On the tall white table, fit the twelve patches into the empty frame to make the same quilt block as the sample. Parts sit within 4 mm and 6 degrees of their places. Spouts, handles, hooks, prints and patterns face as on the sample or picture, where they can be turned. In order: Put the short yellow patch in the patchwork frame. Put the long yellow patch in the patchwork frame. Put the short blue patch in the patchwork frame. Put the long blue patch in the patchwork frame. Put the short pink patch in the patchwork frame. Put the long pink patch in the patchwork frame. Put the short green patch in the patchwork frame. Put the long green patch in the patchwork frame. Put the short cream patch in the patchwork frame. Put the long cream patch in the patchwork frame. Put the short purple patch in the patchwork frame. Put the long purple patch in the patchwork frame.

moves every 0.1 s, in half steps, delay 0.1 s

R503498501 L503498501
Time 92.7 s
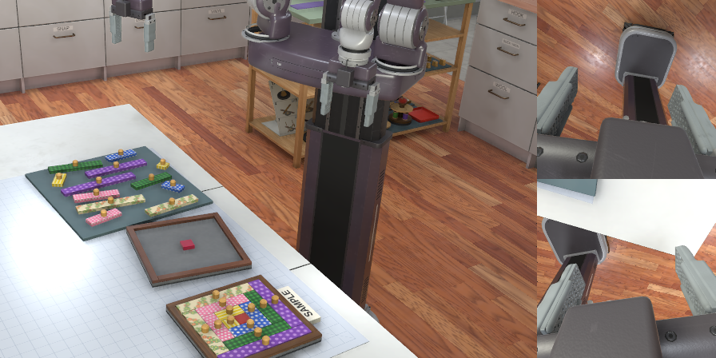C528 R427666731500600500413500549094e478563747 L559669644500600499413500549094e581561685

B503502499
B510506497
B520512494
B530518490
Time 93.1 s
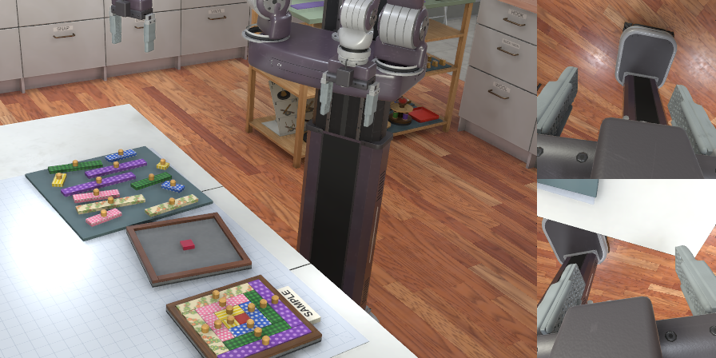C528 R427666730500600500413500550094e479563745 L558669642500600499413500550094e581561683

B539522487
B545526486
R499500496 L499502496 B550529484
B554531483
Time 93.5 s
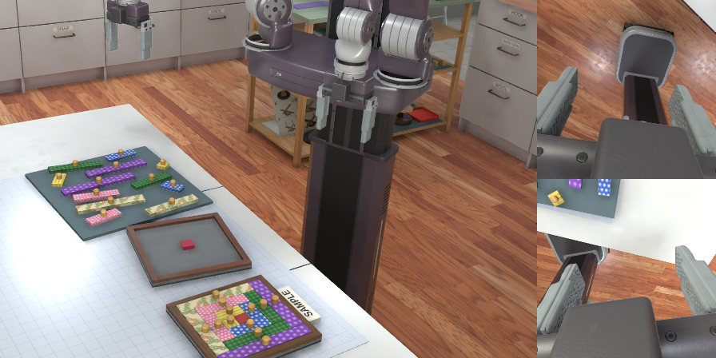C528 R427666713500600500415500553094e479563729 L554669620500600499415500553094e579561664

B556532482
B555532483
B552531483
B548528485
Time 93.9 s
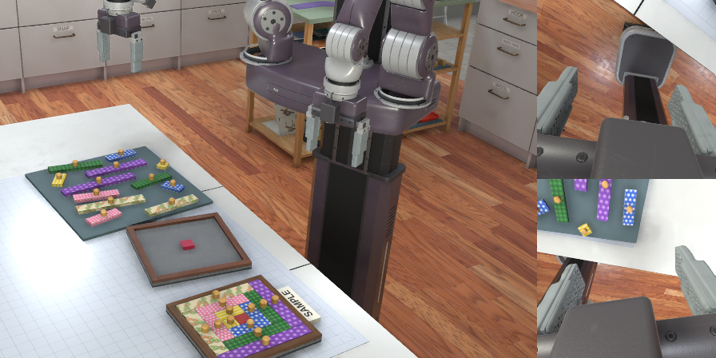C528 R425666692500600500418500558094e478563706 L547669592500600499418500558094e574561635

B542524487
B534520489
B526515491
B516510495
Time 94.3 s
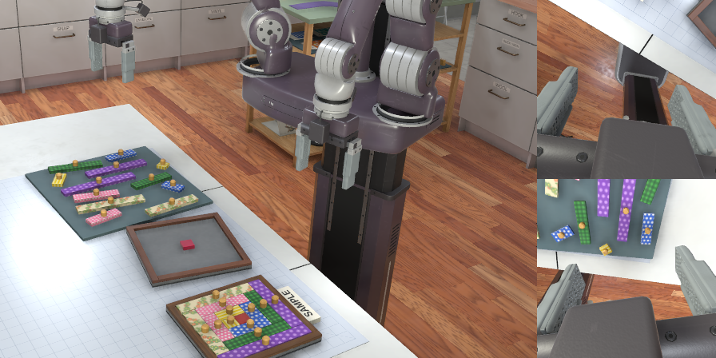C528 R423666677500600501421500561094e477563688 L541669572500600500421500561094e570561613

hold
hold
hold
hold
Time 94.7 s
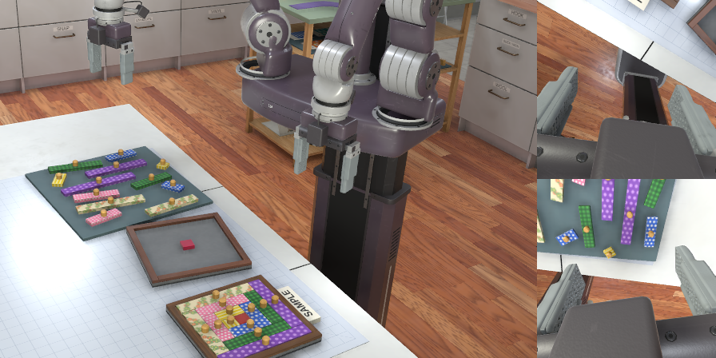C528 R423666676500600500421500561094e476563684 L541669570500600499421500561094e569560608

hold
hold
hold
hold
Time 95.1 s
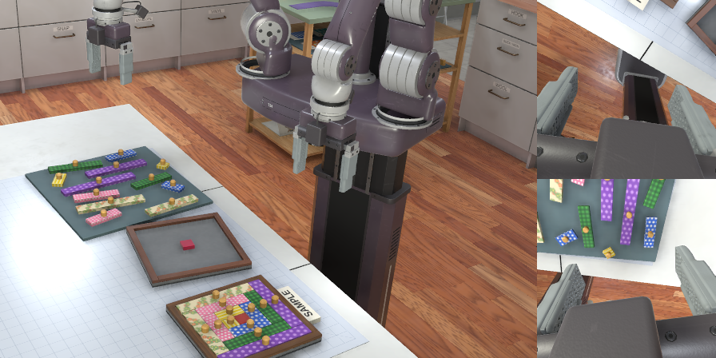C528 R423666675500600500421500561094e476563684 L540669570500600499421500561094e569561608

hold
R511512506500510500460
R518530508500522500460
R526550511500534500460
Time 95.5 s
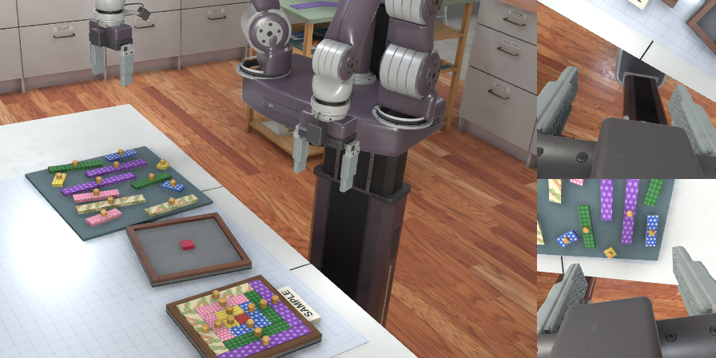C528 R424668676500600500424500565073e476563684 L540669570500600499421500561094e569561608

R535564514500544500472
R543578517500554500500
R549586521499560501500
R550590522499562501500
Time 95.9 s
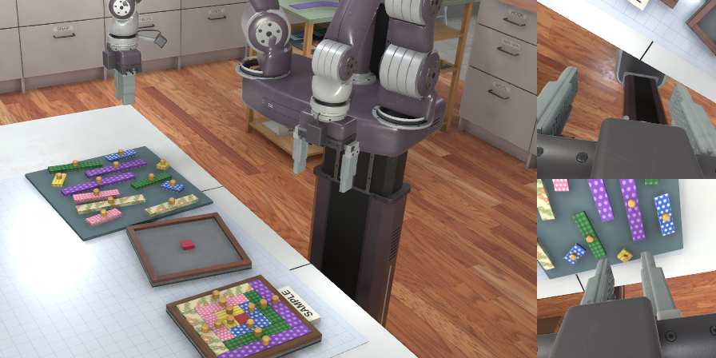C528 R432684679500600500453500588030e471567684 L540669570500600499421500561094e569561608

R550590522500564500500
R550590522500564500500
R549588523501562501500
R542578522501554501500e442562507 Le500502500
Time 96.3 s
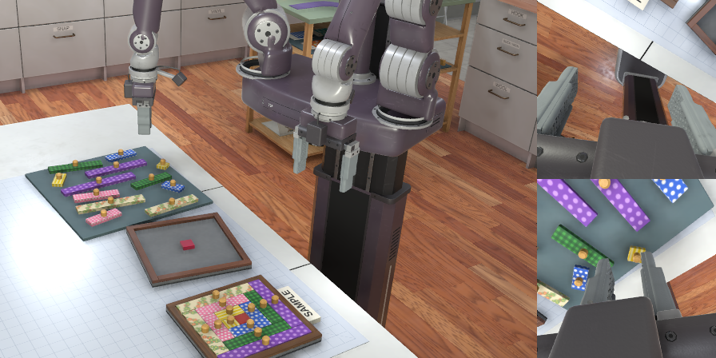C528 R443705684500600500500500600030e460577685 L540669570500600499421500561094e569561608

R536564516500544500500e449556506
R528544510500532500500
R518528508500520500500
R511512503500510500500
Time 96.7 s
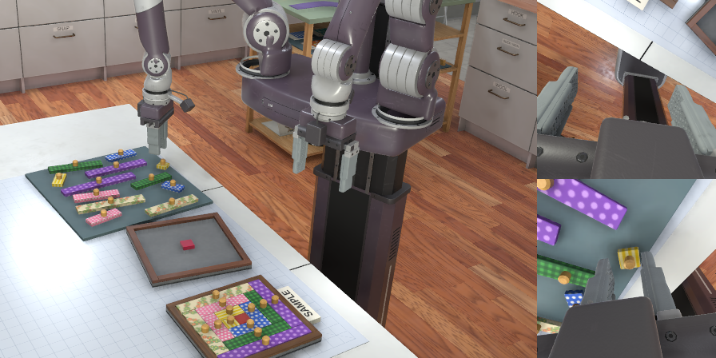C528 R449718687501600500530500595030e449589686 L540669570500600499421500561094e569561608

hold
R503498500
hold
hold
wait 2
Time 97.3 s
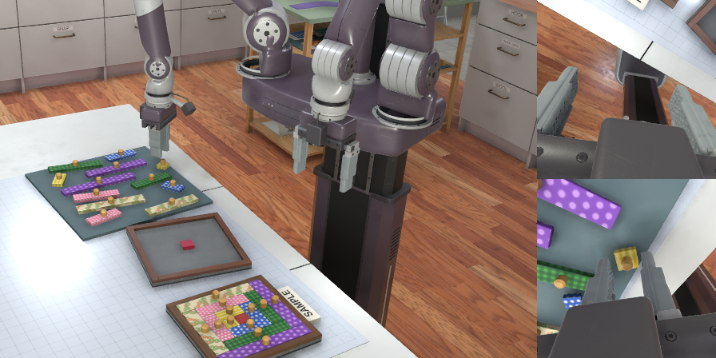C528 R450719687501600500533500595030e448591687 L540669570500600499421500561094e569561608

R504496502
hold
hold
hold
R506514497500500503500
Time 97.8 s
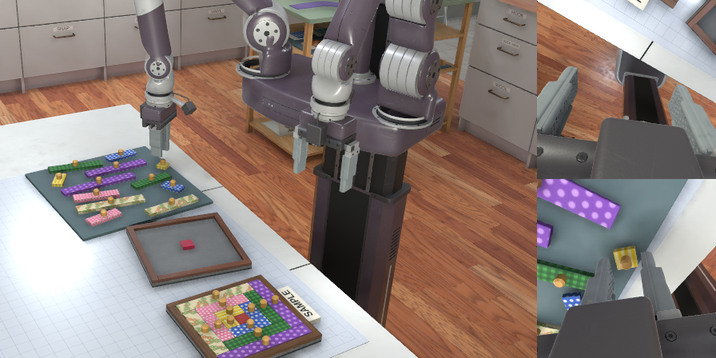C528 R450719687501600500533500595030e449591687 L540669570500600499421500561094e569561608

R509528495
R509528498
R504522499
R503512500
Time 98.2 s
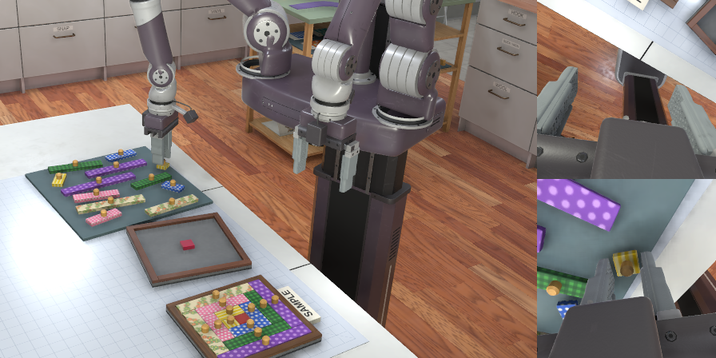C528 R452724686500600500533500595030e446596686 L540669570500600499421500561094e569561608

hold
hold
R503498500500500500470
hold
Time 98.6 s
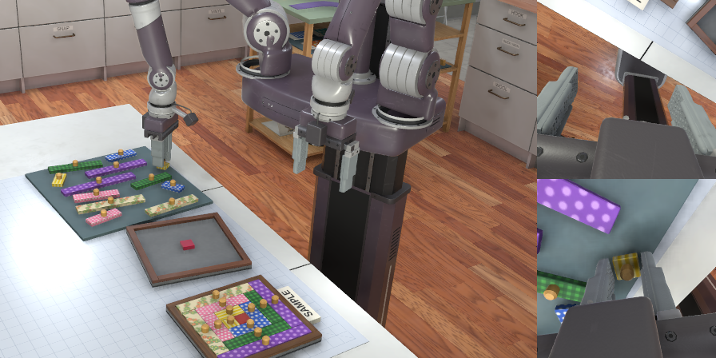C528 R452725686499600500533500595025e445598686 L540669570500600499421500561094e569561608

hold
hold
R501496501
R501486501
R503474500
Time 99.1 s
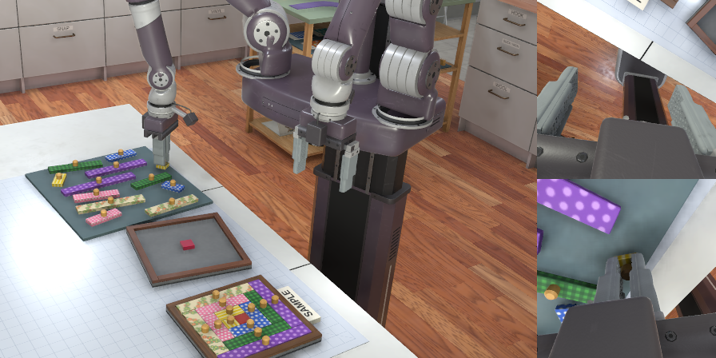C528 R451725686500600500533500595012e445598686 L540669570500600499421500561094e569561608

R506460495500496500500
R506454486500490500500
R508462471500478500500
R509476454500466500500
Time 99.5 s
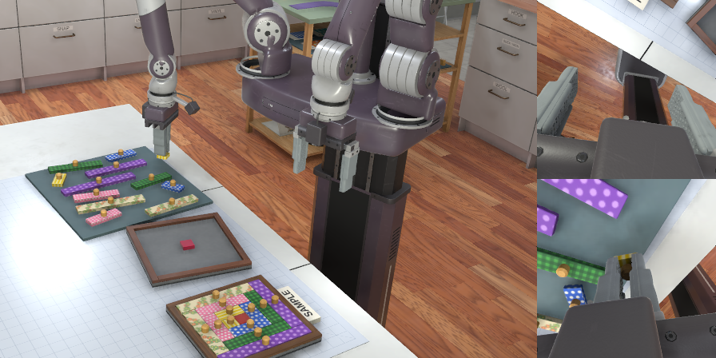C528 R452717684499600500527500596012e450590684 L540669570500600499421500561094e569561608

R511488433500454500500
R514496417500444500500
R514500411499438499500
R515500410499436499500
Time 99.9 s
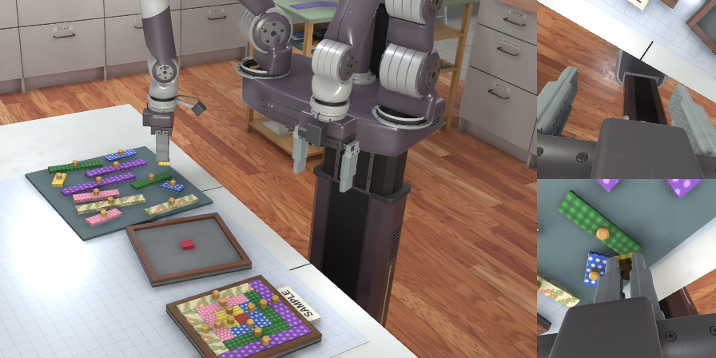C528 R454715668499600501490499599012e455587670 L540669570500600499421500561094e569561608

R514498411499436501500
R515498416497440500500
R512498424499446499500
R509498432499452499500e522502453 Le499502499
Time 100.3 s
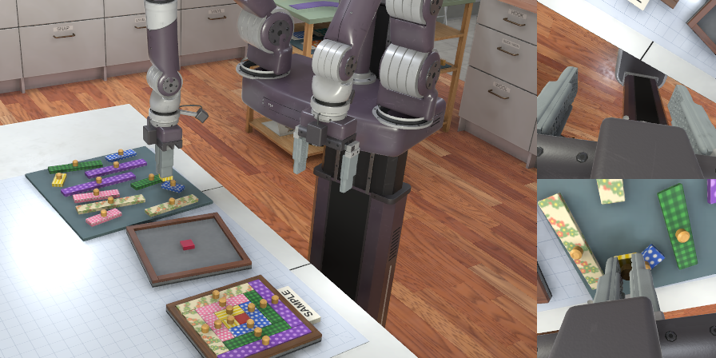C528 R457715649500600500446500584012e462587654 L540669570500600499421500561094e569561608

R508498438499454501500
R510500442499458501500
R511500447500462500500
R509500445500462500500
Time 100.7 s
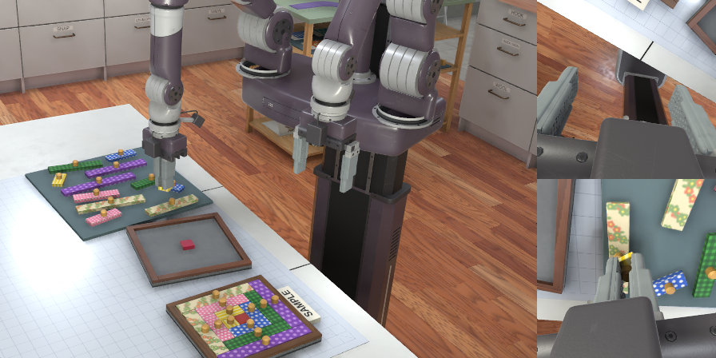C528 R459715635500600500421500561011e468588645 L540669570500600499421500561094e569561608

R511500435500452500500
R513498420500444500500
R515498413500440500500
R514498411497438500500
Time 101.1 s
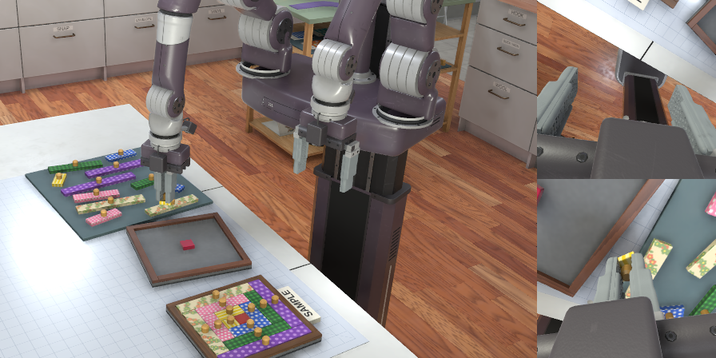C528 R461715619499600501404499527012e473590637 L540669570500600499421500561094e569561608

R515498413497438500500
R515498416499440499500
R512498424499446499500
R510502440499456499500
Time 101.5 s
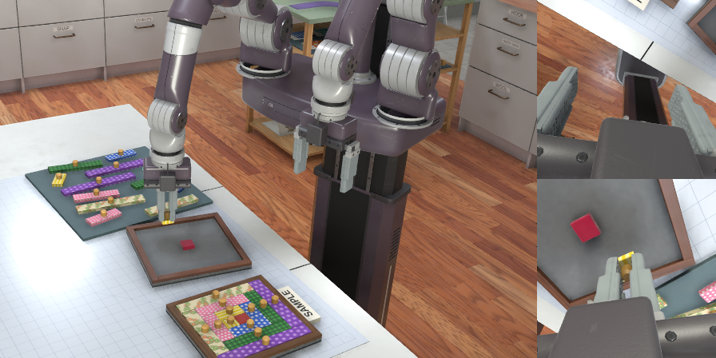C528 R465715600500600501402500481012e480594629 L541669570500600499421500561094e569561608

R506510459497470500500
R502520479499484501500
R500524492499494501500
R501524499
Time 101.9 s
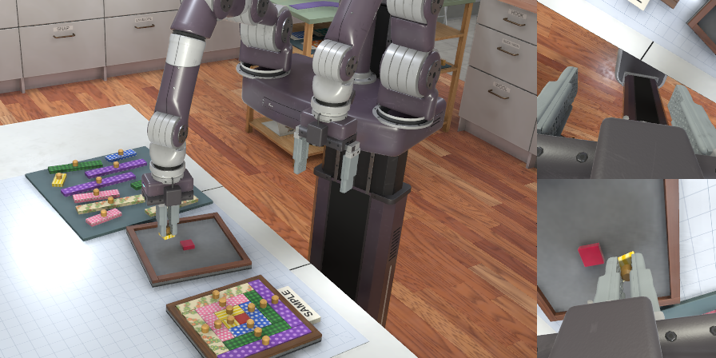C528 R466718591499600500408500461012e482600624 L541669570500600499421500561094e569561608

R500516503500500500500
hold
hold
hold
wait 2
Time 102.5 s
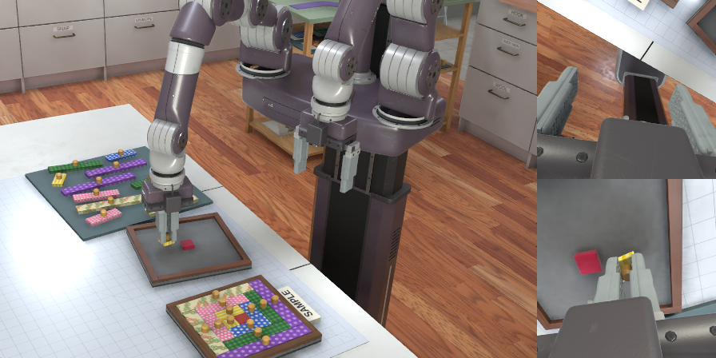C528 R465721591499600500408500461012e481603623 L541669570500600499421500561094e569561608

hold
R500498503
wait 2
R503502503500504500500
R507504505499510499500
R511502503499518499500
R513500505500522500500
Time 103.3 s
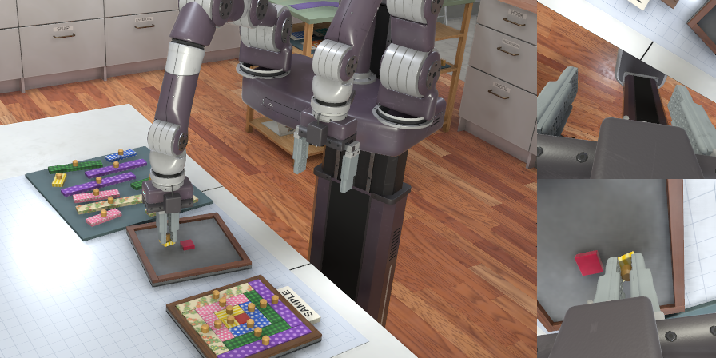C528 R466722592500600500406500465012e481603623 L541669570500600499421500561094e569561608

R513498505500524500500
R511498503500522500500
R510498502500516500500
R507500502499510501500
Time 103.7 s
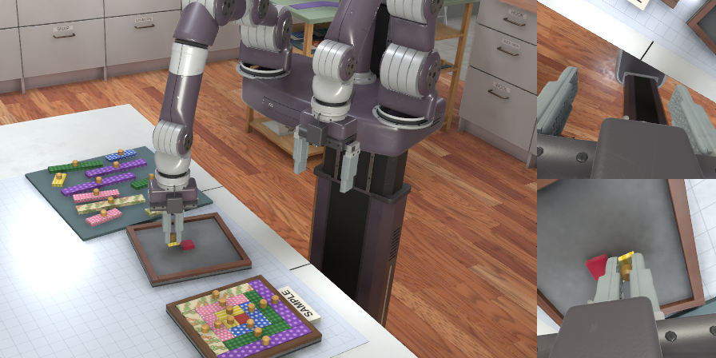C528 R468722592500600500402500481012e482602623 L541669570500600499421500561094e569561608

R503506503
R503512503500502500500
R503512503
R504510504
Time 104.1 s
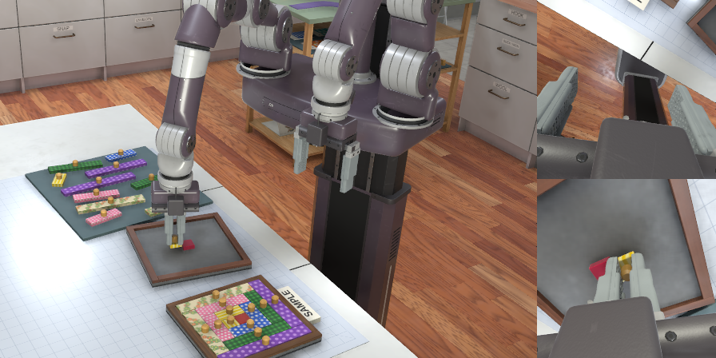C528 R469724592500600500401500486012e483603622 L541669570500600499421500561094e569561608

R504506504
R503502503
hold
hold
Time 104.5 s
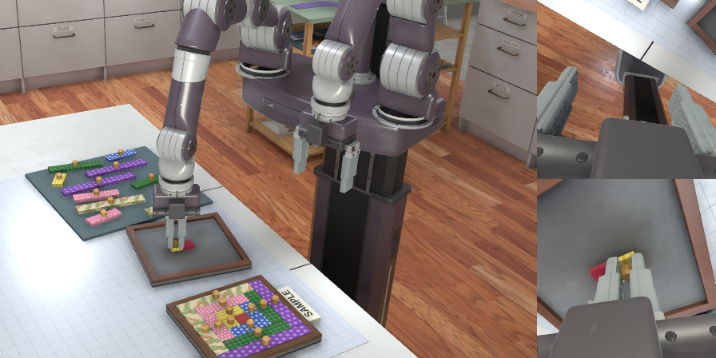C528 R470725592499600500401499486012e483605622 L541669570500600499421500561094e569561608

R503500503499500499518
hold
R501498501500500500500
hold
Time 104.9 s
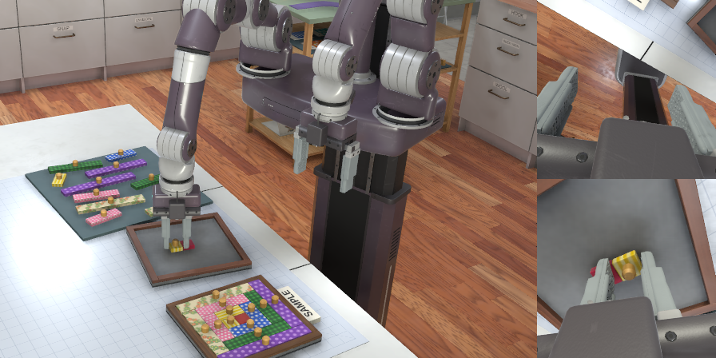C528 R470726593500600499401500486030e483605622 L541669570500600499421500561094e569561608

R500496503
R500482503
R498466504500502500500
R487464515500510500500
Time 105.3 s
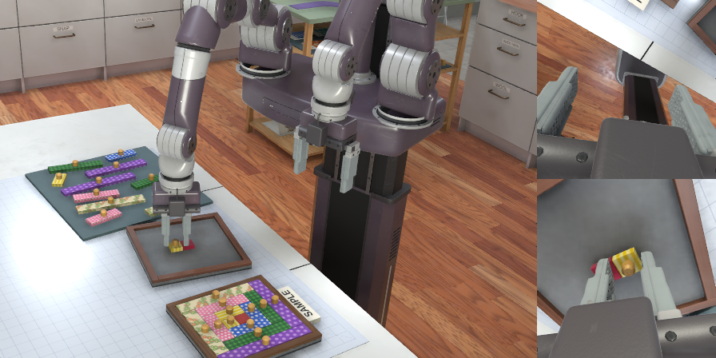C528 R470723593500600500401500486030e483603622 L541669570500600499421500561094e569561608

R469470528500520500500
R448484547500532500500
R431494561500542500500
R422498569500546500500
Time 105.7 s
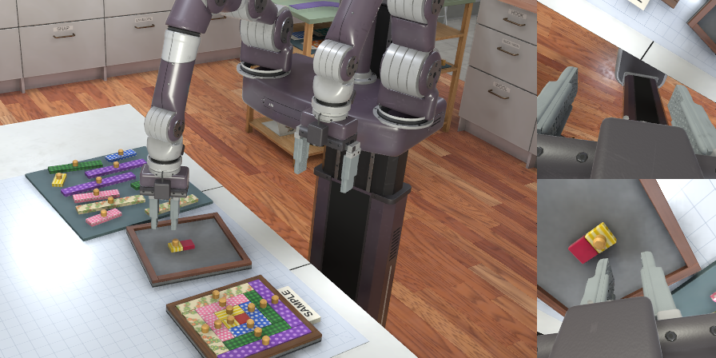C528 R461718600500600499400500505030e479598627 L541669570499600499421500561094e569561608

R418498573500550500500
R416500574501552501500
R416500574501552501500
R416498574501552501500
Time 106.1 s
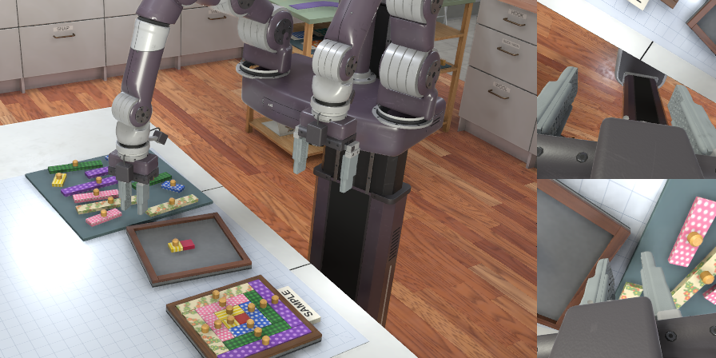C528 R443718616500600499409500543030e466597637 L540669570500600499421500561094e569561608

R416498574501552501500
R418498573501550501500
R418498573501550501500
R416498574500552500500
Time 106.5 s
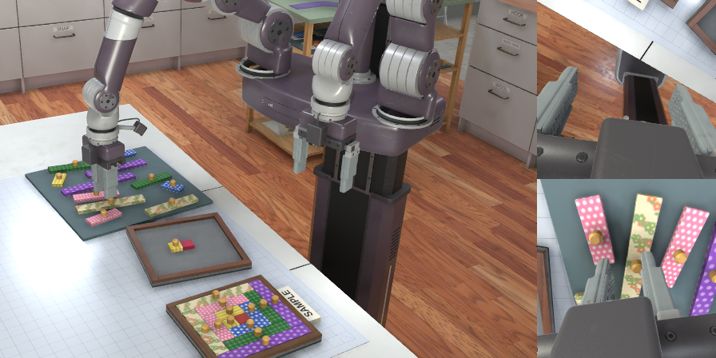C528 R424718632500600499433500574030e454598649 L540669570500600499421500561094e569561608

R415498573500552500500
R415498573501552501500
R419498571501550501500
R425498566501546501500
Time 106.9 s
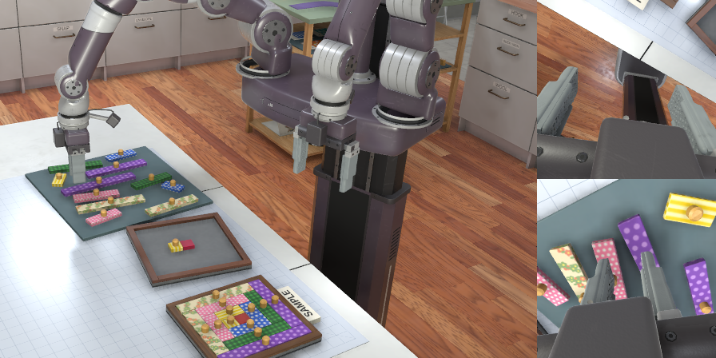C528 R406718648501600499467501594030e445602662 L540669570500600499421500561094e569561608

R434498558501542501500
R450498543501532501500
R466498528501520501500
R485496514501510501500
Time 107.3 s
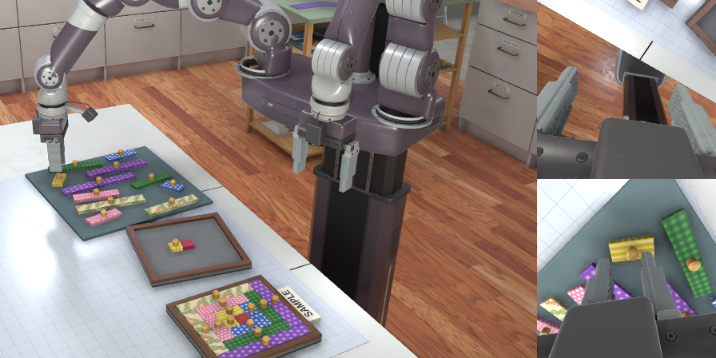C528 R393718659501600499494501600030e439608670 L540669570500600499421500561094e569561608

R498496504
hold
hold
hold
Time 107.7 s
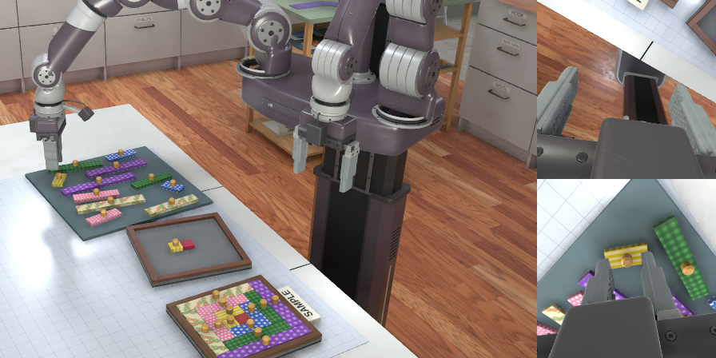C528 R391718660500600500497500600030e438609672 L540669570500600499421500561094e569561608

hold
R504498499
hold
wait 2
R507516499
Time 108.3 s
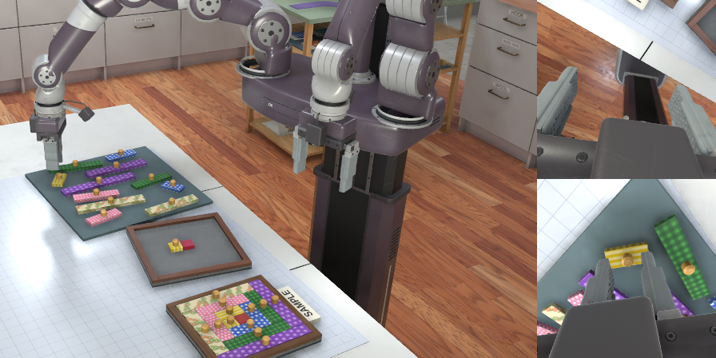C528 R391718660500600500497500600030e438609671 L540669570500600499421500561094e569561608

R511536500
R508536500
R506524500
R503512500
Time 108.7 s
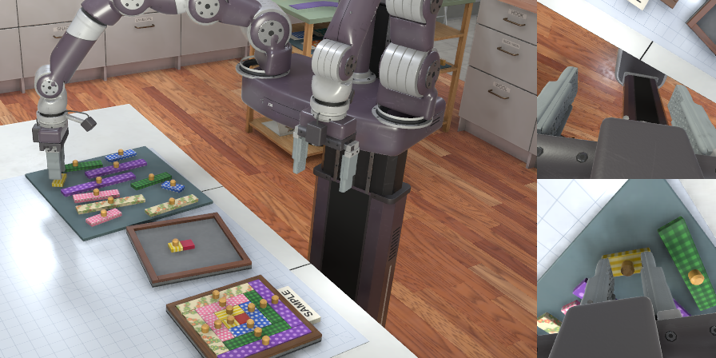C528 R393725660500600500497500600030e437613671 L540669570500600499421500561094e569561608

R503502500
hold
hold
R503496500499500501470
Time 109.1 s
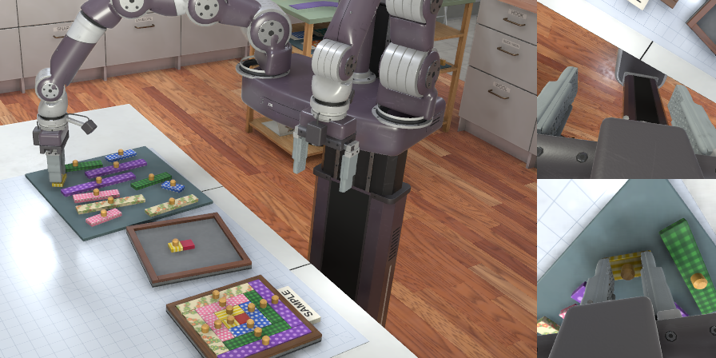C528 R393726660500600500497500600030e437615671 L540669570500600499421500561094e569561608

hold
hold
hold
R504496502
R503486500
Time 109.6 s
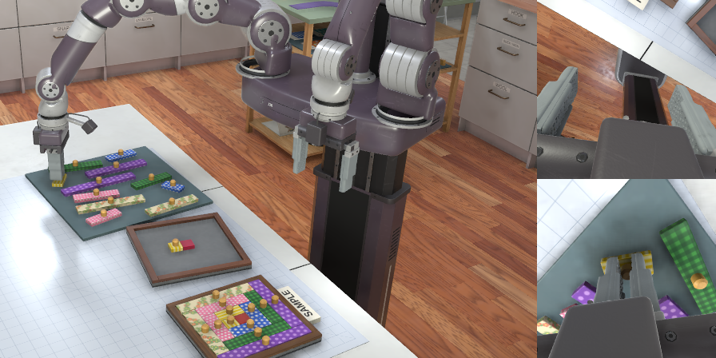C528 R393726660500600499497501600012e437614671 L540669570500600499421500561094e569561608

R503472500
R510460496500502500500
R517452489500506500500
R537460475501516499500
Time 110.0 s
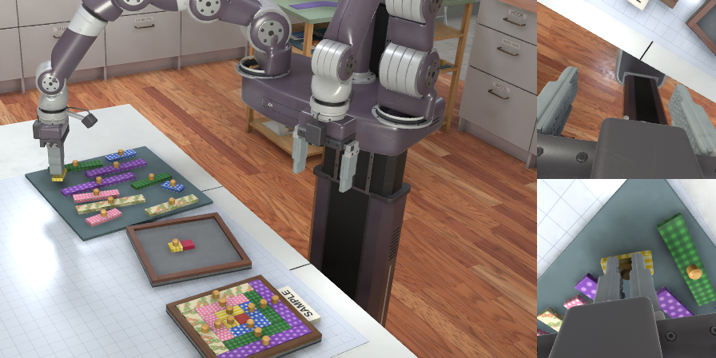C528 R393721660500600499497501600012e438610671 L540669570500600499421500561094e569561608

R556474460501524499500
R573488447500532500500
R586496437500538500500
R591498433499540499500
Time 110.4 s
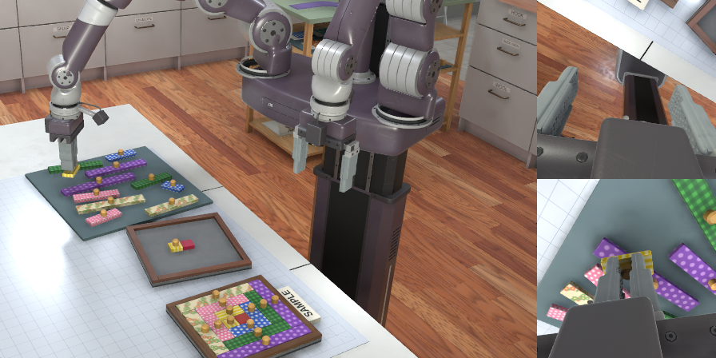C528 R404715651499600500515500599012e444601665 L540669570500600499421500561094e569561608

R589498432499540499500
R589498432499540499500
R591500433499540499500
R591500433499540499500
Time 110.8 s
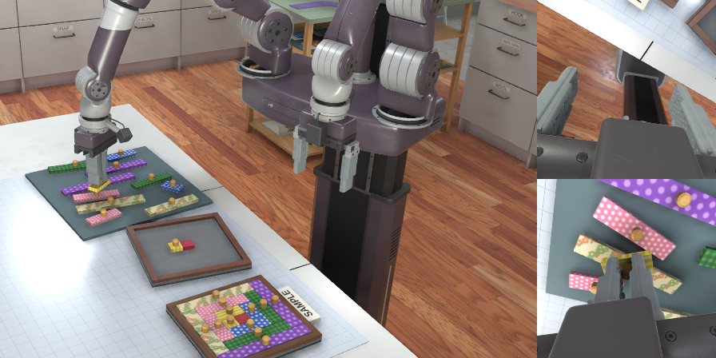C528 R423715636499600500544500590012e453596654 L540669570500600499421500561094e569561608

R591500433499540499500
R588498433499542499500
R588498433499542499500
R591500433499540499500
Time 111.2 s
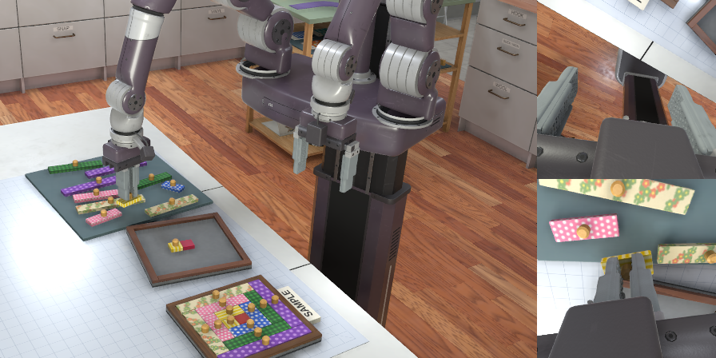C528 R443715621499600500569500572012e465593642 L540669570500600499421500561094e569561608

R589500435499538499500
R579500441499536499500
R566504451499530499500e540506461 Le499502499
R544512465499520499500
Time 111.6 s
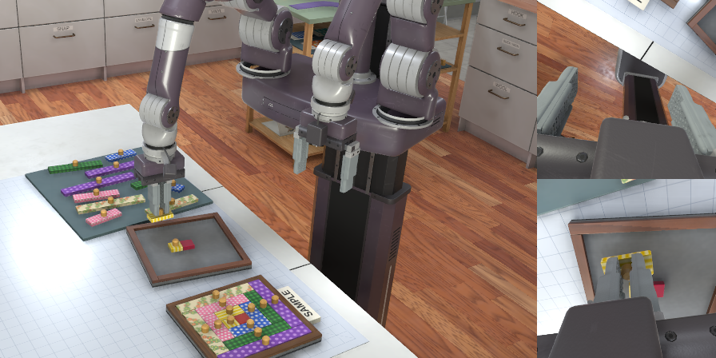C528 R461715607499600500587500549012e477594632 L541669570500600499421500561094e569561608

R525520480500512500500
R512526492
R504524499
R501514501
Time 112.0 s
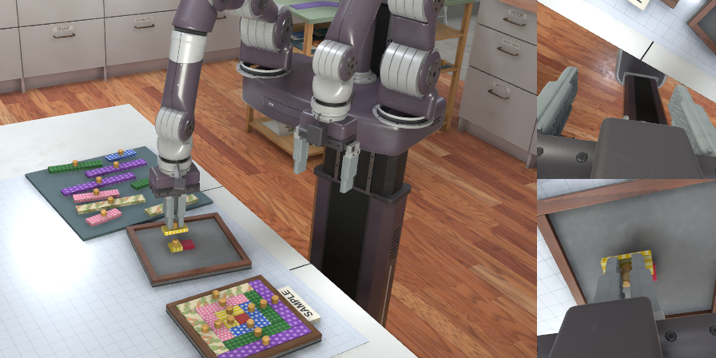C528 R468719602500600501592500539012e481597627 L541669570500600499421500561094e569561608

hold
hold
R500498503
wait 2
R499500501
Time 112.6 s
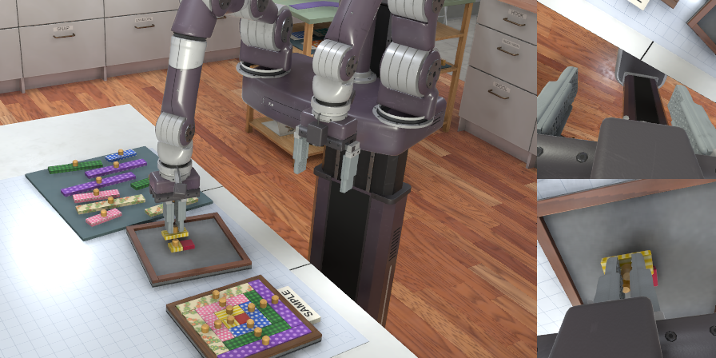C528 R468721602500600500592500539012e481599626 L541669570500600499421500561094e569561608

R497500503
hold
hold
hold
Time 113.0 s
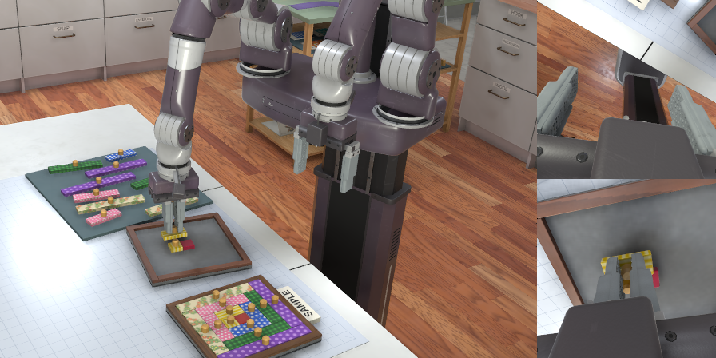C528 R468722602500600500592500539012e480599626 L541669570500600499421500561094e569561608

R508506503500502500500
R514514503
R511514501
R506510497
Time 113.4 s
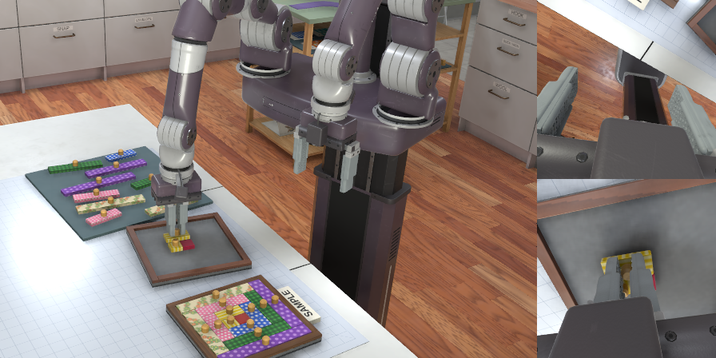C528 R469724602500600501592500539012e481600625 L541669570500600499421500561094e569561608

R503506497
R500502500
hold
hold
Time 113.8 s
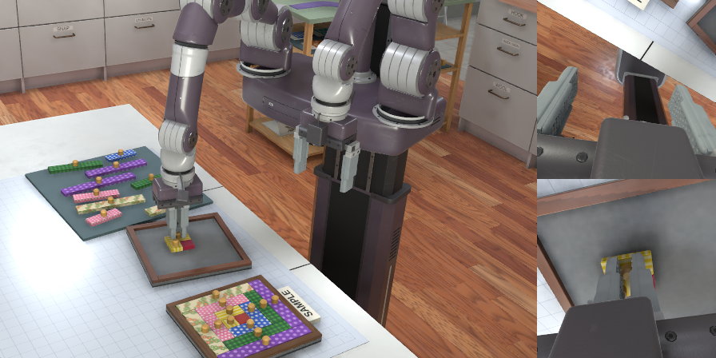C528 R470725601500600500592500539012e481602624 L541669570500600499421500561094e569561608

R501502501500502500500
hold
hold
R501502501500500500518
hold
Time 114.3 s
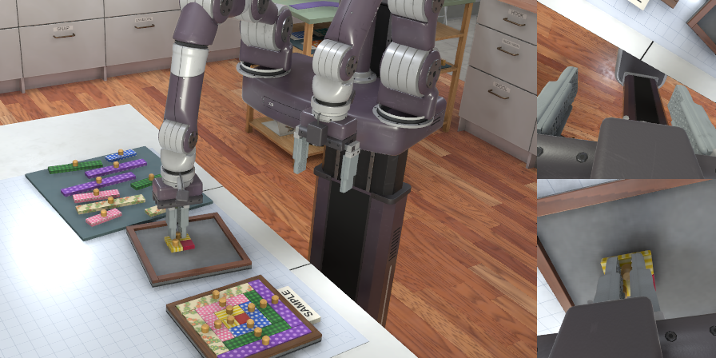C528 R470725601500600500592500538012e481602624 L541669570500600499421500561094e569561608

hold
hold
R500494503
R500480503
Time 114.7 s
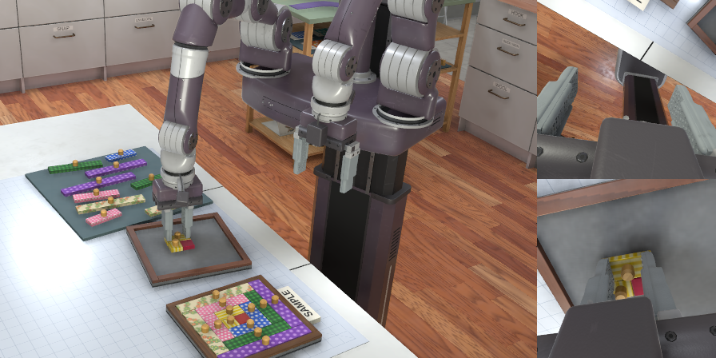C528 R470725601500600500592500538030e481602624 L541669570500600499421500561094e569561608

R501468504500498500500
R499466511500488500500
R499472523500476500500
R496484537500462500500
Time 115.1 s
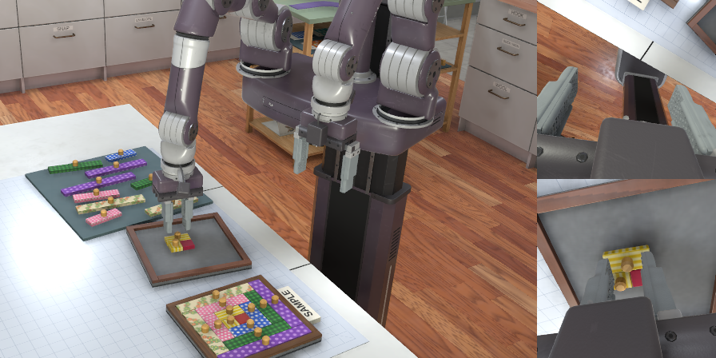C528 R469720602499600500591501542030e482597626 L541669570500600499421500561094e569561608

R494494546500450500500
R492500553500442500500
R492500556500438500500
R492498556500436500500
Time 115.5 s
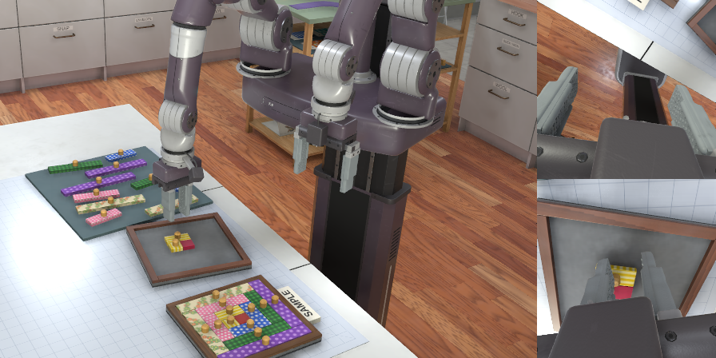C528 R468718611499600500570501571030e479593631 L541669570500600499421500561094e569561608

R493500558501436499500
R493500558501434499500
R493500558501434501500
R493498558501434501500e470494514 Le499502499
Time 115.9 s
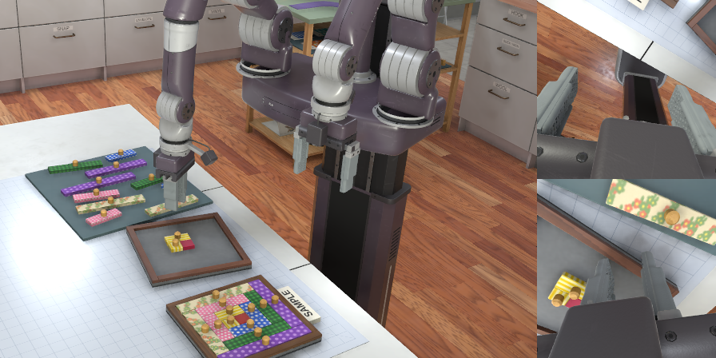C528 R466718624500600500528500596030e475592636 L541669570500600499421500561094e569561608

R493498558500436500500e468496518
R492500556500436500500e475498529
R490498555501436501500e477498532 Le499500499
R492496556501436501500e475498531
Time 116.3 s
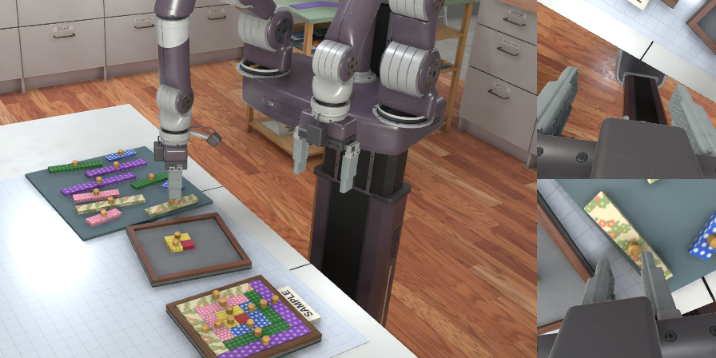C528 R465718636500600499478501597030e468591641 L540669570500600499421500561094e569561608

R493498558500436500500
R495500556500436500500 L501500501
R493500555501436501500
R493500552501442501500
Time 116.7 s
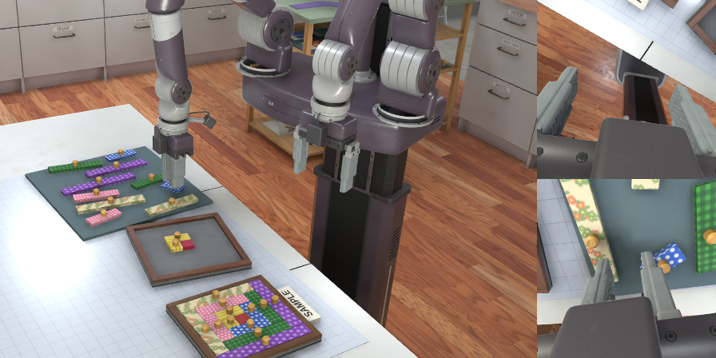C528 R463718649500600499434501575030e462590649 L540669570500600499421500561094e569561608

R495498545501450501500
R497498532501462501500
R498498521503474500500
R499500511
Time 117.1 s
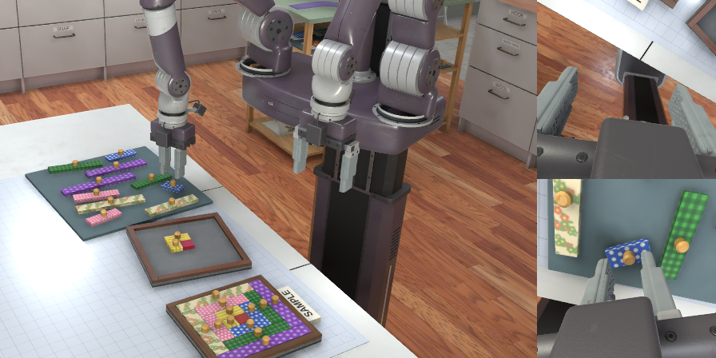C528 R461718658500600499411500545030e457590656 L540669570500600499421500561094e569561608

R503500503500496500500
hold
hold
R501498501
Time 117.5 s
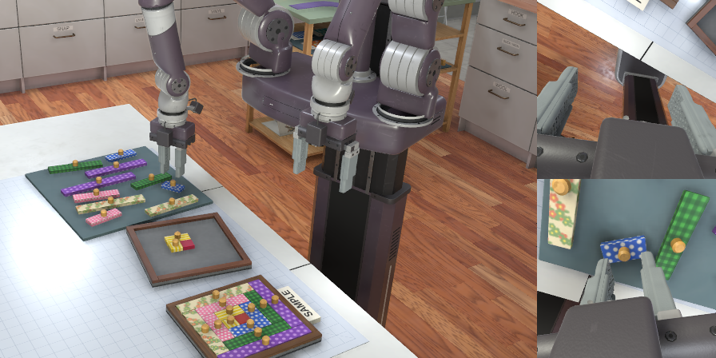C528 R461718660500600500408500540030e457591657 L540669570500600499421500561094e569561608

hold
R500508497
R500526492501502501500
R502534490
R503530497
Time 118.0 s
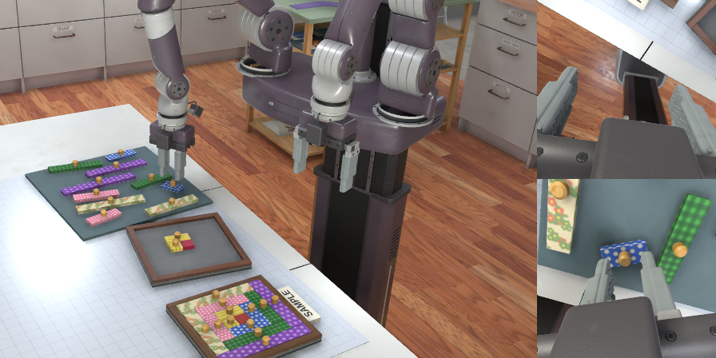C528 R461721659500600500408500540030e456594655 L540669570500600499421500561094e569561608

R501518501
R501506501
hold
hold
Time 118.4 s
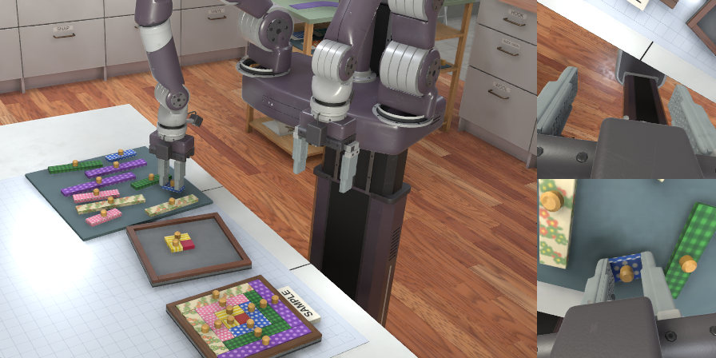C528 R461726658500600500409500540030e454599653 L540669570500600499421500561094e569561608

hold
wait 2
R503498500
hold
hold
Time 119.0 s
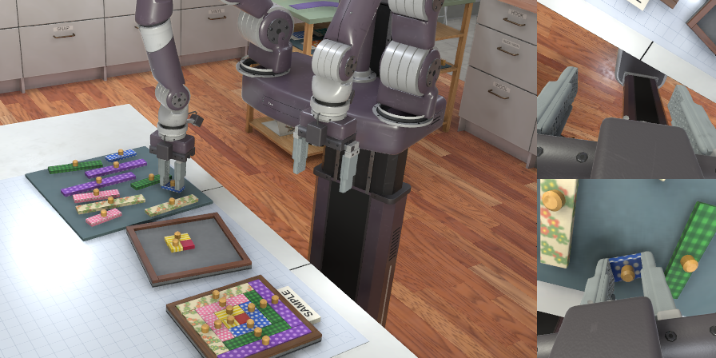C528 R461726658500600500409499540030e454599653 L540669570500600499421500561094e569561608

hold
R500498500500500500470
hold
hold
hold
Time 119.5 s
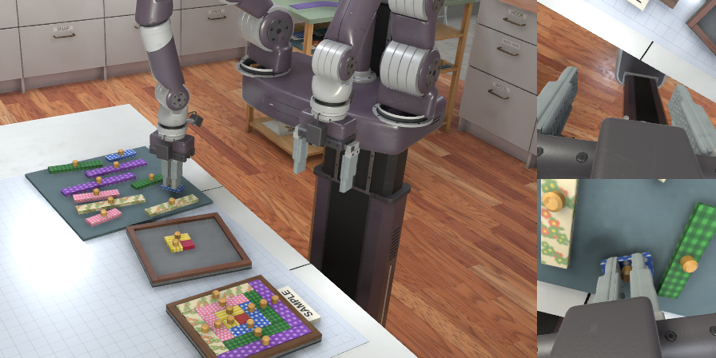C528 R461726658500600500409500540012e455598653 L540669570500600499421500561094e569561608

R501492501
R504480502
R506468497500502500500
R506456489500504500500
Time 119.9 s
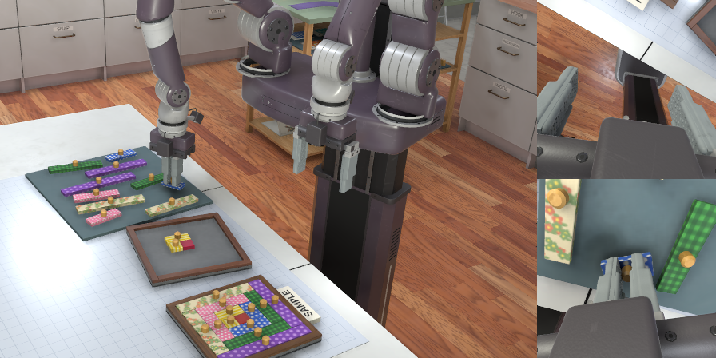C528 R461723658500600500409499541012e455596654 L540669570500600499421500561094e569561608

R513458472500512500500
R519470447499522499500
R527482423499528499500
R534492407500534500500
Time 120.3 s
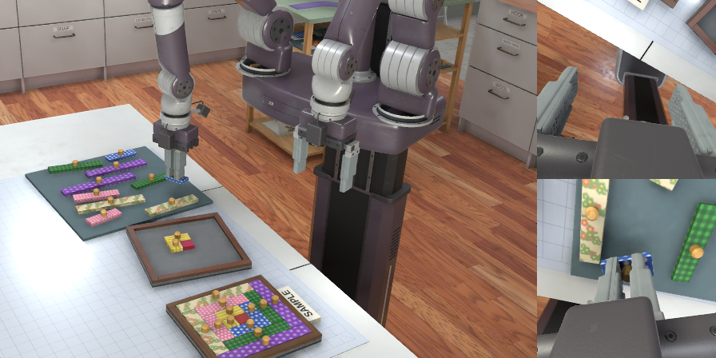C528 R464715649500600500414500551012e463588650 L540669570500600499421500561094e569561608

R537498398499540501500
R537500395497542500500
R534496395499540499500e557508456
R533494391499540499500e557508464
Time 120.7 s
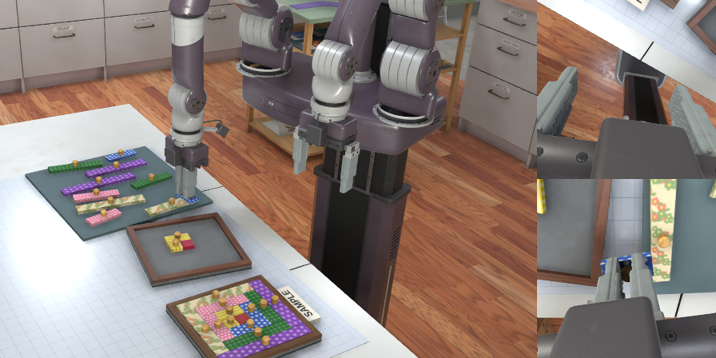C528 R473716627500600500433500575012e476588636 L540669570500600499421500561094e569561608

R531496398499538501500e551512464
R532500411497534500500e540520464
R526508430499526499500e525522471
R515518454499518499500 Le496498496
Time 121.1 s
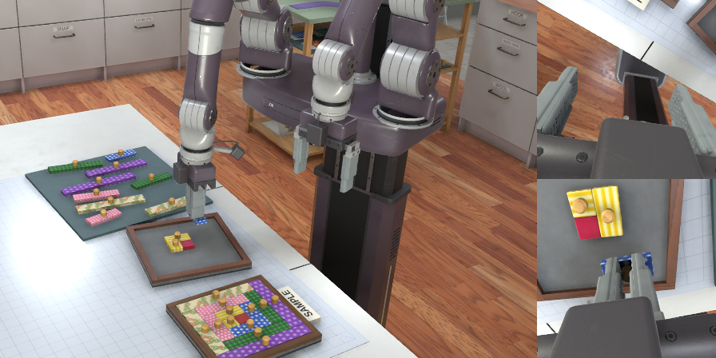C528 R479715606499600500456500590012e487591628 L541669570500600499421500561094e569561608

R507524478497510500500
R502526493
R501520501
R500508503500500500500
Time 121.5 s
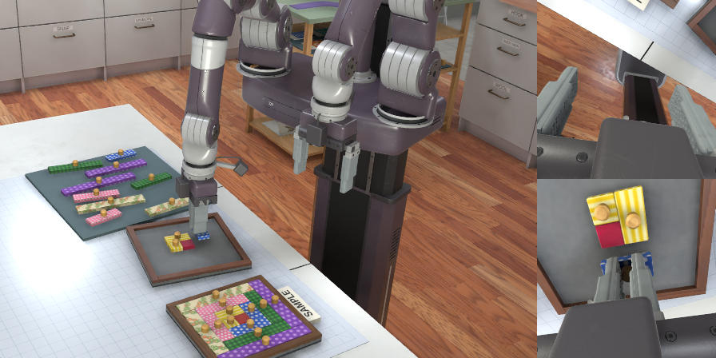C528 R481721601500600500461500592012e489596624 L541669570500600499421500561094e569561608

hold
hold
hold
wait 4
R499508501
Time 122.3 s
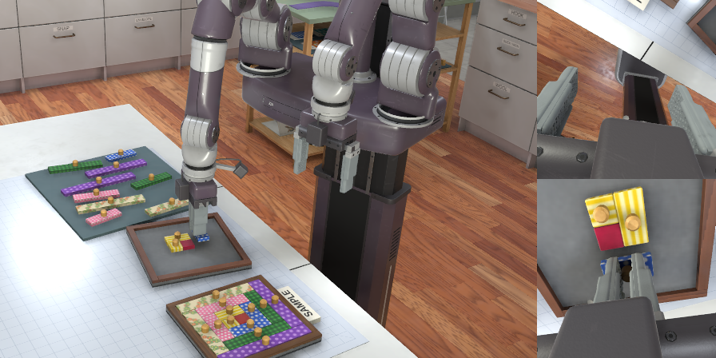C528 R481722601500600500461500592012e489597623 L541669570500600499421500561094e569561608

R494516500
R494516500500500503500
R494510500
R497504500500500500500
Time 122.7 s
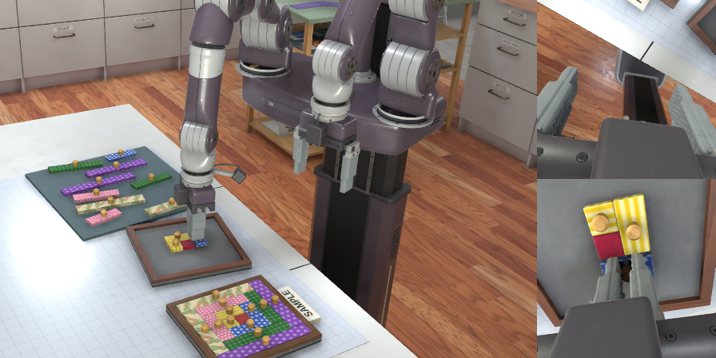C528 R480725601499600500461499592012e488600622 L540669570500600499421500561094e569561608

R499502501
hold
hold
R501498501500500500518
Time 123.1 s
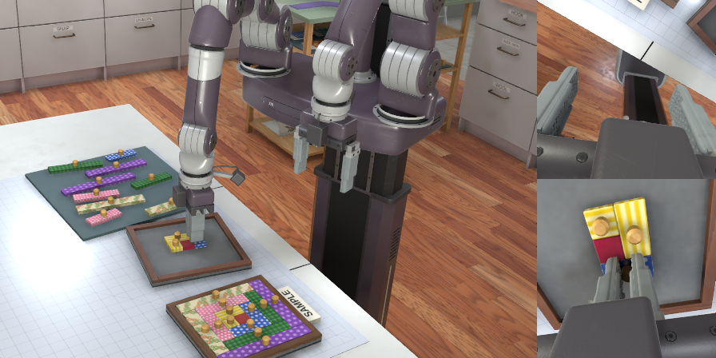C528 R479725601499600500461499592012e487601622 L541669570500600499421500561094e569561608

hold
hold
hold
R500496503
R500482503
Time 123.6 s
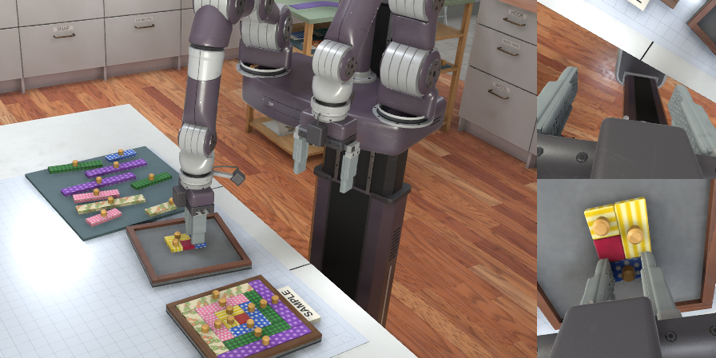C528 R479725601499600500461499592030e488601622 L541669570500600499421500561094e569561608

R500468506
R494466517500492500500
R483472532500482500500
R472484553500472500500
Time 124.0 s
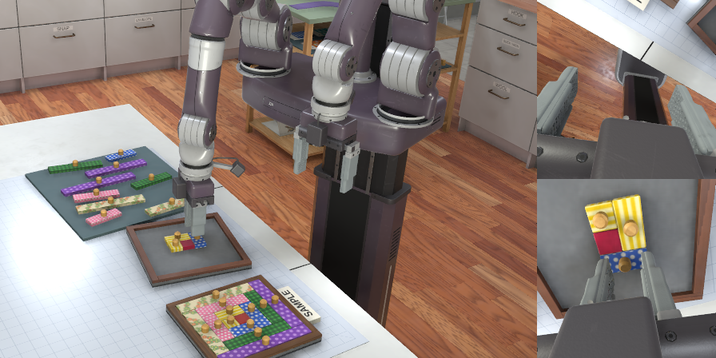C528 R478720602499600500459499591030e488596624 L541669570500600499421500561094e569561608

R461496570500464500500
R452500584500456500500
R448498591500448500500
R446498595500446500500
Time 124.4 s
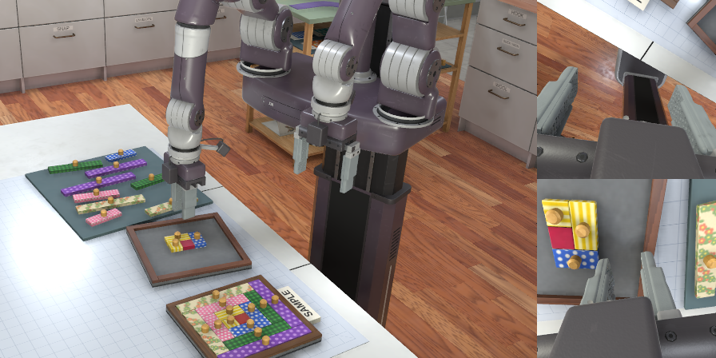C528 R470718616500600500436500577030e479592631 L541669570500600499421500561094e569561608

R446500598501446501500
R446500598501446499500
R443498595501446499500
R442496594501448501500
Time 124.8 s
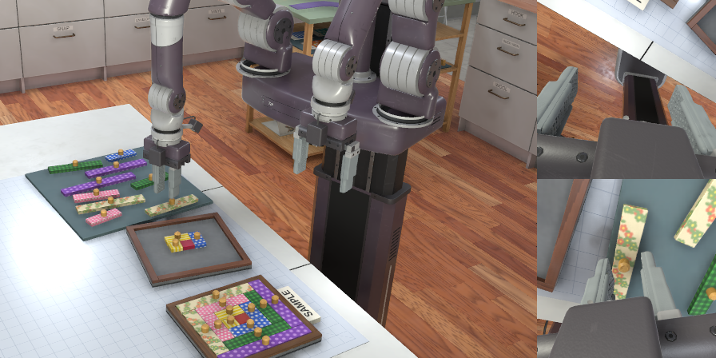C528 R459718637500600499411500545030e465591643 L540669570500600499421500561094e569561608

R442496594501448501500
R443494595501446501500
R443496595501446501500
R441496595503446503500
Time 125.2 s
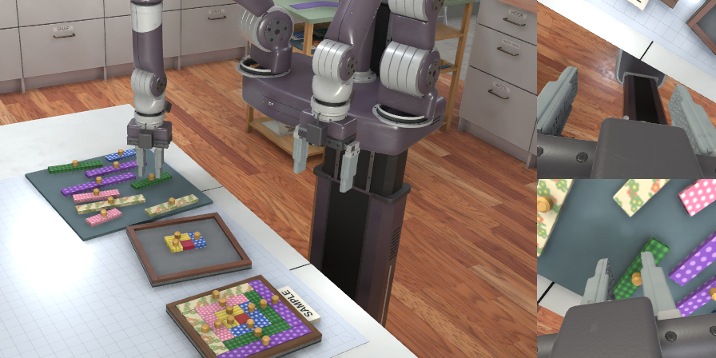C528 R447718658501600498400501505030e454591662 L540669570500600499421500561094e569561608

R441496592503448503500
R456496576504460502500
R469498555503470500500
R473496544501474501500
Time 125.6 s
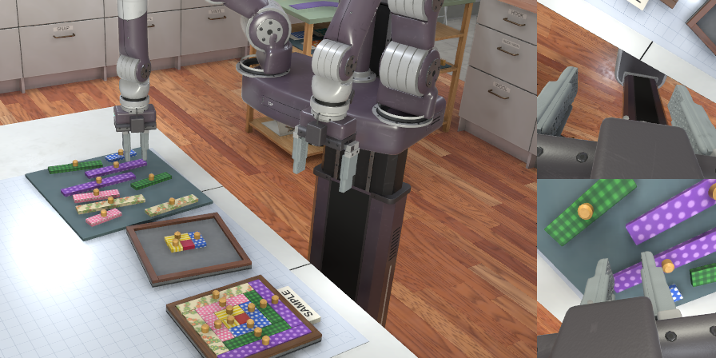C528 R436718677500600499405500469030e445591679 L540669570500600499421500561094e569561608

R473494541500476500500
R470494547500474497500e500506541 Le499498499
R462496556500468497500e504508548
R466490558497464497500e510498537 Le504504504
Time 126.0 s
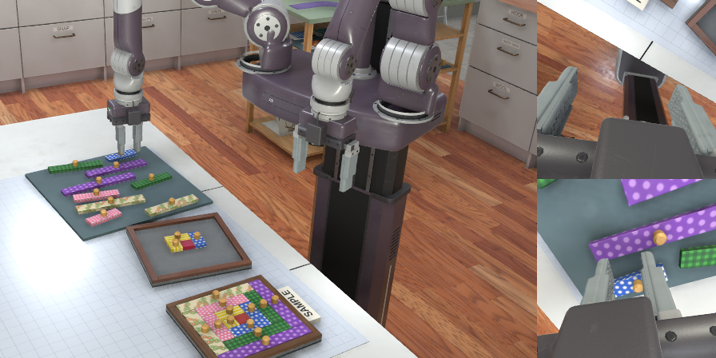C528 R431719687499600500412499453030e442592687 L540669570500600499421500561094e568560607

R468484548494468500500
R485496525497484500500
R497500508
R501498501501498501500
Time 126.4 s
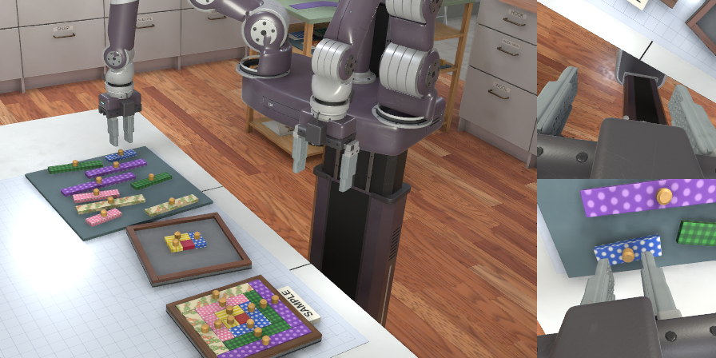C528 R425718696500600499422500437030e443593695 L540669570500600499421500561094e569561608

hold
hold
R504512499
R504534496
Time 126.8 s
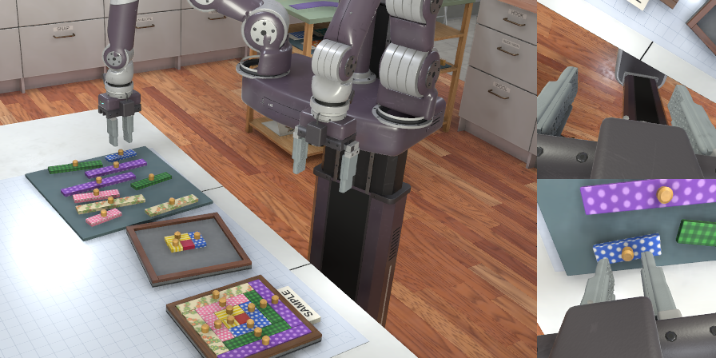C528 R424718696500600500423500436030e443593695 L540669570500600499421500561094e568561608

R503538494
R503526497
R503512500
hold
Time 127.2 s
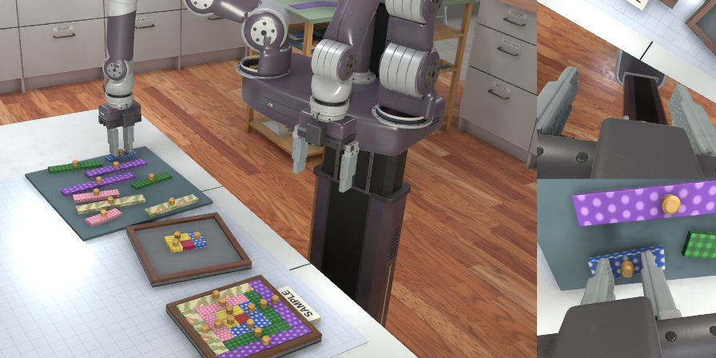C528 R425725696500600500423500436030e440599695 L540669570500600499421500561094e568561608

hold
hold
hold
hold
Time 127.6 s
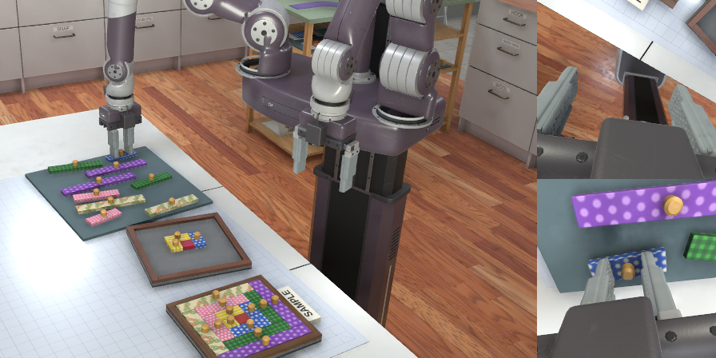C528 R425726696500600500423500436030e439599695 L540669570500600499421500561094e568561608

hold
R504496499
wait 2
R503498500500498500470
hold
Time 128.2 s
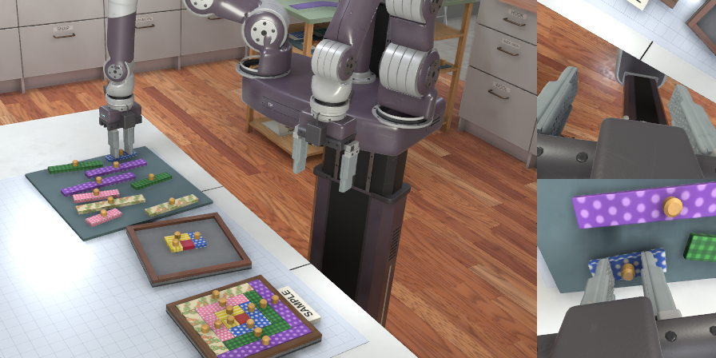C528 R425726696500600500423500436030e439599695 L540669570500600499421500561094e568561608

hold
hold
hold
R503490500
R504478499
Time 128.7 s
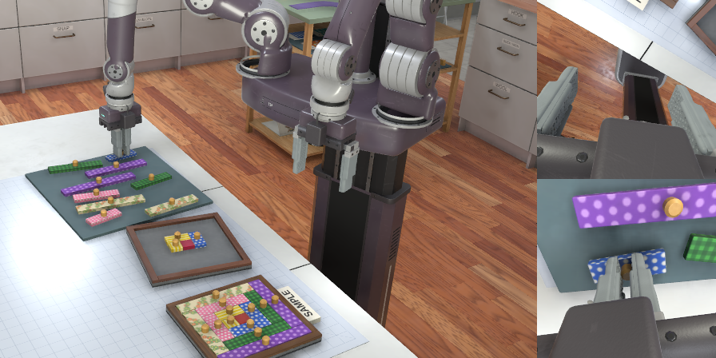C528 R425726696500600500424500436012e439599695 L540669570500600499421500561094e568561608

R506464495
R509454489500502500500
R520458471500504500500
R529470449500504500500
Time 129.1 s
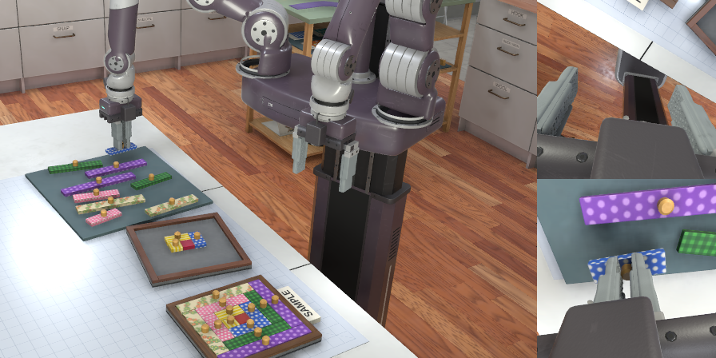C528 R426719694500600500423500436012e443593693 L540669570500600499421500561094e569561608

R539484427500504500500
R546494411499506499500
R551498402499508499500
R553498400500508500500
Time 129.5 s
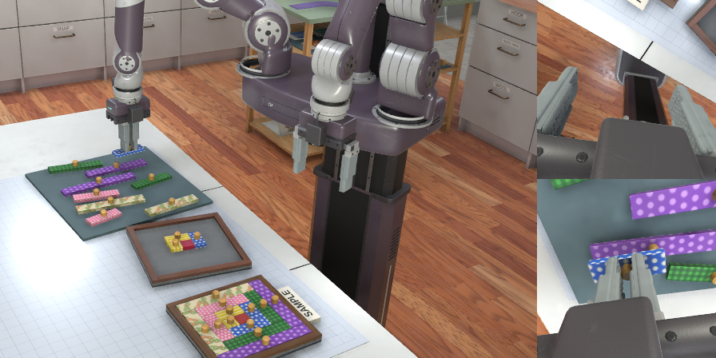C528 R433715679500600500421500439012e446588681 L540669570500600499421500561094e568561608

R551496402500508500500
R547494400500508500500
R546494399499508499500
R546494399499508499500
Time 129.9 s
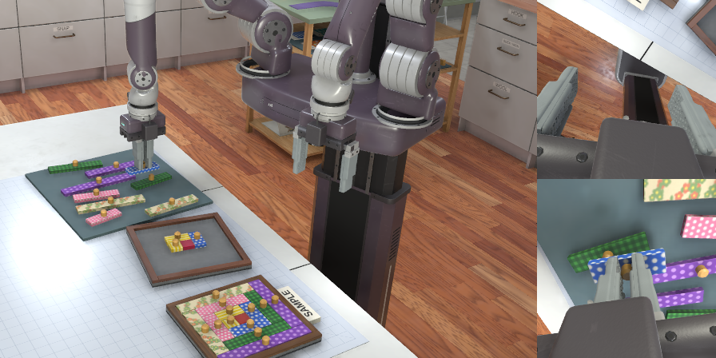C528 R445715658499600500417500444012e452588661 L540669570500600499421500561094e569561608

R546494399499508499500
R547494397500508500500
R546494396500508500500
R546494396501508501500
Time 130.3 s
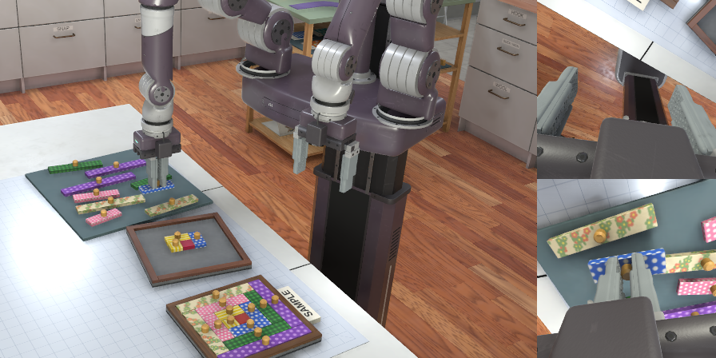C528 R456716636500600499414499449012e464588644 L540669570500600499421500561094e569561608

R547496397500508500500
R553498400499508499500
R553498400499508499500
R551498402499508499500
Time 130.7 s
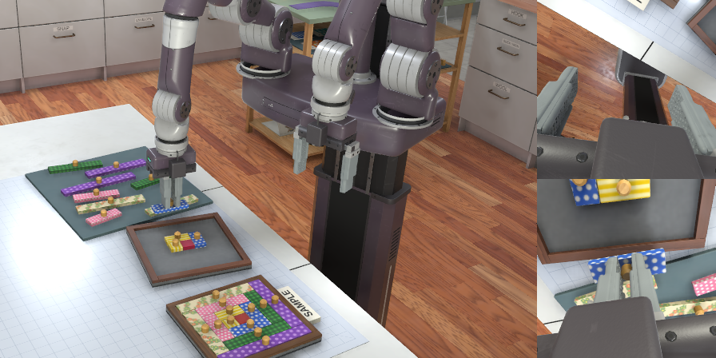C528 R466715613499600501411500455012e478590631 L540669570500600499421500561094e569561608

R547500409497508500500
R542502418497506500500
R532510438499504499500
R520518463499504499500
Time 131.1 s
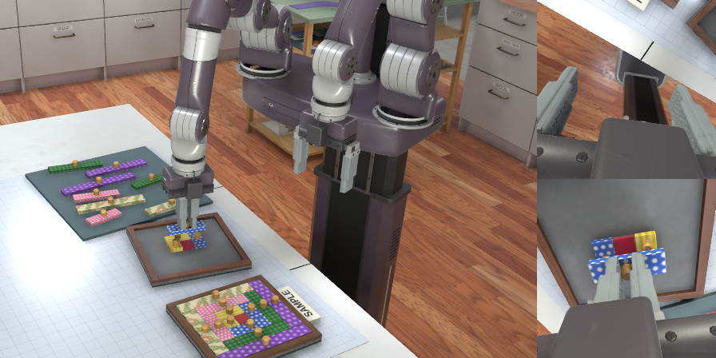C528 R476715593499600501408499460012e488595623 L541669570500600499421500561094e569561608

R509524481
R503526494
R500518500
R500506503
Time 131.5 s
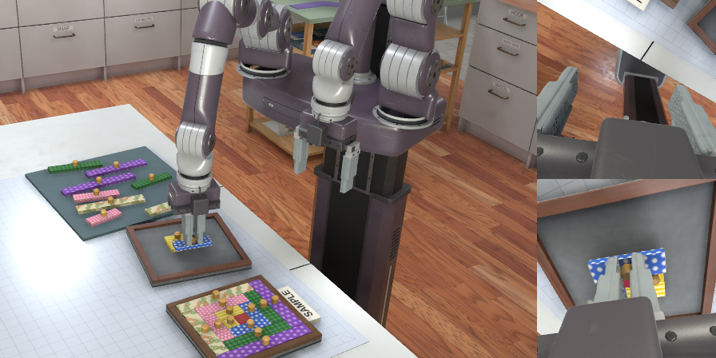C528 R479720588500600500408500461012e490601620 L541669570500600499421500561094e569561608

hold
hold
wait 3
R498500504
hold
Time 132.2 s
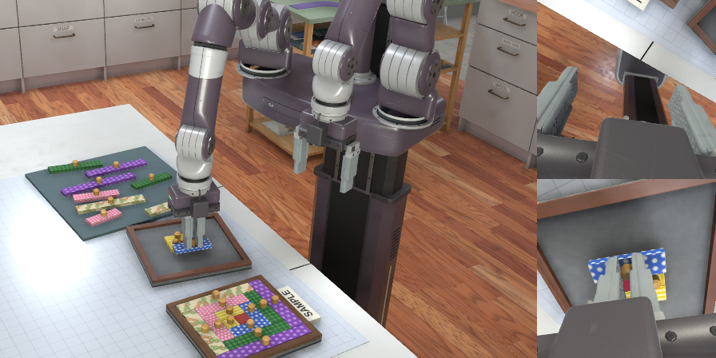C528 R479721588500600500408500461012e490601619 L541669570500600499421500561094e569561608

hold
R500500503
R500508503
R498516504
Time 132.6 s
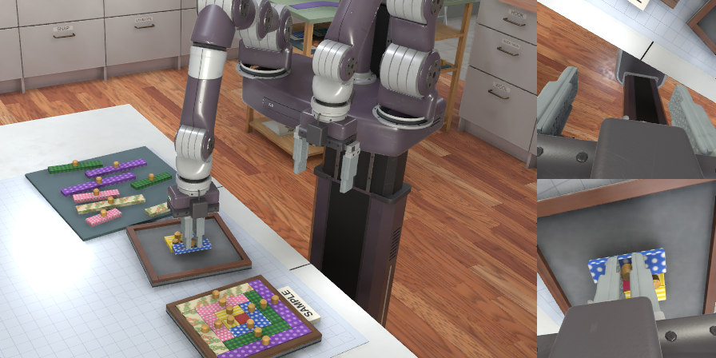C528 R479722588500600500408500461012e489602619 L541669570500600499421500561094e569561608

R498514507
R498508507
R500504506
R500502503
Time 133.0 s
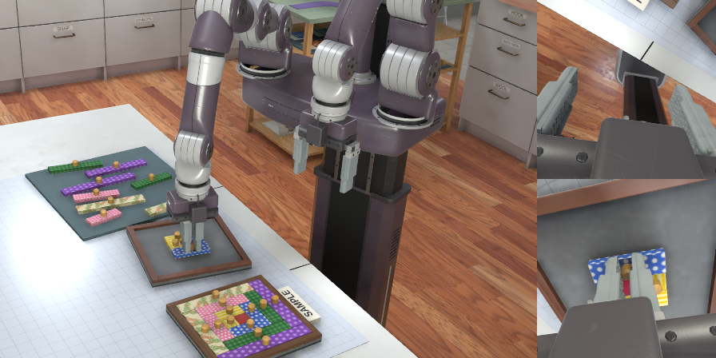C528 R478725589500600500408500461012e489604619 L541669570500600499421500561094e569561608

hold
hold
R500498503500500500518
hold
hold
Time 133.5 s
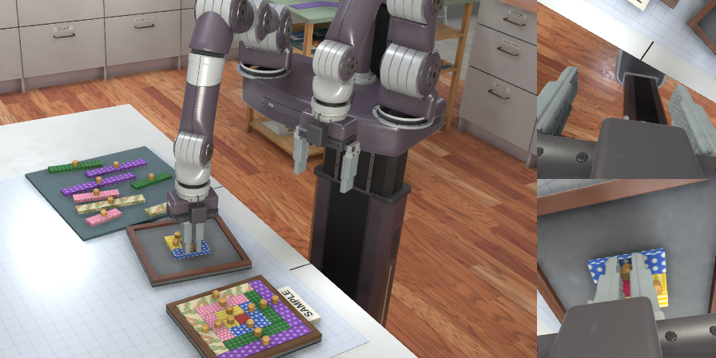C528 R478725589500600500408500461021e489604618 L541669570500600499421500561094e569561608

hold
R500496503
R500482503
R498468504500498500500
R488466511500496500500
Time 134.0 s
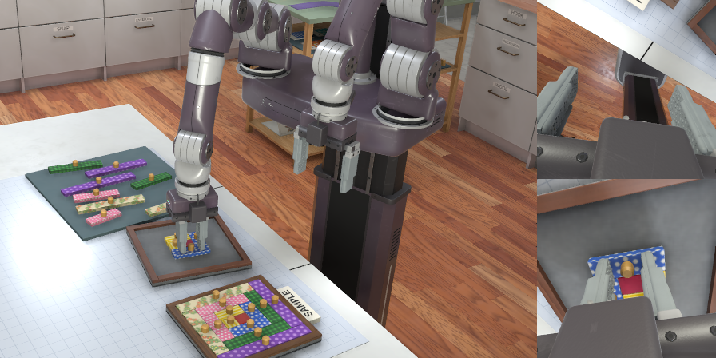C528 R478724589500600500408500461030e489603619 L541669570500600499421500561094e569561608

R472472520500494500500
R452484530500492500500
R436494537500488500500
R422498545500484500500
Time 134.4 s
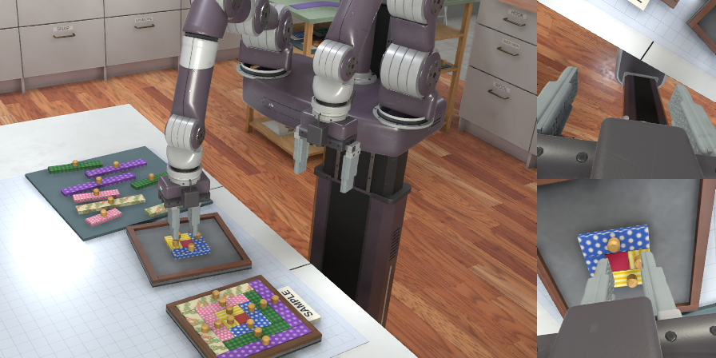C528 R472718593500600500410500457030e485598623 L541669570499600499421500561094e569561608

R413500553500484500500
R411500554500482500500
R411498554500482503500
R411498554500482503500
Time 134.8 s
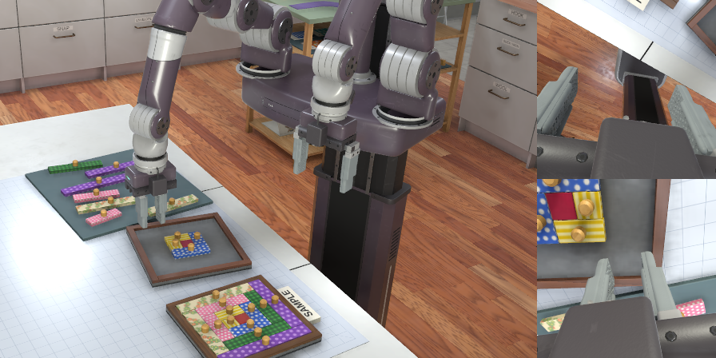C528 R454718603501600500416501446030e472598630 L540669570500600499421500561094e569561608

R411496551501482501500
R421498547501484501500
R435498538500488503500
R455498528501492501500
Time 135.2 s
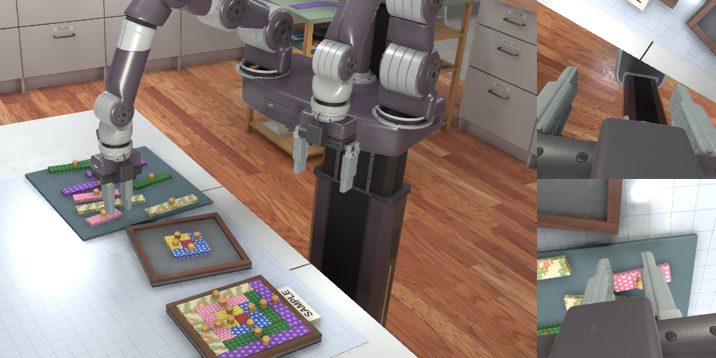C528 R435718614500600500424500435030e460599639 L540669570500600499421500561094e569561608

R471498519501494501500
R487498509
hold
hold
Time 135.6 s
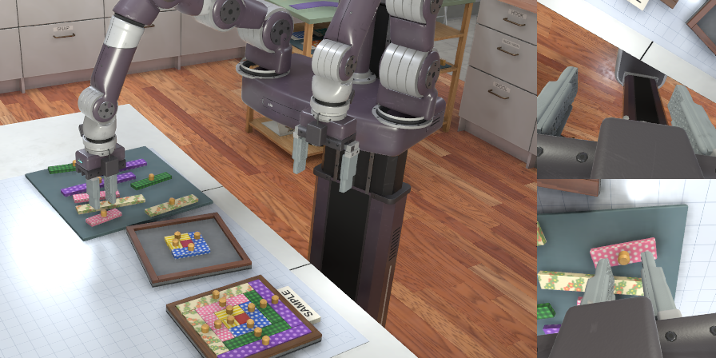C528 R427718619500600500427500432030e456601642 L540669570500600499421500561094e569561608

hold
hold
R503498500
hold
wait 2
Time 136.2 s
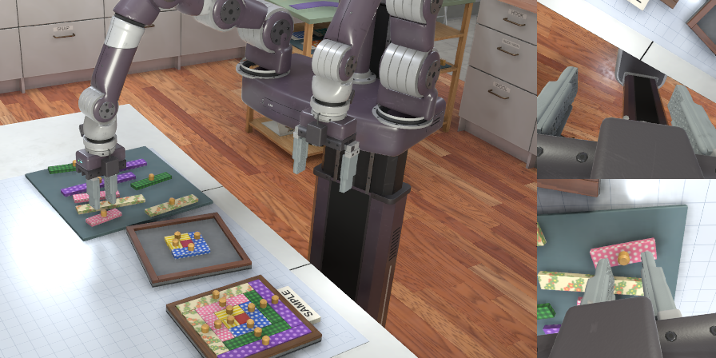C528 R427718618500600500427500432030e456600642 L540669570500600499421500561094e569561608

R504518504
R505536509499500499500
R504534507
R503524503
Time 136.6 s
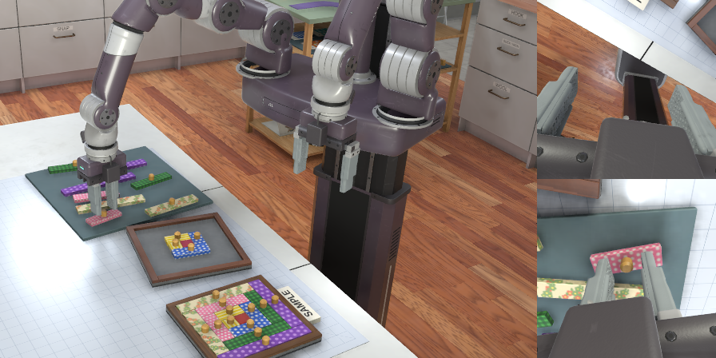C528 R428723619500600500427500432030e455604642 L540669570500600499421500561094e569561608

R503512503
R501502501
hold
hold
R501498501499500501470
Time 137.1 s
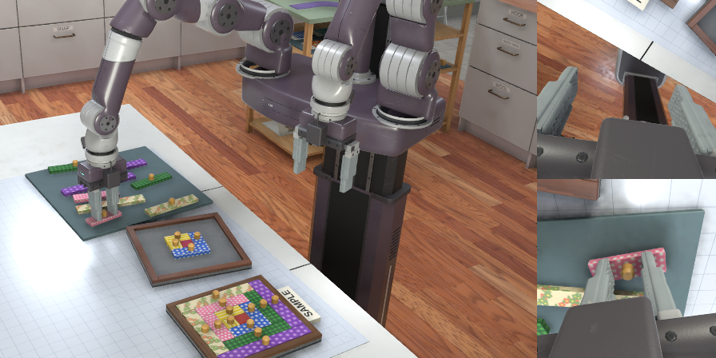C528 R428726620500600500427500432030e454606641 L540669570500600499421500561094e569561608

hold
hold
R503498500
R503496500
R501484501
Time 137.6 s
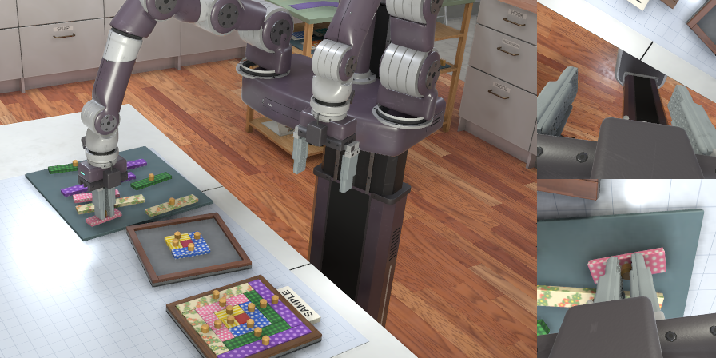C528 R428726620500600499427499432012e454606641 L540669570500600499421500561094e569561608

R503472500500498500500
R506460497500494500500
R515454492500488500500
R529462481501474499500
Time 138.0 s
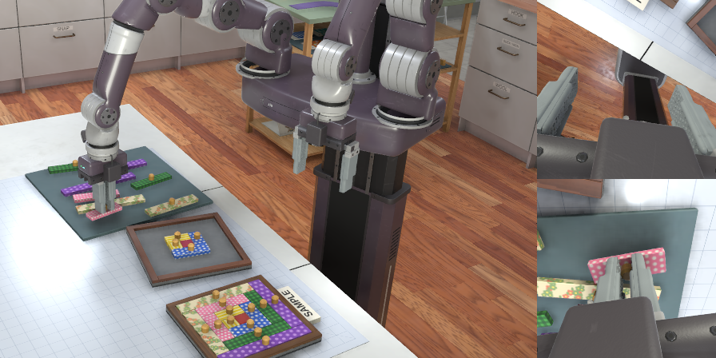C528 R428721619500600499428499430012e456602642 L540669570500600499421500561094e569561608

R544476468501460499500
R554488456500448500500
R565496449500440500500
R567498446500436500500
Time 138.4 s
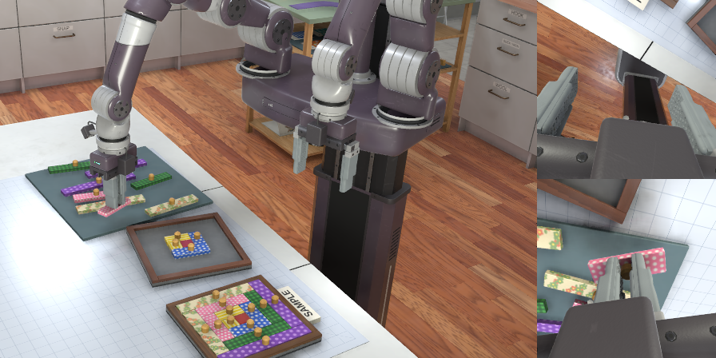C528 R437715612500600500451500413012e462597638 L540669570500600499421500561094e569561608

R566498448500436500500
R566498448499436499500
R566498451499436499500
R560500456499442499500
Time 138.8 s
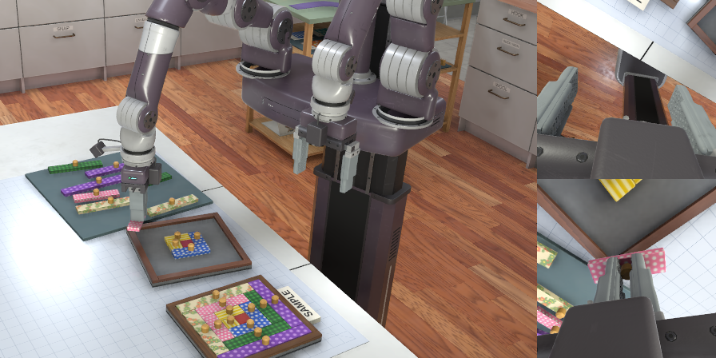C528 R451715600500600501498501400012e472597630 L540669570500600499421500561094e569561608

R551504461499452499500
R535512473499466499500
R521520484497480500500
R509526495499492501500
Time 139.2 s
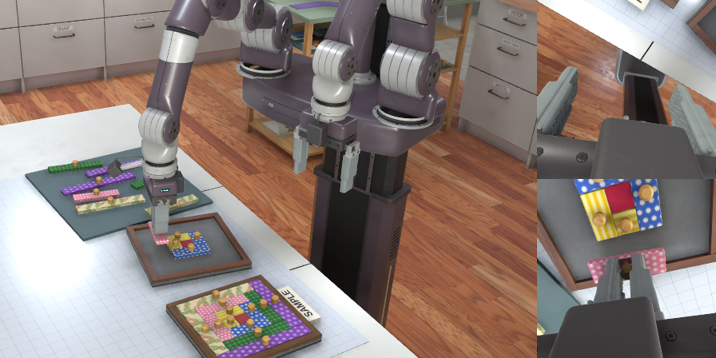C528 R462716591500600501535501406012e479599625 L541669570500600499421500561094e569561608

R501526501500498500500
R500514503
hold
R501498501
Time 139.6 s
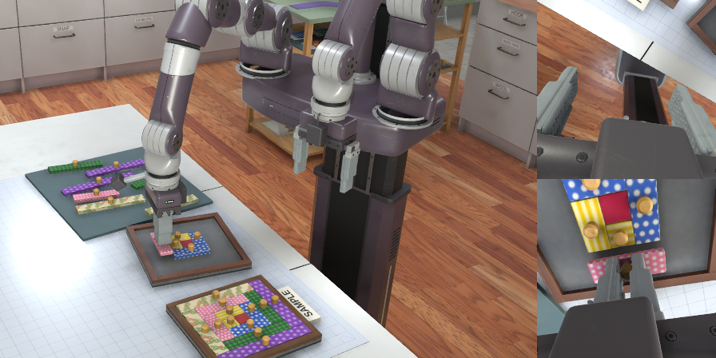C528 R463722590500600500539500408012e479603623 L540669570500600499421500561094e569561608

hold
R501500501
R503508503
R504516504
R504514504
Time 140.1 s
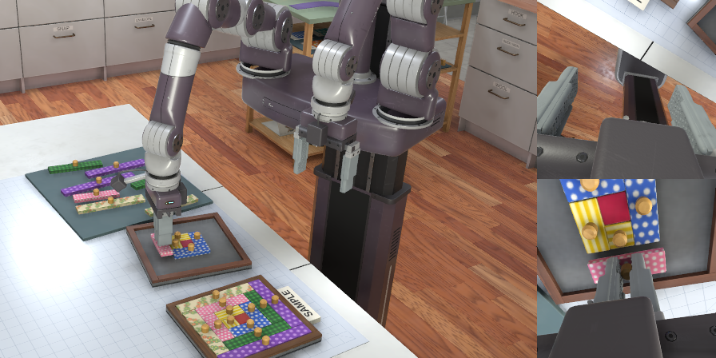C528 R464722590500600500539500408012e479604622 L541669570500600499421500561094e569561608

R506508503
R506504503
R503502503
hold
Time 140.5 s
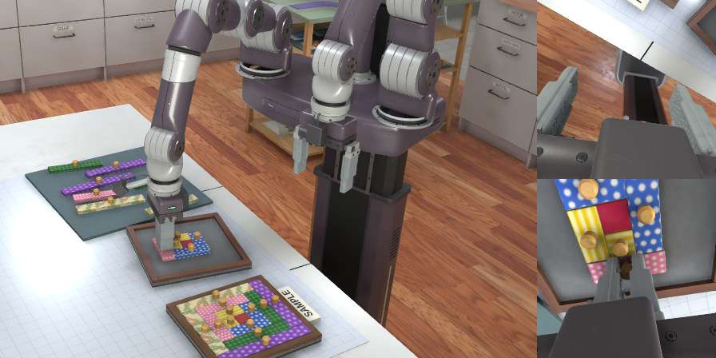C528 R464725591500600500539500408012e480606622 L540669570500600499421500561094e569561608

hold
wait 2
R501498501500500500518
hold
hold
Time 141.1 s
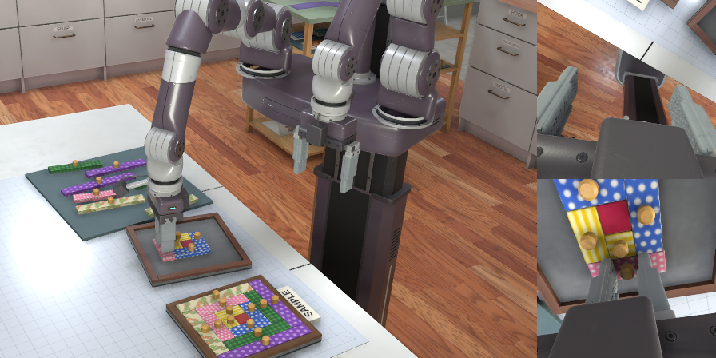C528 R465725591500600500539500408030e480606621 L541669570500600499421500561094e569561608

hold
R500490503
R501474504
R495466510500506500500
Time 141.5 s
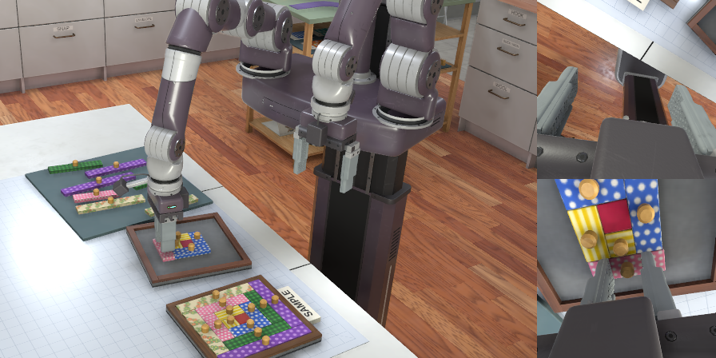C528 R464724591500600500539500408030e480605622 L540669570500600499421500561094e569561608

R485468522500518500500
R469478537500532500500
R454490553500544500500
R445498564500554500500
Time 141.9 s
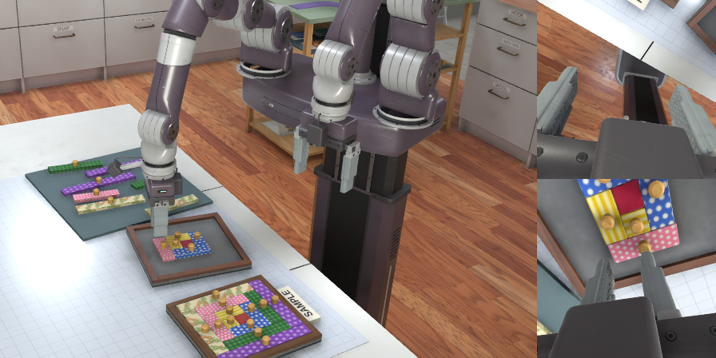C528 R460718597500600500521500402030e477599626 L541669570500600499421500561094e569561608

R437498571500562500500
R436500575501564501500
R436498575501564501500
R436498572500566500500
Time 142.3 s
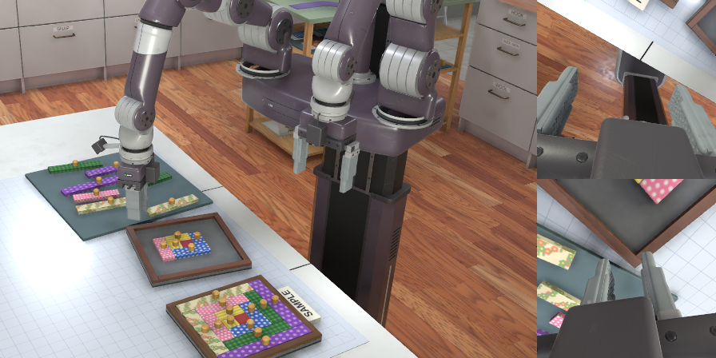C528 R446718612500600500475500403030e467597634 L540669570500600499421500561094e569561608

R436498572500566500500
R436498575501564501500
R436498575503564500500
R439498569501562501500
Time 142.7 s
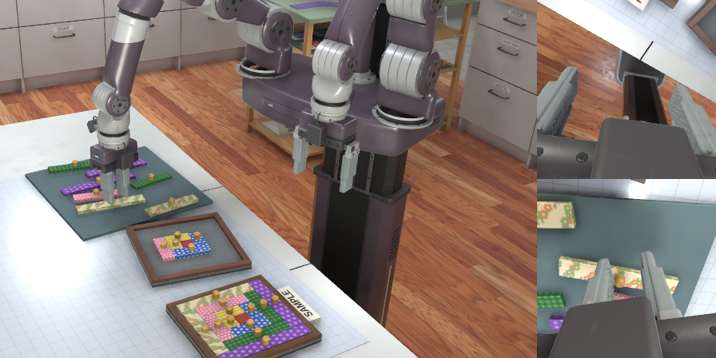C528 R431718628500600499431500427030e457597645 L540669570500600499421500561094e569561608

R445498561501556501500
R455498549501544501500
R470498535501530501500
R484498521501518501500
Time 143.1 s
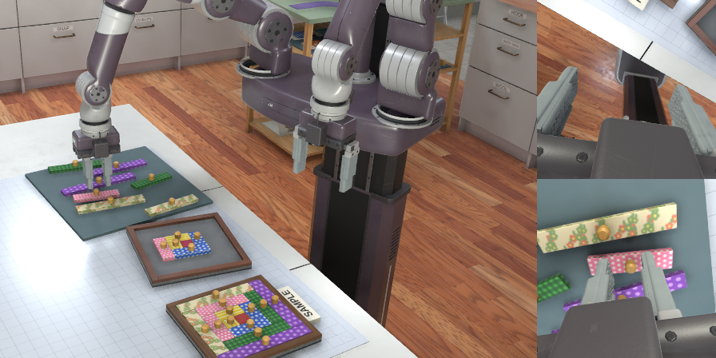C528 R420718640500600499409500458030e449598655 L540669570500600499421500561094e569561608

R494498508
hold
R503498500500500500500
hold
hold
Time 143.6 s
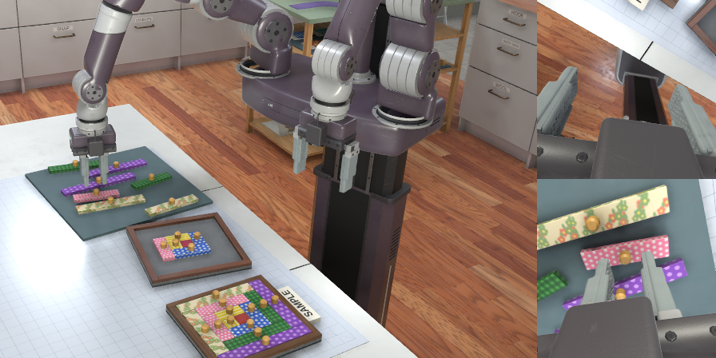C528 R419718642500600500407500463030e448598657 L540669570500600499421500561094e569561608

R504520502
R506542503
R504536502
R503520503
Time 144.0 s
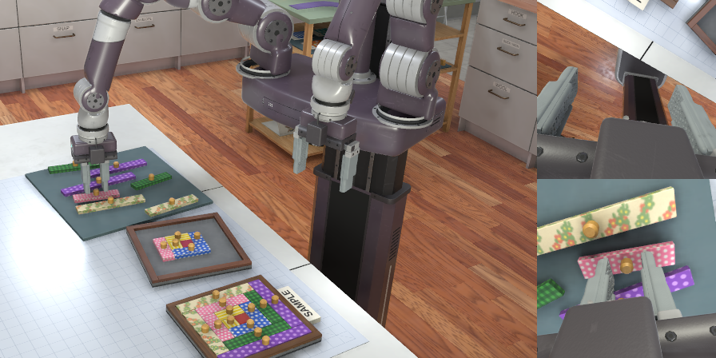C528 R419724642500600500407500463030e446602656 L540669570500600499421500561094e569561608

R501508501
hold
hold
hold
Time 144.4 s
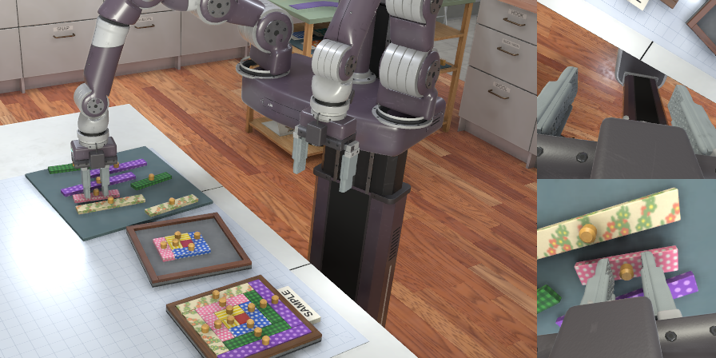C528 R419726642500600500407500463030e446604656 L540669570500600499421500561094e569561608

R503498500500500500470
hold
hold
hold
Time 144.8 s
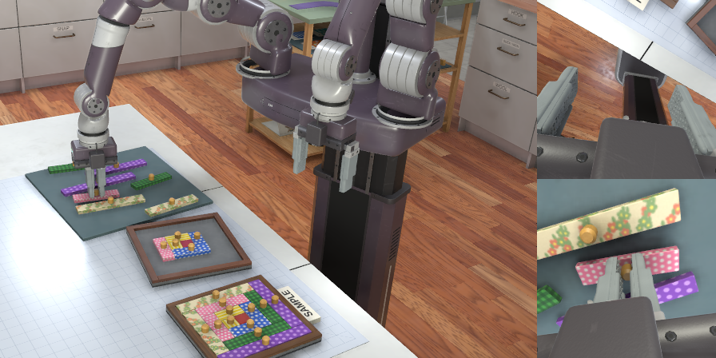C528 R419726642500600500407500463012e446604656 L540669570500600499421500561094e569561608

R501494501
R501484501
R503472500
R510462496
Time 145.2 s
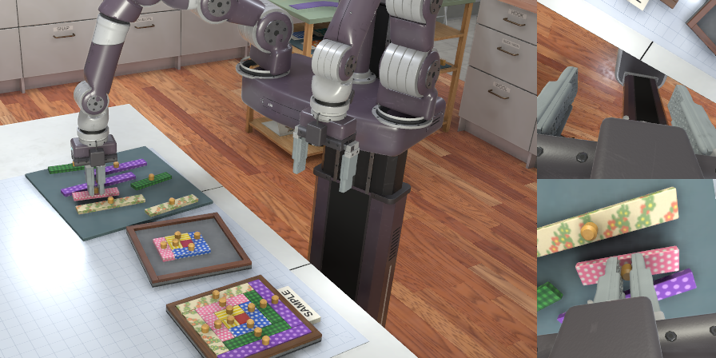C528 R419724642500600500407500463012e446603656 L540669570500600499421500561094e569561608

R520456490
R539462475
R561476460500498500500
R576488447
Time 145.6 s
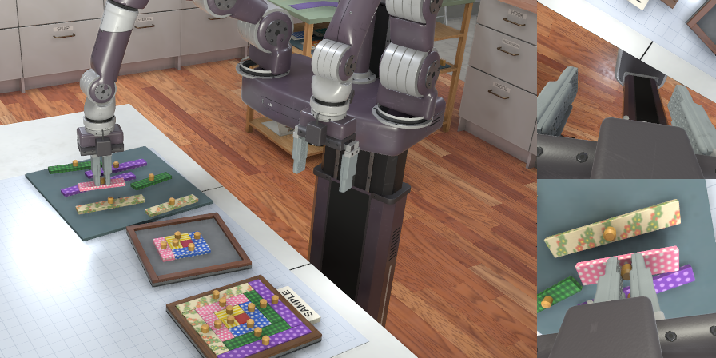C528 R425716638500600500407500463012e451596655 L540669570500600499421500561094e569561608

R586494437
R592498435
R592500438
R591500436499498499500
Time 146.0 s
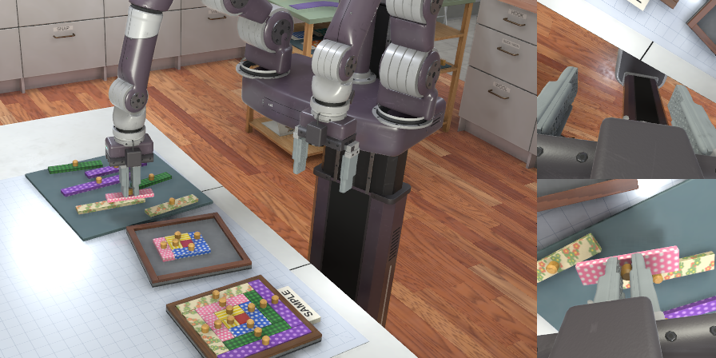C528 R443715624499600500407499462012e461592644 L540669570500600499421500561094e569561608

R591500436
R582500441
R572504451
R550512465
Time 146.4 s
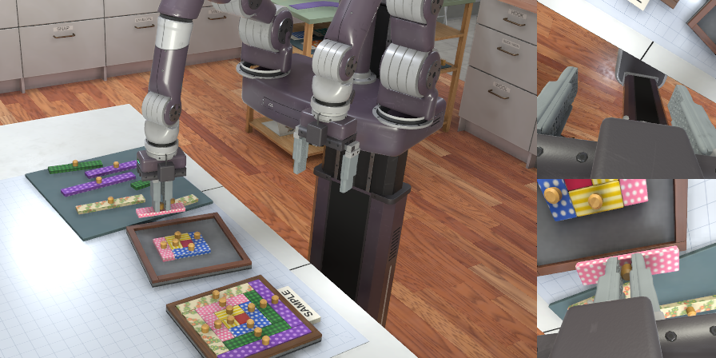C528 R462715611499600500408499462012e475592633 L541669570500600499421500561094e569561608

R528520480
R513526491
R504526499
R500516503
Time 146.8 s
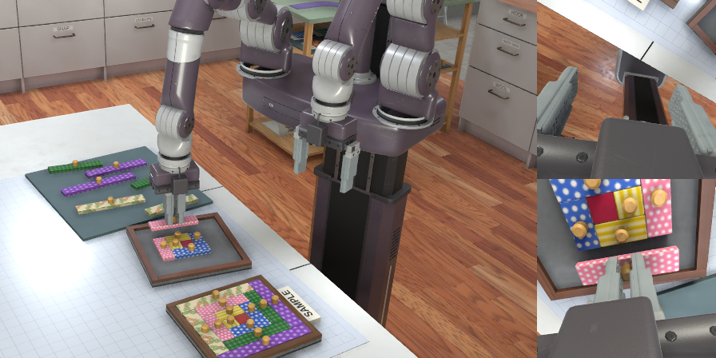C528 R468720607500600500408500462012e479596628 L541669570500600499421500561094e569561608

R500504503
hold
R501498501
R500500500500498500500
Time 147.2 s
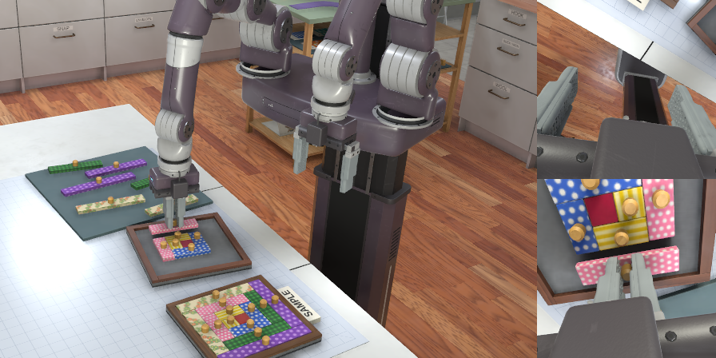C528 R468722607500600500408500462012e479597627 L541669570500600499421500561094e569561608

R501506499
R503512497
R504512496
R504508496
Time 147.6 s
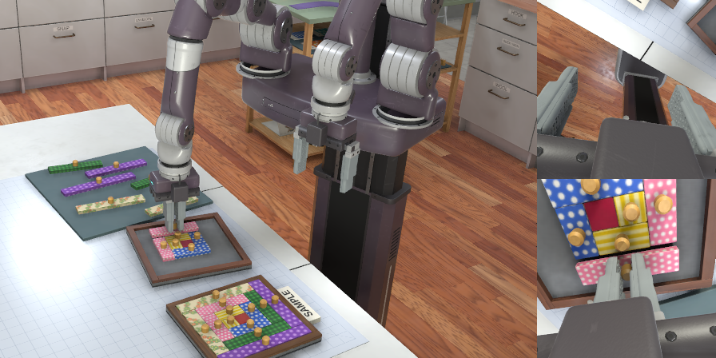C528 R468724606500600500408500461012e479599626 L540669570500600499421500561094e569561608

R503506497
hold
hold
hold
R500500500500500500518
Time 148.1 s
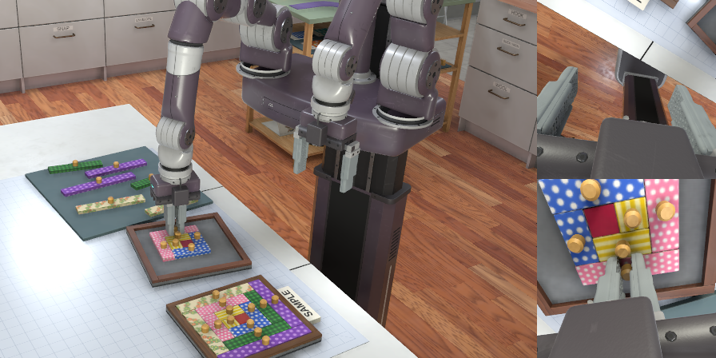C528 R468725606500600500408500461012e479601625 L540669570500600499421500561094e569561608

hold
hold
hold
R503488503
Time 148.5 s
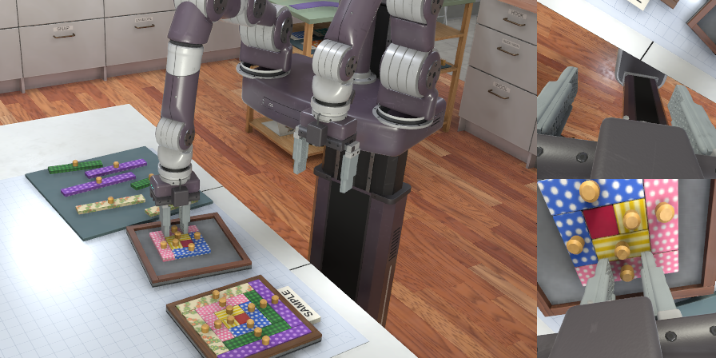C528 R468725605500600500408500461030e479601625 L540669570500600499421500561094e569561608

R503472503
R498466513
R492470527500496500500
R485480546500492500500
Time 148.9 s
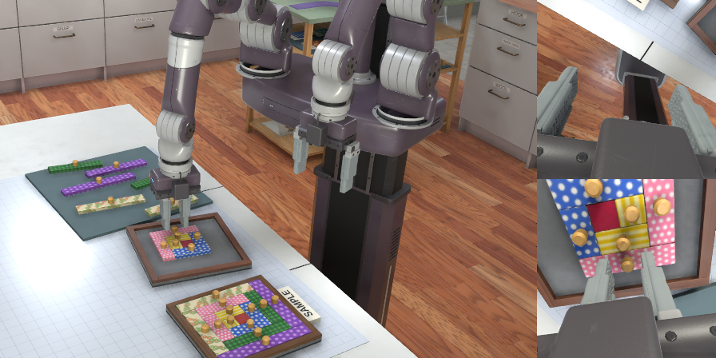C528 R468721606500600500408500461030e479597627 L541669570500600499421500561094e569561608

R479490566500490500500
R471498584500488500500
R467500598500484500500
R466500605501484501500
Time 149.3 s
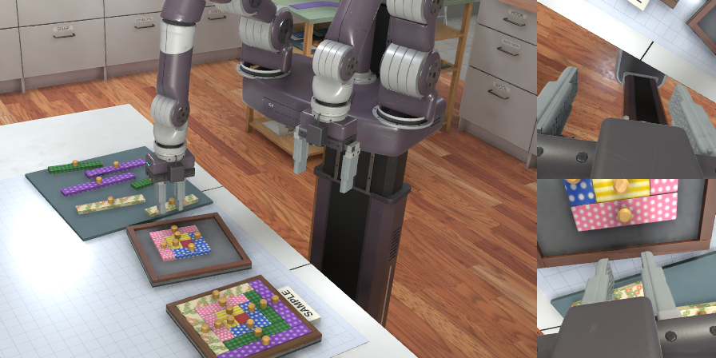C528 R463718619500600499411500454030e473592634 L541669570500600499421500561094e569561608

R466500607501484501500
R467498606500482500500
R466498605501482499500e444496573
R465496595503486500500e452496571 Le496498496
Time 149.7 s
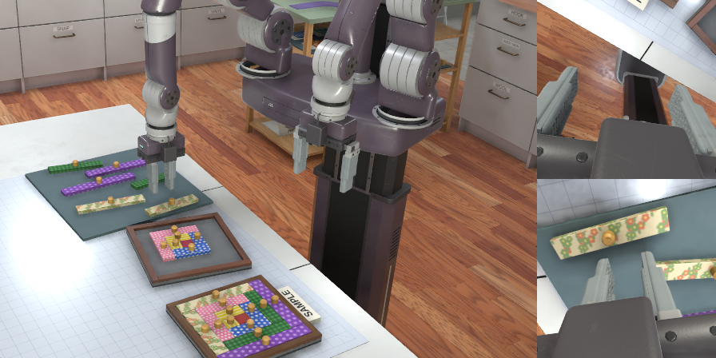C528 R456719643500600499418499443030e461591647 L540669570500600499421500561094e569561608

R470498579501488501500
R480500564501490501500
R488498546501492501500
R495498527
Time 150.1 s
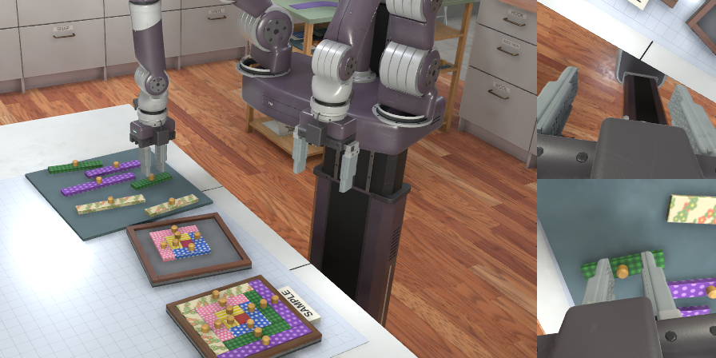C528 R449718661500600500424500435030e452590662 L540669570500600499421500561094e568560607

hold
R501500501500500500500
hold
hold
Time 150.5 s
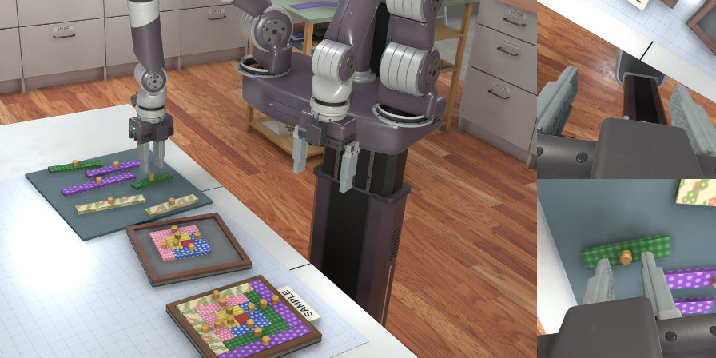C528 R448718664500600500425500434030e451590665 L540669570500600499421500561094e568560607

hold
R504520502
R504540502
R503534500
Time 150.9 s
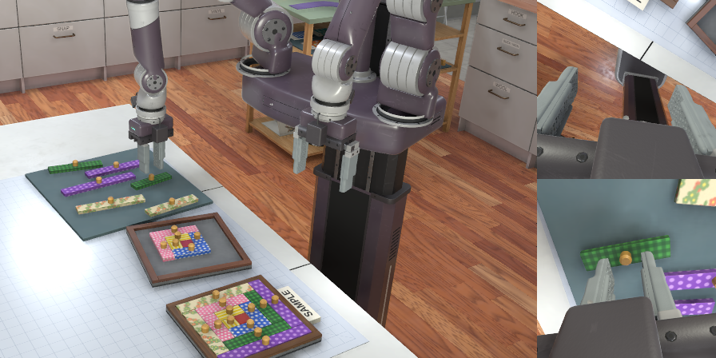C528 R448720664500600500425500434030e450592665 L540669570500600499421500561094e568560607

R501518501
R501508501
hold
hold
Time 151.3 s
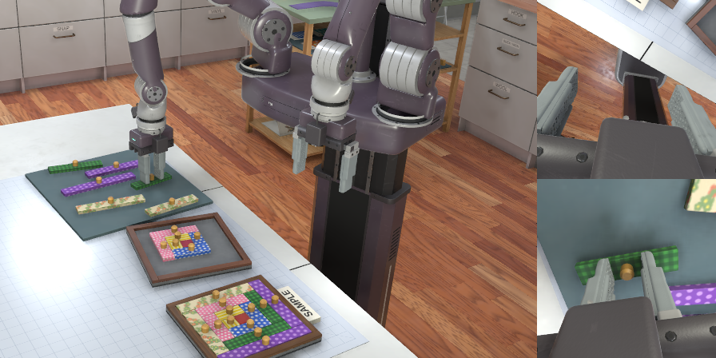C528 R448726664500600500425500434030e447598664 L540669570500600499421500561094e568560607

hold
R503498500500498500470
hold
R501498501500500500500
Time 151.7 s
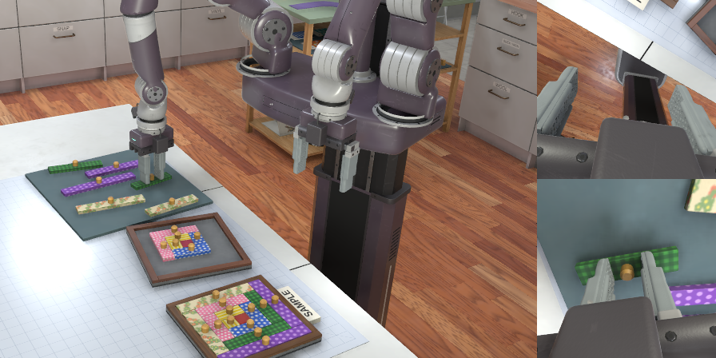C528 R448726664500600500426500433021e447598664 L540669570500600499421500561094e568560607

hold
R501496501
R503486500
R503472500
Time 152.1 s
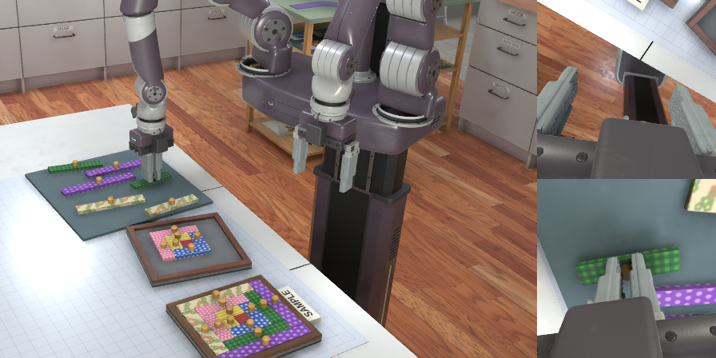C528 R448725664500600500426500433012e447598664 L540669570500600499421500561094e568560607

R506462497500504500500
R510456491500510500500
R518464475500522500500
R527476462500536500500
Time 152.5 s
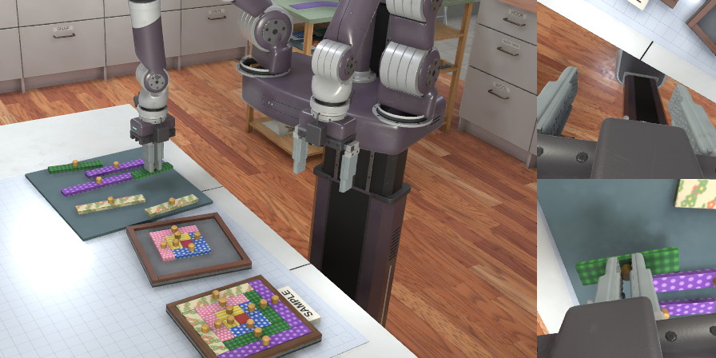C528 R450717662500600500422499438012e452590664 L540669570500600499421500561094e568560607

R538488446500550500500
R545496434500560500500
R547498430499564499500
R547498430499564499500
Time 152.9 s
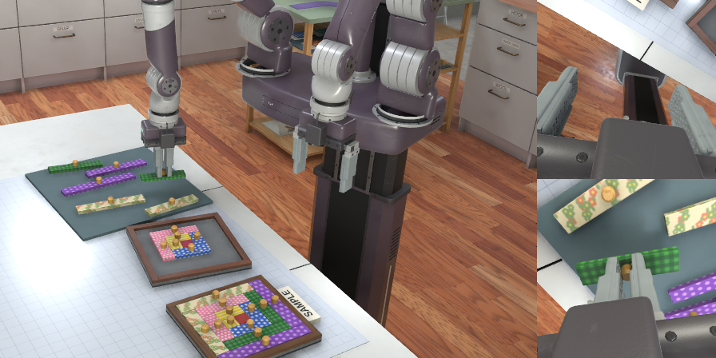C528 R458715650499600501404500473012e460587653 L540669570500600499421500561094e568560607

R547498433499566499500
R546500431499566501500e548502445 Le500502500
R544498430499564501500
R544498427499564499500
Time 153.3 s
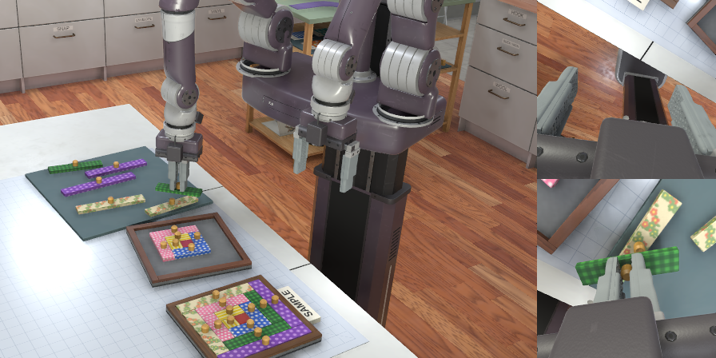C528 R468716634499600501403499523012e471588640 L540669570500600499421500561094e568560608

R544496424499566499500
R544494424499566499500e551504467
R543494425500564500500e554506473
R541494427501564501500e552506474
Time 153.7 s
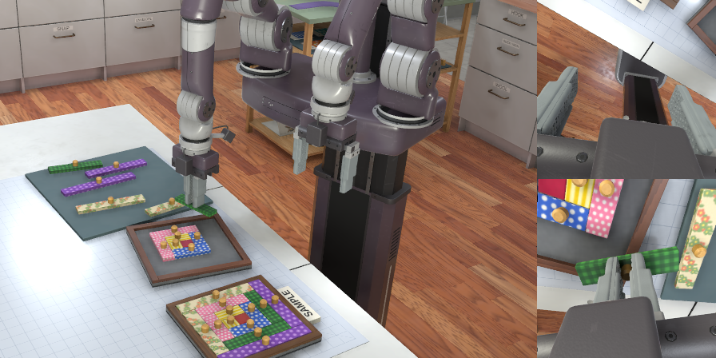C528 R478716619500600500425500566012e482589630 L540669570500600499421500561094e569561608

R540498437499556501500e541510476
R533504451497544500500
R523512468499530499500
R511520482499518499500
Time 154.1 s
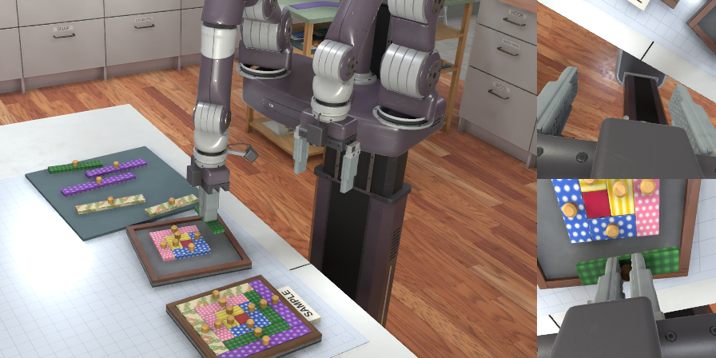C528 R486716606499600500456499590012e492591625 L541669570500600499421500561094e569561608

R505526493
R500526500
R500516503500502500500
hold
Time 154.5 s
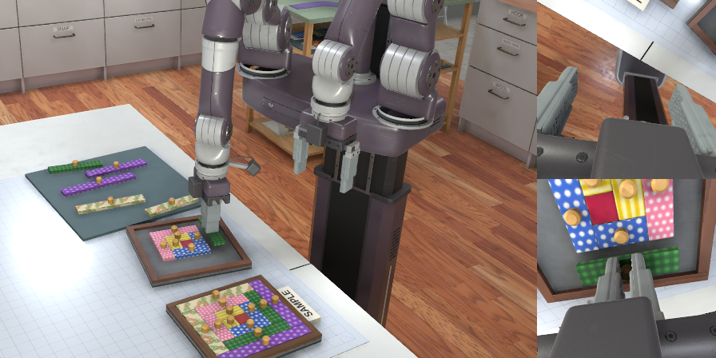C528 R487722604500600500461500592012e493596622 L540669570500600499421500561094e569561608

hold
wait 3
R500500503
hold
hold
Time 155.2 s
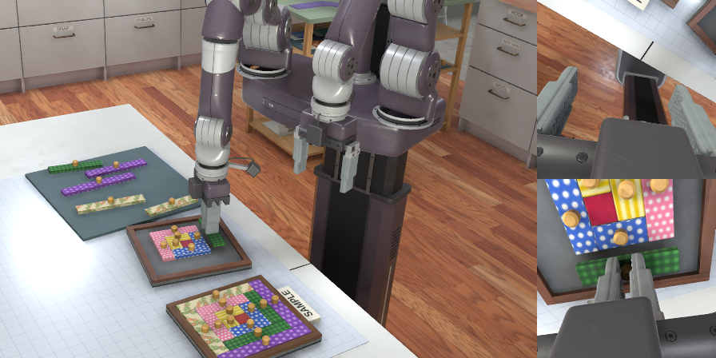C528 R487722604500600500461500592012e492596622 L541669570500600499421500561094e569561608

R500498503
hold
R499500501
R497506500
R496512501499498501500
R494512500
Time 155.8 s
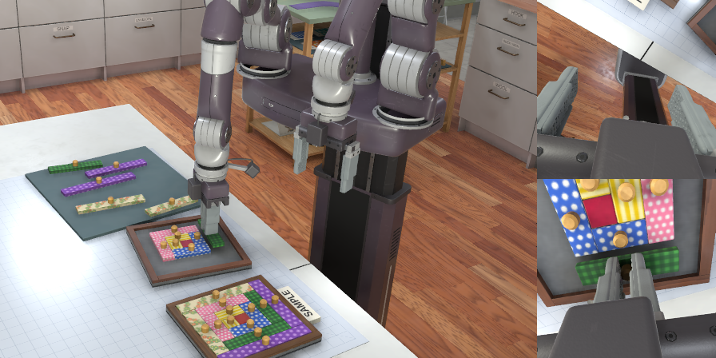C528 R487723604500600500461500592012e492597621 L541669570500600499421500561094e569561608

R496510498
R497506500
R499502501
hold
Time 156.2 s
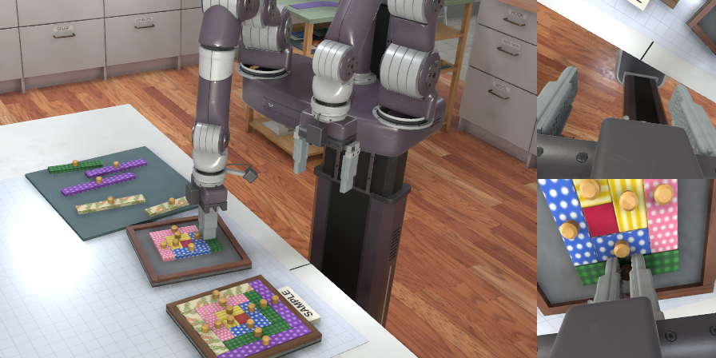C528 R486725603499600500461500592012e491599621 L541669570500600499421500561094e569561608

hold
R500500503500500500518
hold
hold
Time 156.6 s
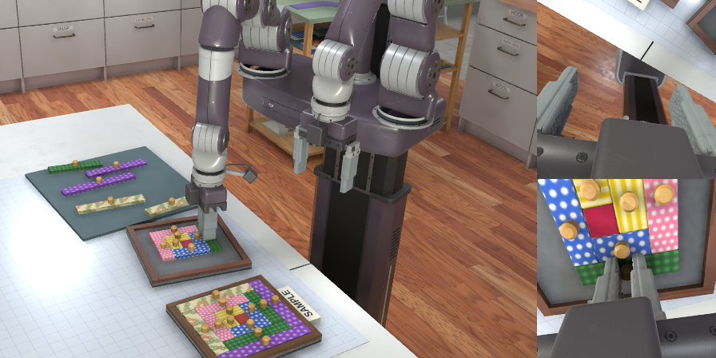C528 R485725603500600500461500592028e491600621 L541669570500600499421500561094e569561608

hold
R501488501
R501472501
R492466510500496500500
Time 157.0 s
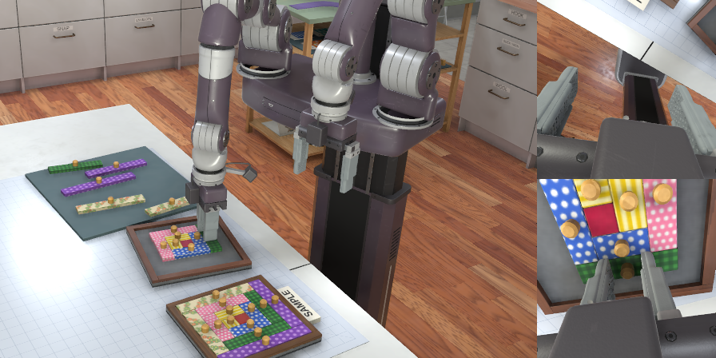C528 R485724603500600500460500592030e491599621 L541669570500600499421500561094e569561608

R479468522500490500500
R462478535500480500500
R445492550501470499500
R431498561501464499500
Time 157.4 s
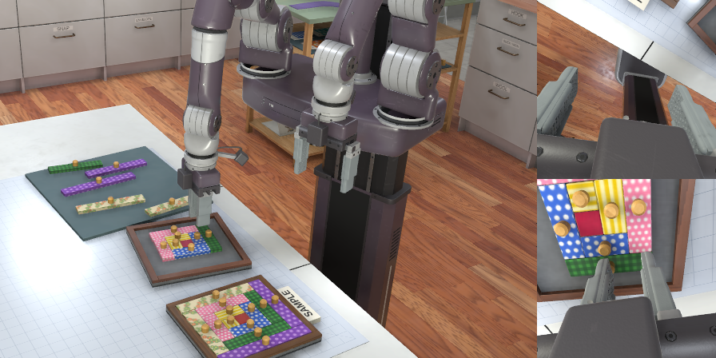C528 R479718609500600500450500587030e488593625 L541669570499600499421500561094e569561608

R421500567500460500500
R415498573500456500500
R416498574501454501500
R416500574500456503500
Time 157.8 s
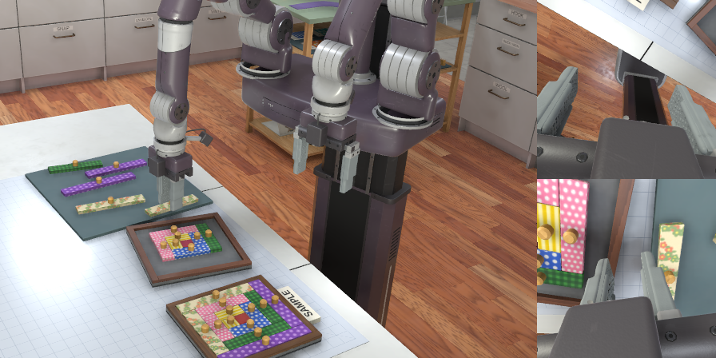C528 R462718623501600500426501567030e473592634 L540669570500600499421500561094e569561608

R416500574500456503500
R416498574501456501500
R415498573500456500500
R415498573500454500500
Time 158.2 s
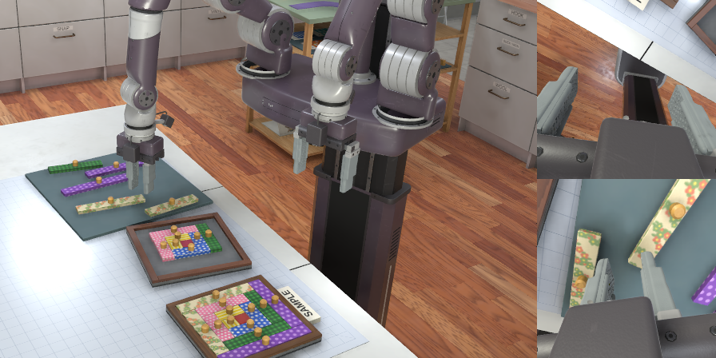C528 R443718639500600500408501538030e459592648 L540669570500600499421500561094e569561608

R415498573501454501500
R416498574503456503500
R416498574500456503500
R415498573500456503500
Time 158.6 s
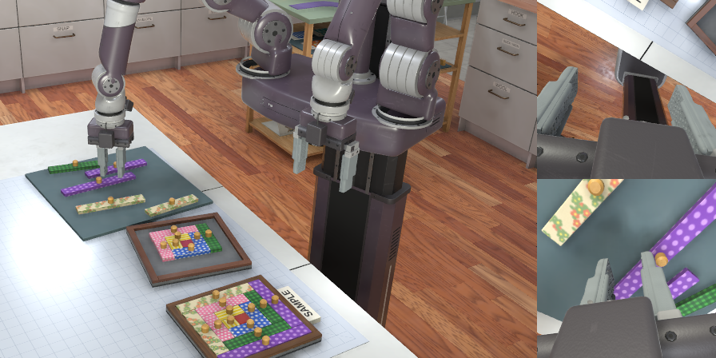C528 R424718655501600500400501505030e448594663 L540669570500600499421500561094e569561608

R415498573501456501500
R421498567501458501500
R429498559501462501500
R446498547501470504500
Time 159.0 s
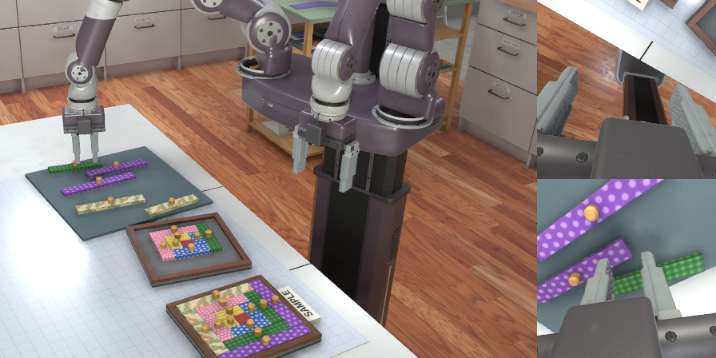C528 R406718670501600499404501472030e441599676 L540669570500600499421500561094e569561608

R463496534501480504500
R479496519501490501500
R493498507501496501500
hold
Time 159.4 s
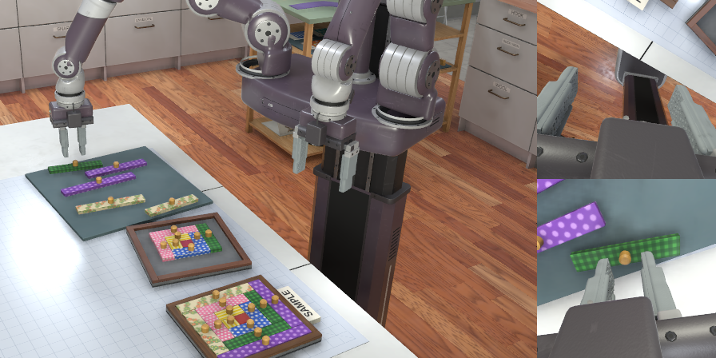C528 R399718677500600500408500460030e439602681 L540669570500600499421500561094e569561608

hold
hold
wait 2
R504496499
R506496497
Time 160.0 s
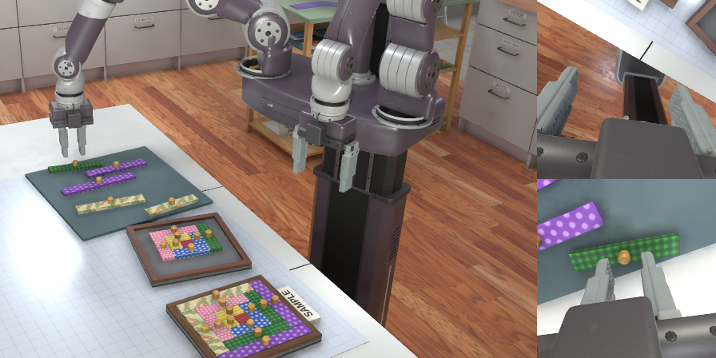C528 R399718677500600500408500460030e439603681 L540669570500600499421500561094e569561608

hold
hold
hold
R503520503
R504542504
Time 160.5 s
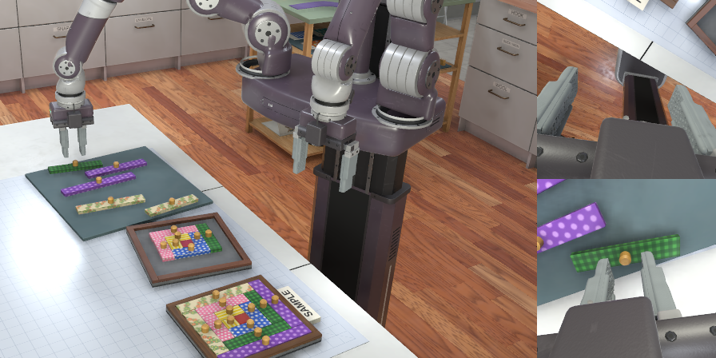C528 R399718676500600500408500460030e439602681 L540669570500600499421500561094e569561608

R504538502
R503520500
hold
R504498502
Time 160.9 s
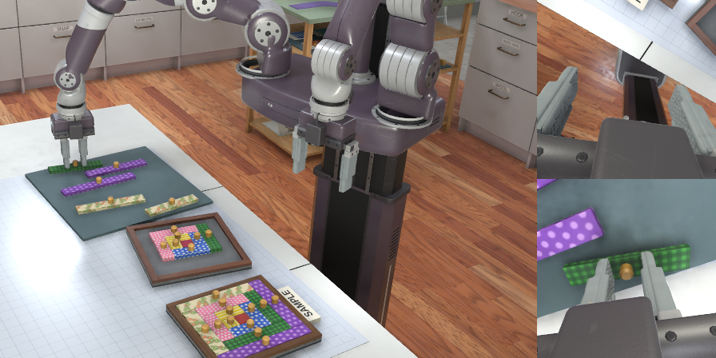C528 R399726677500600500408500460030e437608681 L540669570500600499421500561094e569561608

hold
hold
R501498501500500500470
hold
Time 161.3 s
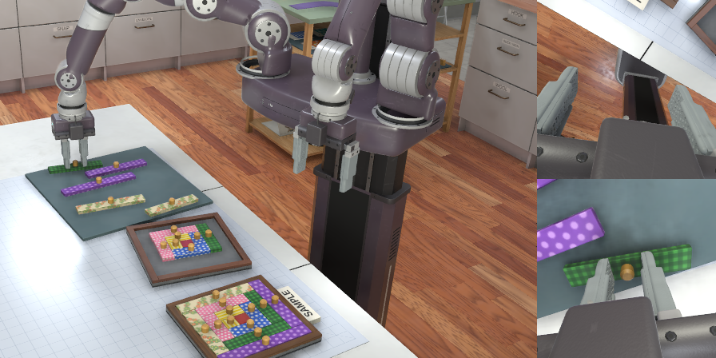C528 R400726677500600500408500460030e437608681 L540669570500600499421500561094e569561608

hold
hold
R503496500
R503486500
R504472499
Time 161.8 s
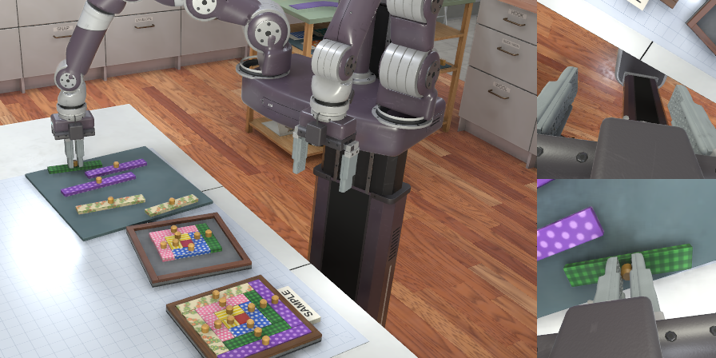C528 R400726677500600500408500460012e437608681 L540669570500600499421500561094e569561608

R509458495
R513450488
R527460473
R542474457
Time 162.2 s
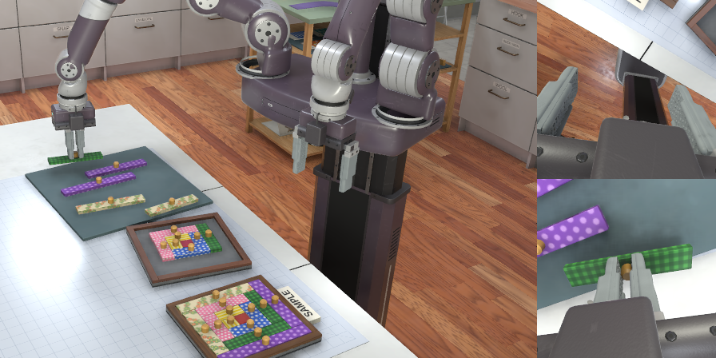C528 R401718676499600500408500460012e439601680 L540669570500600499421500561094e569561608

R555488439
R567496425
R573498420
R574498418499502499500
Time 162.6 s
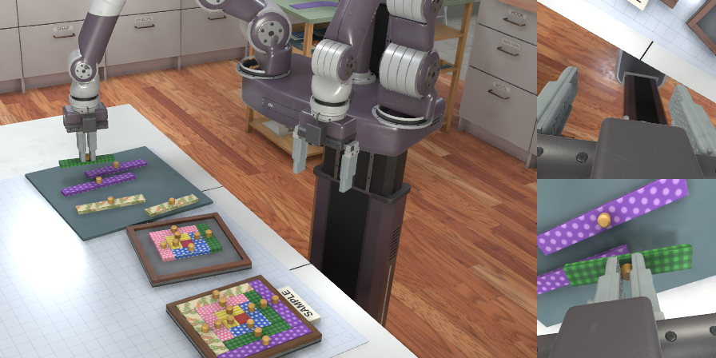C528 R412715663499600500408500460012e445595671 L540669570500600499421500561094e569561608

R573498420
R574498421
R573498420
R573500420
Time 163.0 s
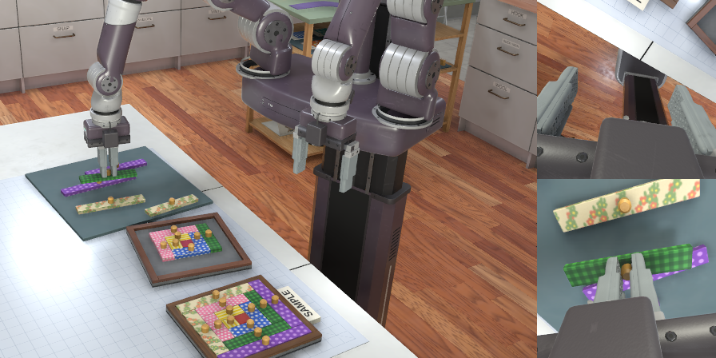C528 R427715645499600500408500461012e452592657 L540669570500600499421500561094e569561608

R573500420
R572498418
R572498418
R573498420
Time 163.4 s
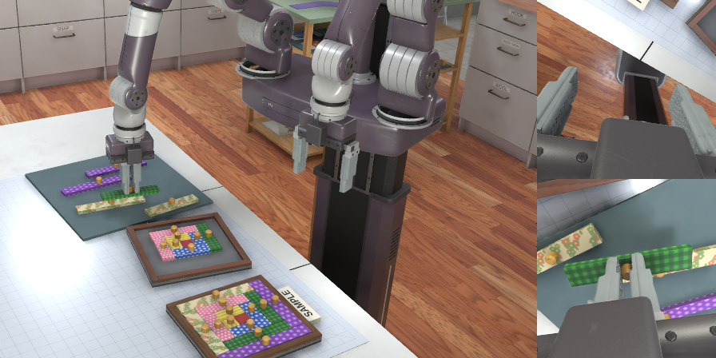C528 R443715627499600500408500461012e463592644 L540669570500600499421500561094e569561608

R573498420
R573498420
R572500418
R570500420
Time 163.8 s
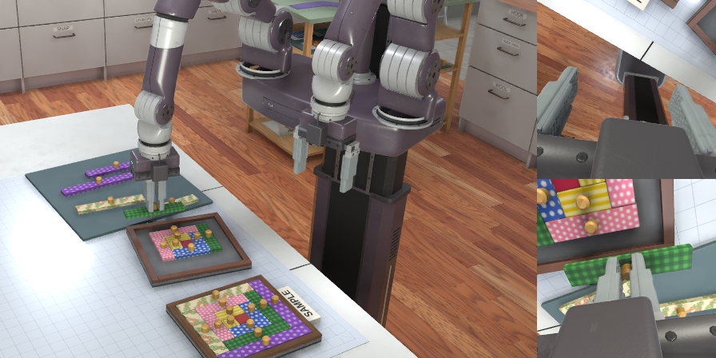C528 R459715609499600500408500461012e475593633 L540669570500600499421500561094e569561608

R570498420
R570498422
R562500432
R549504444
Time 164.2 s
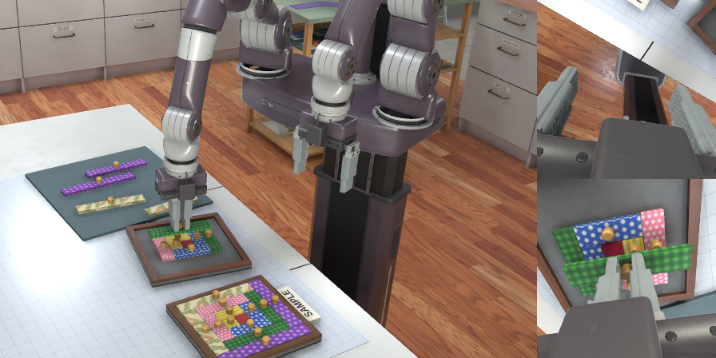C528 R474715591499600500408500461012e487596624 L541669570500600499421500561094e569561608

R531512463
R518520481
R508526490
R500526497
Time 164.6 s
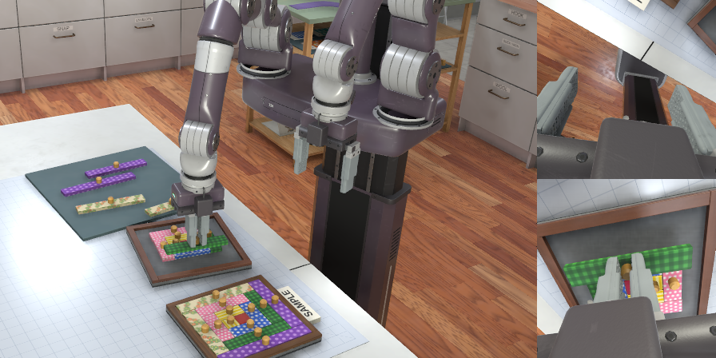C528 R482718582500600500408500461012e492601619 L541669570500600499421500561094e569561608

R500516503
hold
hold
hold
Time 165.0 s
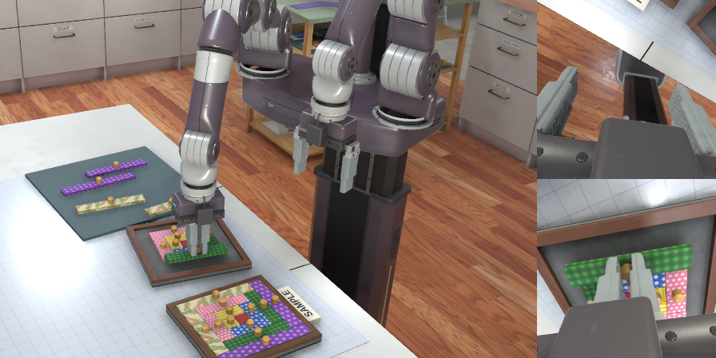C528 R482722582500600500408500461012e492604618 L541669570500600499421500561094e569561608

hold
hold
hold
R498500504
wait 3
R498506504
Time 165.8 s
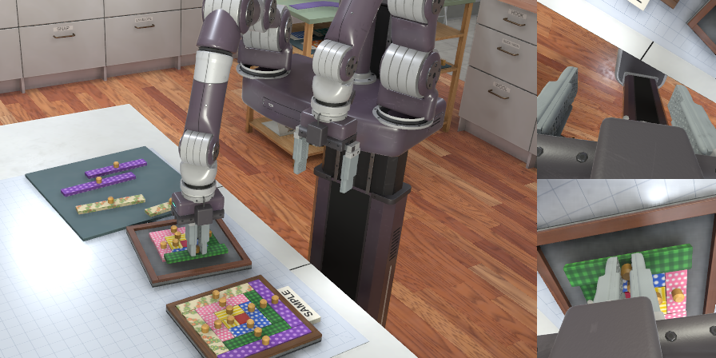C528 R482722582500600500408500461012e492605618 L541669570500600499421500561094e569561608

R495516507
R495514507
R498508507
R500504506
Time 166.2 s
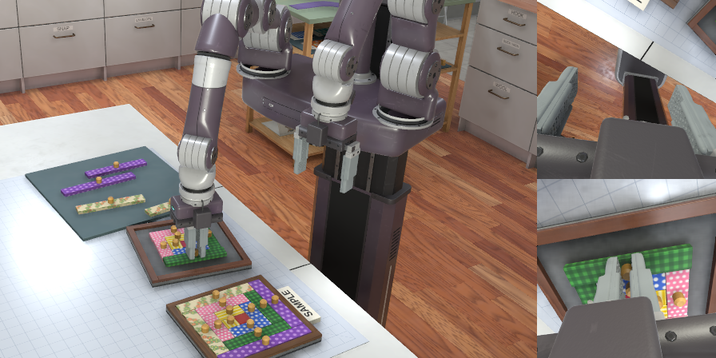C528 R481724583500600500408500461012e491606618 L541669570500600499421500561094e569561608

R501502504
R500500503
hold
hold
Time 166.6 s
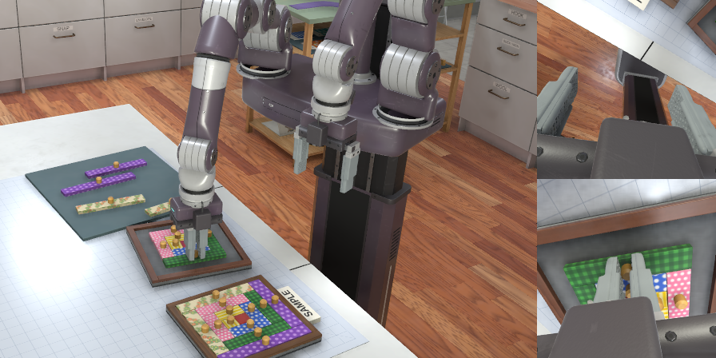C528 R481725583500600500408500461012e491607618 L541669570500600499421500561094e569561608

R500498503500500500518
hold
hold
hold
R501490501
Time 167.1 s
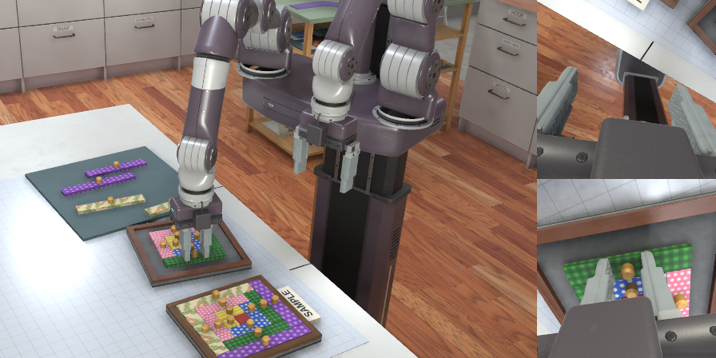C528 R481725583500600500408500461030e491607618 L541669570500600499421500561094e569561608

R501474501
R497466514500498500500
R490468534500494500500
R483478556500492500500
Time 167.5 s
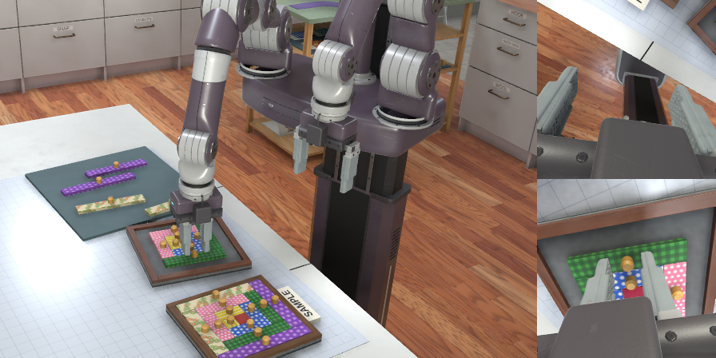C528 R480721584500600500408500460030e491603619 L541669570500600499421500561094e569561608

R474490581500490500500
R467498598500486500500
R466500605503484500500
R466500607503484500500
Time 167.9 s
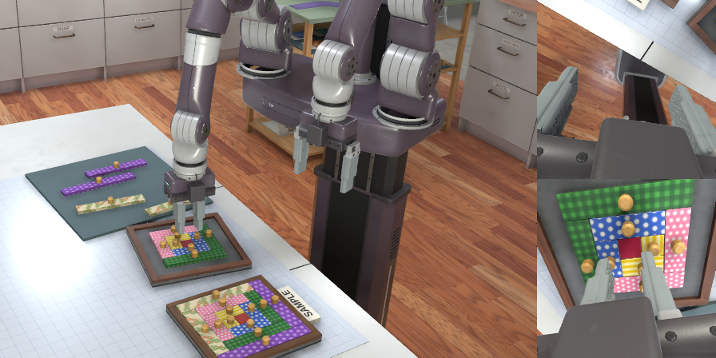C528 R475718600500600499412500453030e486596626 L541669570500600499421500561094e569561608

R466500607501484501500
R467500603501486501500
R469500596500486500500
R475500580500488500500
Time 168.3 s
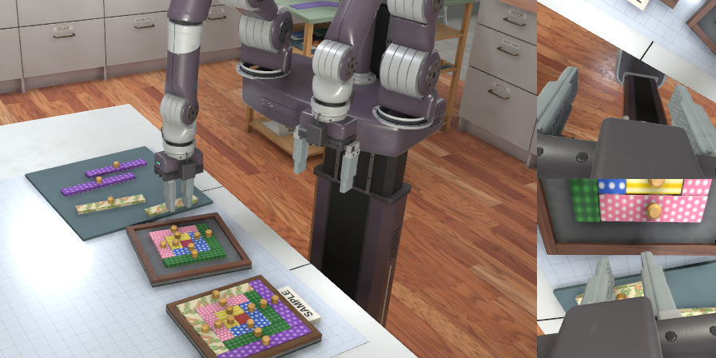C528 R468718623500600500418500443030e476592635 L540669570500600499421500561094e569561608

R483498556501492499500e477498537 Le499498499
R490498531501496499500e492498527
R497498511e499500514
hold
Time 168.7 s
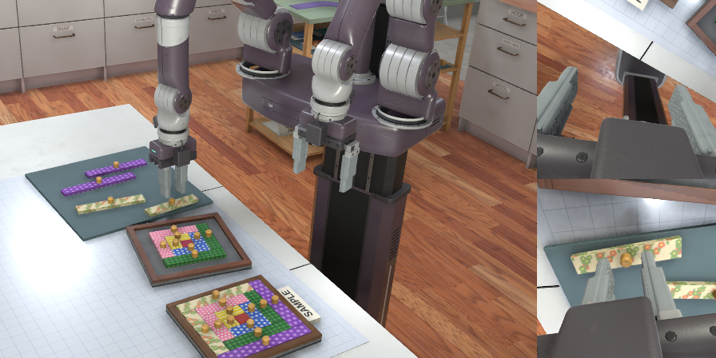C528 R464719636500600500422500437030e469591642 L540669570500600499421500561094e569561608

R500496500
hold
hold
R501520501e503522503 Le499498499
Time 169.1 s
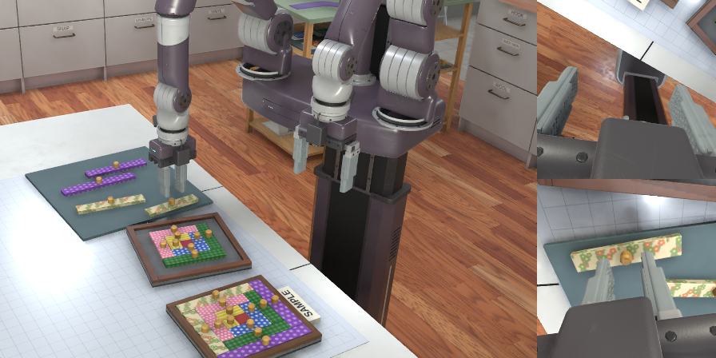C528 R464718636500600500422500437030e470591643 L540669570500600499421500561094e569561608

R500538503e504542504 Le499496499
R501534504e501536504 Le499496499
R503520503e501522501 Le499496499
R501508501499500501500
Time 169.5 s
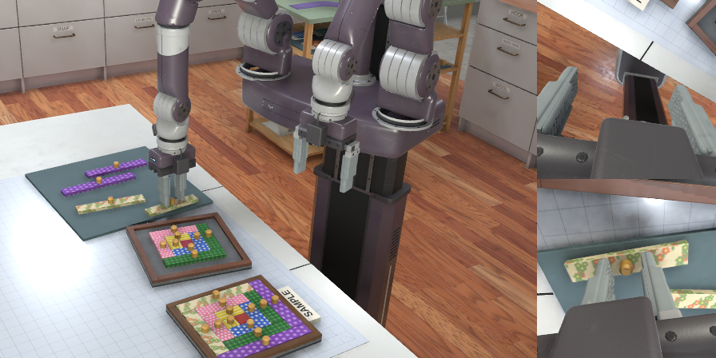C528 R463724636500600500422500437030e470597643 L540669570500600499421500561094e569561608

hold
hold
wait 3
R503498500
hold
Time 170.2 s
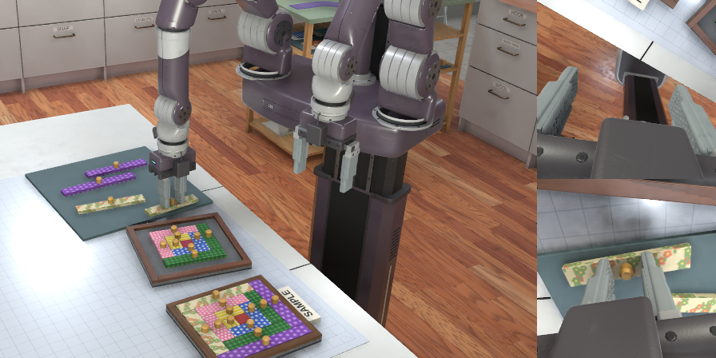C528 R463726636500600500422500437030e470598643 L540669570500600499421500561094e569561608

hold
hold
R501498501500500500470
hold
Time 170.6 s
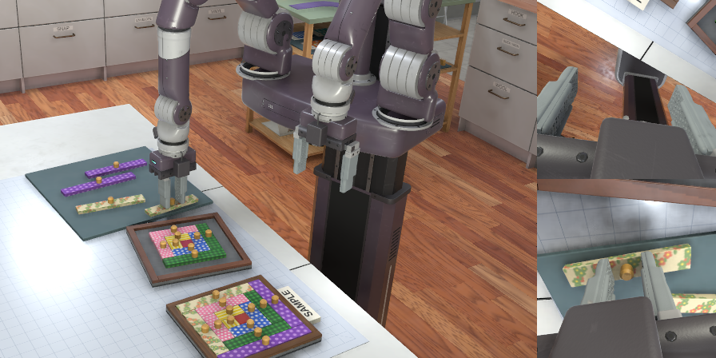C528 R464726636500600500422500437027e470598643 L540669570500600499421500561094e569561608

hold
hold
R501492501
R501480501e512486513 Le497500500
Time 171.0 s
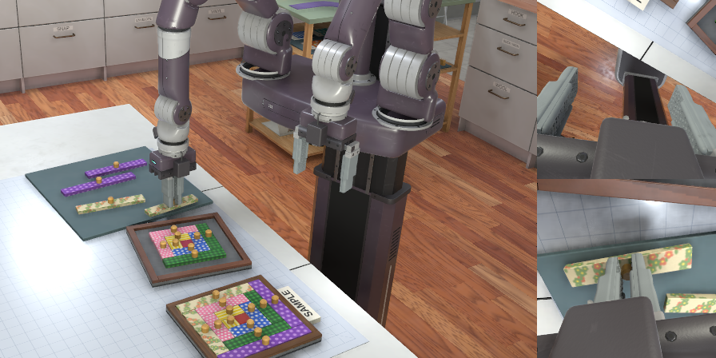C528 R464725636500600500422500437012e470598643 L540669570500600499421500561094e569561608

R501468499500502500500e519474518
R503456497500506500500
R501458489500514500500
R497470476501526499500
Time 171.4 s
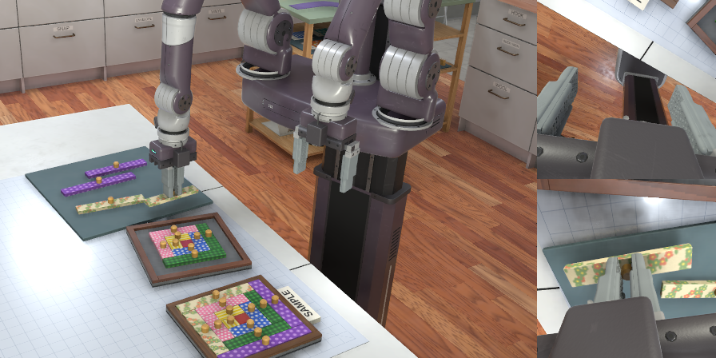C528 R464718635499600499420499440012e474593647 L540669570500600499421500561094e569561608

R496482463501542499500
R494494452500554500500
R493498444499560501500
R494498443499562499500
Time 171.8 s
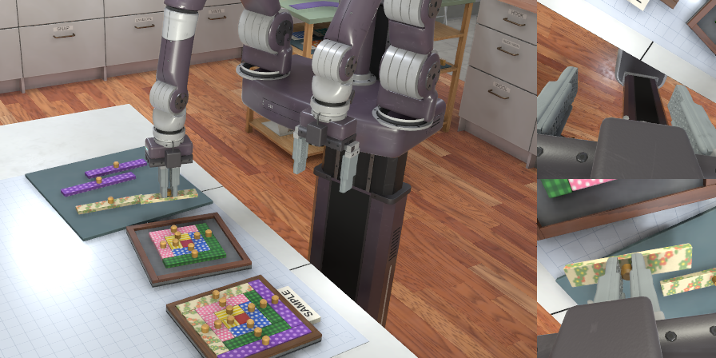C528 R462715626500600501404500471012e476591644 L540669570500600499421500561094e569561608

R494496443499564499500
R493498444499564501500
R493498444499562501500
R494498443499562501500
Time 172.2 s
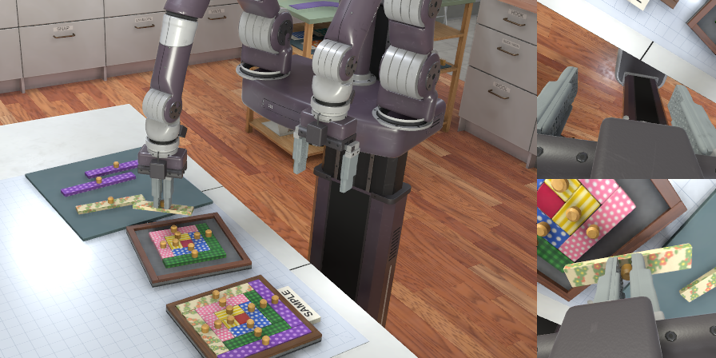C528 R460715613500600501402500520012e478594639 L540669570500600499421500561094e569561608

R493498444500564500500
R493498444499564499500
R493498444497562500500
R493498444499562501500
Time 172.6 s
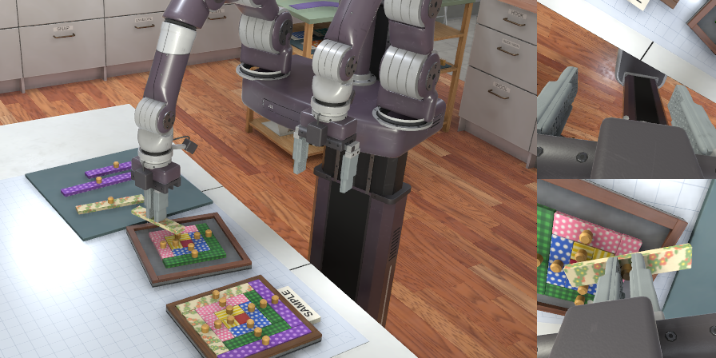C528 R458715600500600501423500563012e478598634 L540669570500600499421500561094e569561608

R494498449499558501500
R493500457499548501500
R496508469500536500500
R499516482499522499500
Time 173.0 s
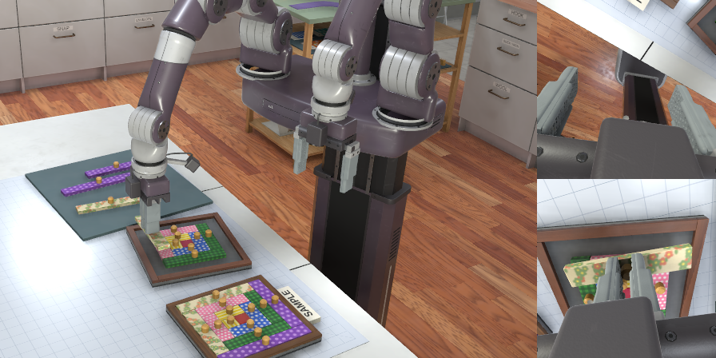C528 R457715589500600501454499589012e479603629 L541669570500600499421500561094e569561608

R499522493497512500500
R499526499
R500522500
R501510501
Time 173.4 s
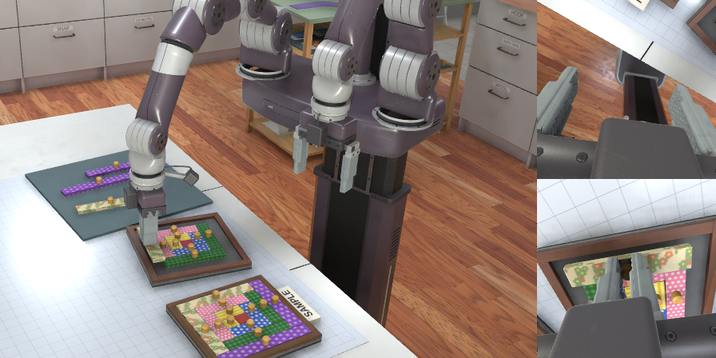C528 R456721587500600500461500592012e478608627 L540669570500600499421500561094e569561608

hold
hold
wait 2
R500506503501500501500
R500512503
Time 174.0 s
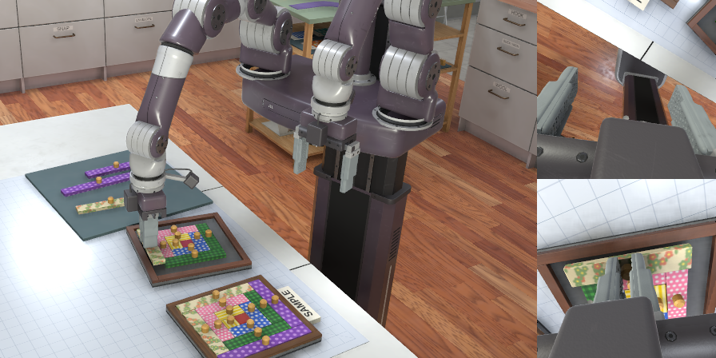C528 R456722587500600500461500592012e478609626 L541669570500600499421500561094e569561608

R503508503
R504502504
R504502504
R503506503
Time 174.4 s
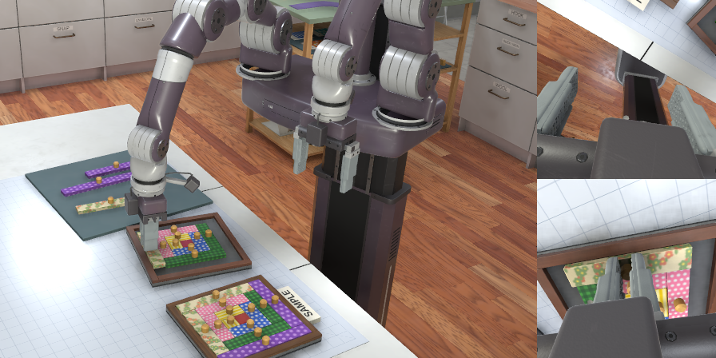C528 R457724588499600500461499592012e478611626 L540669570500600499421500561094e569561608

R501506501
R501504501
R500502503
R500500503
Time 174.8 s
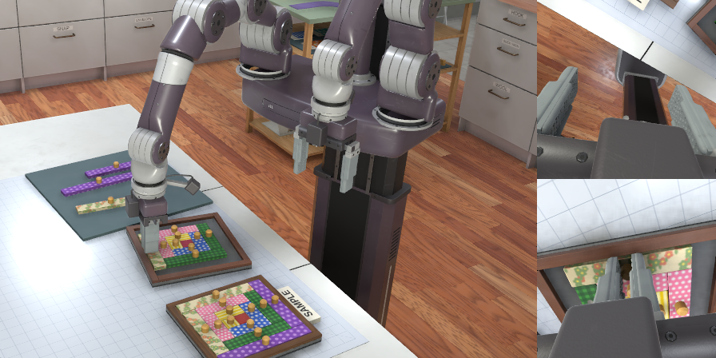C528 R457725588499600501461499592012e478612625 L540669570500600499421500561094e569561608

hold
hold
R501500501500500500518
hold
hold
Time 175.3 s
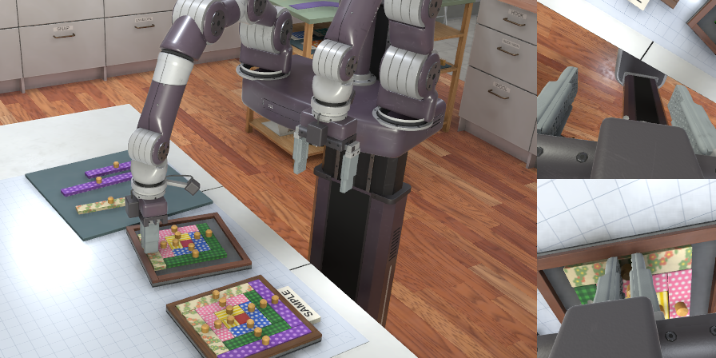C528 R457725588500600500461499592014e478612625 L541669570500600499421500561094e569561608

hold
R500488503
R500472503
R497464508500506500500
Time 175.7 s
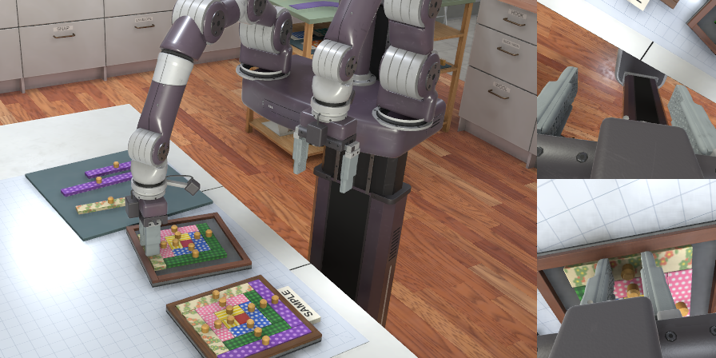C528 R457725588500600501461499592030e478612626 L540669570500600499421500561094e569561608

R492468518500514500500
R484478533500526500500
R474490546500540500500
R468496557500550500500
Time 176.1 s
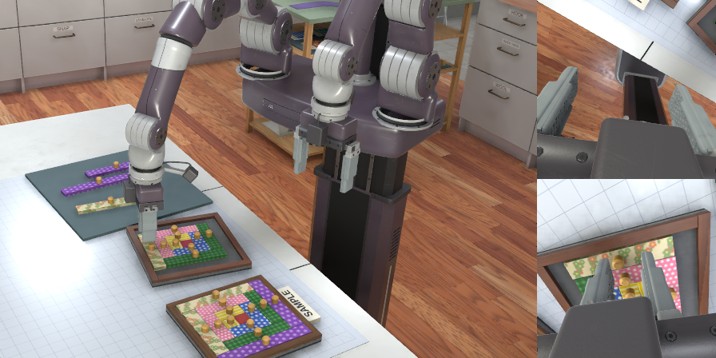C528 R455718591499600500472500596030e477605629 L541669570500600499421500561094e569561608

R462498565500558500500
R460500572500562500500
R459498573500564500500
R459498573500564500500
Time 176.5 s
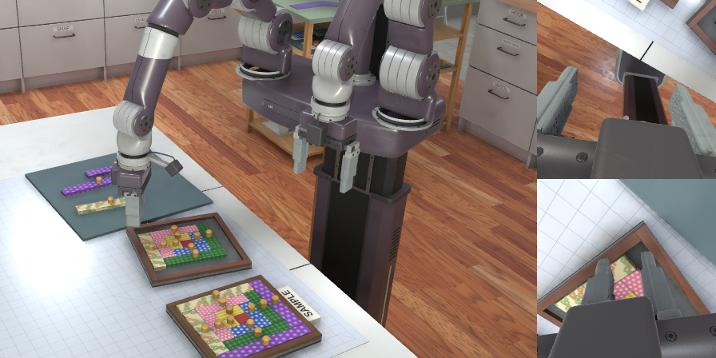C528 R446718605500600500514500599030e471602636 L540669570500600499421500561094e569561608

R460498572501564501500
R460500572501564501500
R459500573500562500500
R460498566500558500500
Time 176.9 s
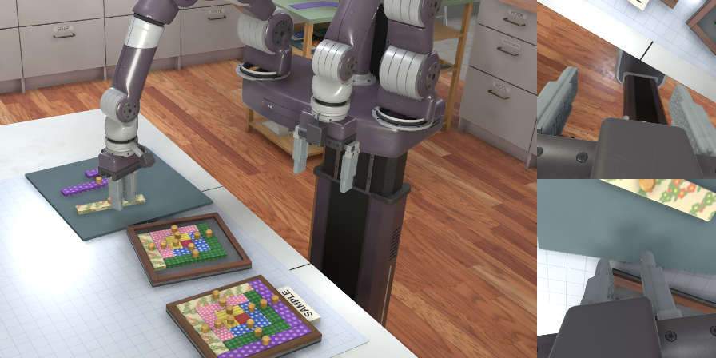C528 R437718621500600500560500580030e464600645 L540669570500600499421500561094e569561608

R468498557503550500500
R477498543501538501500
R484498530501526501500
R492498518501516501500
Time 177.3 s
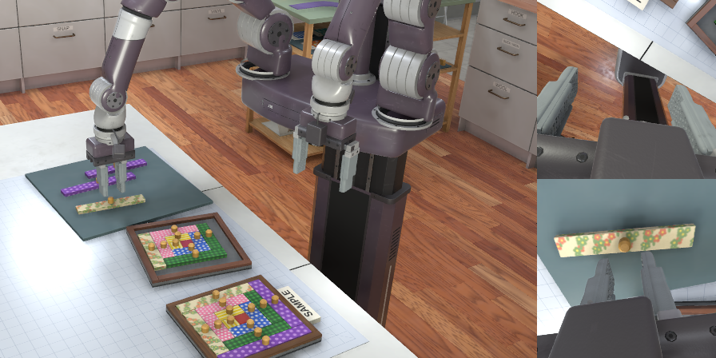C528 R430718633500600499586500552030e458599653 L540669570500600499421500561094e569561608

R498498507
hold
hold
R500520500500500500500
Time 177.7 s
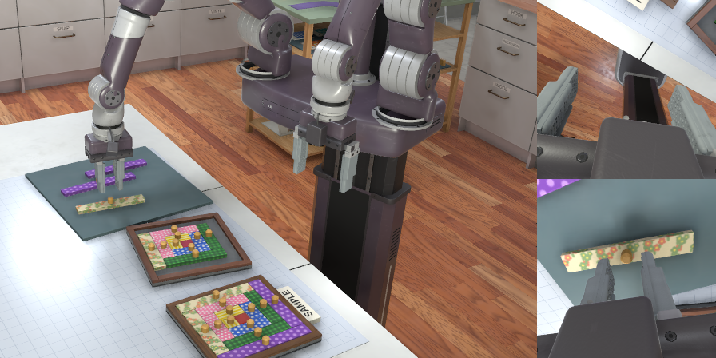C528 R428718636500600500589500545030e457599654 L540669570500600499421500561094e569561608

R499542501
R499536501
R500520500500500500500
hold
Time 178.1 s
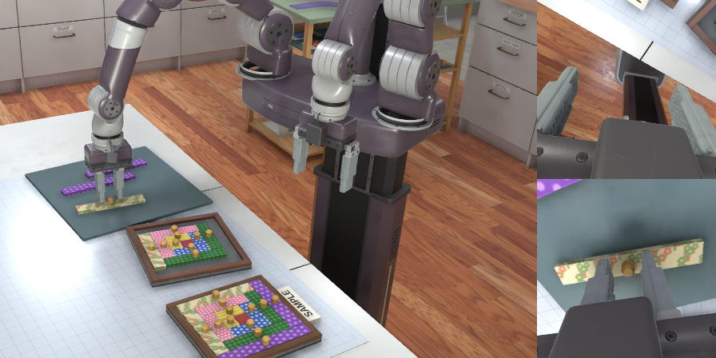C528 R428725636500600500589500545030e455604653 L540669570500600499421500561094e569561608

hold
hold
R501498501
R501500501500500500470
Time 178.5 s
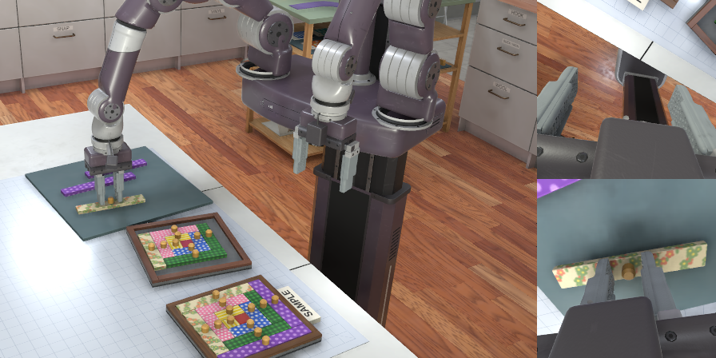C528 R428726636500600500589500545030e455605653 L540669570500600499421500561094e569561608

hold
hold
hold
R501496501
R501484501
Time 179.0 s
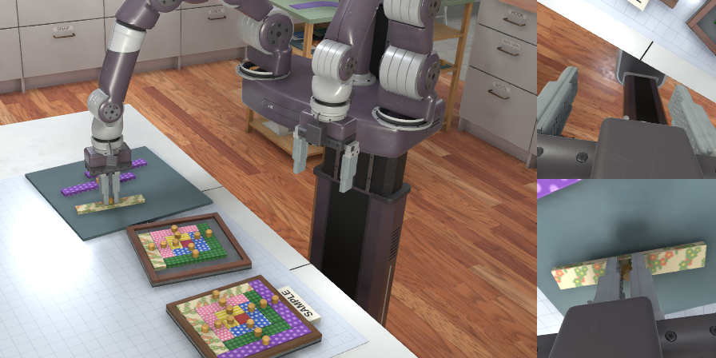C528 R428726636500600500589500545012e455605653 L540669570500600499421500561094e569561608

R503472500
R506460500500496500500
R507454499500490500500
R512460495500478500500
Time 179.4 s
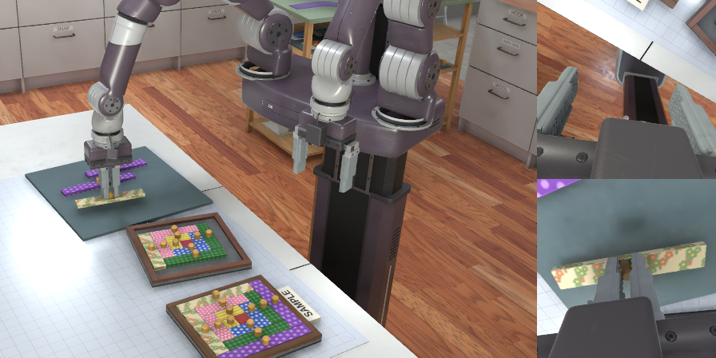C528 R428721636500600500589500546012e457601654 L540669570500600499421500561094e569561608

R517474492500466500500
R522488488500452500500
R526496484500442500500
R528498486500438500500
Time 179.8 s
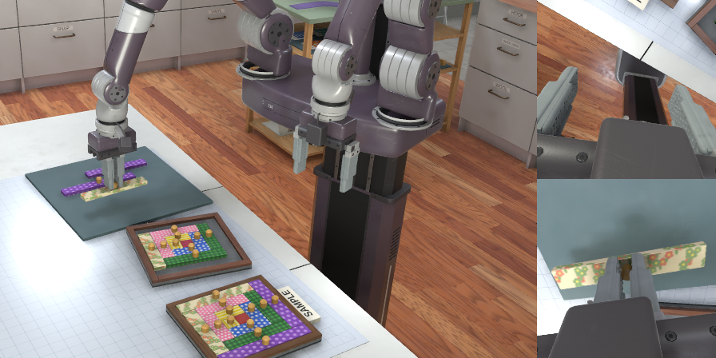C528 R431715634499600500574500567012e460596653 L540669570500600499421500561094e569561608

R528500486500438500500
R529500484500438500500
R529498484499436499500
R528498486500436497500
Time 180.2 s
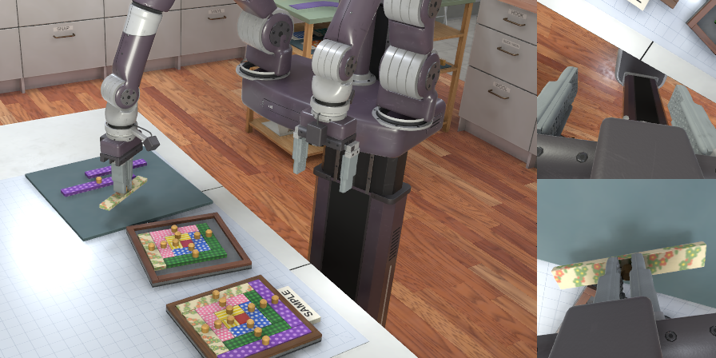C528 R437715630499600500534500594012e463595650 L540669570500600499421500561094e569561608

R528498486500438500500
R528498486500438500500
R529498484500438500500
R529498484500438500500
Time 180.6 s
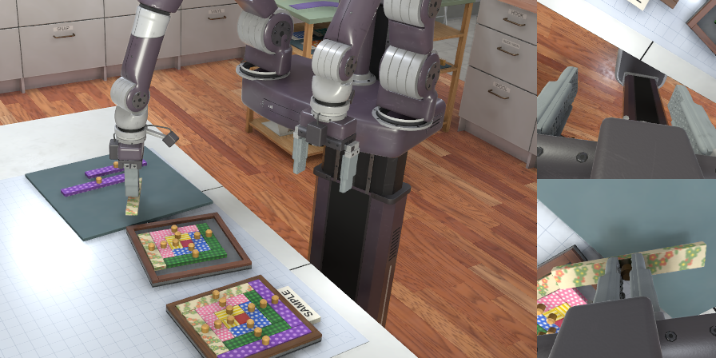C528 R443715626500600500486500599012e467594648 L540669570500600499421500561094e569561608

R528498486500438500500
R528498486499436499500
R528498486499436499500
R526498484500438500500
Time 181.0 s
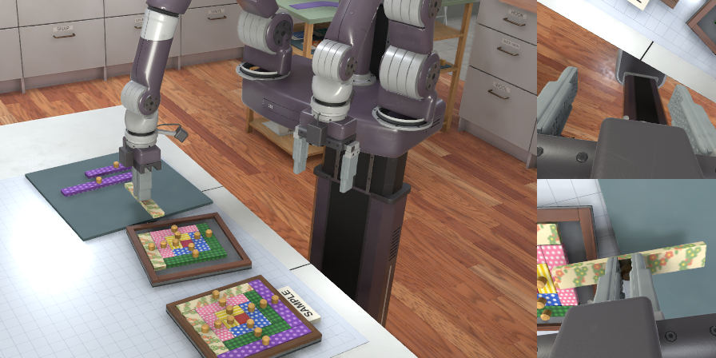C528 R449715623500600500441500581012e470594645 L540669570500600499421500561094e569561608

R526498484500438500500
R529498484500438500500
R529498484500438500500
R528500486500436500500
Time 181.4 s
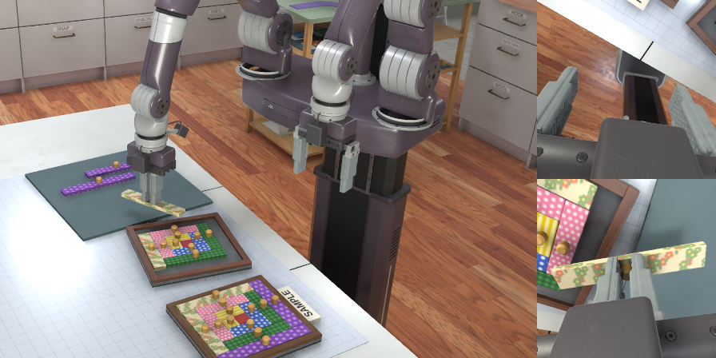C528 R455715619500600500410500544012e474594642 L540669570500600499421500561094e569561608

R528500486499436499500
R528498486499438499500
R526498487500440500500
R525500488500446500500
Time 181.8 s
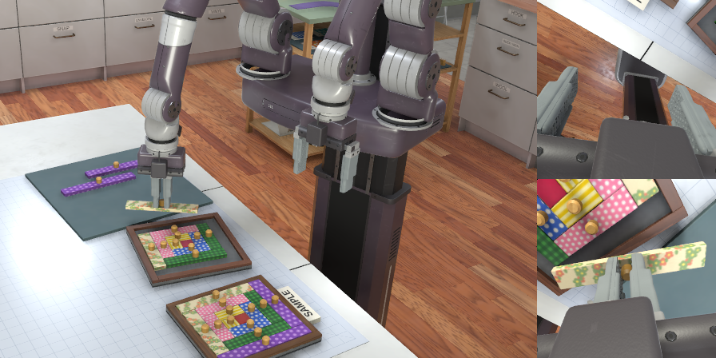C528 R461715615500600500400500497012e478593639 L540669570500600499421500561094e569561608

R519504491500458500500
R513512493500472500500
R509520498500484500500
R503524500
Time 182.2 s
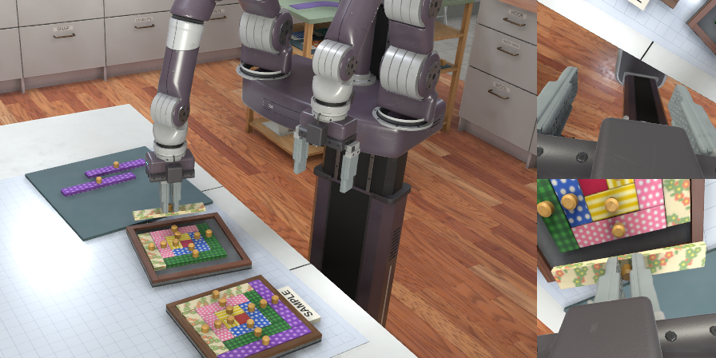C528 R465717613500600500407500464012e480595637 L541669570500600499421500561094e569561608

R500526500499498499500
R500516500
R500504503499500501500
hold
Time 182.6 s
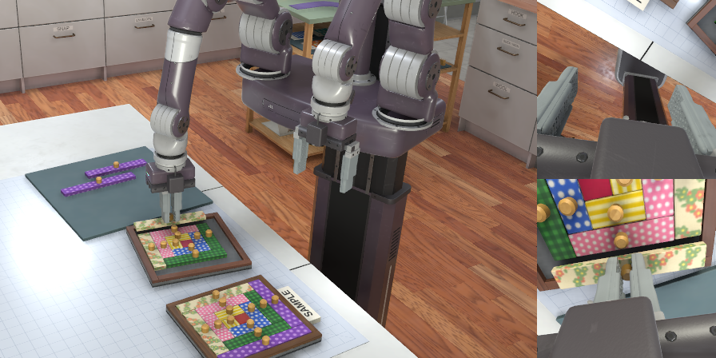C528 R465722612501600500408501461012e479599635 L540669570500600499421500561094e569561608

hold
R503504500
R504510499
R506508497
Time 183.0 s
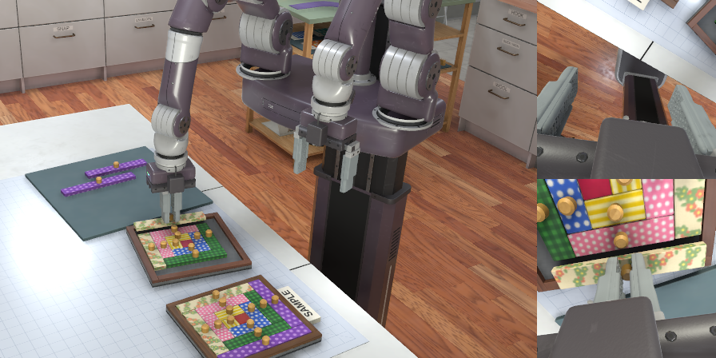C528 R465722612500600500408500461012e479599635 L541669570500600499421500561094e569561608

R504502496500498500500
R501502499
R501506501
R500508503
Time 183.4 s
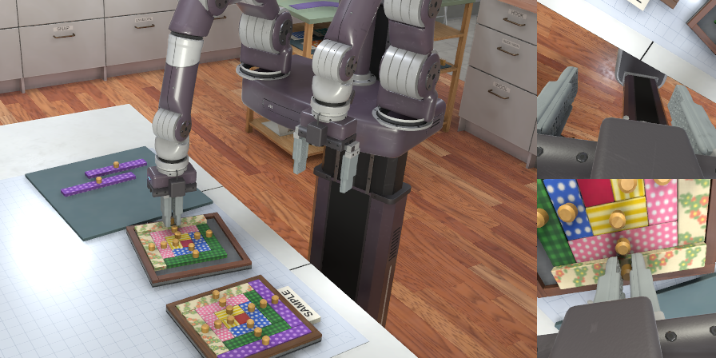C528 R466724611500600500408500460012e479601634 L540669570500600499421500561094e569561608

R499504501
hold
hold
R501500501
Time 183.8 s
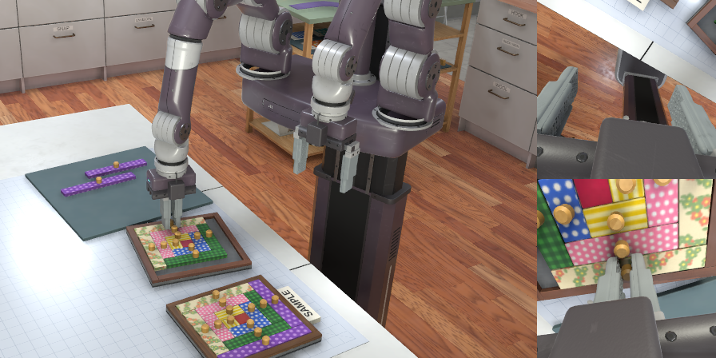C528 R465725611500600500408500460012e479602633 L540669570500600499421500561094e569561608

hold
R501500501500500500518
hold
hold
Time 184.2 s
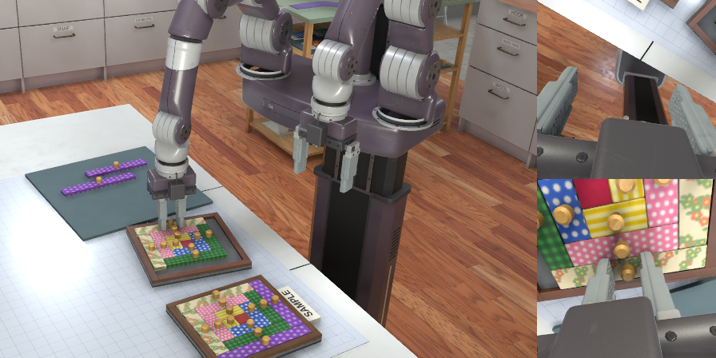C528 R465725611500600500408500460030e479602633 L541669570500600499421500561094e569561608

hold
R500494503
R500480503
R501468504
R492468518
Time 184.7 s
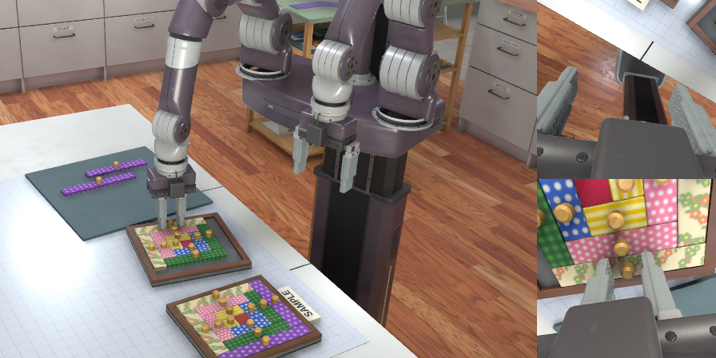C528 R465724611500600500408500460030e479601634 L540669570500600499421500561094e569561608

R480474535500498500500
R466484558500494500500
R456494576500494500500
R447500587501494499500
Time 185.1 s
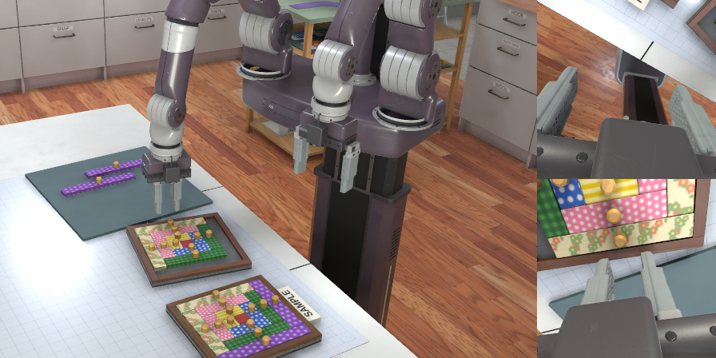C528 R461718619500600500409500458030e476595640 L541669570500600499421500561094e569561608

R442500594503492500500
R442498597501492501500
R445498597501492501500
R443498595501492501500
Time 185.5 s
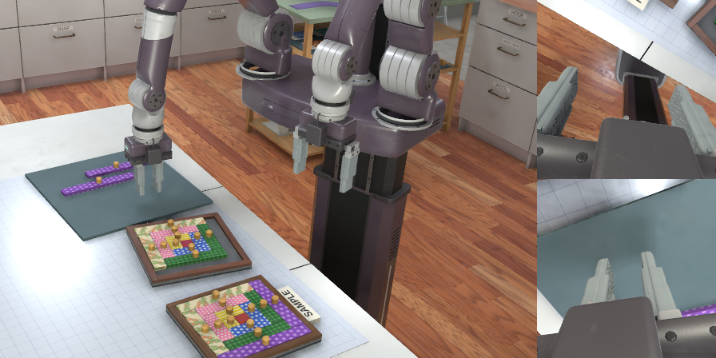C528 R449718638500600500412500453030e466594652 L540669570500600499421500561094e569561608

R442500597501492501500
R442500597501492501500
R442498594501492501500
R448498585501492501500
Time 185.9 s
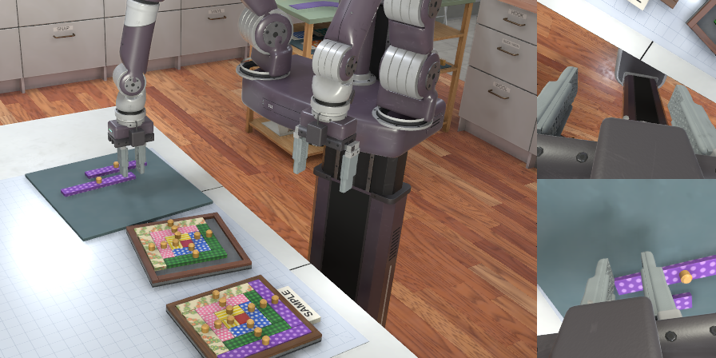C528 R436718659500600499415500448030e457594668 L540669570500600499421500561094e569561608

R456498576501494501500
R468498557501496501500
R480498537501496501500
R489498518
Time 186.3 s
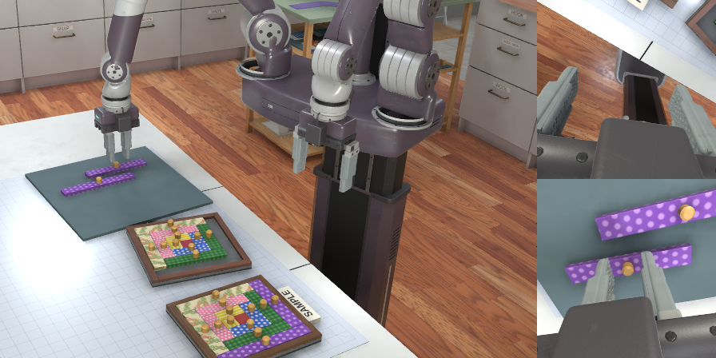C528 R426718675500600499417500444030e452595680 L540669570500600499421500561094e569561608

hold
hold
hold
hold
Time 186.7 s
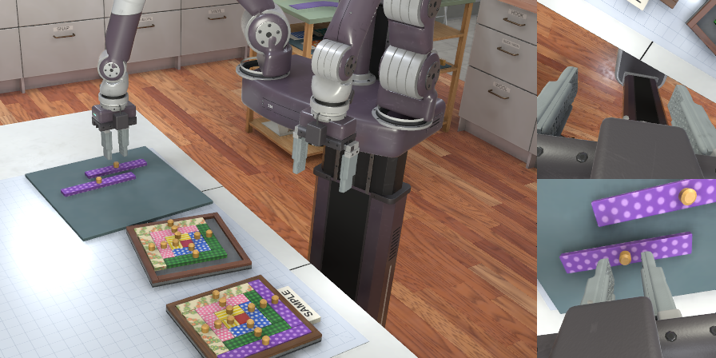C528 R424718677500600500418500443030e451595681 L540669570500600499421500561094e569561608

R504520504
R504540504
R503536503
R501520501
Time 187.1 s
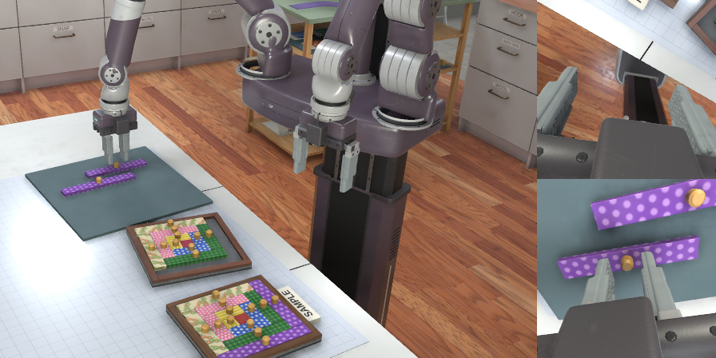C528 R425723678500600500418500443030e449599681 L540669570500600499421500561094e569561608

R503508500501502501500
hold
R503496500500500500500
hold
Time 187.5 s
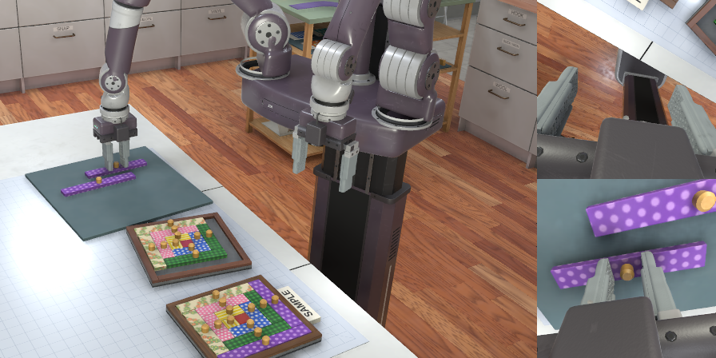C528 R425726678500600500417500444030e448602681 L540669570500600499421500561094e569561608

R501498501
R501498501500500500470
hold
R503498500
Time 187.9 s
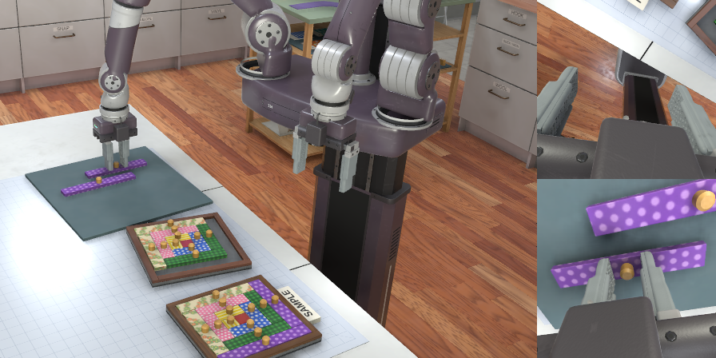C528 R425726678500600500417500444015e448602681 L540669570500600499421500561094e569561608

hold
R503496500
R503486500
R503472500
R507460496500498500500
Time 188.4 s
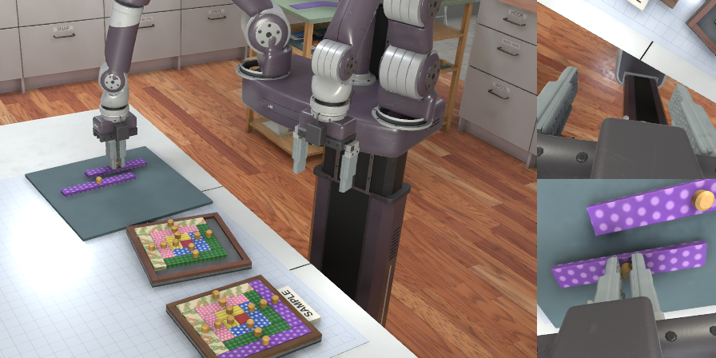C528 R425725678500600500417500444012e448601681 L540669570500600499421500561094e569561608

R515452489500494500500
R529462476500486500500
R543476461500476500500
R556488443500468500500
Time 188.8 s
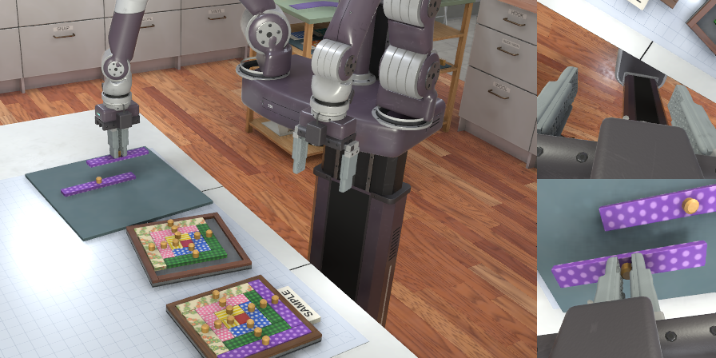C528 R428716675500600500421500439012e453593679 L540669570500600499421500561094e569561608

R568496429499462499500
R576498425499458499500
R575498425499458499500
R577500427499458499500
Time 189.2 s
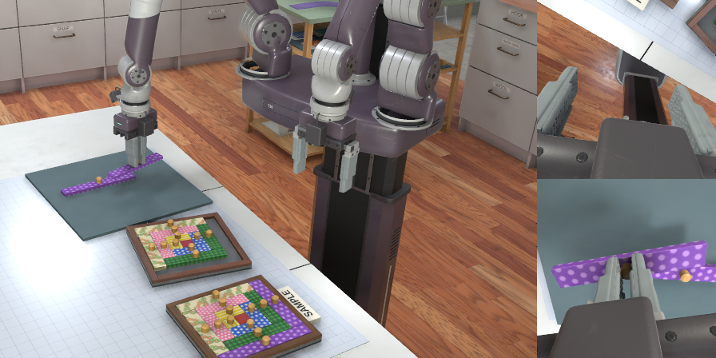C528 R441715661500600501440500420012e460590668 L540669570500600499421500561094e568561608

R577500427499458499500
R575500425499460499500
R574500427499460499500
R574498427499458499500
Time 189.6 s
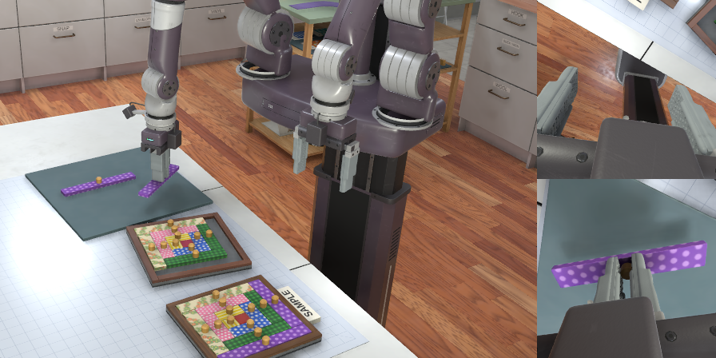C528 R457715644500600501468501405012e470589654 L540669570500600499421500561094e569561608

R575498425499458499500
R575500425499458499500
R575500425499458499500
R575498425499458499500
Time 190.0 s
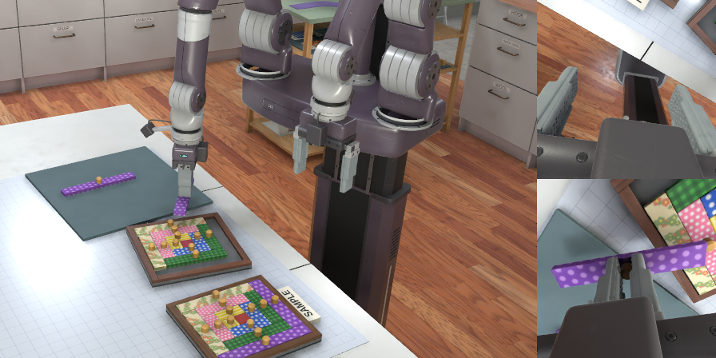C528 R473715628499600501500501400012e483589642 L540669570500600499421500561094e569561608

R573498425497460497500
R564502436497466497500
R550504448499472499500
R534512466499480499500
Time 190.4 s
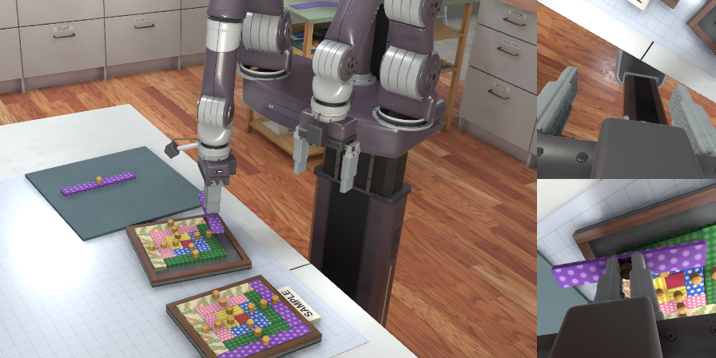C528 R489715612499600501529501404012e496591634 L541669570500600499421500561094e569561608

R521520481499488499500
R509526492
R501528499
R499516501
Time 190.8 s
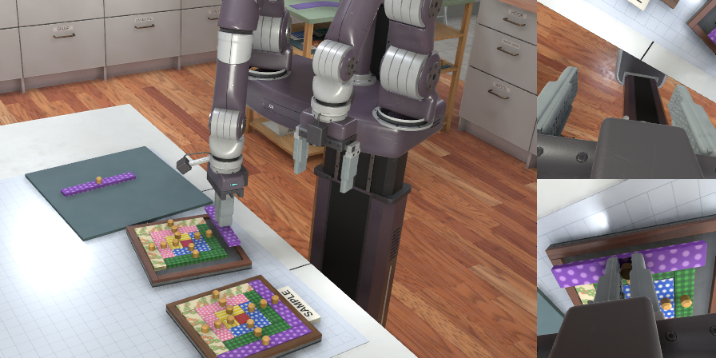C528 R494719607500600501539501408012e499596630 L541669570500600499421500561094e569561608

R500504503
hold
hold
hold
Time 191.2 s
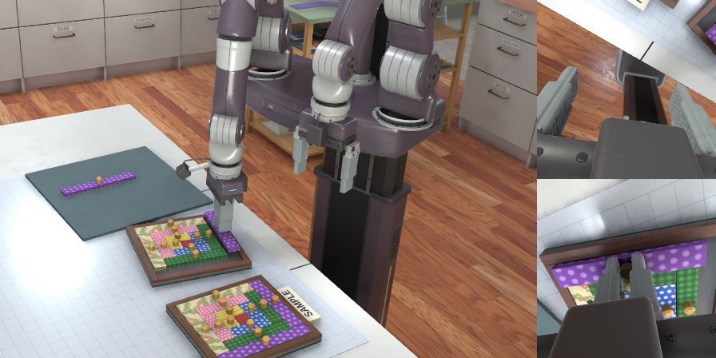C528 R494722607500600500539500408012e499598629 L541669570500600499421500561094e569561608

hold
hold
R500498503
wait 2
R500504500
R500510500
R499508499501498501500
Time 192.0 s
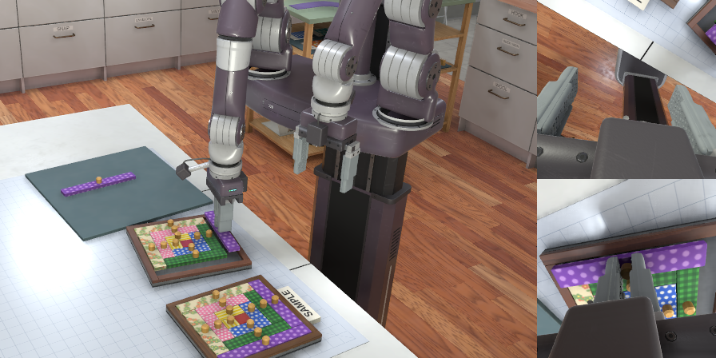C528 R494722607500600500539500408012e499598629 L541669570500600499421500561094e569561608

R496502498
R496504501500500500500
R499506501
R500506503
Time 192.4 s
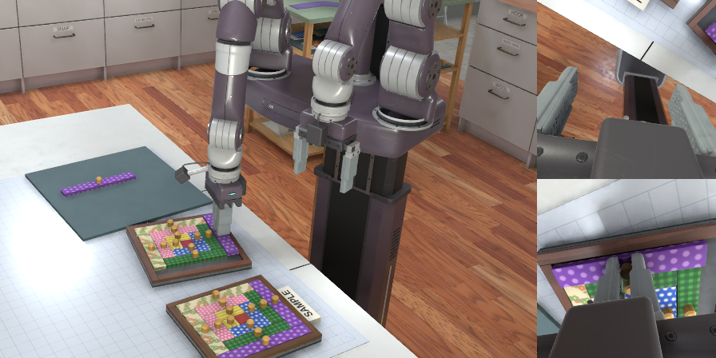C528 R493724606500600501539501408012e498600628 L541669570500600499421500561094e569561608

R501504504
R500502503
R500500503
hold
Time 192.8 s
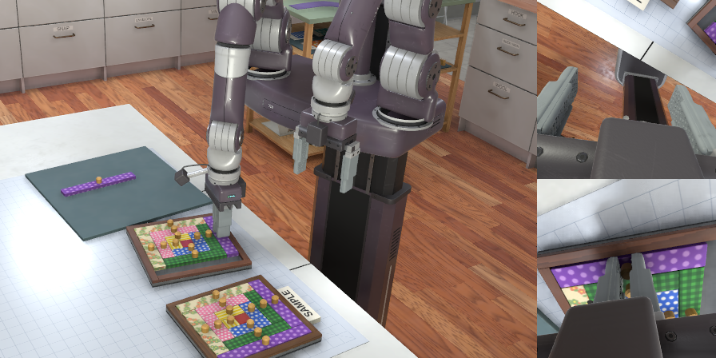C528 R493725606500600501539501408012e498601627 L541669570500600499421500561094e569561608

hold
R500500503500500500518
hold
hold
hold
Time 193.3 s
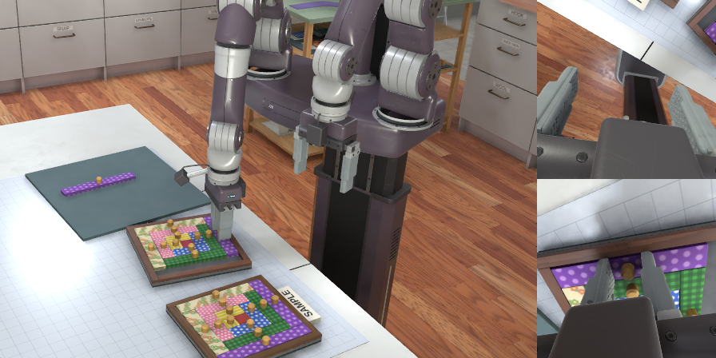C528 R493725607500600501539501408030e498601627 L541669570500600499421500561094e569561608

R501488501
R501472501
R492466510500504500500
R475470520500512500500
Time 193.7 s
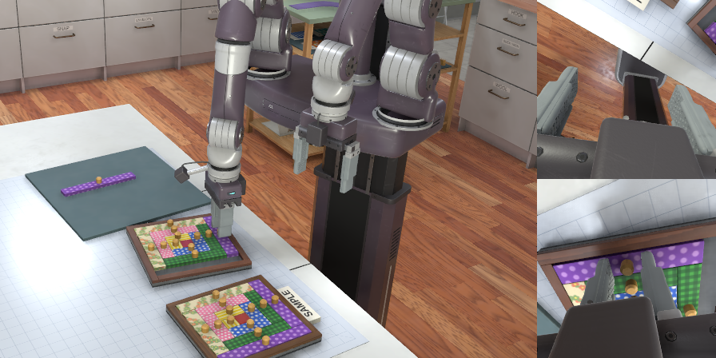C528 R493723606500600501539501408030e498598628 L541669570500600499421500561094e569561608

R455480533500524500500
R434492547500534500500
R420498554500540500500
R412500561500546500500
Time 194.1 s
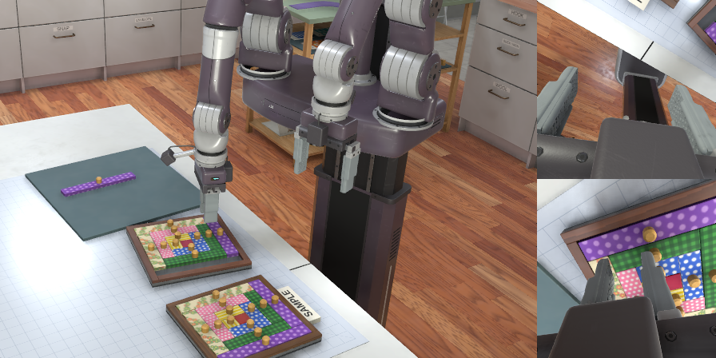C528 R483718613500600500523500403030e491594634 L541669570499600499421500561094e569561608

R409500564499548501500
R408498565500548503500
R408498565501548501500
R408498562501548501500
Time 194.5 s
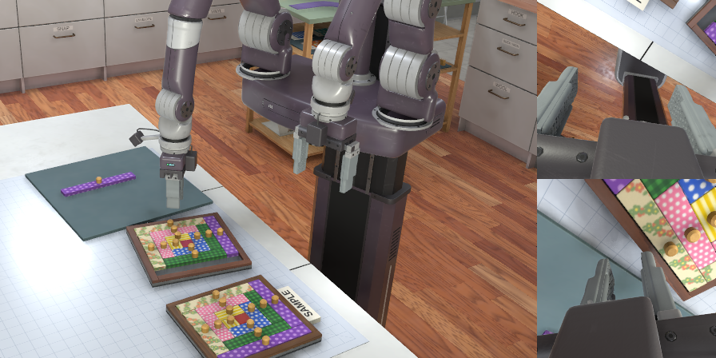C528 R464718626500600499488499401030e476593643 L540669570500600499421500561094e569561608

R408500562501546501500
R407500564501546501500
R408498565501548501500
R408498562501548501500
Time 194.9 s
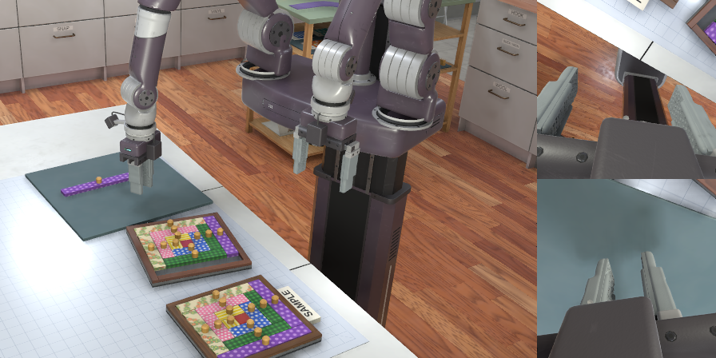C528 R443718640501600499454500411030e463595654 L540669570500600499421500561094e569561608

R414498560501546501500
R421498556503542503500
R436498545503532503500
R455498531501522501500
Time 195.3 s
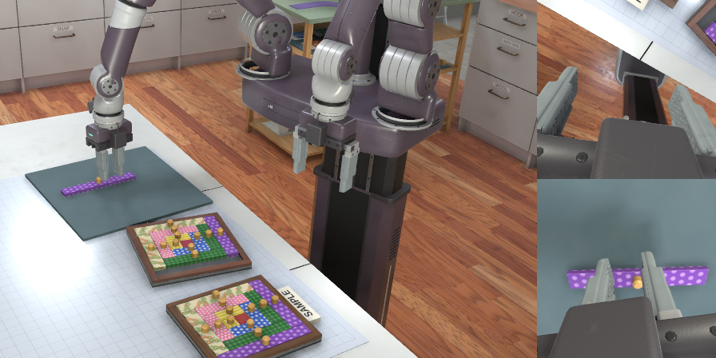C528 R424718653501600499426500433030e453598665 L540669570500600499421500561094e569561608

R475498517501514501500
R491498508
hold
hold
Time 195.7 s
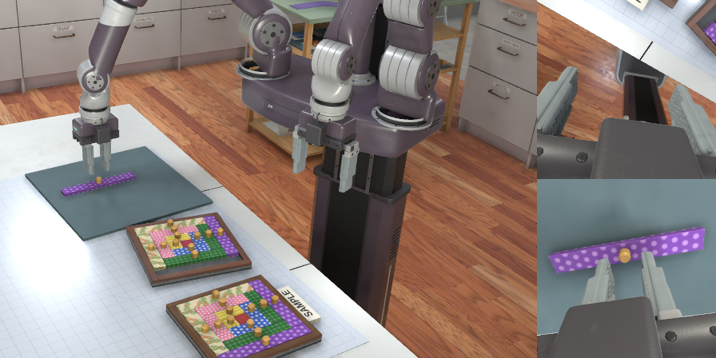C528 R417718657500600500419500441030e450599668 L540669570500600499421500561094e569561608

hold
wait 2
R504498499
hold
hold
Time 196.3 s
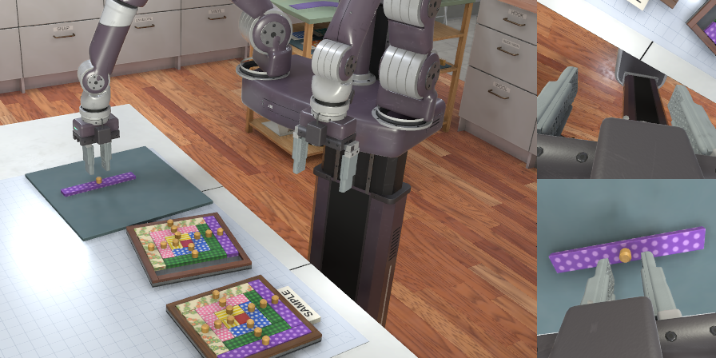C528 R418718657500600500419500441030e450599668 L540669570500600499421500561094e569561608

hold
R503520500
R506540500
R503536500
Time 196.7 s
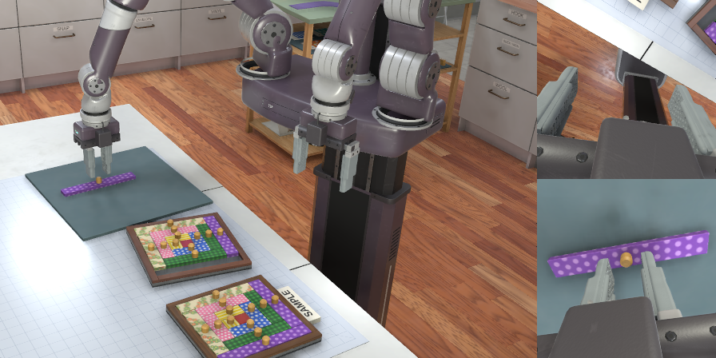C528 R418722657500600500419500441030e450601668 L540669570500600499421500561094e569561608

R501520499
R503508500
hold
hold
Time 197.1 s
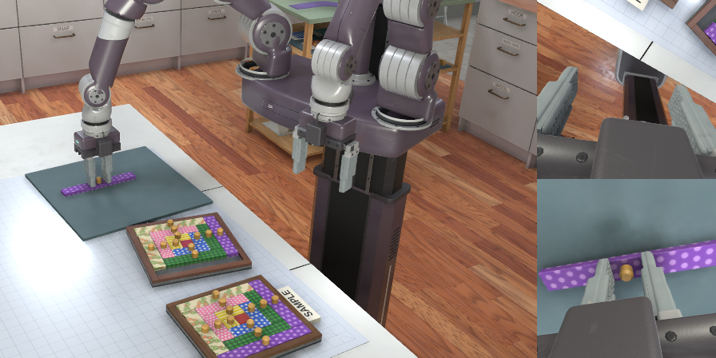C528 R418726657500600500419500441030e448605667 L540669570500600499421500561094e569561608

hold
R501498501500500500470
hold
hold
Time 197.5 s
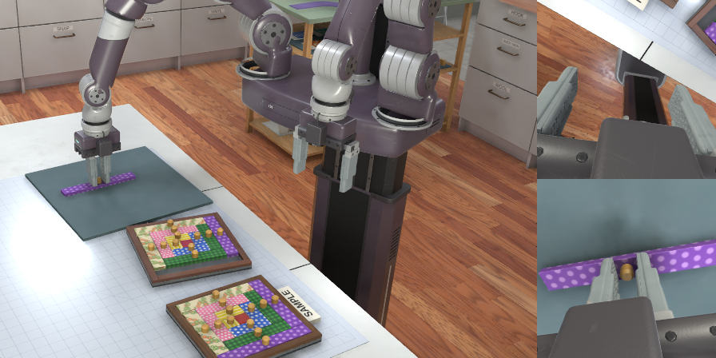C528 R418726657500600500419500441012e448605667 L540669570500600499421500561094e569561608

hold
R503494500
R503484500
R503472500
R507460496
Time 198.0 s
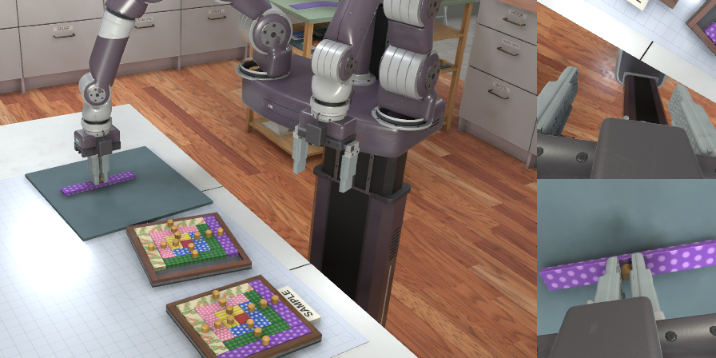C528 R418725657500600500419500441012e448604667 L540669570500600499421500561094e569561608

R513454488500502500500
R528462472
R540476455499504499500
R555488436499506499500
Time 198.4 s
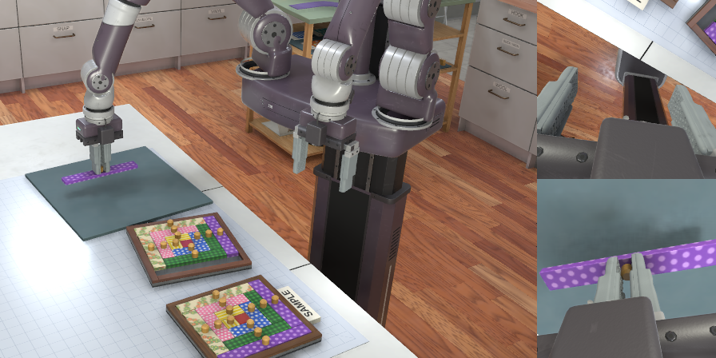C528 R421716654499600500418500442012e453597666 L540669570500600499421500561094e569561608

R567496422500506500500
R573498417500506500500
R573498417499506499500
R572498415499506499500
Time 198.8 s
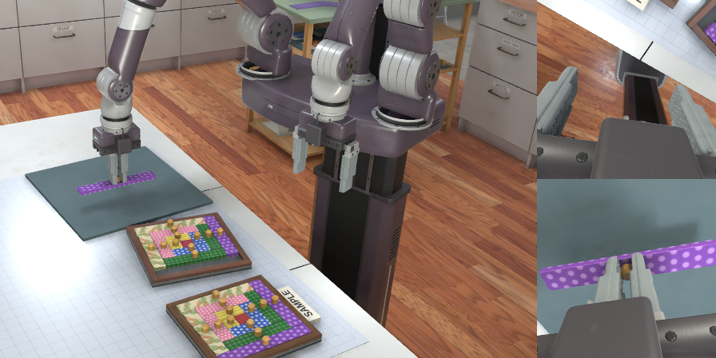C528 R434715637499600501416500446012e461594655 L540669570500600499421500561094e569561608

R572500415499508499500
R572500415499508499500
R572500415499506499500
R572498415499506499500
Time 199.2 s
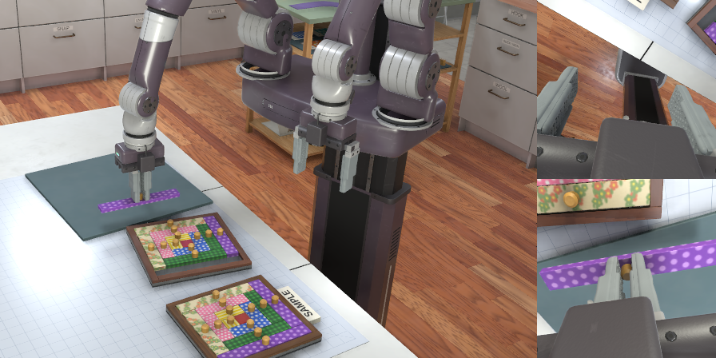C528 R449715619499600501413500451012e471595643 L540669570500600499421500561094e569561608

R572498415499508499500
R570500417499508499500
R570500417497506500500
R572498415497506500500
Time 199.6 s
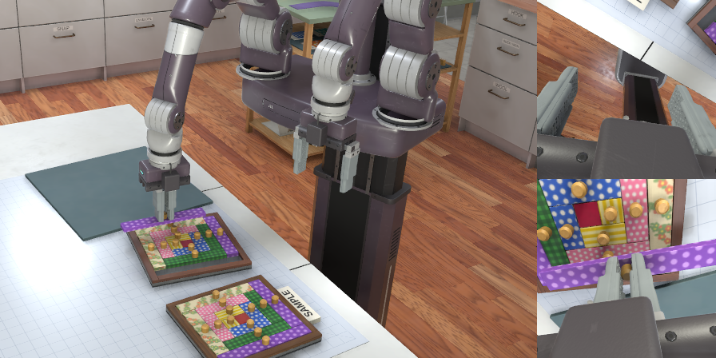C528 R465715600499600501410500455012e482598632 L541669570500600499421500561094e569561608

R569498418499506499500
R560500429499506499500
R549504444499504499500
R533512462
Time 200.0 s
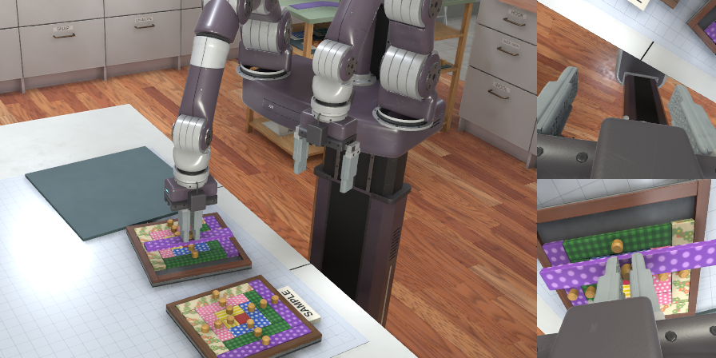C528 R479715582499600501409500460012e492603624 L541669570500600499421500561094e569561608

R518520478499502499500
R506528492
R500528500
R500516503
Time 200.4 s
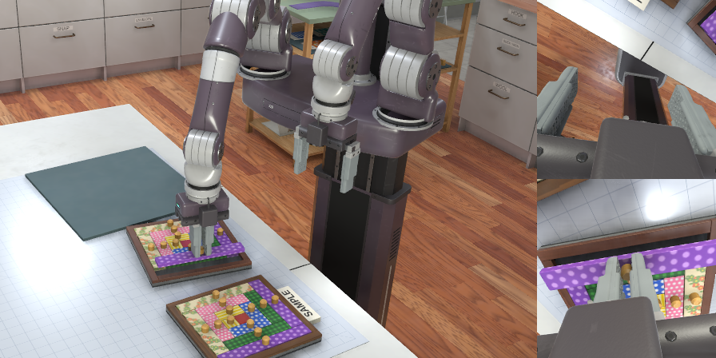C528 R484720576500600501408500461012e495608620 L541669570500600499421500561094e569561608

hold
hold
R500498503
hold
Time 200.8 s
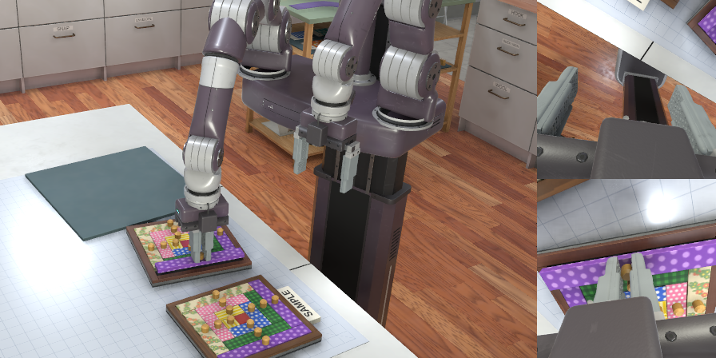C528 R484722576500600500408500461012e495610620 L541669570500600499421500561094e569561608

hold
hold
R498498504
hold
hold
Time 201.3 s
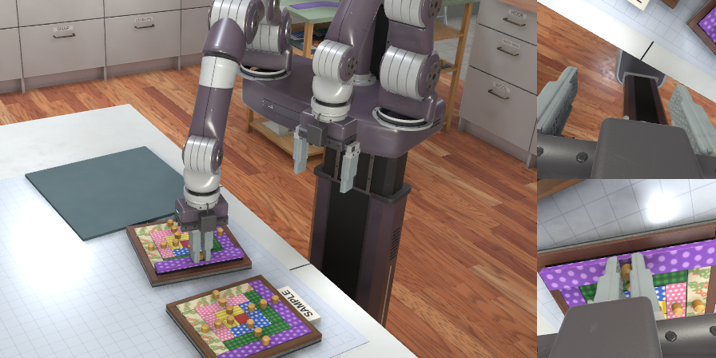C528 R484722576500600500408500461012e495610620 L541669570500600499421500561094e569561608

hold
R499506501
R496512501
R496508504
R497502508497500500500
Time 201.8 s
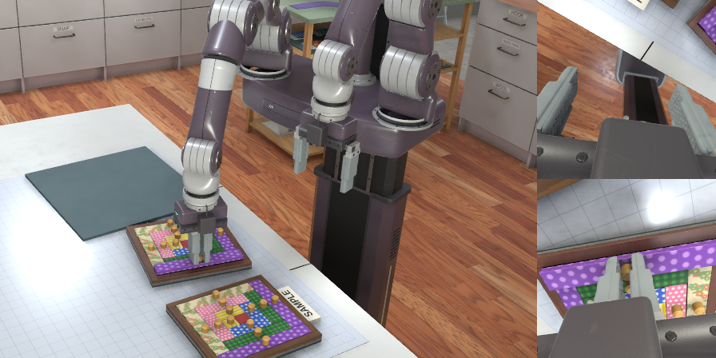C528 R483724576500600501408500461012e494611619 L541669570500600499421500561094e569561608

R500500508499500501500
R501502504500500503500
R504502504
R504500504
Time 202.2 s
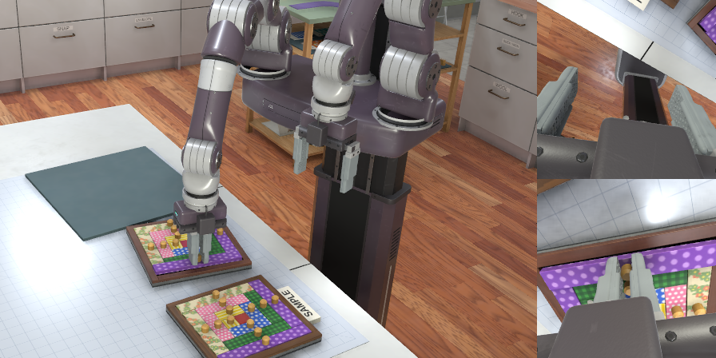C528 R483724577499600499408499461012e495611619 L541669570500600499421500561094e569561608

R503502503
R500504503
R499504501500500497500
R499502501
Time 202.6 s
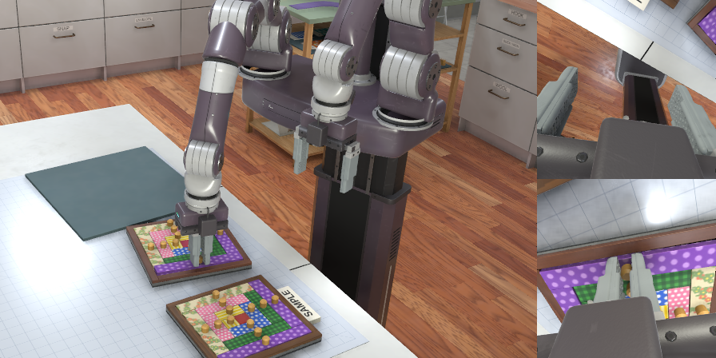C528 R483725577499600500408499461012e495612619 L541669570500600499421500561094e569561608

hold
hold
R501500501500500500518
hold
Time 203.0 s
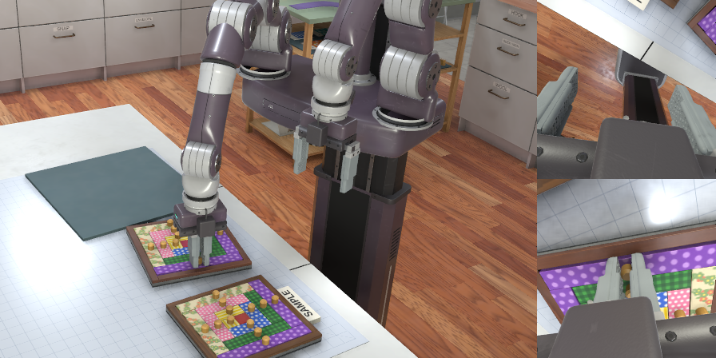C528 R483725577500600500408500461012e494612619 L541669570500600499421500561094e569561608

hold
hold
R500488503
R500474503
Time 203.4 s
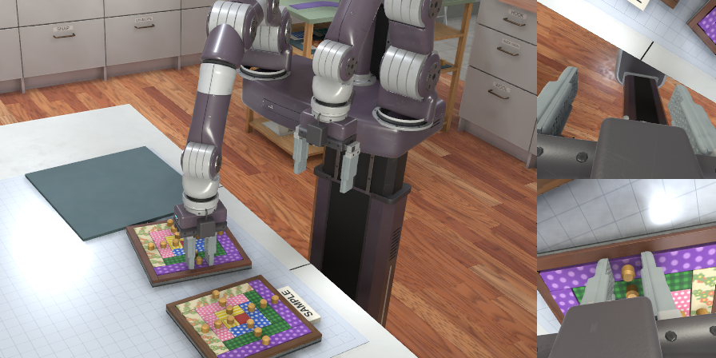C528 R483726577500600500408501461030e494613619 L541669570500600499421500561094e569561608

R498466513
R496470528
R494468546
R490460566
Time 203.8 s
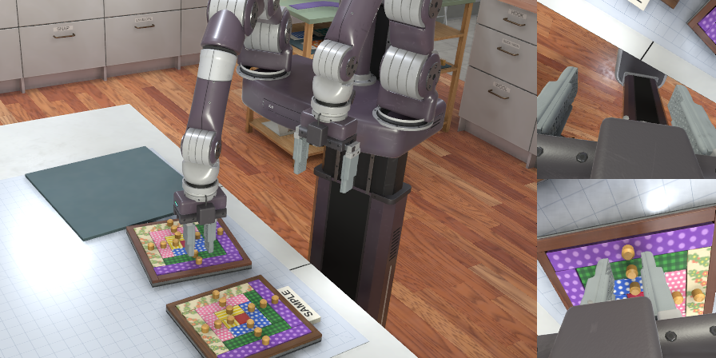C528 R483719581500600500408500461030e494607621 L541669570500600499421500561094e569561608

R486454583
R486454591
R486454594
R486456594
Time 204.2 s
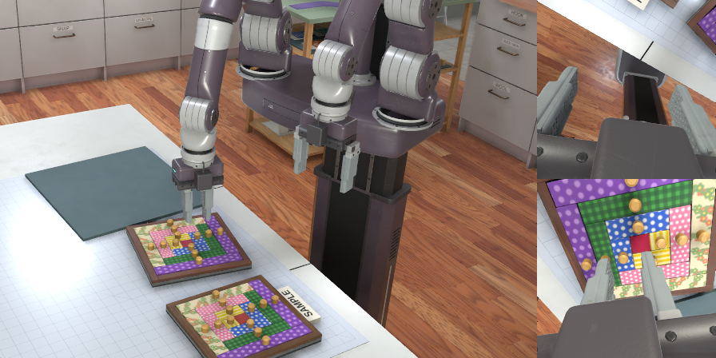C528 R480709598500600499408500461030e492593631 L541669570500600499421500561094e569561608

R485460593
R486464591
R487468593
R486472594
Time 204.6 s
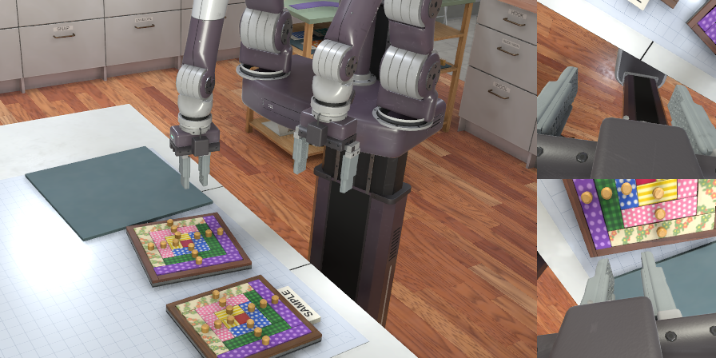C528 R477701618500600499408500461030e491581645 L541669570500600499421500561094e569561608

R488478590
R489482580
R491488565
R494494546
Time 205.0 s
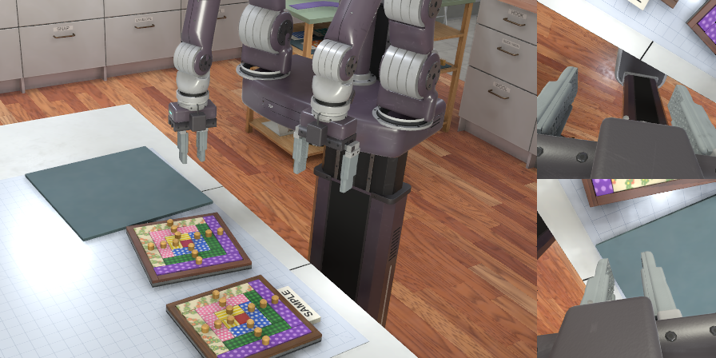C528 R474696636501600499408500461030e489574657 L540669570500600499421500561094e569561608

R495498527
R498498513
R501498504
hold
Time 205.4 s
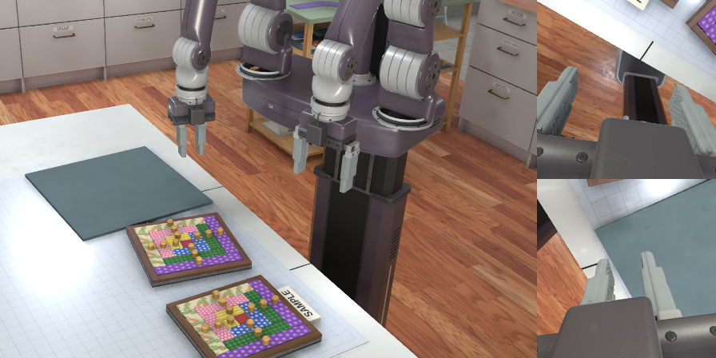C528 R473696641501600500408500461030e489573661 L540669570500600499421500561094e569561608

hold
hold
hold
hold
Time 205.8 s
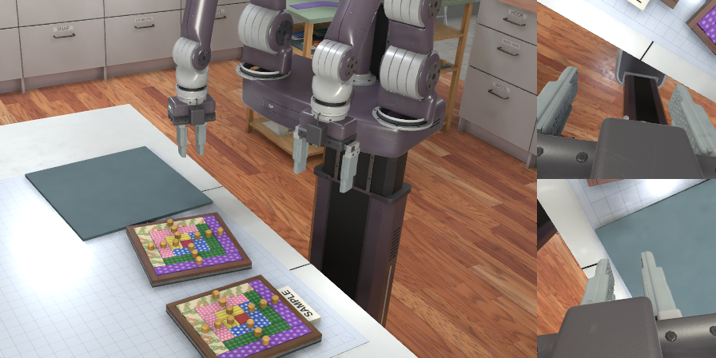C528 R473696641501600500408501461030e489573661 L540669570500600499421500561094e569561608

hold
hold
hold
hold
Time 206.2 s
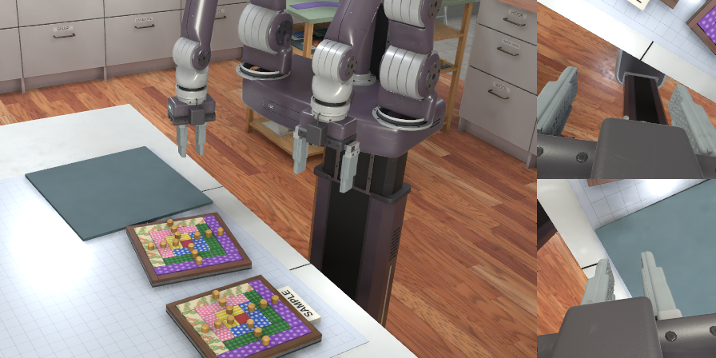C528 R473696641501600500408501461030e489573661 L540669570500600499421500561094e569561608

done
